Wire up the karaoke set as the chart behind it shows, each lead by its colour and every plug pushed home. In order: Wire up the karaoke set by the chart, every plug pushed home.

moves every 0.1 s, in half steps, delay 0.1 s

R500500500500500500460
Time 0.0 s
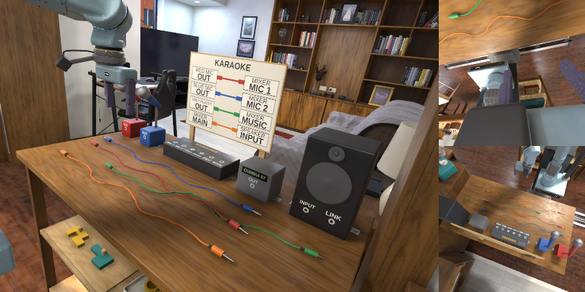C521 R437545405500600500579500439072e361485375

R515506501497490503460
R537516504492476506460
R558524504487464508469
R566528505483458507500
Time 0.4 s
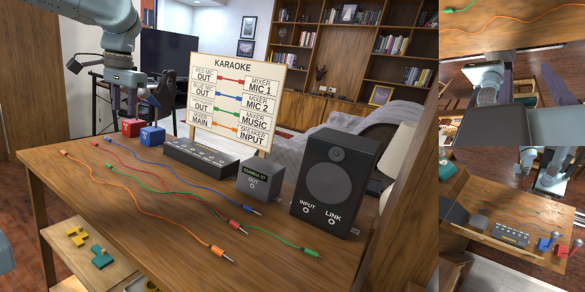C521 R442547405497600495586500449038e365486379

R572530505481454506500
R572530505481454506500
R575530503480454504500
R574530505480454502500
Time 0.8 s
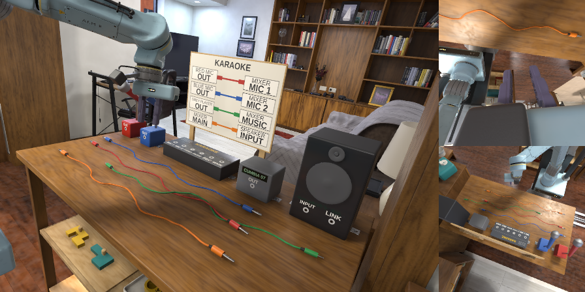C521 R458554406496598480598500481028e381492389

R574530505481454500500
R577530504479454499500
R577530504478452497500
R578532506481452494500
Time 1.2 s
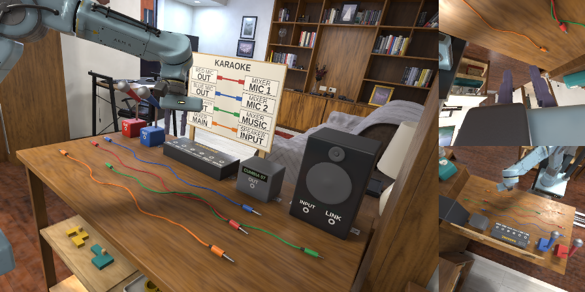C521 R474560407505594465599501516028e394500396

R577530504482452492500
R578530505480452489500
R578528506483452488500
R580528507483452488500
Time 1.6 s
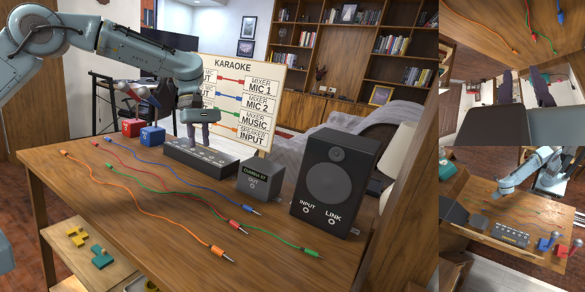C521 R491567408524587457587500549028e403508401

R580528507483452486500
R577530508486454485500
R575528508489454484500
R573526507491456482500
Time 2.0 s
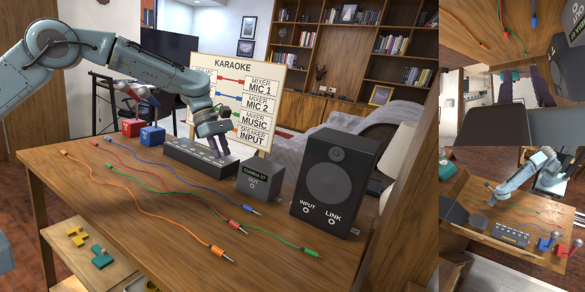C521 R508574409546579460565501576028e409514402

R563522508492462485500
R551518506494468487500
R532512506497480491500
hold
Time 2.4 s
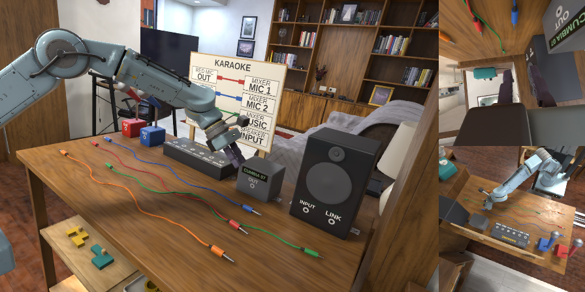C521 R521579411563572469543501590028e414518401

R502498501
hold
hold
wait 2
R499510502e498508499
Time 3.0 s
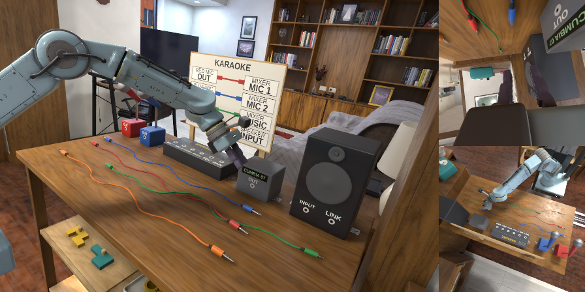C521 R522579411564571470541500591028e415518400

R500526500e498524499
R500542500e500538500
R500550500e499542502
R500546500e499540502
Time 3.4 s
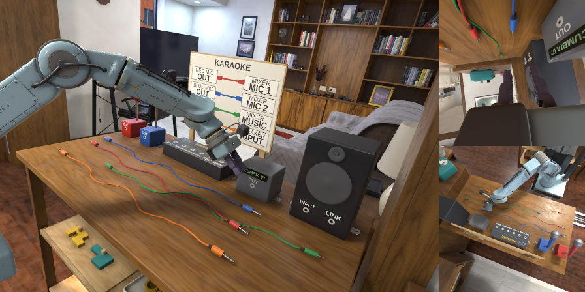C521 R522585411564571471541500591028e415523400

R500540500e500538500
R500536500e498538499
R500538500e498538499
R500538500e498538499
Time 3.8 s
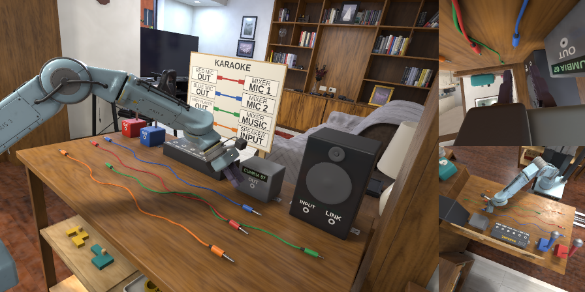C521 R522594411564571471541500591028e415531401

R500536500e499538497
R500528500e497536497
Re497522497
hold
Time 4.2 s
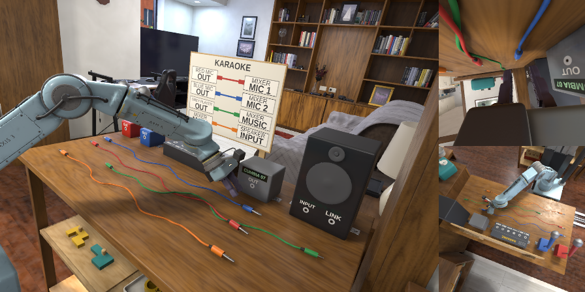C521 R521601411564571470541500591028e415540401

hold
hold
hold
R512516495500498500500
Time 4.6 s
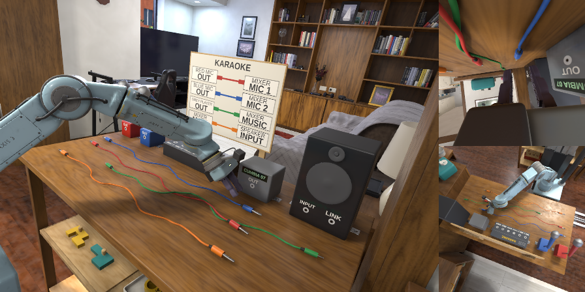C521 R521601411564571471542500591028e415541400

R526532492500496500500
R533540488
R532538487
R526530492
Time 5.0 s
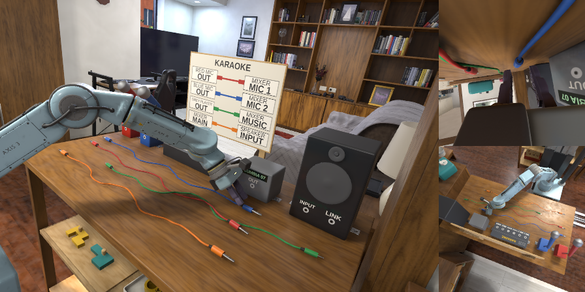C521 R527607409565571472540500592028e419545400

R520520496
R511510497
hold
hold
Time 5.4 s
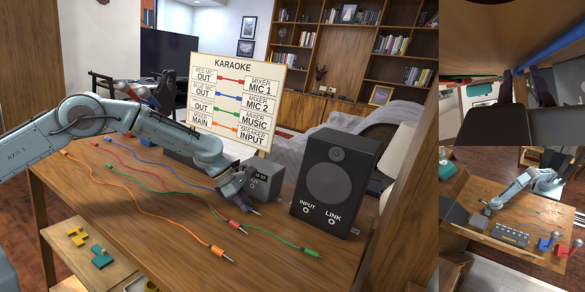C521 R530611408565571472540500592028e423550399

R500500500502500501473
R500500500
R500500500500500500500
hold
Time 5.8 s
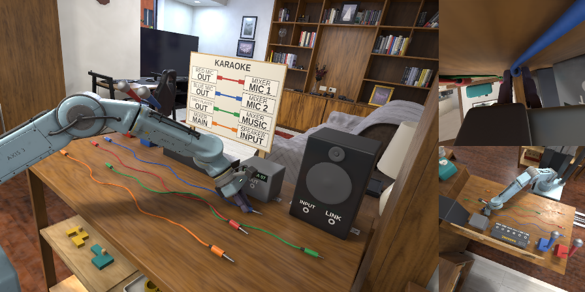C521 R531611408564571472540500592014e423550399

hold
hold
hold
R498502499
hold
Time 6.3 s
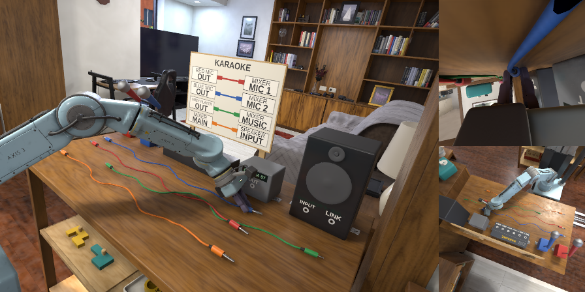C521 R531611408565571472540500592013e423550399

hold
hold
R485478506
R468454513501502503500
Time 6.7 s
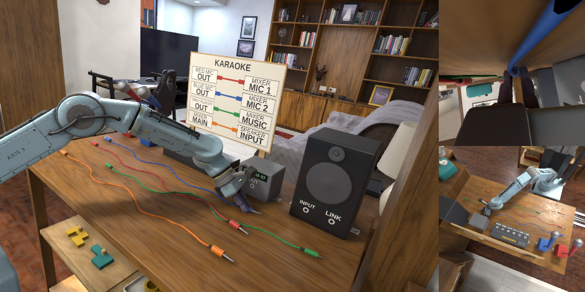C521 R530611408564571472540500592013e423549399

R448432517504510508500
R434430516509520518500
R425430516515530526500
R424438513518536529500
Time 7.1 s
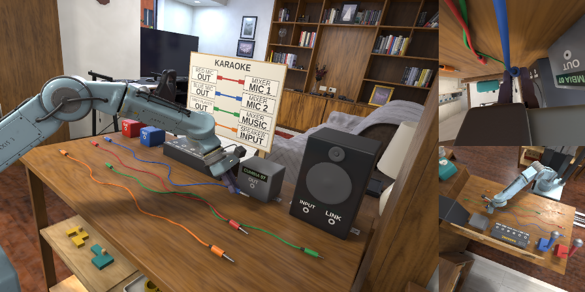C521 R518597412555578470549499587013e416541399

R423448517520536530500
R421450523524538529500
R423462530527538528500
R421468537527540526500
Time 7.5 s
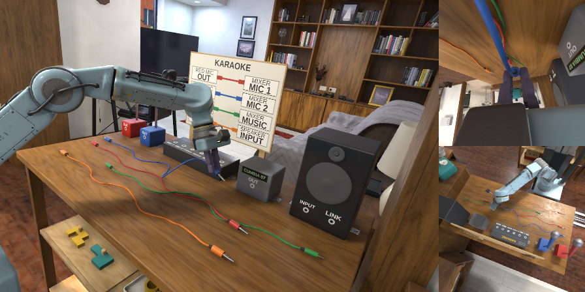C521 R501585416529591472571499570013e411536399

R422478544528538524500
R423486550530538523500
R423492555534538519500
R425496562534538517500
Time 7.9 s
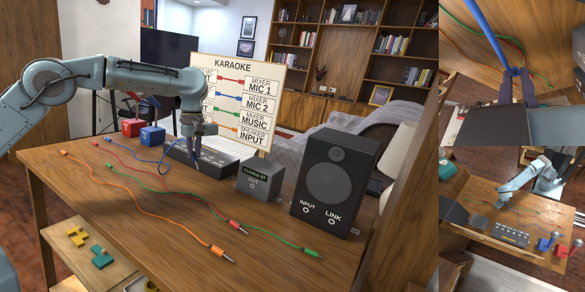C521 R485581425507599488588499547013e407533398

R436500567535538516500
R449502574534538511500
R459502579535538509500
R469502582536538505500
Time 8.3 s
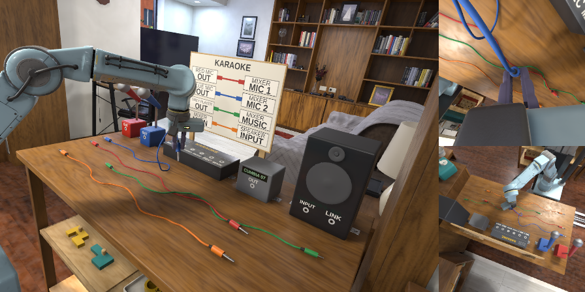C521 R471581440498599513598500521013e401527396

R478504586537538504500
R487502586538538500500
R494504590537538497500
R501504593537538495500
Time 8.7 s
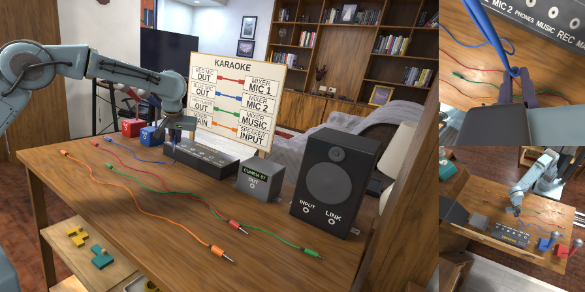C521 R467582459503592540600500492013e396525397

R507504595536536493500
R510504592535536490500
R511504582529532488500
R512504567523528488500
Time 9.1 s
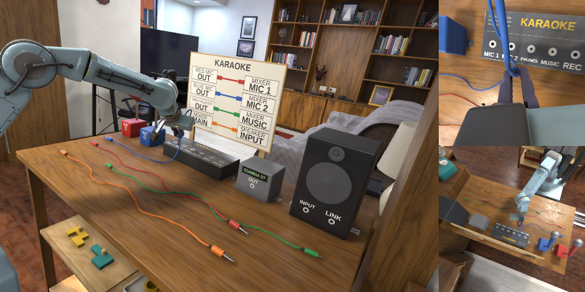C521 R468583479521578558594501465013e394525401

R508504547518520491500
R505502529511512493500
R504500514506506496500
hold
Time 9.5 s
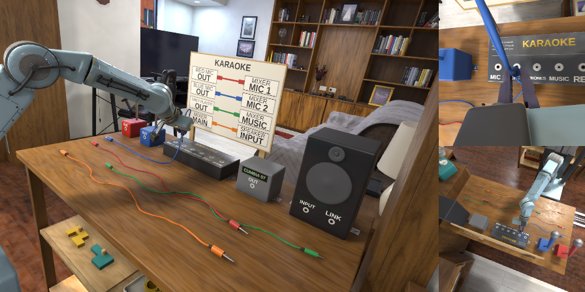C521 R470583489533570563589500454013e392526405

hold
hold
hold
R505504510
R510510520
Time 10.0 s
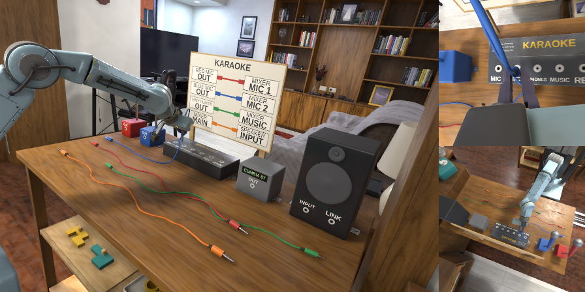C521 R470583489534570563588500453013e392526406

R509520518
R504524508
R499524502
R499520502
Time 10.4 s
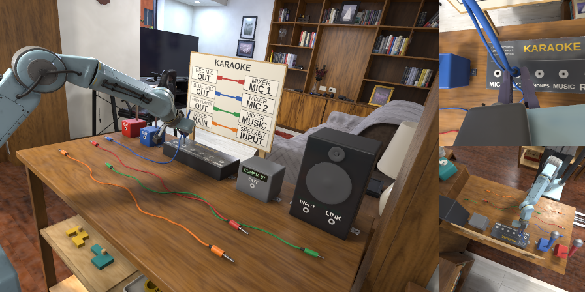C521 R471587492534570563588500453013e394528408

R500510500
hold
hold
R500510500
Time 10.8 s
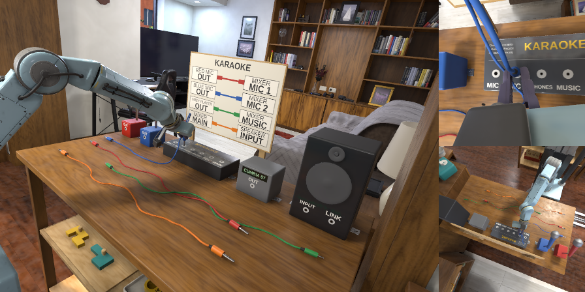C521 R471590492534570563588500453013e395529408

R500518500
R500524500
R501526498
R501528498
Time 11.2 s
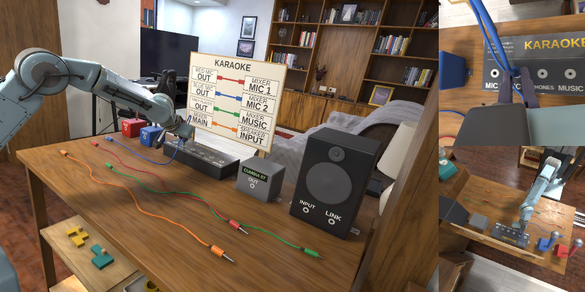C521 R471592492534569564588500453013e396529408

R501530498
R500538500
R499536497
R499526497
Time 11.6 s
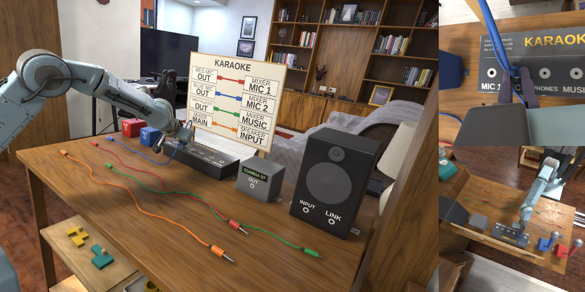C521 R471596492534568564588500453014e398530408

hold
hold
hold
R500512500497500503500
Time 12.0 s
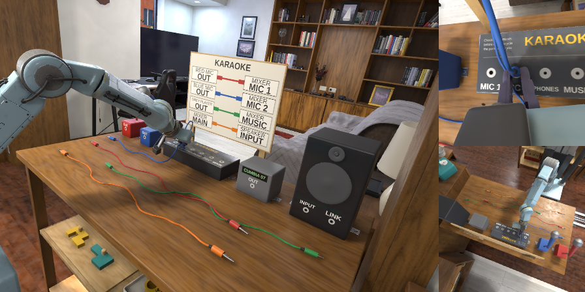C521 R471596492535568565588499453013e398530407

R499502502499500502500
R499500502500500500500
R499498502500500500510
hold
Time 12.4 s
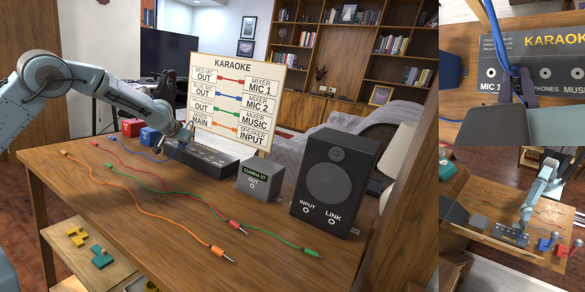C521 R471596492535568565588499453013e398530407

hold
hold
R499498497
R492486487
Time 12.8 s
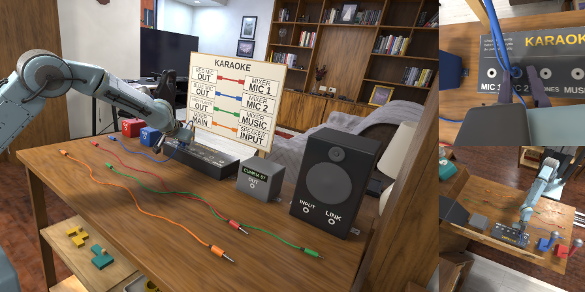C521 R471596492535568565588499453024e398530407

R483470474498500499500
R474452464492500504500
R471440461485500508500
R475438469479500512500
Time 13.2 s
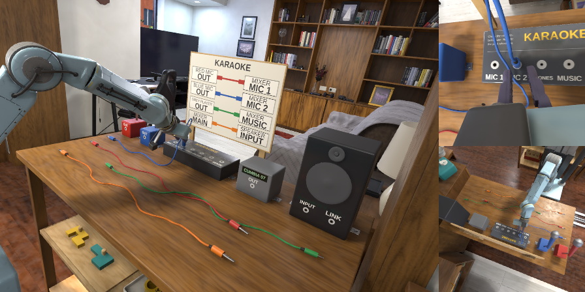C521 R468590487534570563588499453024e393525404

R481440475474500515500
R484444478472500516500
R484446478472500516500
R487454481477500513500
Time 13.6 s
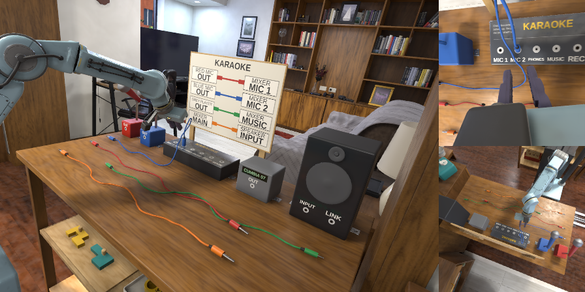C521 R463576481527583550589500454024e385522406

R490462486480500510500
R494480492487500506500
hold
R500500500
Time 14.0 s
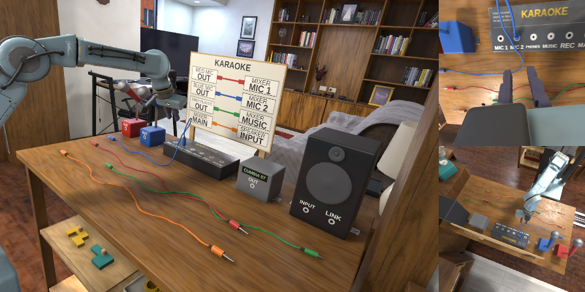C521 R461568478520590538588500453024e386524408

hold
R498502499499502502497
R490510492492514506500
R479518487484526510500e480502523
R472524482479536514500
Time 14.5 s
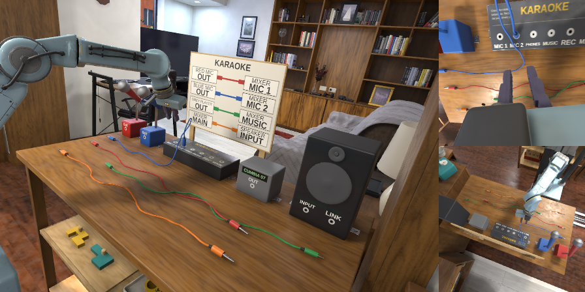C521 R460569477520592534586500450024e385524409

R469526479477542518500
R468528477479542520500
R468528477480542523500
R470526477482542524500
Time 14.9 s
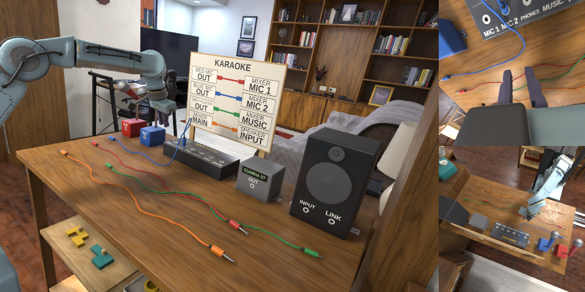C521 R453575473515598515568501427021e381525415

R468526477484544524500
R466526476485542527500
R466524476487542527500
R466524476491542529500
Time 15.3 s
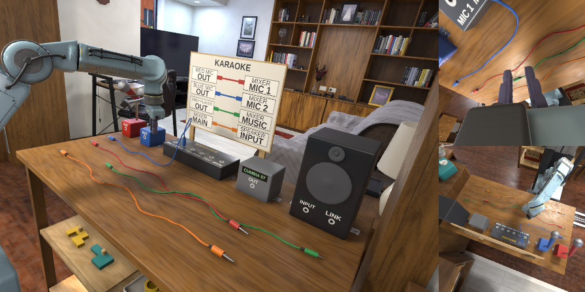C521 R446580468499600500541501409021e381527418

R466522476493542529500
R467524479494542530500
R465526478496542530500
R468526477501542530500
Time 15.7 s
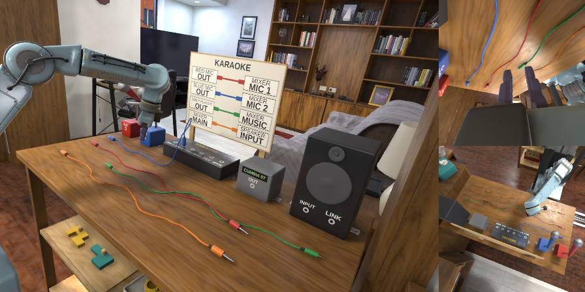C521 R439585463478598498510500401021e382528418

R470524477503542530500
R470526477505544531500
R471528480508542528500
R471528480510540527500
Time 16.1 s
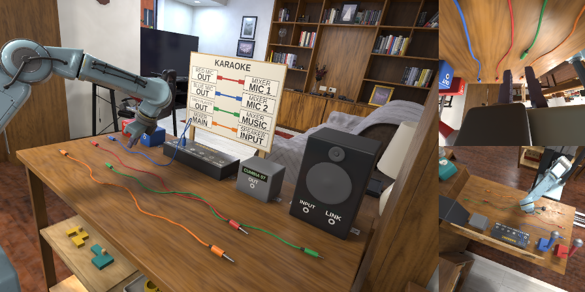C521 R432591458458590510477500403021e383526415

R471530480510542527500e494490487
R473528481513540525500e493492489
R475526481513536523500
R480522485511530518500
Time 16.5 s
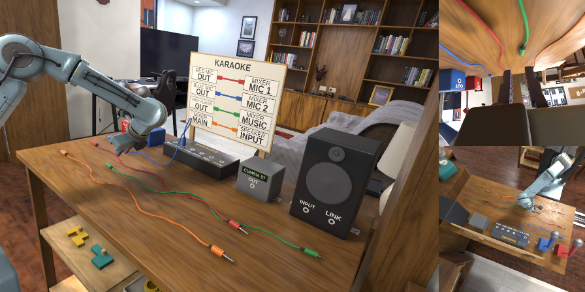C521 R425597454448579533448501414021e382524412

R485518489509524511500
R492510493506512506500
R499502497501504503500
hold
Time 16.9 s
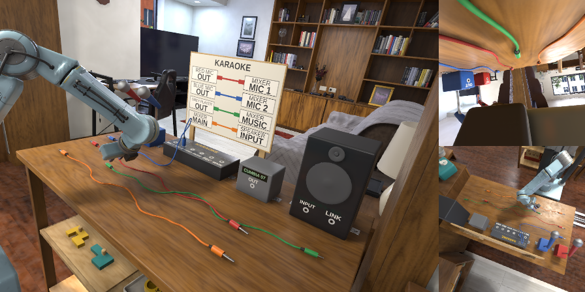C521 R422601451447571547434501425021e381522410

hold
hold
R487516506
R474530515500498500500
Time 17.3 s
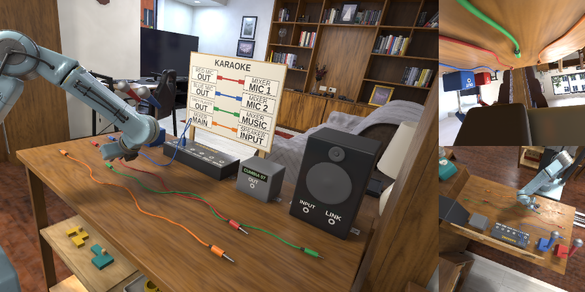C521 R422601451447571547434500425021e381523410

R470536520
R473534519
R476530515
R482520511
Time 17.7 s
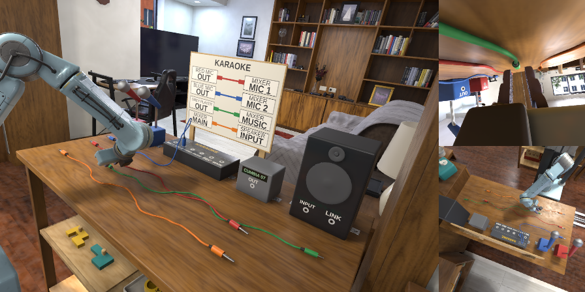C521 R416609455447571546434500425021e380524413

R490510505
hold
hold
R500500500500500500479
hold
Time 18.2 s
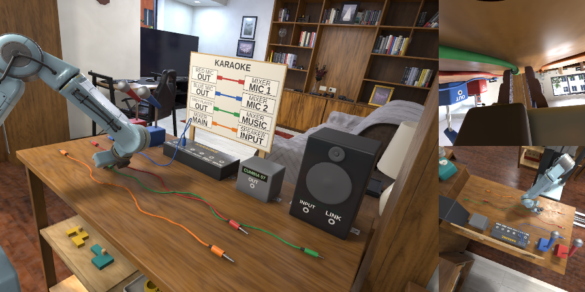C521 R414611456447571546434500425021e379524415

hold
hold
hold
hold
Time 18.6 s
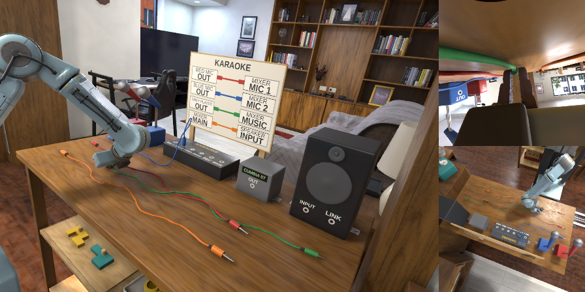C521 R414611456447571546434500425011e379524415

hold
hold
R502476501
R506450502499496497500
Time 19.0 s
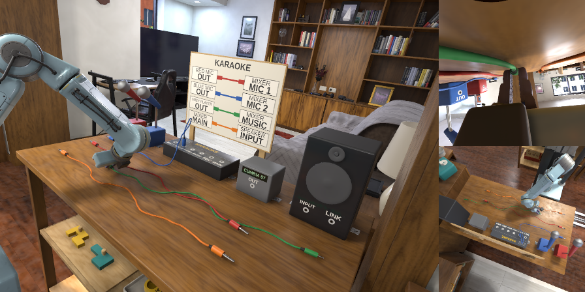C521 R414610456447571546434500425011e379524415

R520436504493488489500
R535436509485480482500
R549440512481474475500
R555448512481470468500
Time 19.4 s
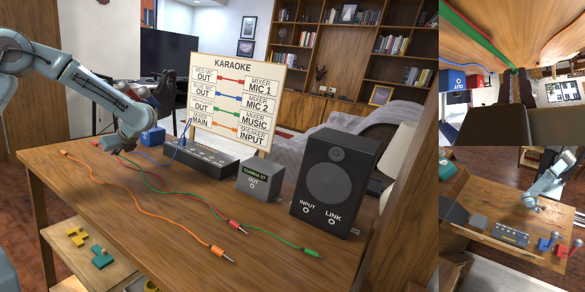C521 R419597458450579535443500418011e376522411

R560456511481470467500
R562458510482468465500
R563460506485468463500
R564464504489468463500
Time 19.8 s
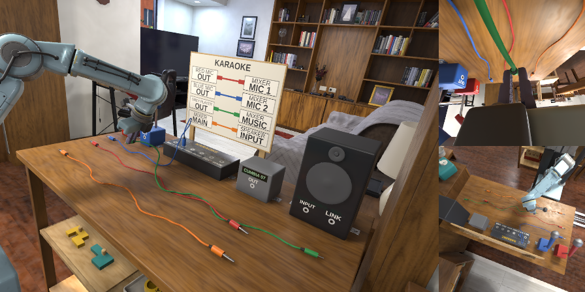C521 R432587460466593513464500407011e379524415

R565468500491468463500
R566472496492470461500
R570472493494470460500
R572474492498468461500
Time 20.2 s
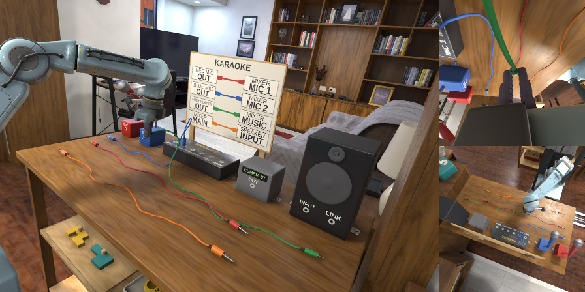C521 R447580460492600501487500401011e381526417

R574476493500468462500
R571478496500468460500e496496499
R566480503504468461500e492494498
R566482509507468460500e497494491
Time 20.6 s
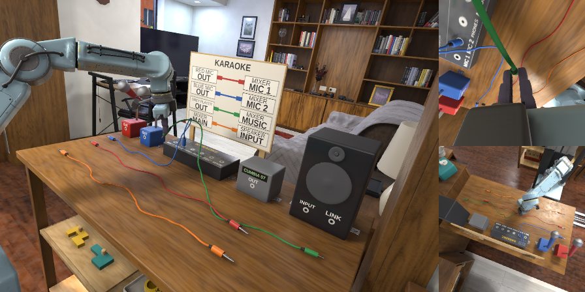C521 R462574459520598502512500401011e382526417

R566486517509470461500
R562488529512470462500
R556490541514468463500
R553494549516468463500
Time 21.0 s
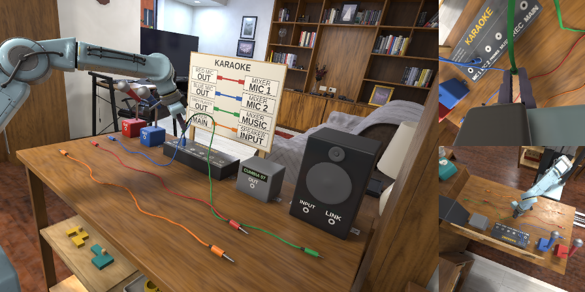C521 R476571463544588516535500406011e382526415

R548506552517470468500
R544522546518474472500
R529544533513482479500
R517560520508490488500
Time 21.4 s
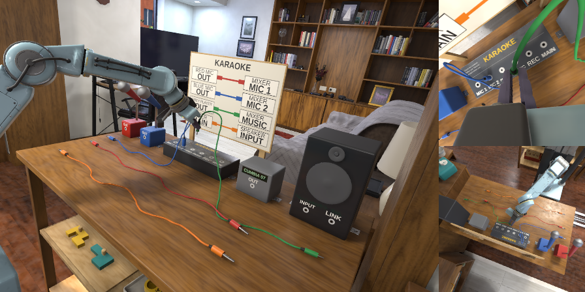C521 R486574474557574536554500416011e386527414

R505554510506496496500
R501540503
R500522500
hold
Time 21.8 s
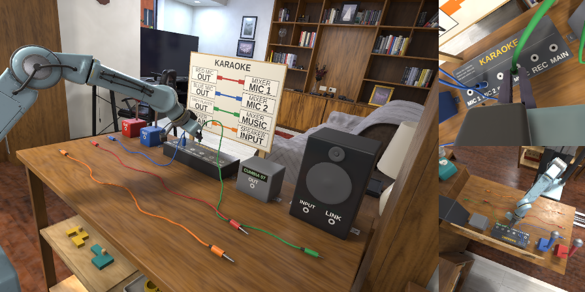C521 R488584476558571540556500417011e389529414

hold
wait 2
R505508504
R513518506501500498500
R516524509
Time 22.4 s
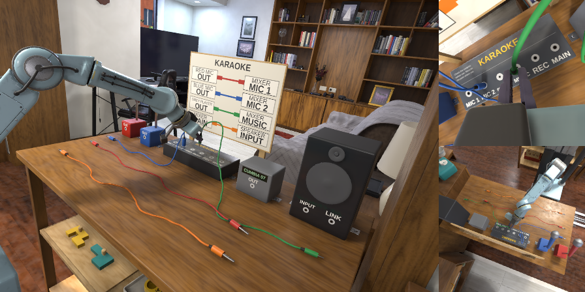C521 R488585476558571540556500417011e390529414

R512524508
R507526504
R504522501
R500520500
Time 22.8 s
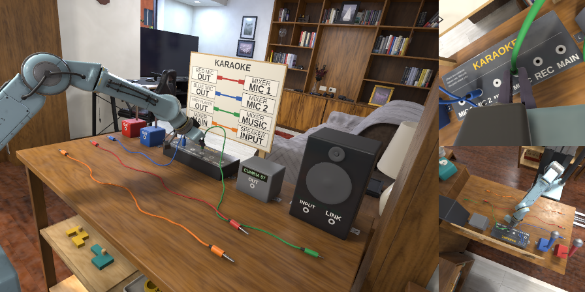C521 R491591477559570540556500417011e393532416

R500518500
R500510500
hold
hold
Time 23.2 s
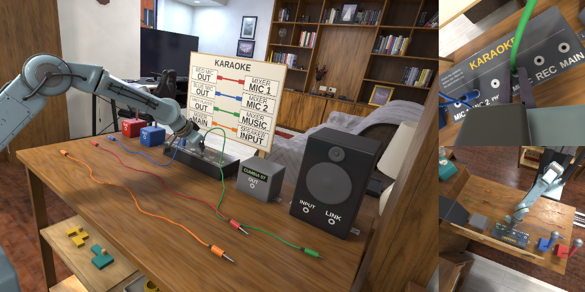C521 R491593478559570540556500417011e394533416

R501516498
R499526497
R499532497
R499536497
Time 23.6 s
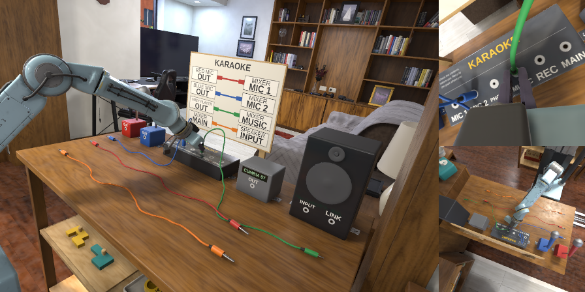C521 R490594478560569541556500417011e394533416

R499534497
hold
hold
R499516497497500503500
R498504499500500500500
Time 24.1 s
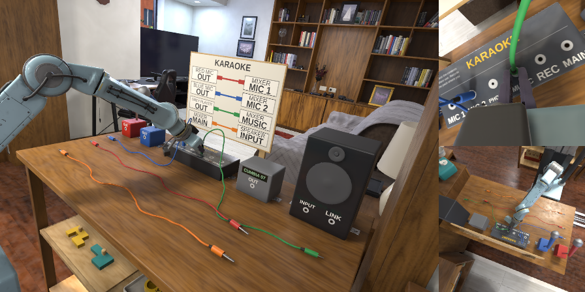C521 R490595477561568541556500417011e394533416

R498502499
R501502498499500502510
hold
hold
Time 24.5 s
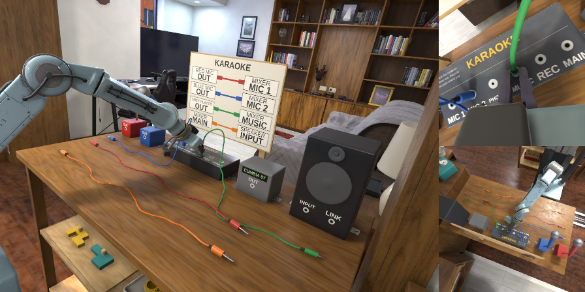C521 R490596478561568542557500418015e394533415

R501500498
R497498497
R486486491
R473468485
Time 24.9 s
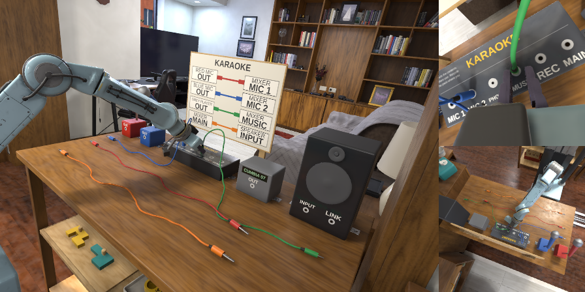C521 R490595477560568541557500418021e394532415

R463448477496500507500
R460440474489500513500
R466436474485500520500
R476442477484500524500
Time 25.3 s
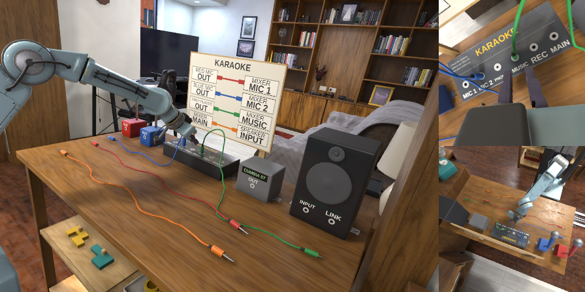C521 R482584472556573538557499418021e387526412

R482444479483500526500
R483446482483500526500
R487452483484500524500
R488462486487500519500
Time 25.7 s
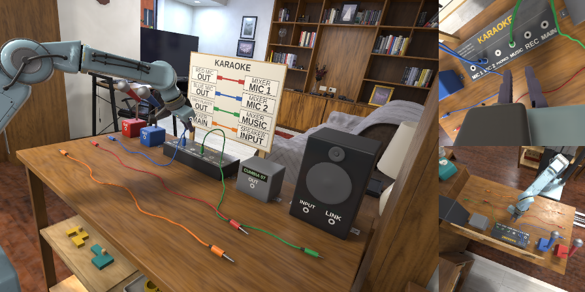C521 R478572468541587528556500417021e386526411

R492480491492500510500
hold
R501500503499500502500
hold
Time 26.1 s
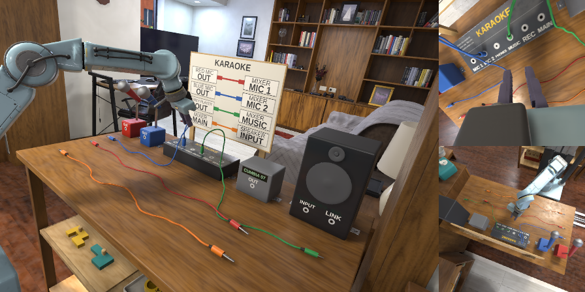C521 R477568466535590524556500417021e389527412

R500500500
R499500496499498502503
R497506476496486507500
R495514452489474513500
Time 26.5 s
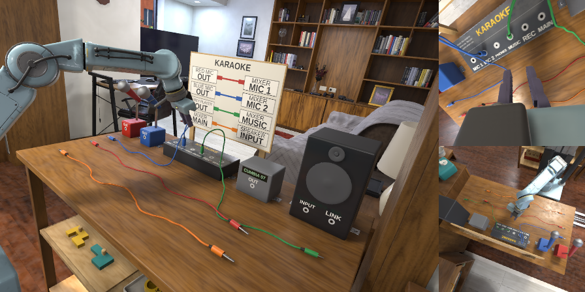C521 R477569465533591524558500418024e389527412

R491516432484466518500
R490520427481460519500
R493520424479460518500
R496520423477460518500
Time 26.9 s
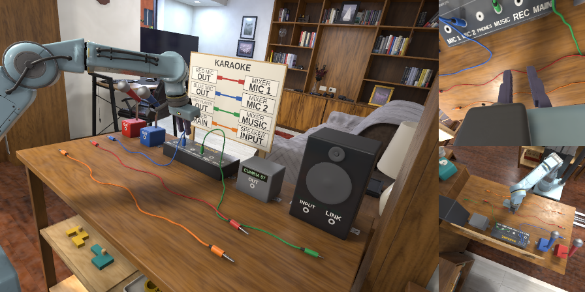C521 R475572451516597519577500437024e393526405

R498520428475458517500
R503520425472458514500
R508518429473460512500
R512516430472460510500
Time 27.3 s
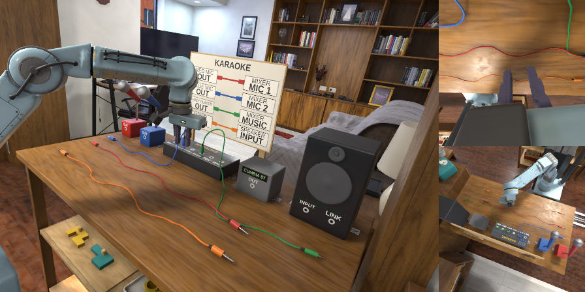C521 R475577434501600502593500463024e399528401

R522518432470458507500
R529518436471458505500
R540516442472460503500
R552518445470458501500
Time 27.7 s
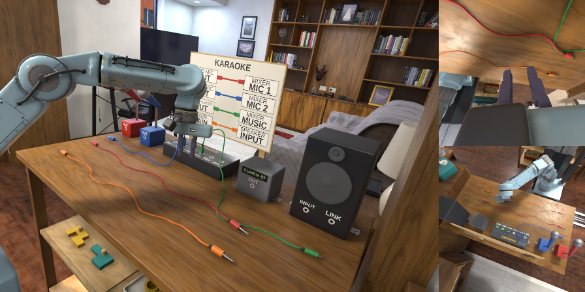C521 R480580420498598481600500493024e404531400

R557522449470458496500
R557526453472460495500
R557532455471460493500
R558536458471458491500
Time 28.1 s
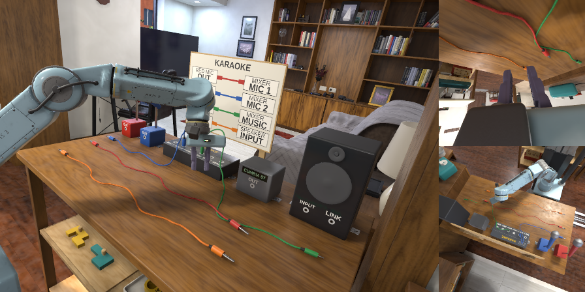C521 R493585409509591461597500524024e410537402

R555538461472458489500
R555542461475460486500
R552544464478460484500
R548542469480462485500e498500506
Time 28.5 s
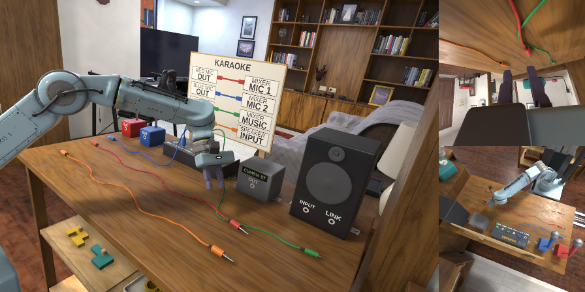C521 R505594400530581449585501552024e412539402

R539536477483470486500e498500506
R528528484489478488500
R516514490494486492500
hold
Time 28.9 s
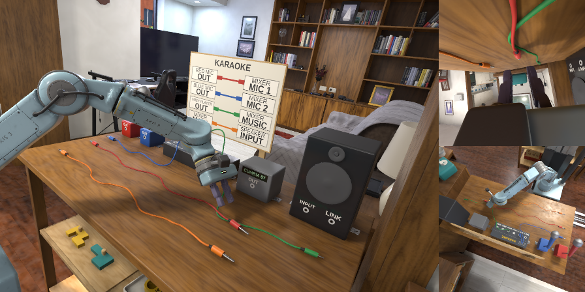C521 R512601395547572449573501569024e413539402

R500500500
hold
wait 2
R510512489
R521524480
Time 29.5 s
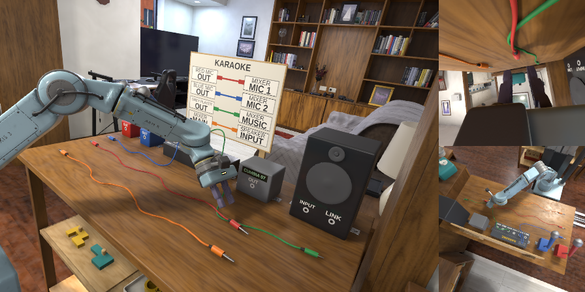C521 R513601395549571449572500569024e412539402

R527532475500498500500
R525530476
R519526479
R513520485
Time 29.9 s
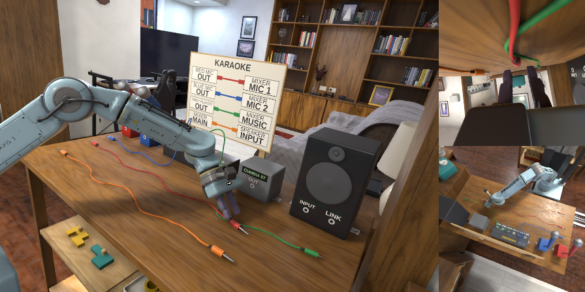C521 R517607390549571449571500570024e417543400

R502510488
R492504487
R486500485
R485500487
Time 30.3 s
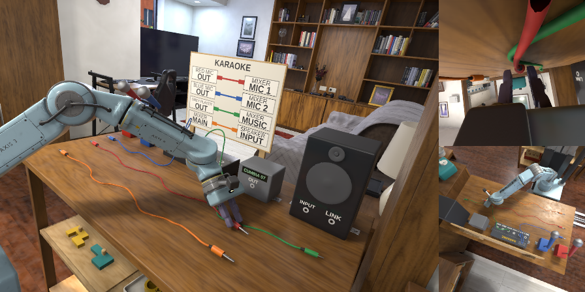C521 R518610387549571450571500570024e418543399

R492504493
R498508499
hold
hold
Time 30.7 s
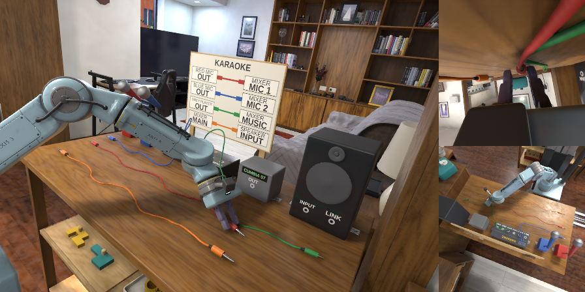C521 R516611386549571450571500570024e417542399

R500500500500500500476
R500500500
hold
hold
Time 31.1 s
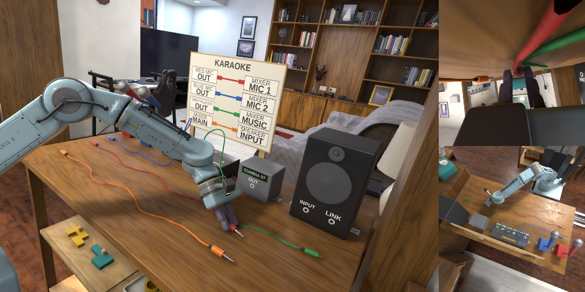C521 R517611386549571450571500570015e417542399

hold
hold
hold
hold
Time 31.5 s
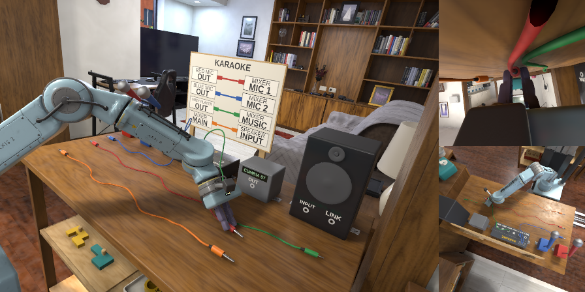C521 R516611386549571450571500570014e417542399

R500474500
R495444503502502501500
R481418506508508507500
R467408512515516513500
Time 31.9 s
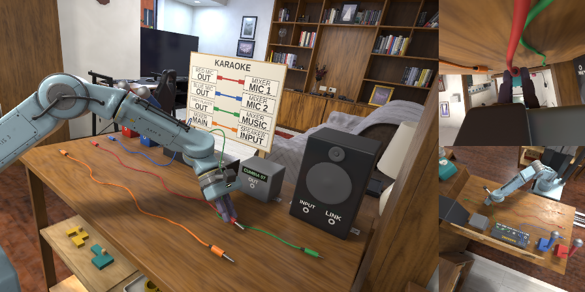C521 R516603386548572450572500569014e415540398

R452396518520522517500
R441392525525526519500
R433402531529528520500
R424408540531530521500
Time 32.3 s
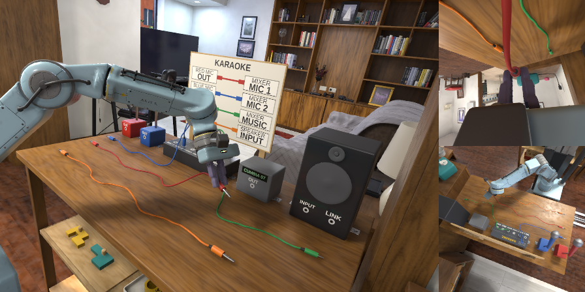C521 R505581390531584456583499556014e410534394

R413424554534530519500
R405442566536530518500
R398462574537530516500
R397476578536530514500
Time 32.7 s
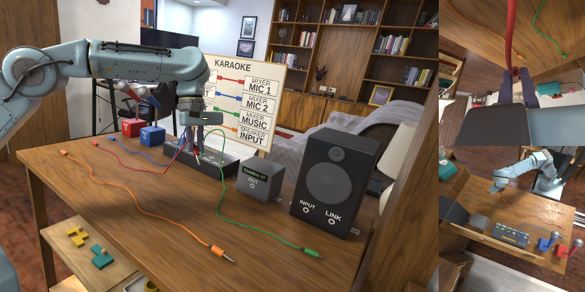C521 R486566402511596475593499537013e403528393

R396488580534530511500
R399498585534530511500
R403500592535530507500
R413500600539530504500
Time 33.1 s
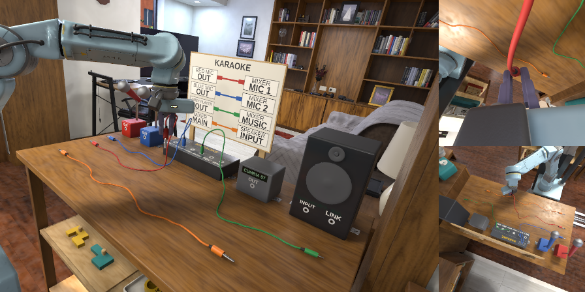C521 R464564420501600499599499515013e389519390

R430500610539530502500
R448502620542532501500
R472502625540532498500
R492500628539532496500
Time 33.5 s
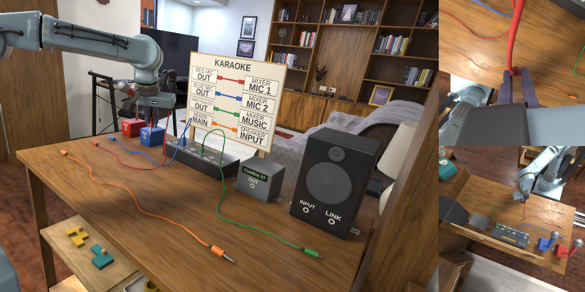C521 R450564445503596528600499492013e378514389

R514502631538530493500
R527500629537528491500
R534500627533528488500
R536504623532528487500
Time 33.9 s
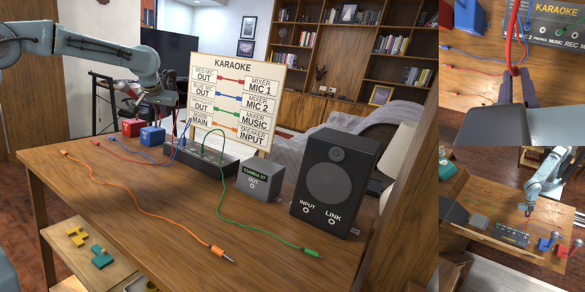C521 R453564472516585550595500470013e379516396

R534522616530526487500
R532546595525520487500
R521568557515514492500
R509580524506506496500
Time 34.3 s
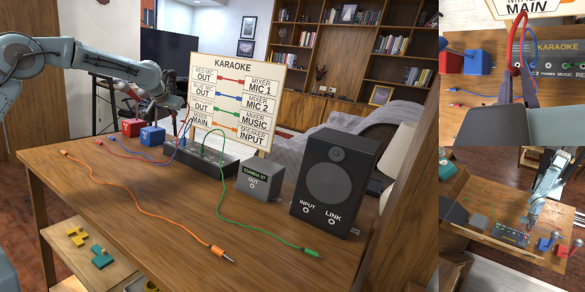C521 R459570495532572562589499455013e383522407

R503566505
R503546499
R501522498
R500508500500500500500
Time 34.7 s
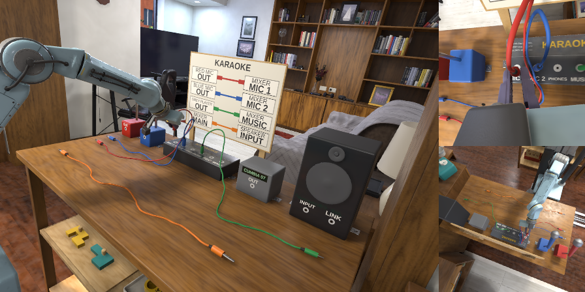C521 R460582496534571562588499453013e386524409

R500502500
hold
hold
R505506510502500501500
R510514520504500499500
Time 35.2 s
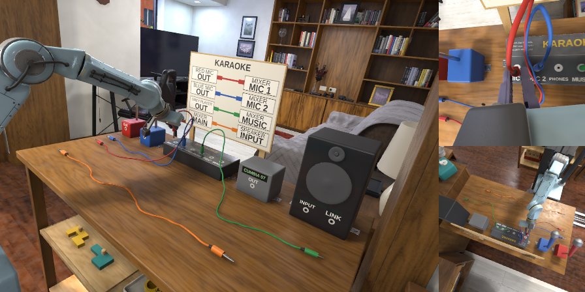C521 R460583496534571562588499453013e386524409

R509522518
R503524509e505510510
R501524503e504506508
R499522502e505504504
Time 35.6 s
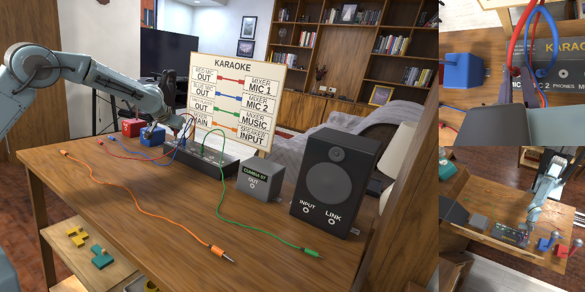C521 R462587499534569564588500453013e388527412

R501510498e503502499
R500504500
hold
R500500500
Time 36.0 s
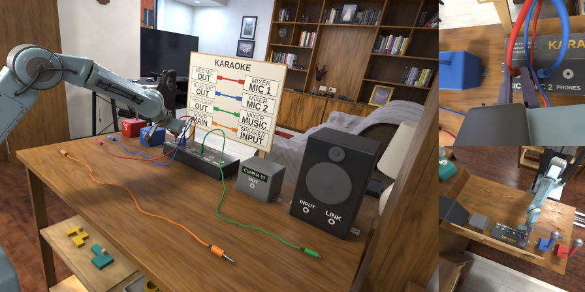C521 R462590499534569564588500453013e389528412

R500502500
R500510500
R500518500
R501522498
R499526497
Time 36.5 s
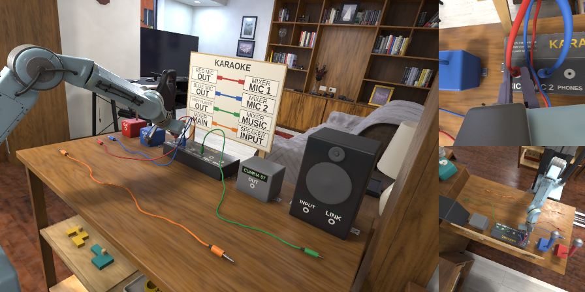C521 R462591499534569564588500453013e390528412

R499526497
R499532497
R499540497
R499548497
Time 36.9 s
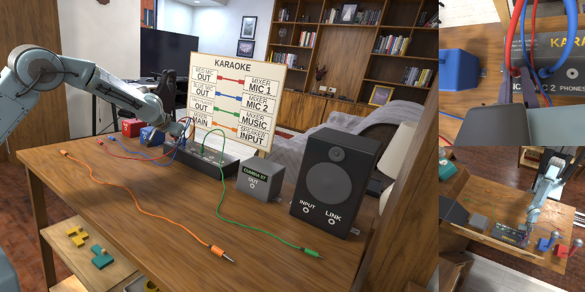C521 R461593499535567565588499453013e391528411

R499546497
R499526497
hold
hold
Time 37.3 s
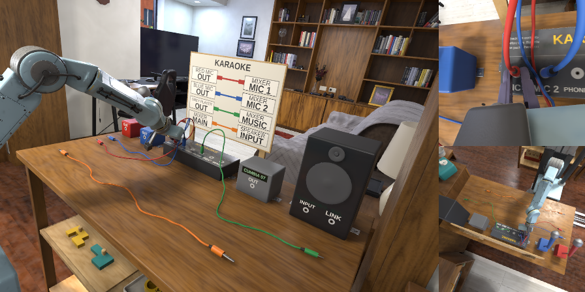C521 R461596499535567565588499453013e392529411

R501514498497500503500
R502504501500500500500
R502500501
R502500501500500500510
hold
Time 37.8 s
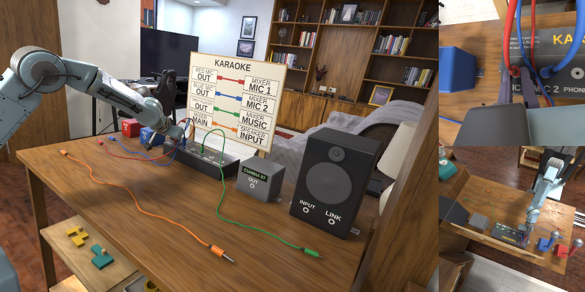C521 R461596499535567565588499453013e392529411

hold
hold
R499498497
R492486485
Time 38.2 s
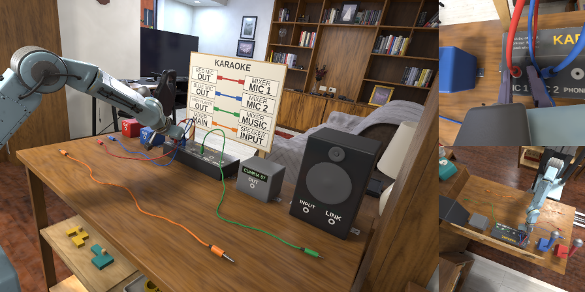C521 R462596499535567565588499453024e393529411

R481470473497500501500
R474448464492500504500
R471438461485500508500
R475438467479500512500
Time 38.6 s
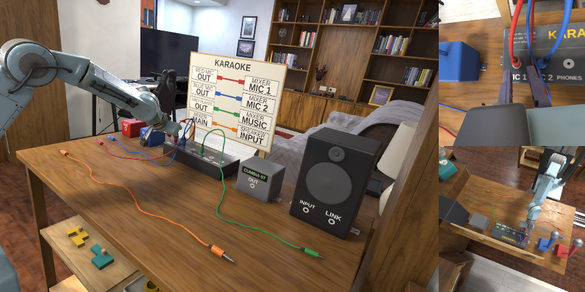C521 R458590494534569564588499453024e387524407

R481442475474500515500
R484444478472500516500
R486446479472502516500
R487452483474502515500
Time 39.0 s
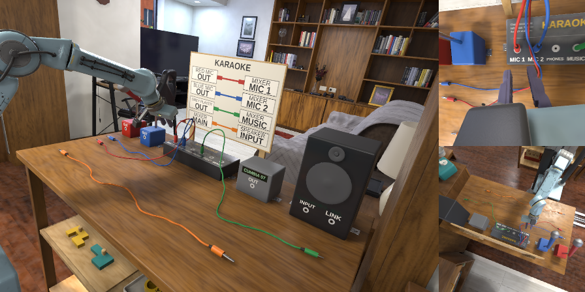C521 R453576488527582551589500453024e380521408

R489464488479500512500
R494480492
R499494497
hold
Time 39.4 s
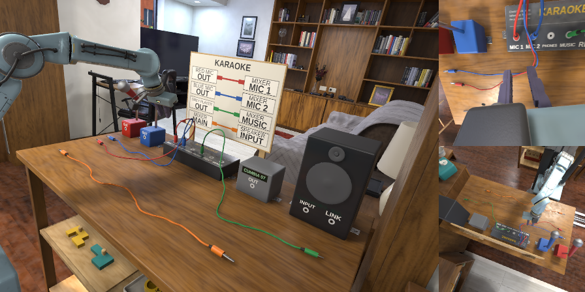C521 R451568485520590538588500453024e380523411

hold
hold
hold
R474510502500488500507
R446522505500474500500
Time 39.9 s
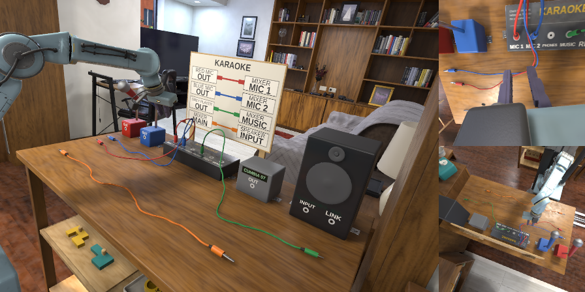C521 R451568485520590538588500453024e380523411

R419532509503462499500
R405540515503456499500
R398542523503452499500
R399544532504448499500
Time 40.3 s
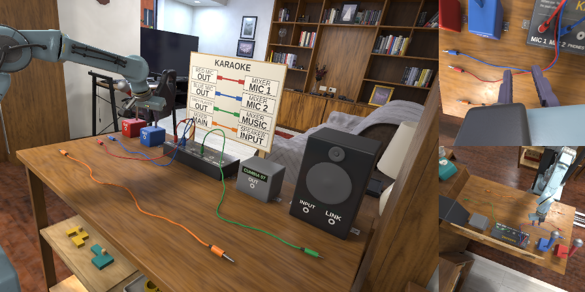C521 R435575487510590543597500477031e375518406

R408546544504450501500
R411546553504450501500
R413548560504450501500
R416550559504450501500e509524543
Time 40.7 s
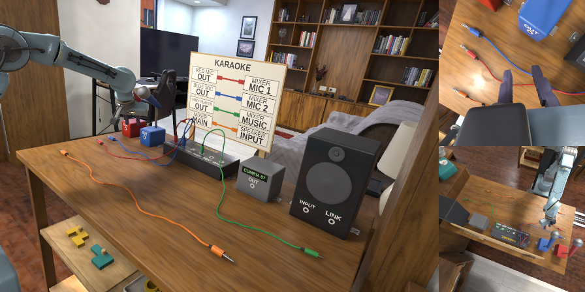C521 R414585496493588546599500515031e374519407

R423550555504452501500
R427546550502456501500
R445536539502466501500
R460528527501476503500
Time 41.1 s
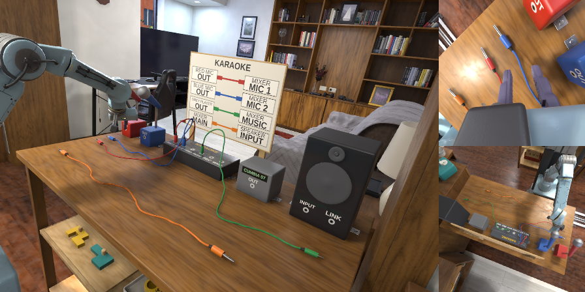C521 R397595508476587542587500550031e377524416

R479516514501488503500
hold
hold
R503500499500500500500
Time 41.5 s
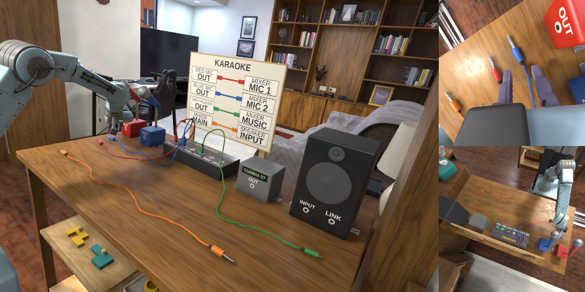C521 R391599512470587540581500559031e378527420

hold
hold
hold
R493518508
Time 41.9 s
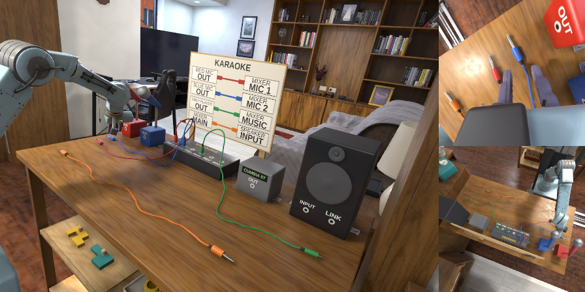C521 R392599512470587540581500559031e378527420

R486534517
R482542522
R485540520502500501500
R490536518
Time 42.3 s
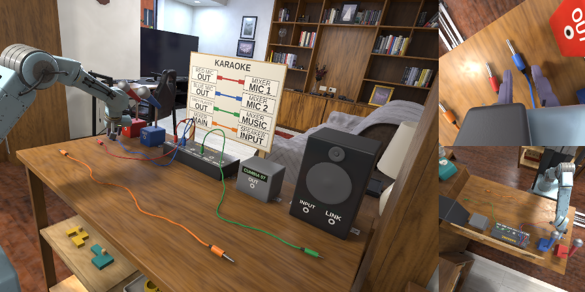C521 R389606516470587540581500559031e379530423

R494524513
R498512508
hold
R500500500
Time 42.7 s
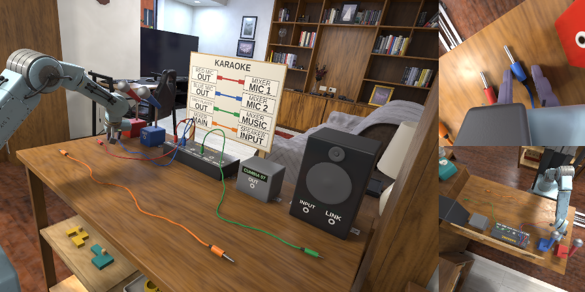C521 R388611518470586540581500559031e380532426

R500500500501500498469
hold
R500500500500500500500
R500500500
hold
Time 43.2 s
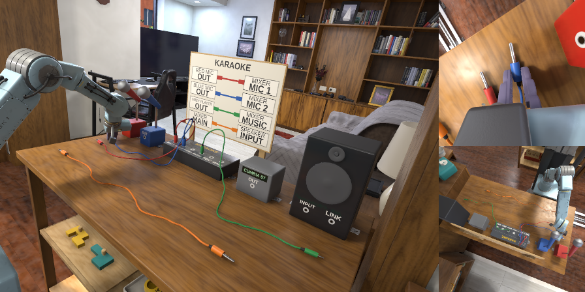C521 R388611518471587541581500559014e379532426

hold
hold
hold
R501474498500502500500
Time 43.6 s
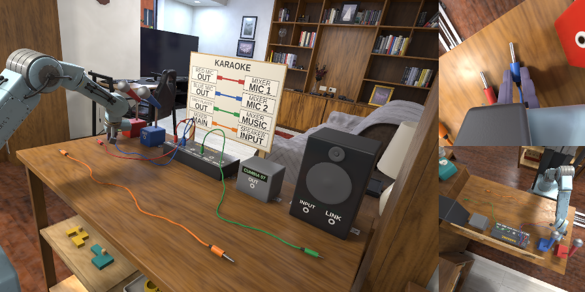C521 R388611518470587540581500559013e379532426

R506446496500508500500
R515436486500522500500
R527444475500534500500
R534454467500544500500
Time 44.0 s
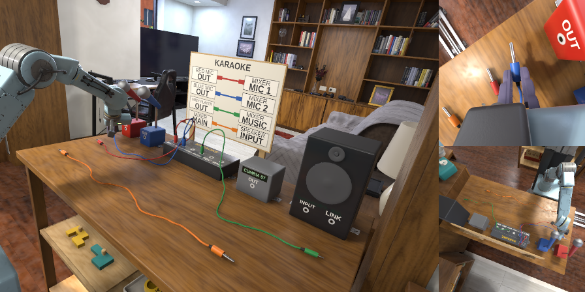C521 R389602517474586543585500553013e376528423

R539464464500550500500
R543478466500550500500
R547488465500550500500
R547496465498550499500
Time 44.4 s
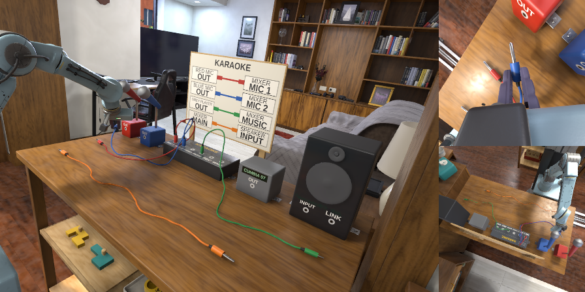C521 R398594509490586550598500520013e370521414

R549502466498550499500
R550510468500550500500
R548518467500550500500
R543524470500548500500
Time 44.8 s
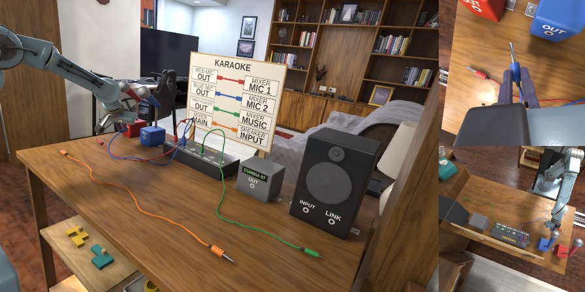C521 R408594502509586550598500482013e365518411

R540528473500546500500
R537526476498542499500
R529522482498534499500
R519516487500522500500
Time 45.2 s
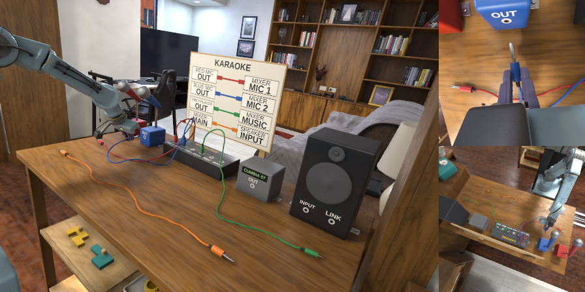C521 R417600496525586544587500450013e361519414

R511512491500514500500
R506506496
hold
hold
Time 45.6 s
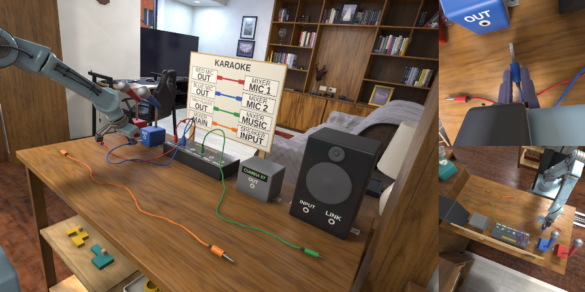C521 R420602494530587540580500440013e360520416

hold
hold
R495500509e490504511
R489500520e486506518
R482502528e487508519
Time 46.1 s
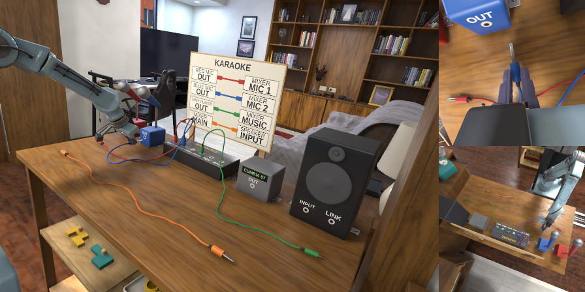C521 R419602495530587540580500440013e359520417

R486502529
R492502531
R499502529
R506502527
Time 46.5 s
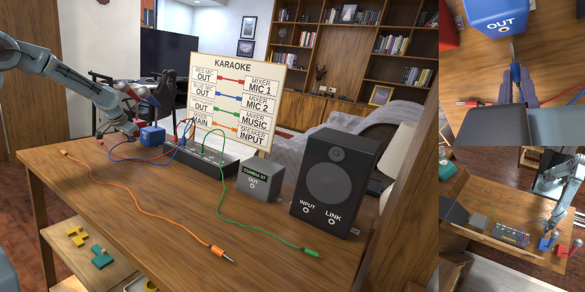C521 R417603501530587540580500440013e357523422

R512500523
R513500517
R510500514
R506498508
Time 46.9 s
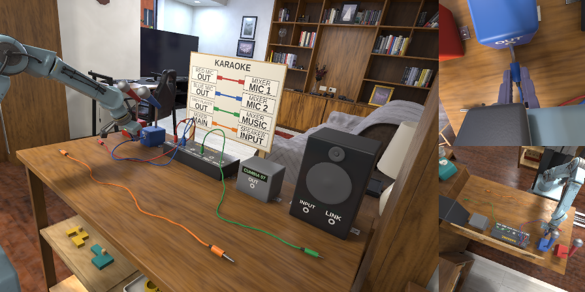C521 R419603506530587540580500440013e358525426

hold
hold
R508500507
R514500515
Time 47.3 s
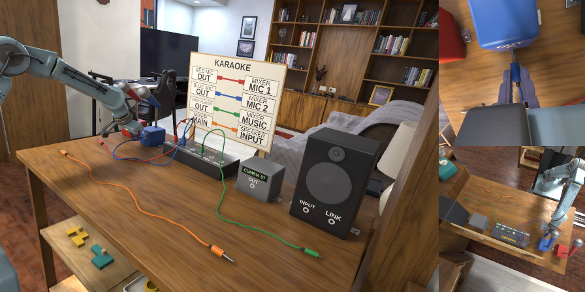C521 R420603507530587540580500440013e359526426

R517500520
R518500523
R518500523
R521500526503500497500
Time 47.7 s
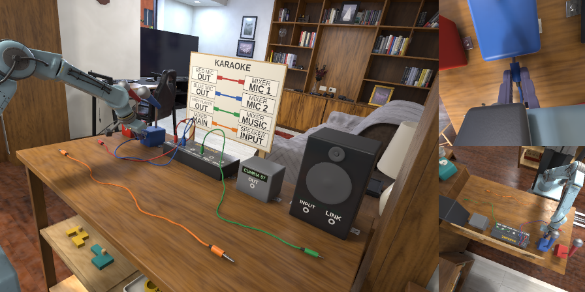C521 R422603510530587539580500440013e361529429

R513500517
R511500512
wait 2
R506500506501500498500
R502500501500500500500
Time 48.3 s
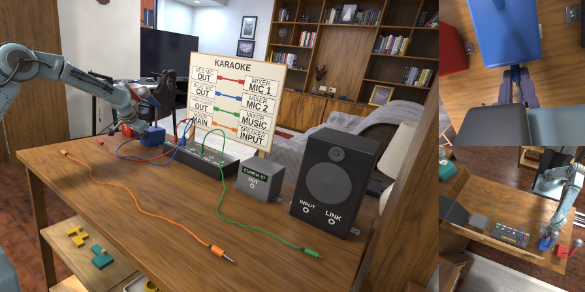C521 R423603512530587539579500439013e362530431

R501500498
R501500498500500500510
hold
hold
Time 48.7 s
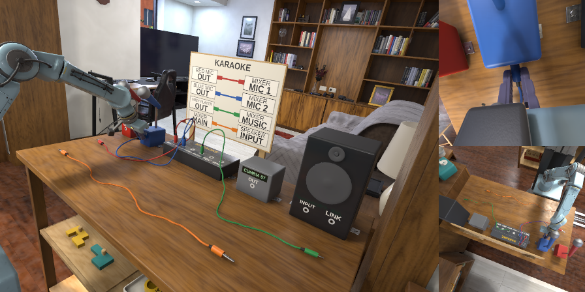C521 R423603512529587539580500439013e362530431

hold
hold
hold
R490476491
R477454480500494500500
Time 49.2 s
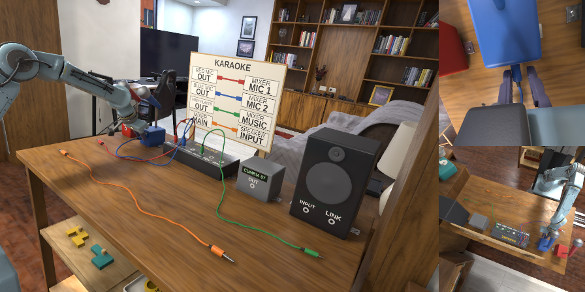C521 R423603512529587539580500439024e362530431

R462444475501480498500
R454458479500466500500
R451470482500456500500
R452480484500450500500
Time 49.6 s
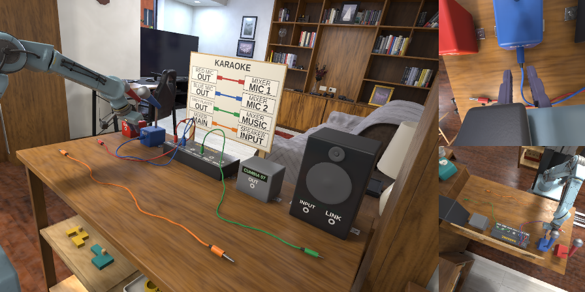C521 R416593507524587543587500451024e360523421

R454490487500448500500
R458496488502448501500
R458504486502448501500
R460508487500450500500
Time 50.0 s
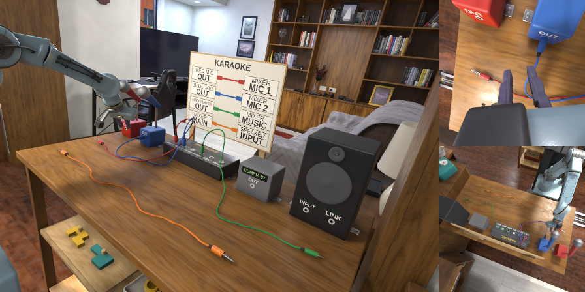C521 R406590504506587549599500488024e364518412

R460512487500450500500
R462516488500448500500
R462518488500448500500
R464520488499450502500
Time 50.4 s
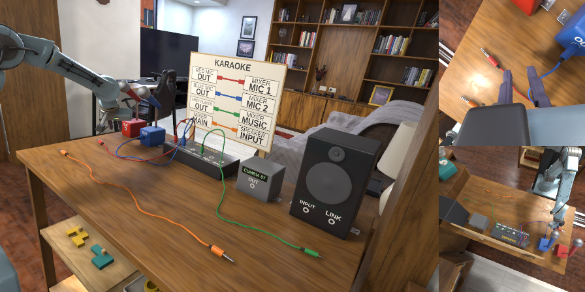C521 R397593501488587548597499526024e369518409

R466522489501450503500
R470522490502454501500
R473518491500462500500e510508509
R481514494500472500500
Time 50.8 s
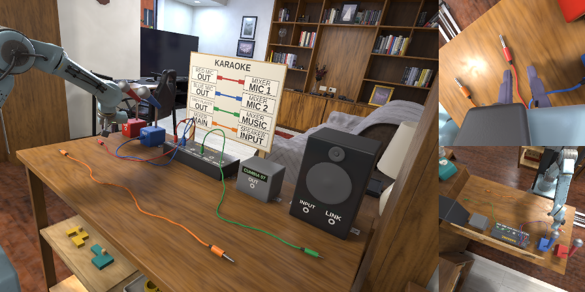C521 R390597499471586541581500559024e374520409

R489508496500484500500
hold
hold
hold
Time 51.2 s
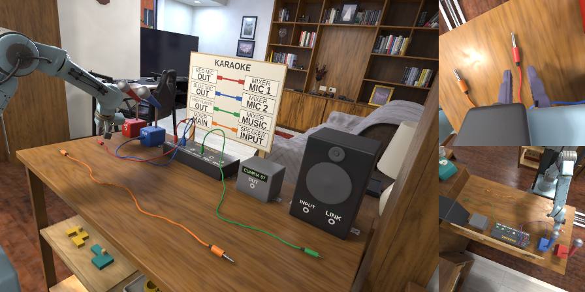C521 R387599498465586536572500569024e375521411

hold
R493518508
R486536517
R481546521
R481542519
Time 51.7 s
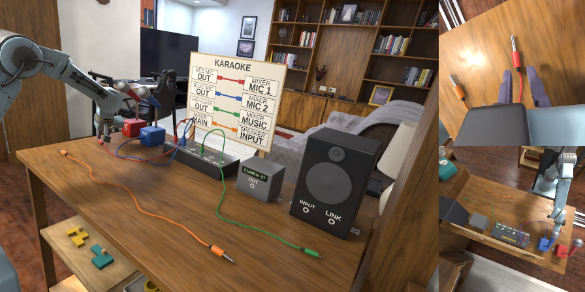C521 R385604500465587536572500569024e376522413

R484536518
R491526514
R498512508
R499504502
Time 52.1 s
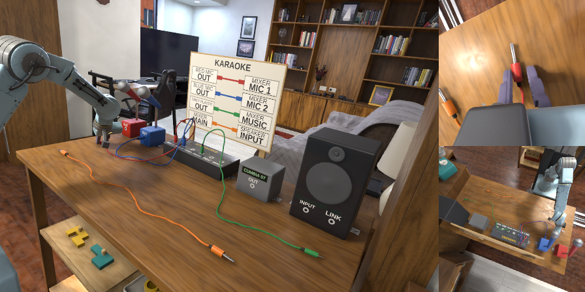C521 R382611503465587536572500569024e377525418

hold
hold
R500500500500500500476
hold
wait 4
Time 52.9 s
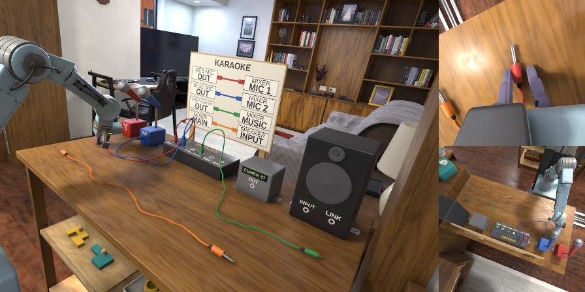C521 R382611503465586536572500569024e377525418

hold
hold
hold
hold
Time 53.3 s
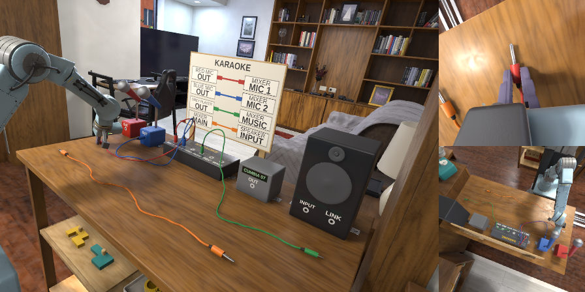C521 R382611503465586536572500569014e377525418

hold
hold
R502472501500504500500
R503448503500512500500
R506446508500526500500
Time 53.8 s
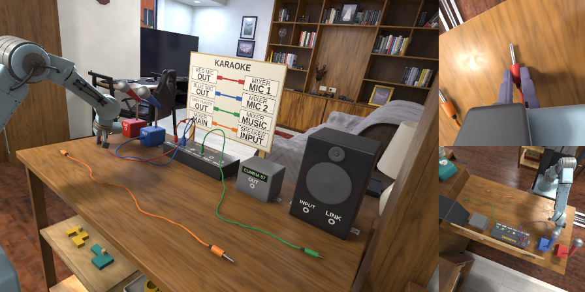C521 R383609504466586537573500568013e376525417

R508464513500540500500
R511476516500550500500
R511486516500552500500
R513494517500554500500
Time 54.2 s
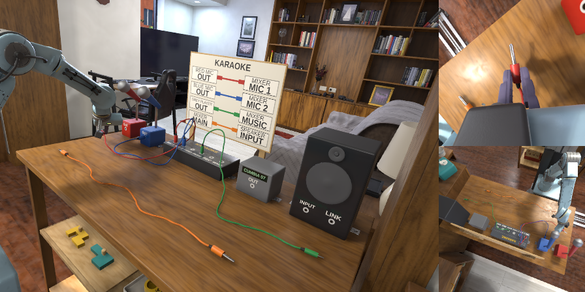C521 R384600506477586545589500546013e370521414

R514498515500554500500
R513502517500552500500
R513504517500552500500
R514504515500554500500
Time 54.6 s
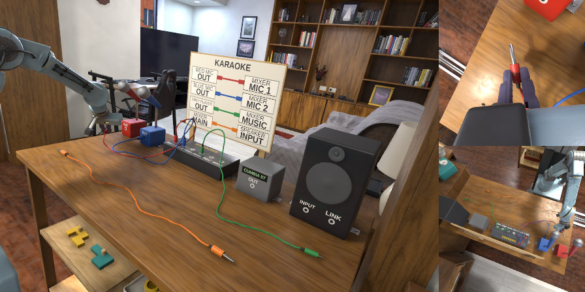C521 R387600510496586550600501507013e362520415

R514508515500556500500
R514510515498552499500e438518536
R514510515498550499500
R510508514501546498500
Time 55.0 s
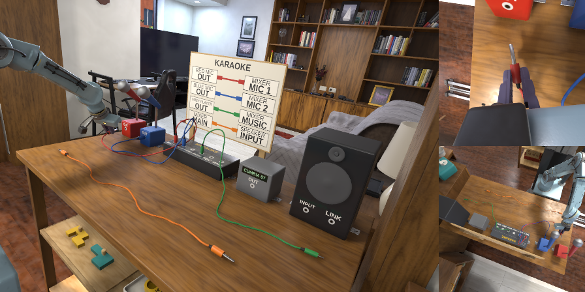C521 R390601513516586548595501468013e351522421

R510506509501538498500
R508504507500526500500
R505502504500516500500
R502502501500508500500
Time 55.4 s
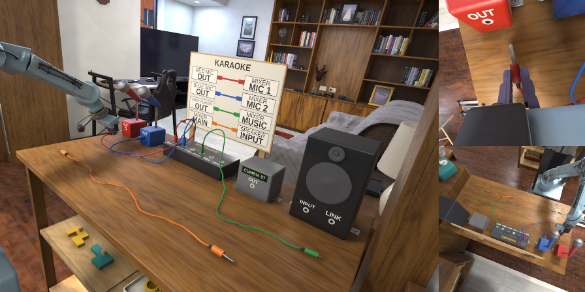C521 R392602515529586542582500443013e341527428

hold
hold
hold
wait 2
R494502511
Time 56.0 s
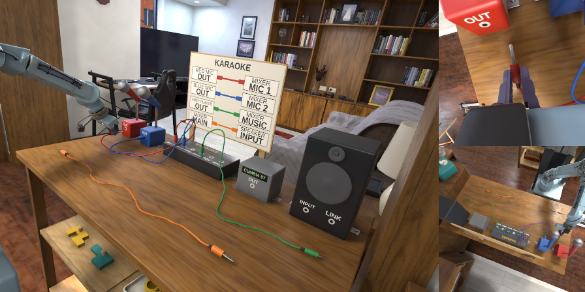C521 R393603515530586541580500440013e340527429

R489502520500502500500
R485502527
R484502529
R490502530
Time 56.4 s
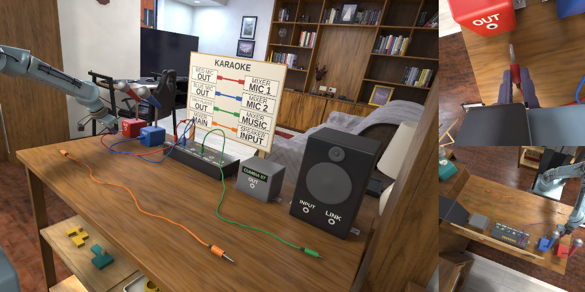C521 R391603519531586540579500439013e339529431

R496502532
R506500527
R512500523
R515498518
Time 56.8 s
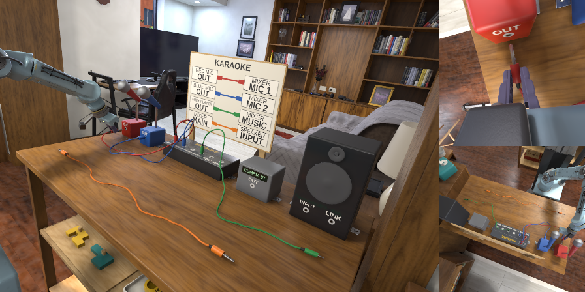C521 R390603526531586540579500439013e339533436

R512500514
R506500508
hold
hold
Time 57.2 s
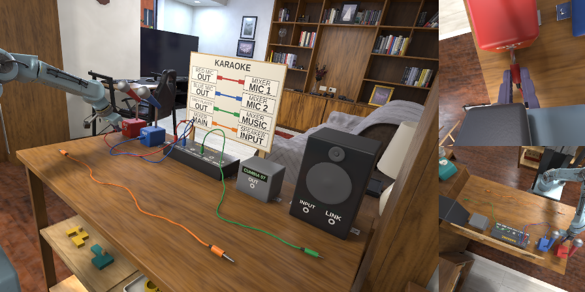C521 R392603529531586540579500439013e341535438

hold
R506500508
R513500517
R517500520
R516500522500500500500
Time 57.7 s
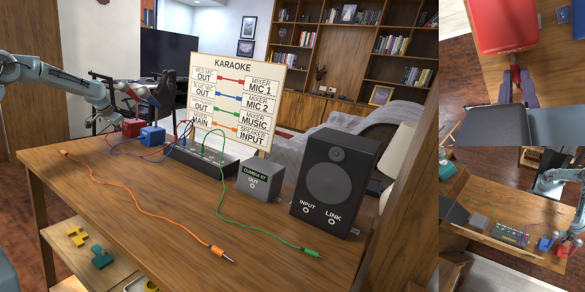C521 R393603530530586540579500439013e342537440

R518500523
R521502526
R515502518
hold
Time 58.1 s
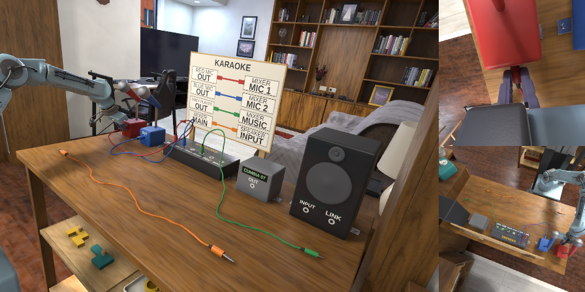C521 R396603533530587539579500439014e344540443

hold
R504500506501500498500
R502500501500500500500
R500500500
R500500500500500500510
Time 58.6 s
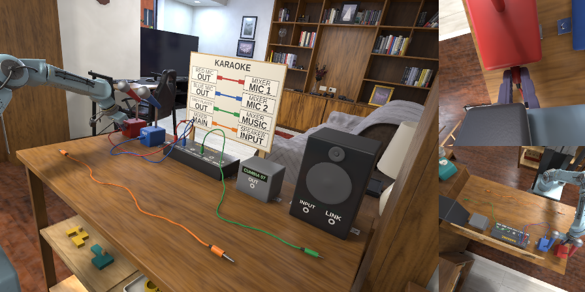C521 R396603533530587539579500439013e344540443

hold
hold
hold
hold
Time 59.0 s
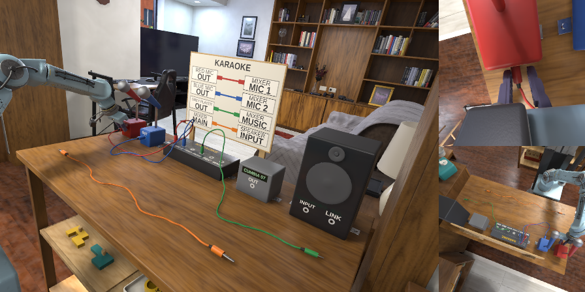C521 R396603533530587539579500439024e344540443

hold
R491476489499502502500
R480454477497506503500
R476446458491514508500
R475456448484526516500
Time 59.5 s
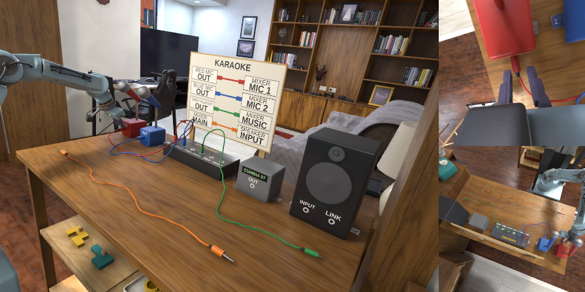C521 R393597530529588536577501436024e343537440

R477466440481534521500
R481480441477536524500
R484488440477540526500
R484490440480540529500e505498497
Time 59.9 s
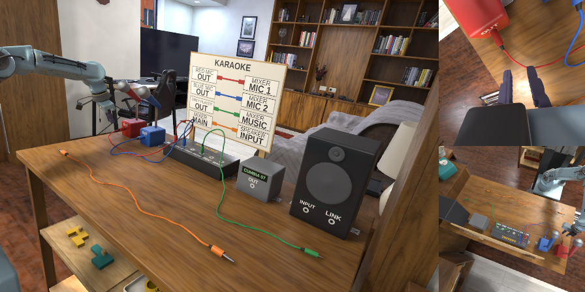C521 R389590517522596517559501419024e341533436

R484492440484540530500
R484496440486538531500
R482498439487540534500
R484500440489540534500
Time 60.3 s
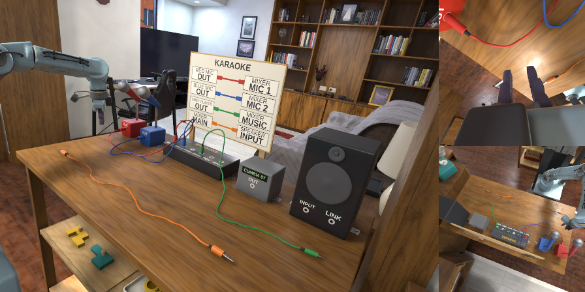C521 R385588504502600502532501405024e342531434

R484502440491538535500
R484504440495538534500
R485510443497540535500
R487514443499540535500
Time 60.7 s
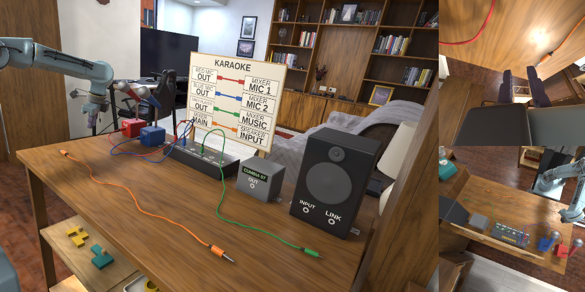C521 R382589491477597501502501400024e345526428

R486518447501538534500
R486520447504538533500e504478468
R486524447508538534500
R487526449510538533500
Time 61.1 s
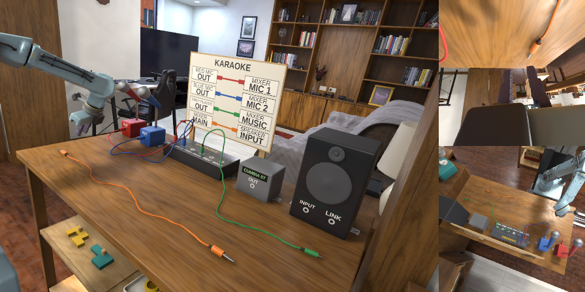C521 R379593480455588513473500404024e347521420

R489526450512538529500
R489526456513534525500
R491524463512528523500
R494518473510522516500
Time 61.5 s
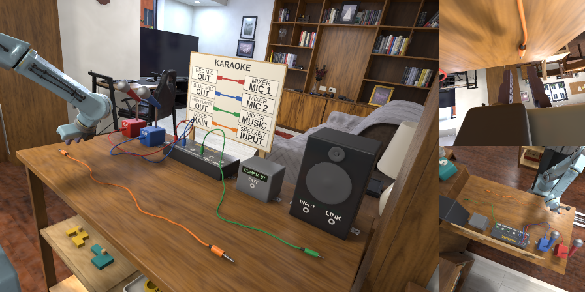C521 R376599469444575535448500415024e349517412

R496510486506512508500
hold
hold
hold
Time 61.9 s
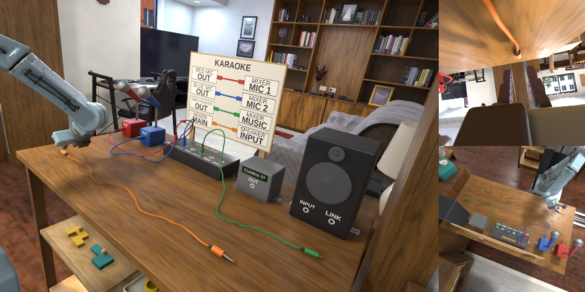C521 R375601467443570542441500419024e350516410

R500500500
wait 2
R487514506
R475530513
R468536519
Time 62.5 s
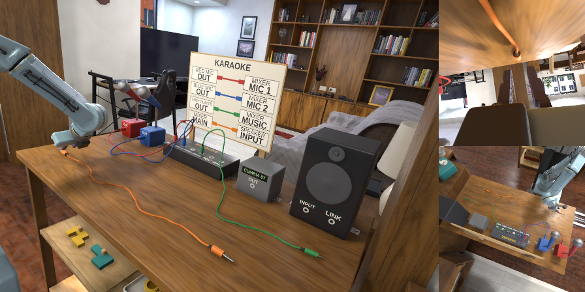C521 R373603468443571541442500419024e350516411

R471534518
R474530515
R480522508
R491510503
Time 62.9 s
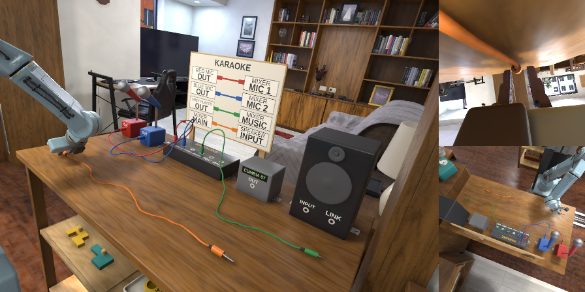C521 R367610471443571541442500419024e347519416

hold
hold
R502500501498500499476
hold
R500500500
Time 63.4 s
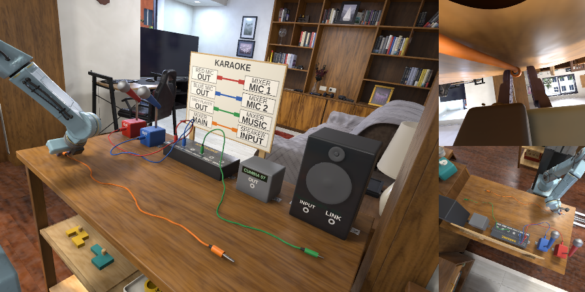C521 R367611471443571541442500419023e347519417

hold
hold
hold
hold
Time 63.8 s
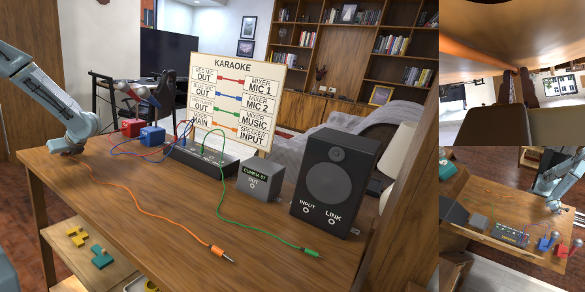C521 R367611471443571541442499419013e346519417

hold
R502472501500498500500e495492484
R509444499499496497500e495482465
R531426495495490490500e503480459
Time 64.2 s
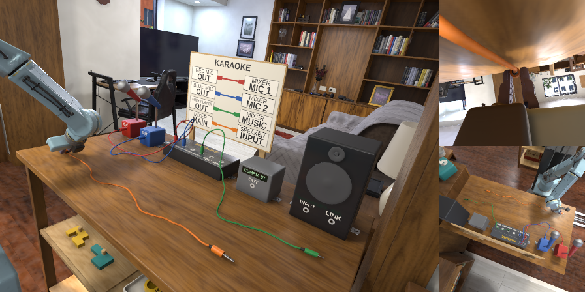C521 R367607471443571540442500418013e346518415

R558420496489484482500e512486470
R583422491485478476500
R603430487483472469500
R613446482484470465500
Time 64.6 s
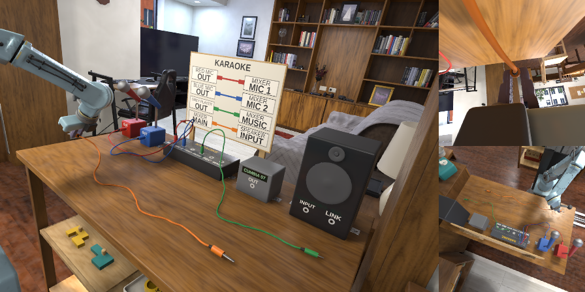C521 R381590470450582526454500411013e348515409

R622454475485470463500
R623466471487470462500
R626474469489470463500e536518526
R631478467492470461500e536518524
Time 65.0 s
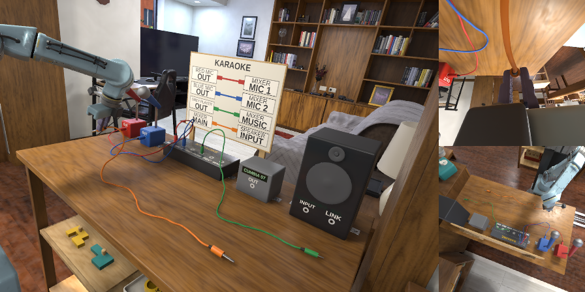C521 R408580464471595507475500403013e356518413

R629480464494470460500e537514516
R630480463497468459500e537512510
R629482464498470461500
R629482464500470460500
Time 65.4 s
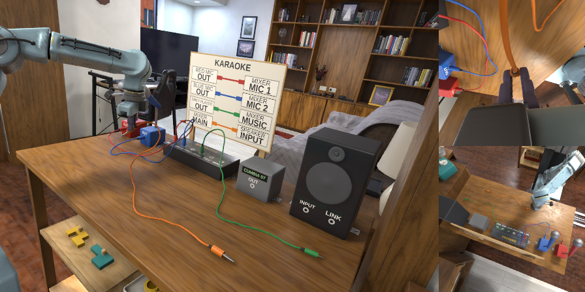C521 R436575457498600500498500400013e364521416

R631482465503470459500
R631480467507470460500
R629480471509470461500
R631480478509468459500
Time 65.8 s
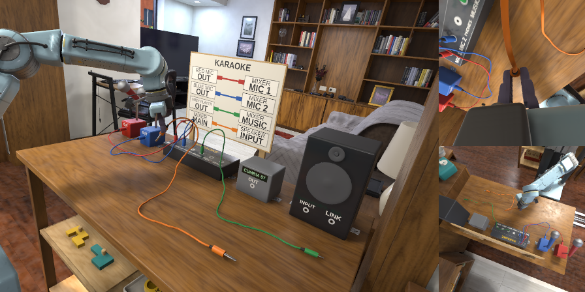C521 R464571449526597505520500402013e374523415

R633482491512468458500
R628486514516468459500
R618488537519468462500
R603504559520470464500
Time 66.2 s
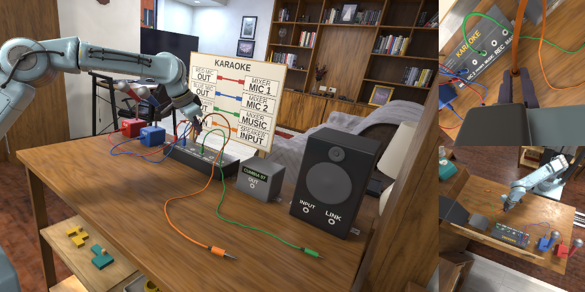C521 R491567449549584523543499410013e387526412

R581524567518476470500
R552552553513484481500e537534514
R525574527505492491500
R507566511504496495500
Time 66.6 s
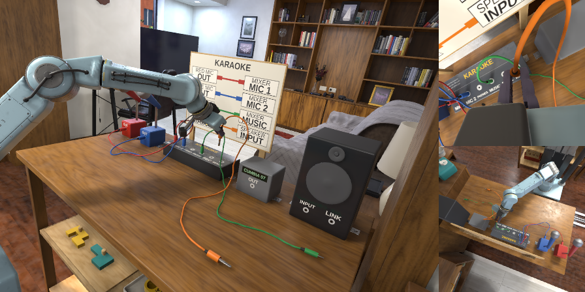C521 R506574461558572539556500417013e399534413

R501550503
R498524499500500500500
hold
hold
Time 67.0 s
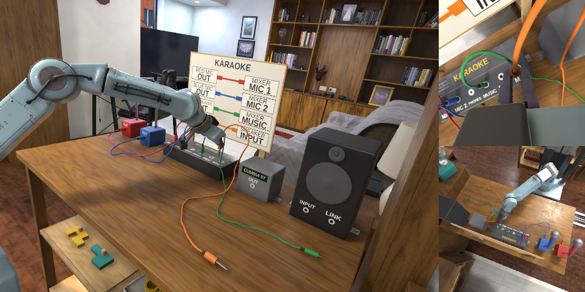C521 R507582461559570540557500418013e400535413

hold
hold
R502508501
R502516501501500498500
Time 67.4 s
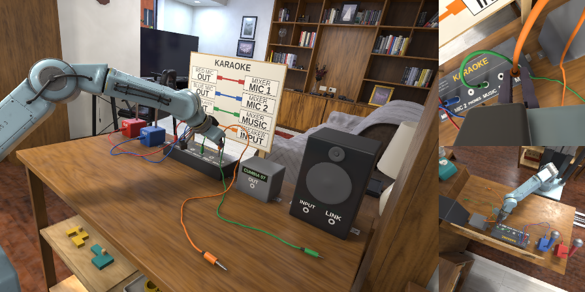C521 R507582461559570540557499418013e400535414

R502522501
R503518503503500499500
R509514505
R513508506
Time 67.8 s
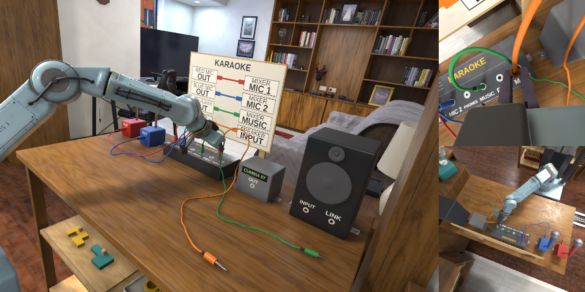C521 R507587462559569541557500418013e401536414

R514502509
R512500508
R505500504501500498500
hold
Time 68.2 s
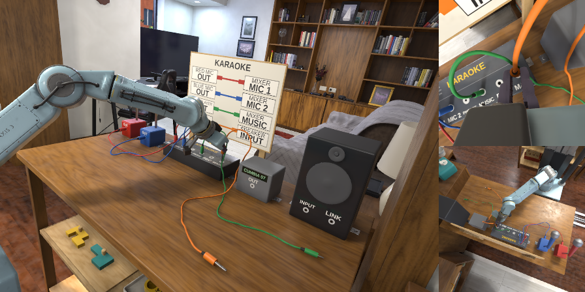C521 R510587463559569541557500418013e404539415

R500502500
R500506500
R500510500
R500510500
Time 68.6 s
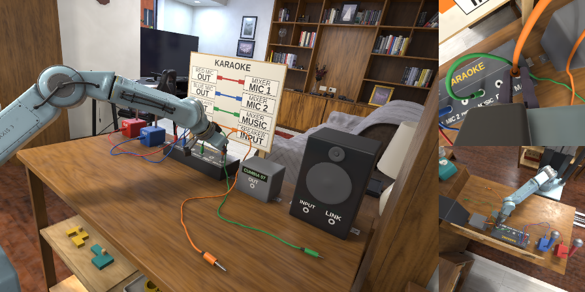C521 R510588463560569541557500418013e404539415

R500508500
hold
hold
hold
R500508500
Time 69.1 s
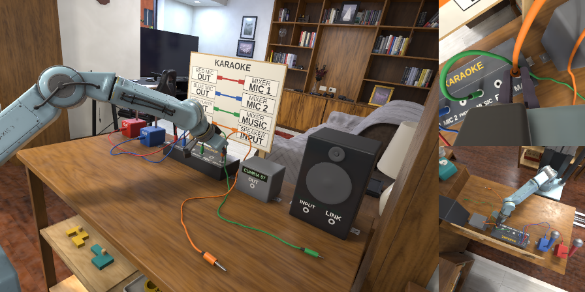C521 R510589463560569541557500418013e404539415

R500518500
R500522500
R500526500
R500528500
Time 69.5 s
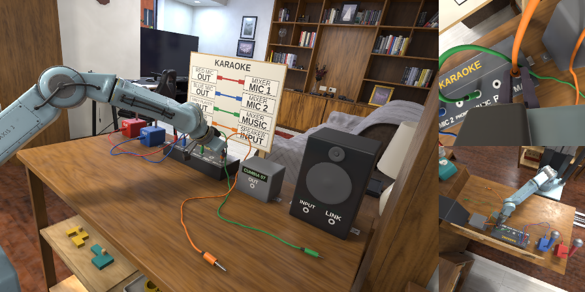C521 R510592463560569541557500418013e404539414

R500532500
R501540498
R501544498
R499532497
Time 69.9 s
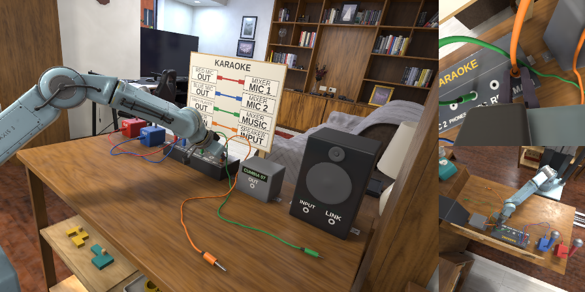C521 R510595463561567542557499418014e405539414

hold
hold
R500514500499500504500
R500502500500500500500
R499500502
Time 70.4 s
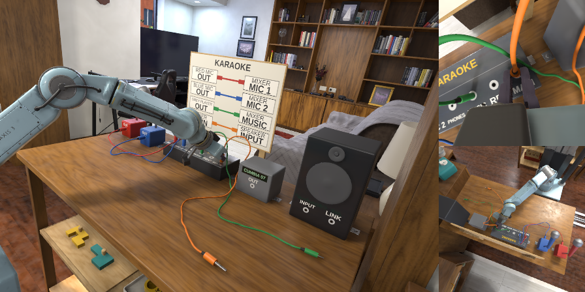C521 R510595463561567542557499418013e405539413

R500500500500500500510
hold
hold
hold
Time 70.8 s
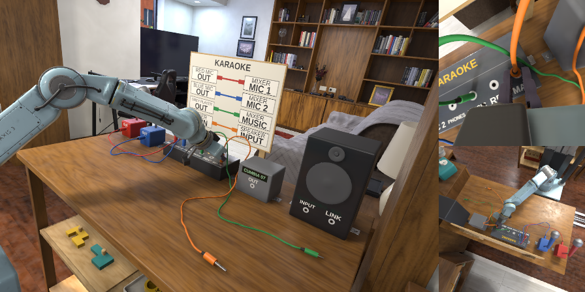C521 R510595464561567542557499418020e405539413

R498498499
R485484493
R471468484499500502500
R461450477496500507500
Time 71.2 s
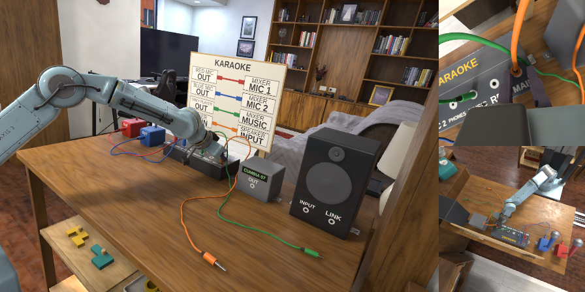C521 R509594463561567542557499418024e404538413

R461442472491500516500
R467438472486500523500
R477442474481500525500
R480444477481500525500
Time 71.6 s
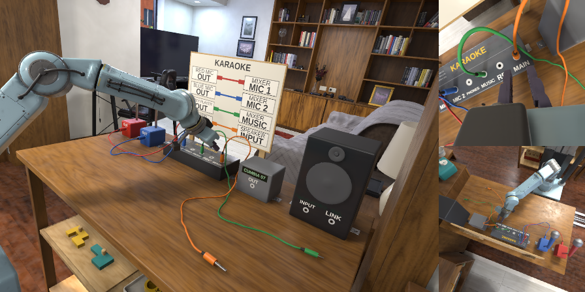C521 R501582457554575538557500418024e397531411

R482448479483500526500
R485456480484500524500
R490464484487500519500
R494478492492500510500
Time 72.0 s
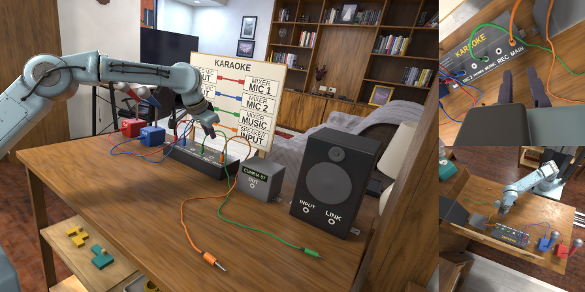C521 R497571453539588527557500418024e400534412

hold
R499500502499500502500
hold
R500502500
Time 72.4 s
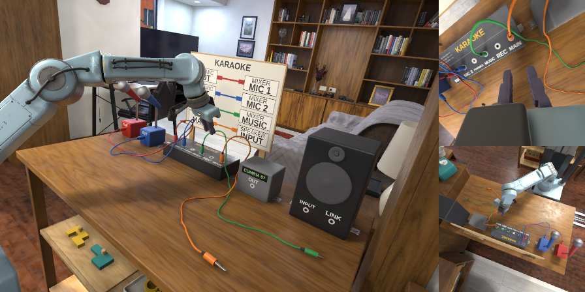C521 R496568452535590524557500418024e402536412

hold
B500494500
B500484500
B500472500
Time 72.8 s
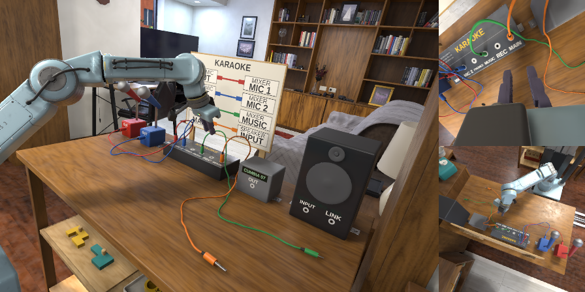C521 R496568452535591524557500418024e403536411

B500461500
B500452500
B501445500
B501440500
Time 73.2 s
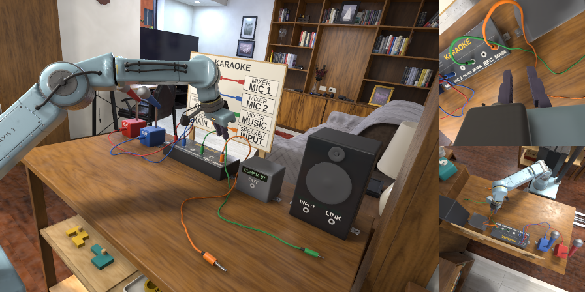C521 R509568442535591524557500418024e415536401

B500438500
B500438501
B500440501
B500443500
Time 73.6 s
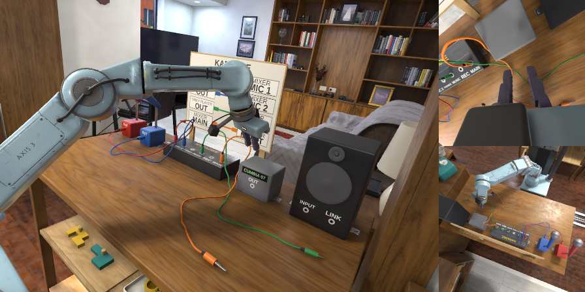C521 R530568425535591524557500418024e437536385

B500448500
B500456500
B501466500
B501477500
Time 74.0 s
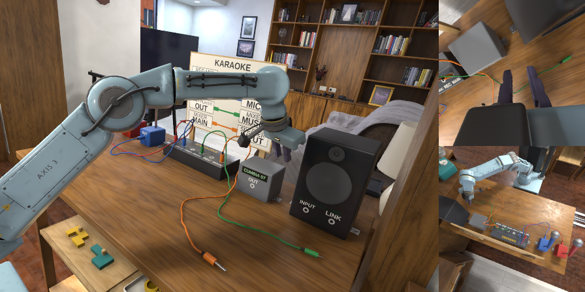C521 R548568411535591524557500418024e454536371

B499488500
hold
hold
hold
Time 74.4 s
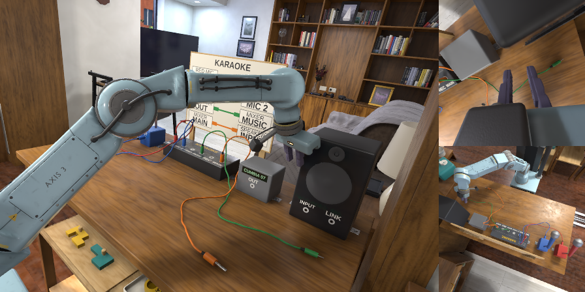C521 R553568407535591524557500418024e460536367

hold
hold
R502514486501514498497
R506530470501530498500
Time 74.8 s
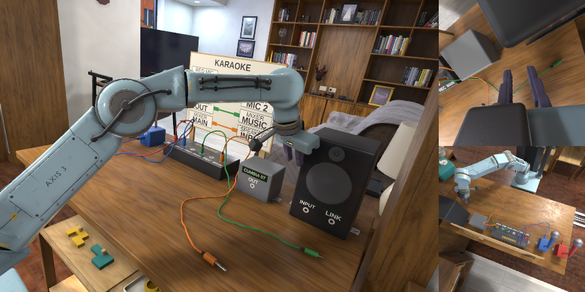C521 R553568407535591524557500418024e459536367

R507538460501540498500
R509542454501546496500
R509546453501548496500
R511546453501548496500
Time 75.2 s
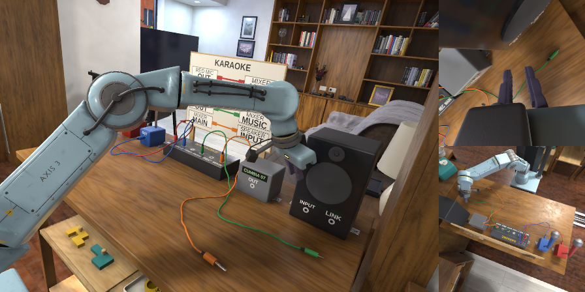C521 R554576399542590514532500405021e454533369

R513546454499546496500
R511546453499546497500
R511548453499548497500
R512548456499548496500
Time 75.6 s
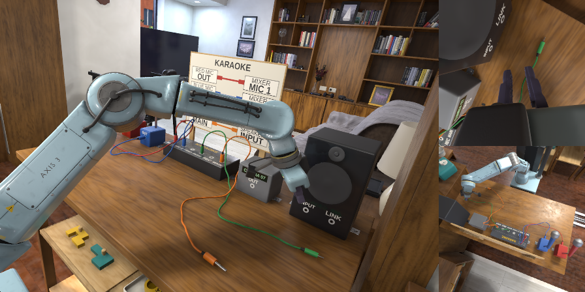C521 R557586389547588499497500400021e453536375

R514546458499546496500
R513542460499542497500
R510534470499532497500
R507524477498524499500
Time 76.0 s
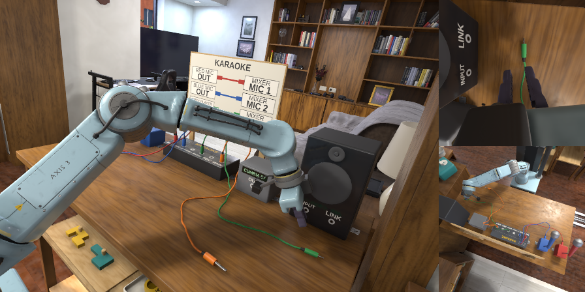C521 R560596380546587482464500407021e455543381

R504514487498514499500
hold
hold
hold
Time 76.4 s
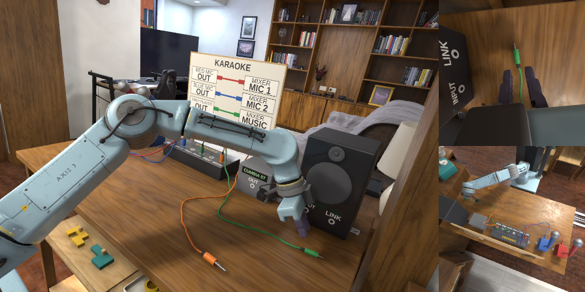C521 R561599377545586476453500412021e457547384

hold
R508518496502500501500e509512505
R514536490
R519546487
R516542489
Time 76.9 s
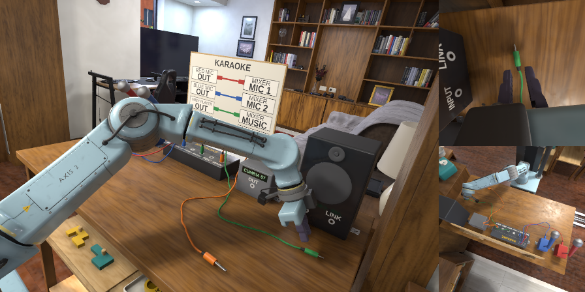C521 R562603376544587477453500412021e459549384

R516534490
R510522489
R506512496
hold
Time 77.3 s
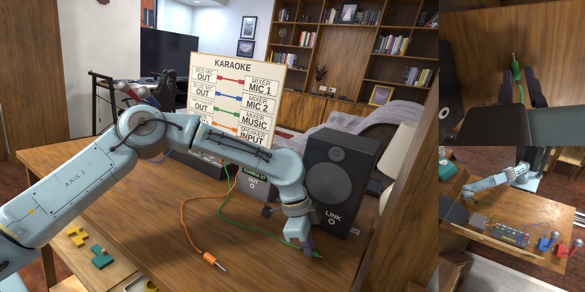C521 R565610373544587477453500412021e462552384

hold
R498500499500500500480
hold
hold
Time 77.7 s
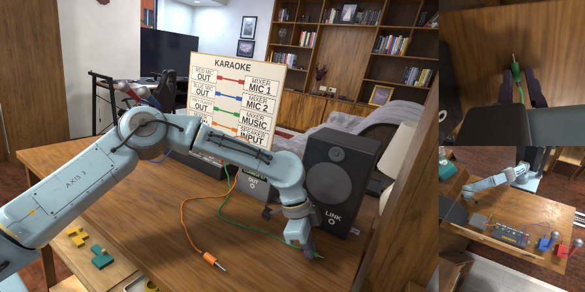C521 R565611373544587477453500412018e463552384

hold
hold
hold
hold
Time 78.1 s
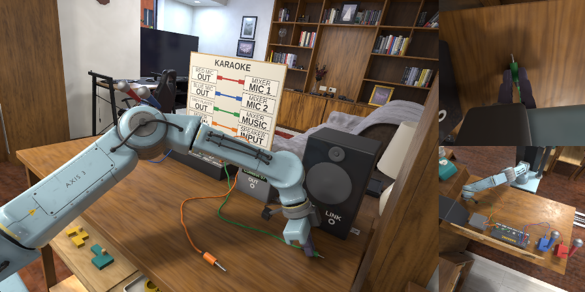C521 R565611373544587477453500412010e463552384

hold
R499474502500498500500
R496448505500494500500
R484438516500482500500
R473446531500468500500
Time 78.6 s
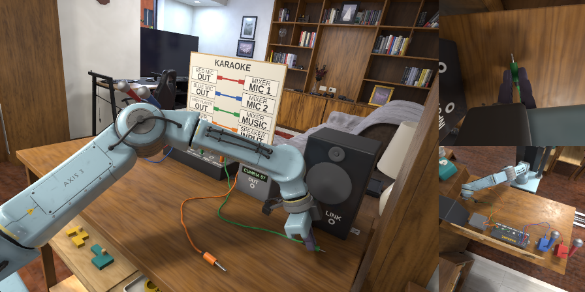C521 R565605374545587478455500411010e461550383

R463454543500458500500
R460466546500454500500
R457478547500452500500
R455484548500452500500
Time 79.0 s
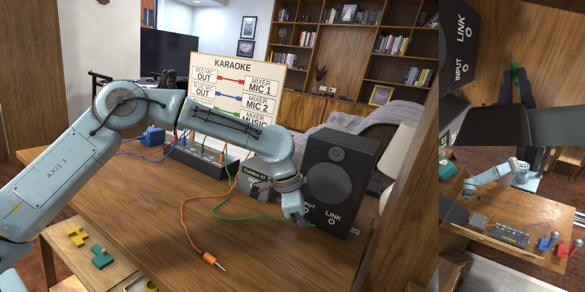C521 R558596382549587492483500402010e453538378

R455490548500450500500
R457496549500452500500
R455500548500452500500
R454506550500452500500
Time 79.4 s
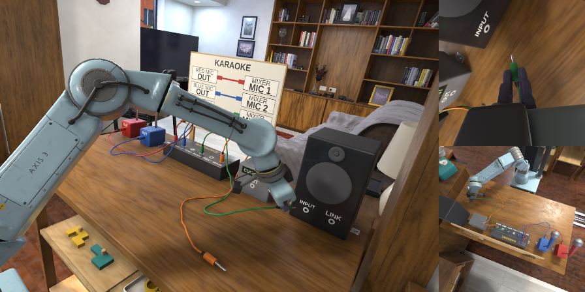C521 R548593392549587510519500402010e446529370

R458514545500452500500
R459520543500452500500
R459522541500454500500
R462524540500456500500
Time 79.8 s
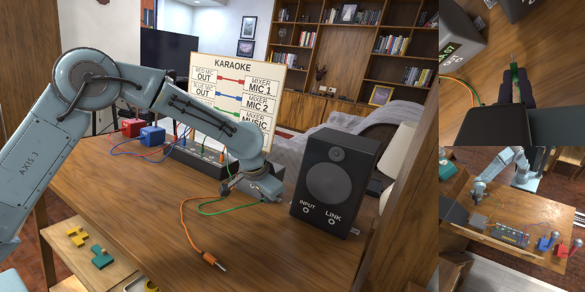C521 R539596403542587526554499416010e444524363

R468522534500462500500
R473518525502470501500
R482514517502478501500
R491510510500486500500
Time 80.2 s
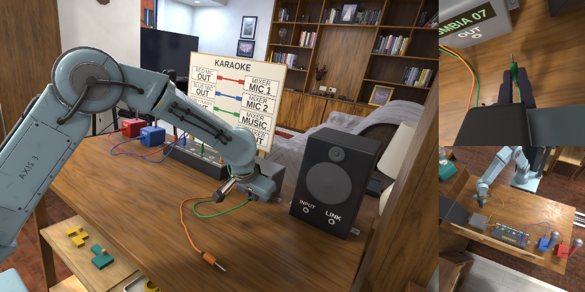C521 R531601410533587538575500434010e447523359

R494506504
hold
hold
hold
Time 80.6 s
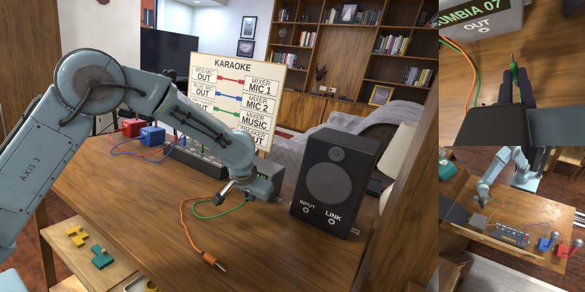C521 R530602411531587540579500439011e448524358

hold
R496500511
R492500525
R487502534e491506522
R489502532e491506522
R493502535502500501500e495508522
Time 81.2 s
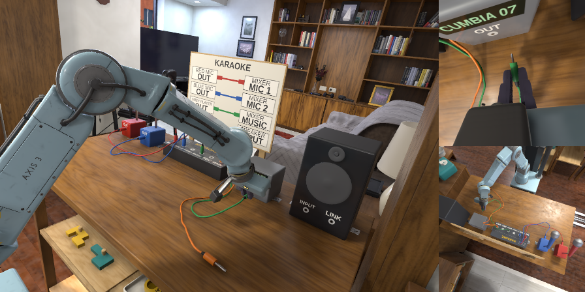C521 R528603416531587539579500439011e447524361

R500502534
R507502530
R513498525
R515500520
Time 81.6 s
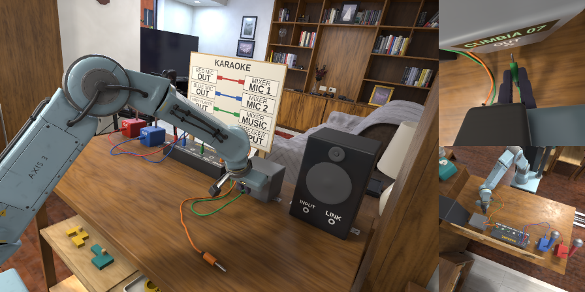C521 R528603423530586540579500439011e447527365

R510500514
R506500506
hold
R503500503
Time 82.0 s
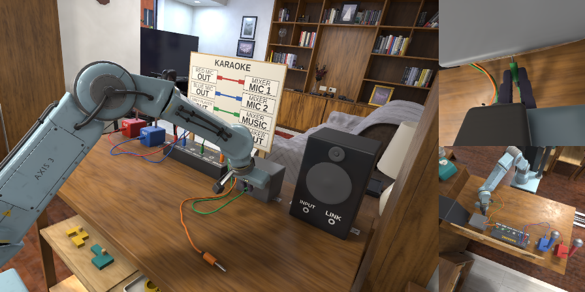C521 R530603426530587540579500439011e448529368

hold
hold
R508500509
R512500514
R513500517
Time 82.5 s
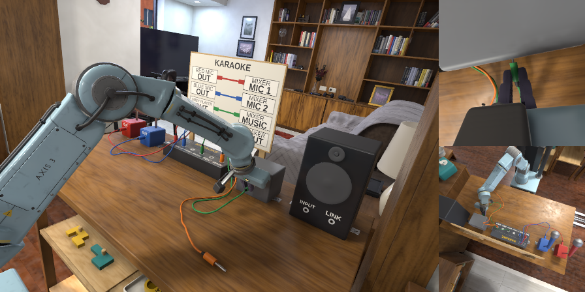C521 R531603427530587540579501439011e449529368

R515500520
R513500517
hold
hold
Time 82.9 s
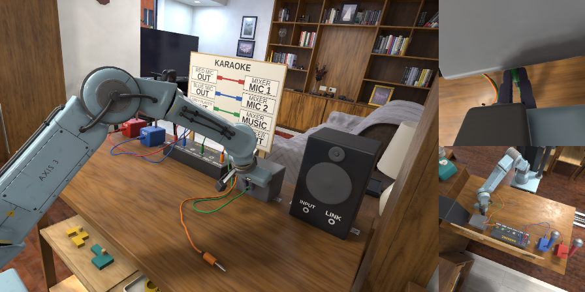C521 R532603428529587539579501439011e450531370

R506500506501500498500
R501500503500500500500
hold
R501500503500500500510
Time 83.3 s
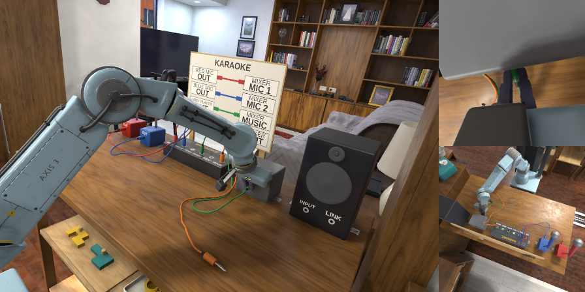C521 R532603428529588539579501439011e450531370

hold
R500500500
hold
hold
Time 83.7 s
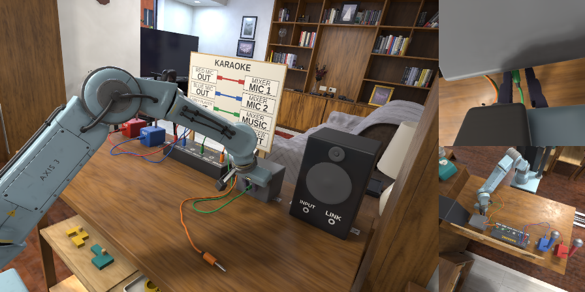C521 R532603428529588538579501439021e450531370

hold
R491476489
R480454477500504500500
R469446458502518501500
R466456445500534500503
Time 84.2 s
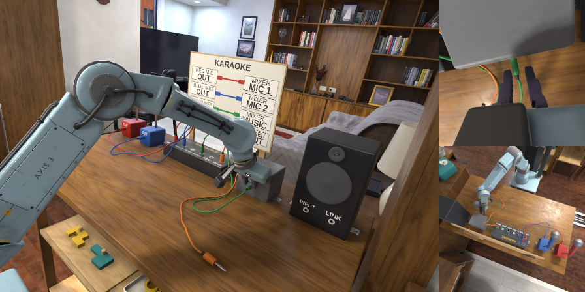C521 R530597426530587538578501438021e447528367

R466464436501544498500
R469476435500550500500
R473488434500552500500
R471492434498552499500
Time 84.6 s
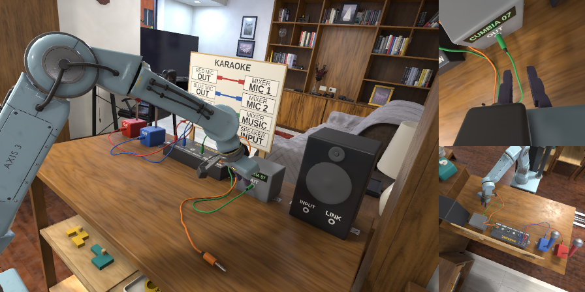C521 R522590413540587529556501417024e433519363

R470494431498552499500
R472498432498554499500
R472502432498554499500e450498517
R471506434500552500500e453502522
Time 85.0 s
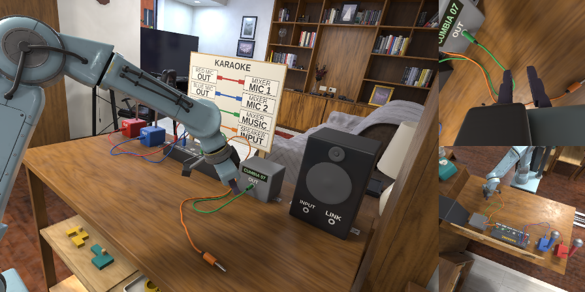C521 R516588398549587511520501402024e421516362

R471512434500552500500e458506524
R472518432497554501500
R471524434497554501500
R472526436498554499500
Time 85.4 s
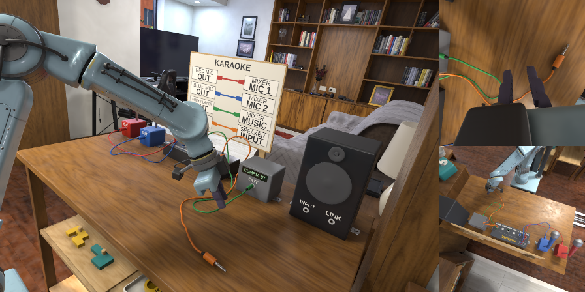C521 R510590384549587492481501402024e412517367

R474528439498552499500
R476530444497546501500
R479528453497538501500
R486520466498530499500
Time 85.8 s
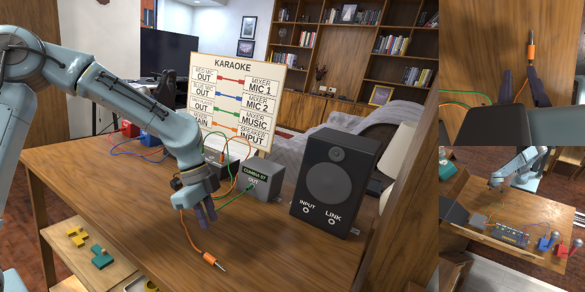C521 R504596370542587474446501416024e407521376

R492510480
R497504495500504500500
hold
hold
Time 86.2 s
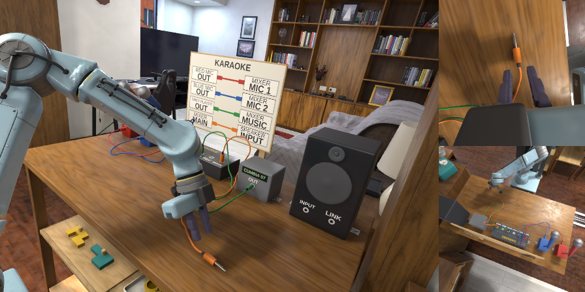C521 R502599366539586468435501424024e407524380

hold
R507516492499502502500
R513534485
R518544483499502502500
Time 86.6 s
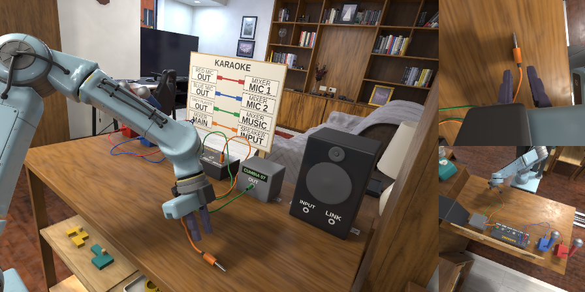C521 R503600365538587467435500424024e408524380

R518540485
R513532485
R506524487
R502512494
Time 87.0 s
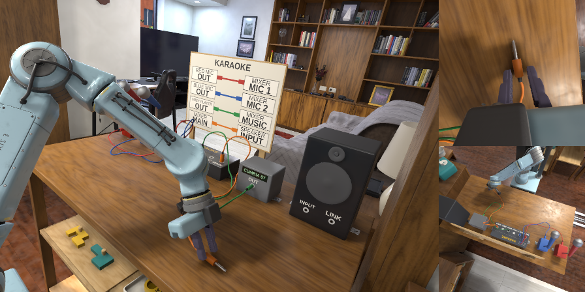C521 R506609361537587467434499425024e415527383

hold
R500500500
R500500500500500500476
hold
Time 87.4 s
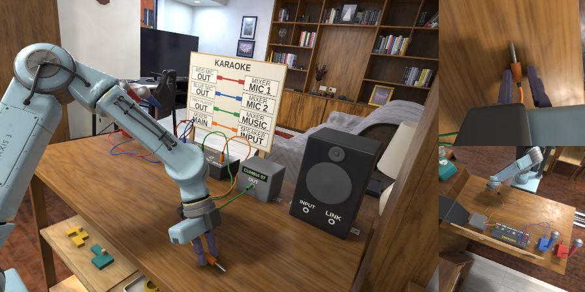C521 R507611361537587467434499425024e417527383

hold
hold
hold
hold
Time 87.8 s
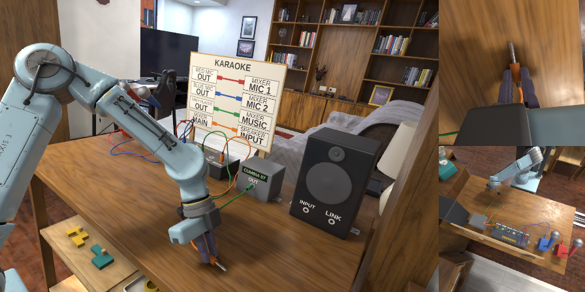C521 R507611361537587467434499425013e416527383

hold
hold
R504474501500498500500
R510448503500494500500
R524442510500480500500
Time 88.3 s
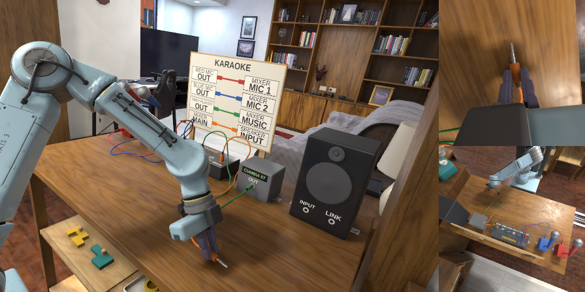C521 R507607361538587467435499424013e416526382

R541446517500466500500
R552460521501458498500
R560472524501452498500
R561480526500450500500
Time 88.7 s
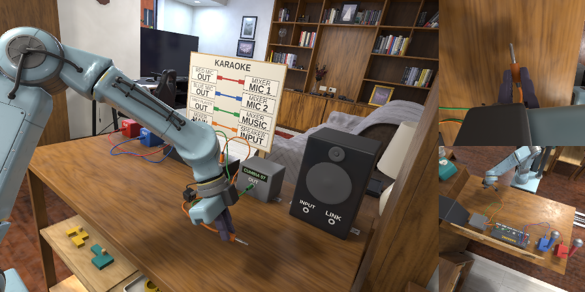C521 R516597365545587478457499410013e418520373

R561482526502450501500
R561488526503450499500
R563492525501448498500
R563496525501450498500
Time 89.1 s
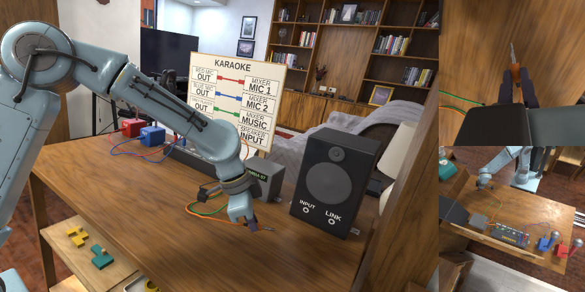C521 R530594370549587496493499400013e428518362

R563500527503450499500
R561506526503450499500
R560510524500448500500
R560516524500448500500
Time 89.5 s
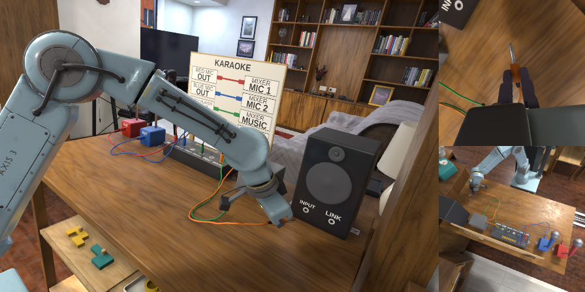C521 R543594376548587515530500405013e442519354

R560520524502450501500
R556524522502452501500
R553526519503454499500
R545526517503460499500
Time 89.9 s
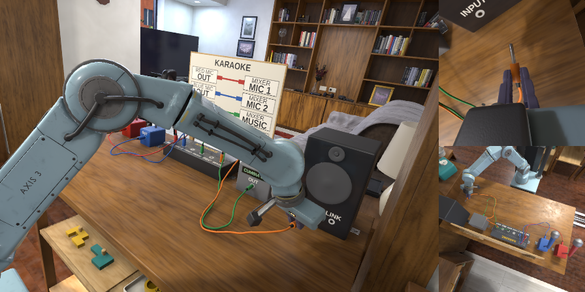C521 R555598381539587531563500422013e458526348

R536522514502468501500
R526516511500478500500
R517510506500486500500
R506504502
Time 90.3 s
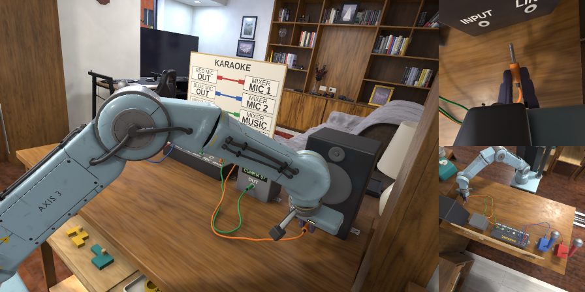C521 R563602383531587539578500437013e470534345

R503502499500498500500
R500502500
hold
hold
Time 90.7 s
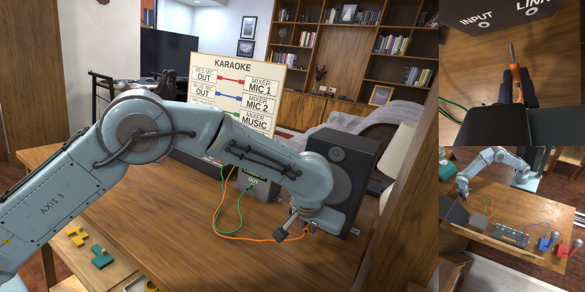C521 R563602384531587540579500439013e471535344

hold
hold
hold
R499500502
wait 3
R495502509
R487502519
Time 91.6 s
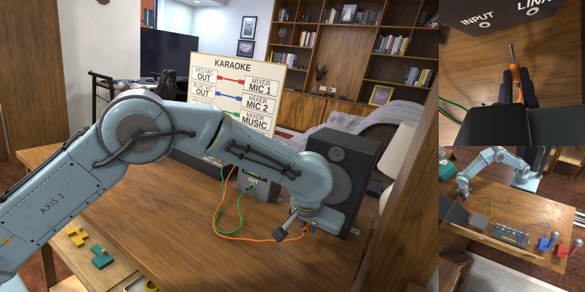C521 R563602384531587540579500439013e471535344

R484502529
R486502531
R491502533
R496502530
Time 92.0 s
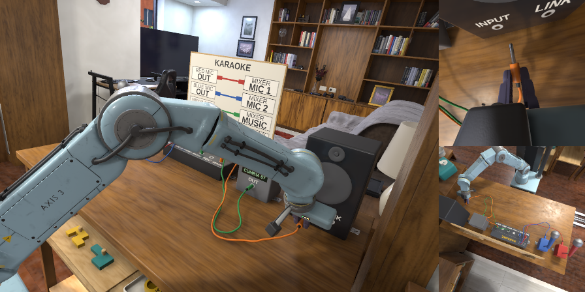C521 R560603389531587540579500439013e469535347

R506502527
R512500521
R513500517
R512500514
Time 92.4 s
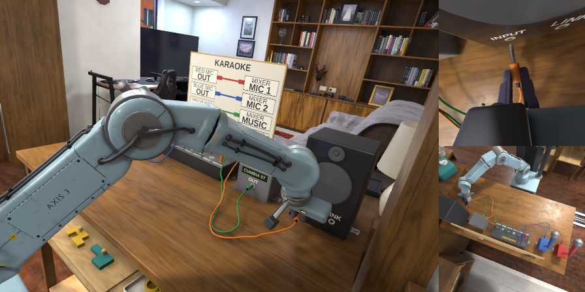C521 R561603395530587540579500439013e470537350

R506500508
R501500504499498502500
hold
hold
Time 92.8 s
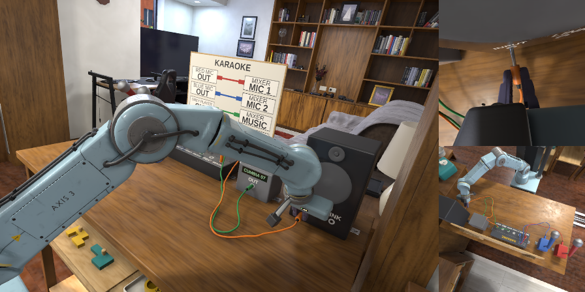C521 R562603397530587540579500439013e472538352

R508500509
R513500517500500500500
R516502522
R516500522
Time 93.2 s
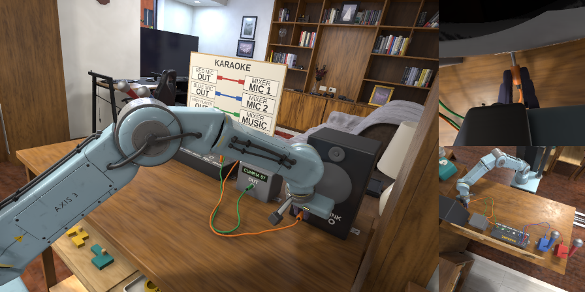C521 R564603398530587539580500439013e473540353

R519502527
R519502527
R516504522
hold
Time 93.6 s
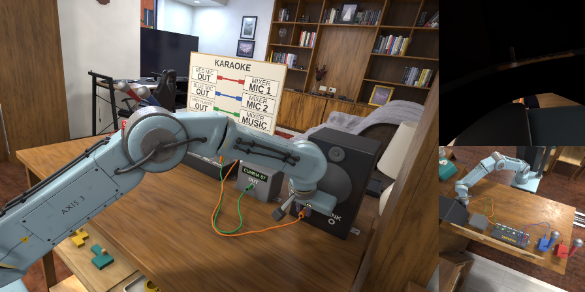C521 R566603402529588539579501439013e475544355

hold
hold
R503502503
R500500500500500500500
hold
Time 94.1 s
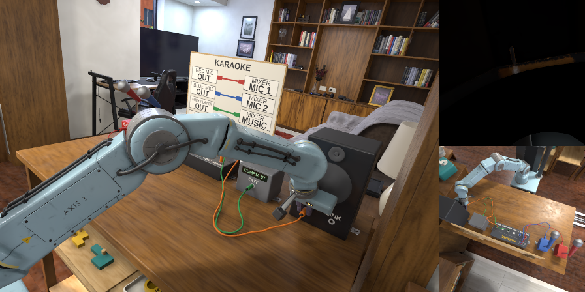C521 R567603402530587539579500439013e476545356

R500500500500500500511
hold
hold
hold
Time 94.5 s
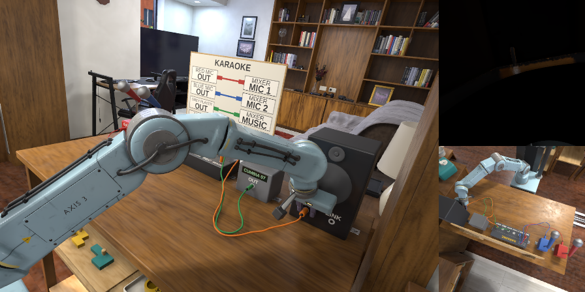C521 R567603403529587539579500439024e476545356

R499498496
R491482489
R483460482
R471442472
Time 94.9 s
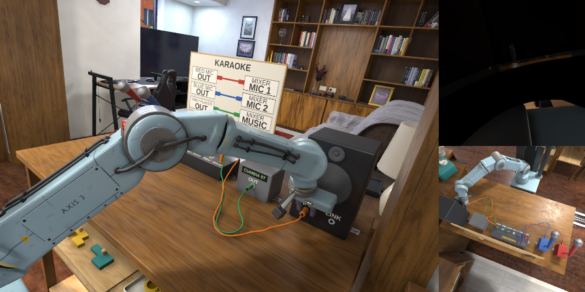C521 R566600401529587539579500439024e475543355

R464436461497500501500
R459436451497500503500
R457440446497500503500
R454442441497500503500
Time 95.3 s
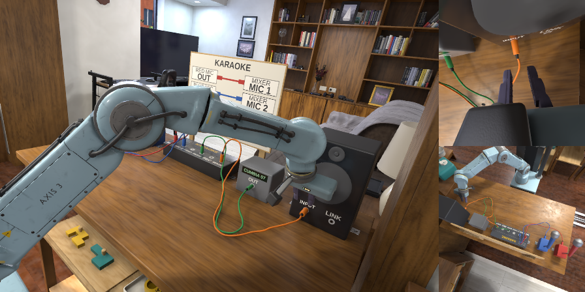C521 R558587392529588537579500439024e467533350

R454442441497500503540
R455444443495498503540e453462476
R455444443495498503540
R460450449497500503537
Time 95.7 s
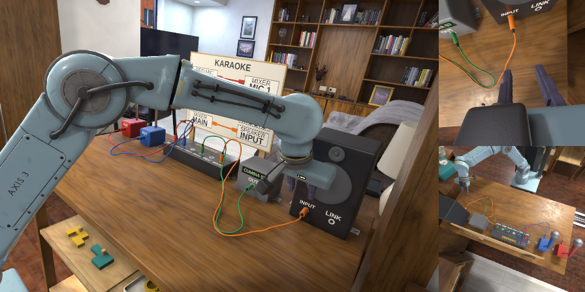C521 R548574379527590535579500439042e456523343

R469462458497500503500
R484478478
R496494494499500502500
hold
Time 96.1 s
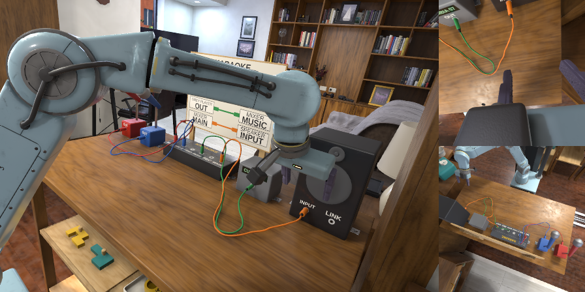C521 R542567372526591534579500439072e449518339

hold
R500500500
hold
hold
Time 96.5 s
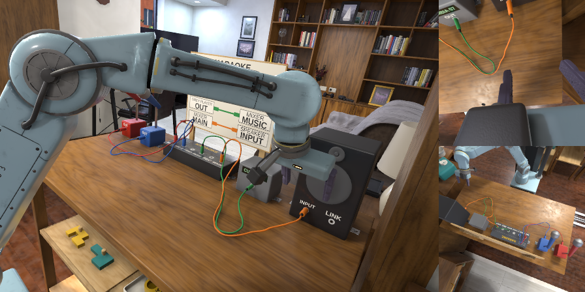C521 R542567372525591534579500439072e449519339

hold
hold
hold
hold
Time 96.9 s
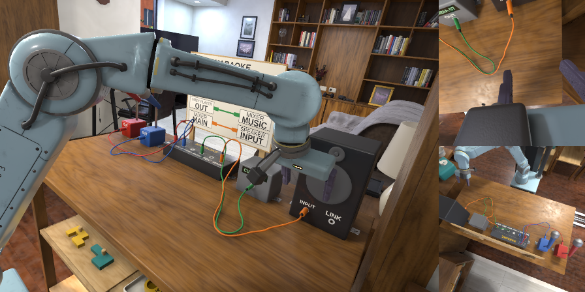C521 R542567372525591534579500439072e449519339

done
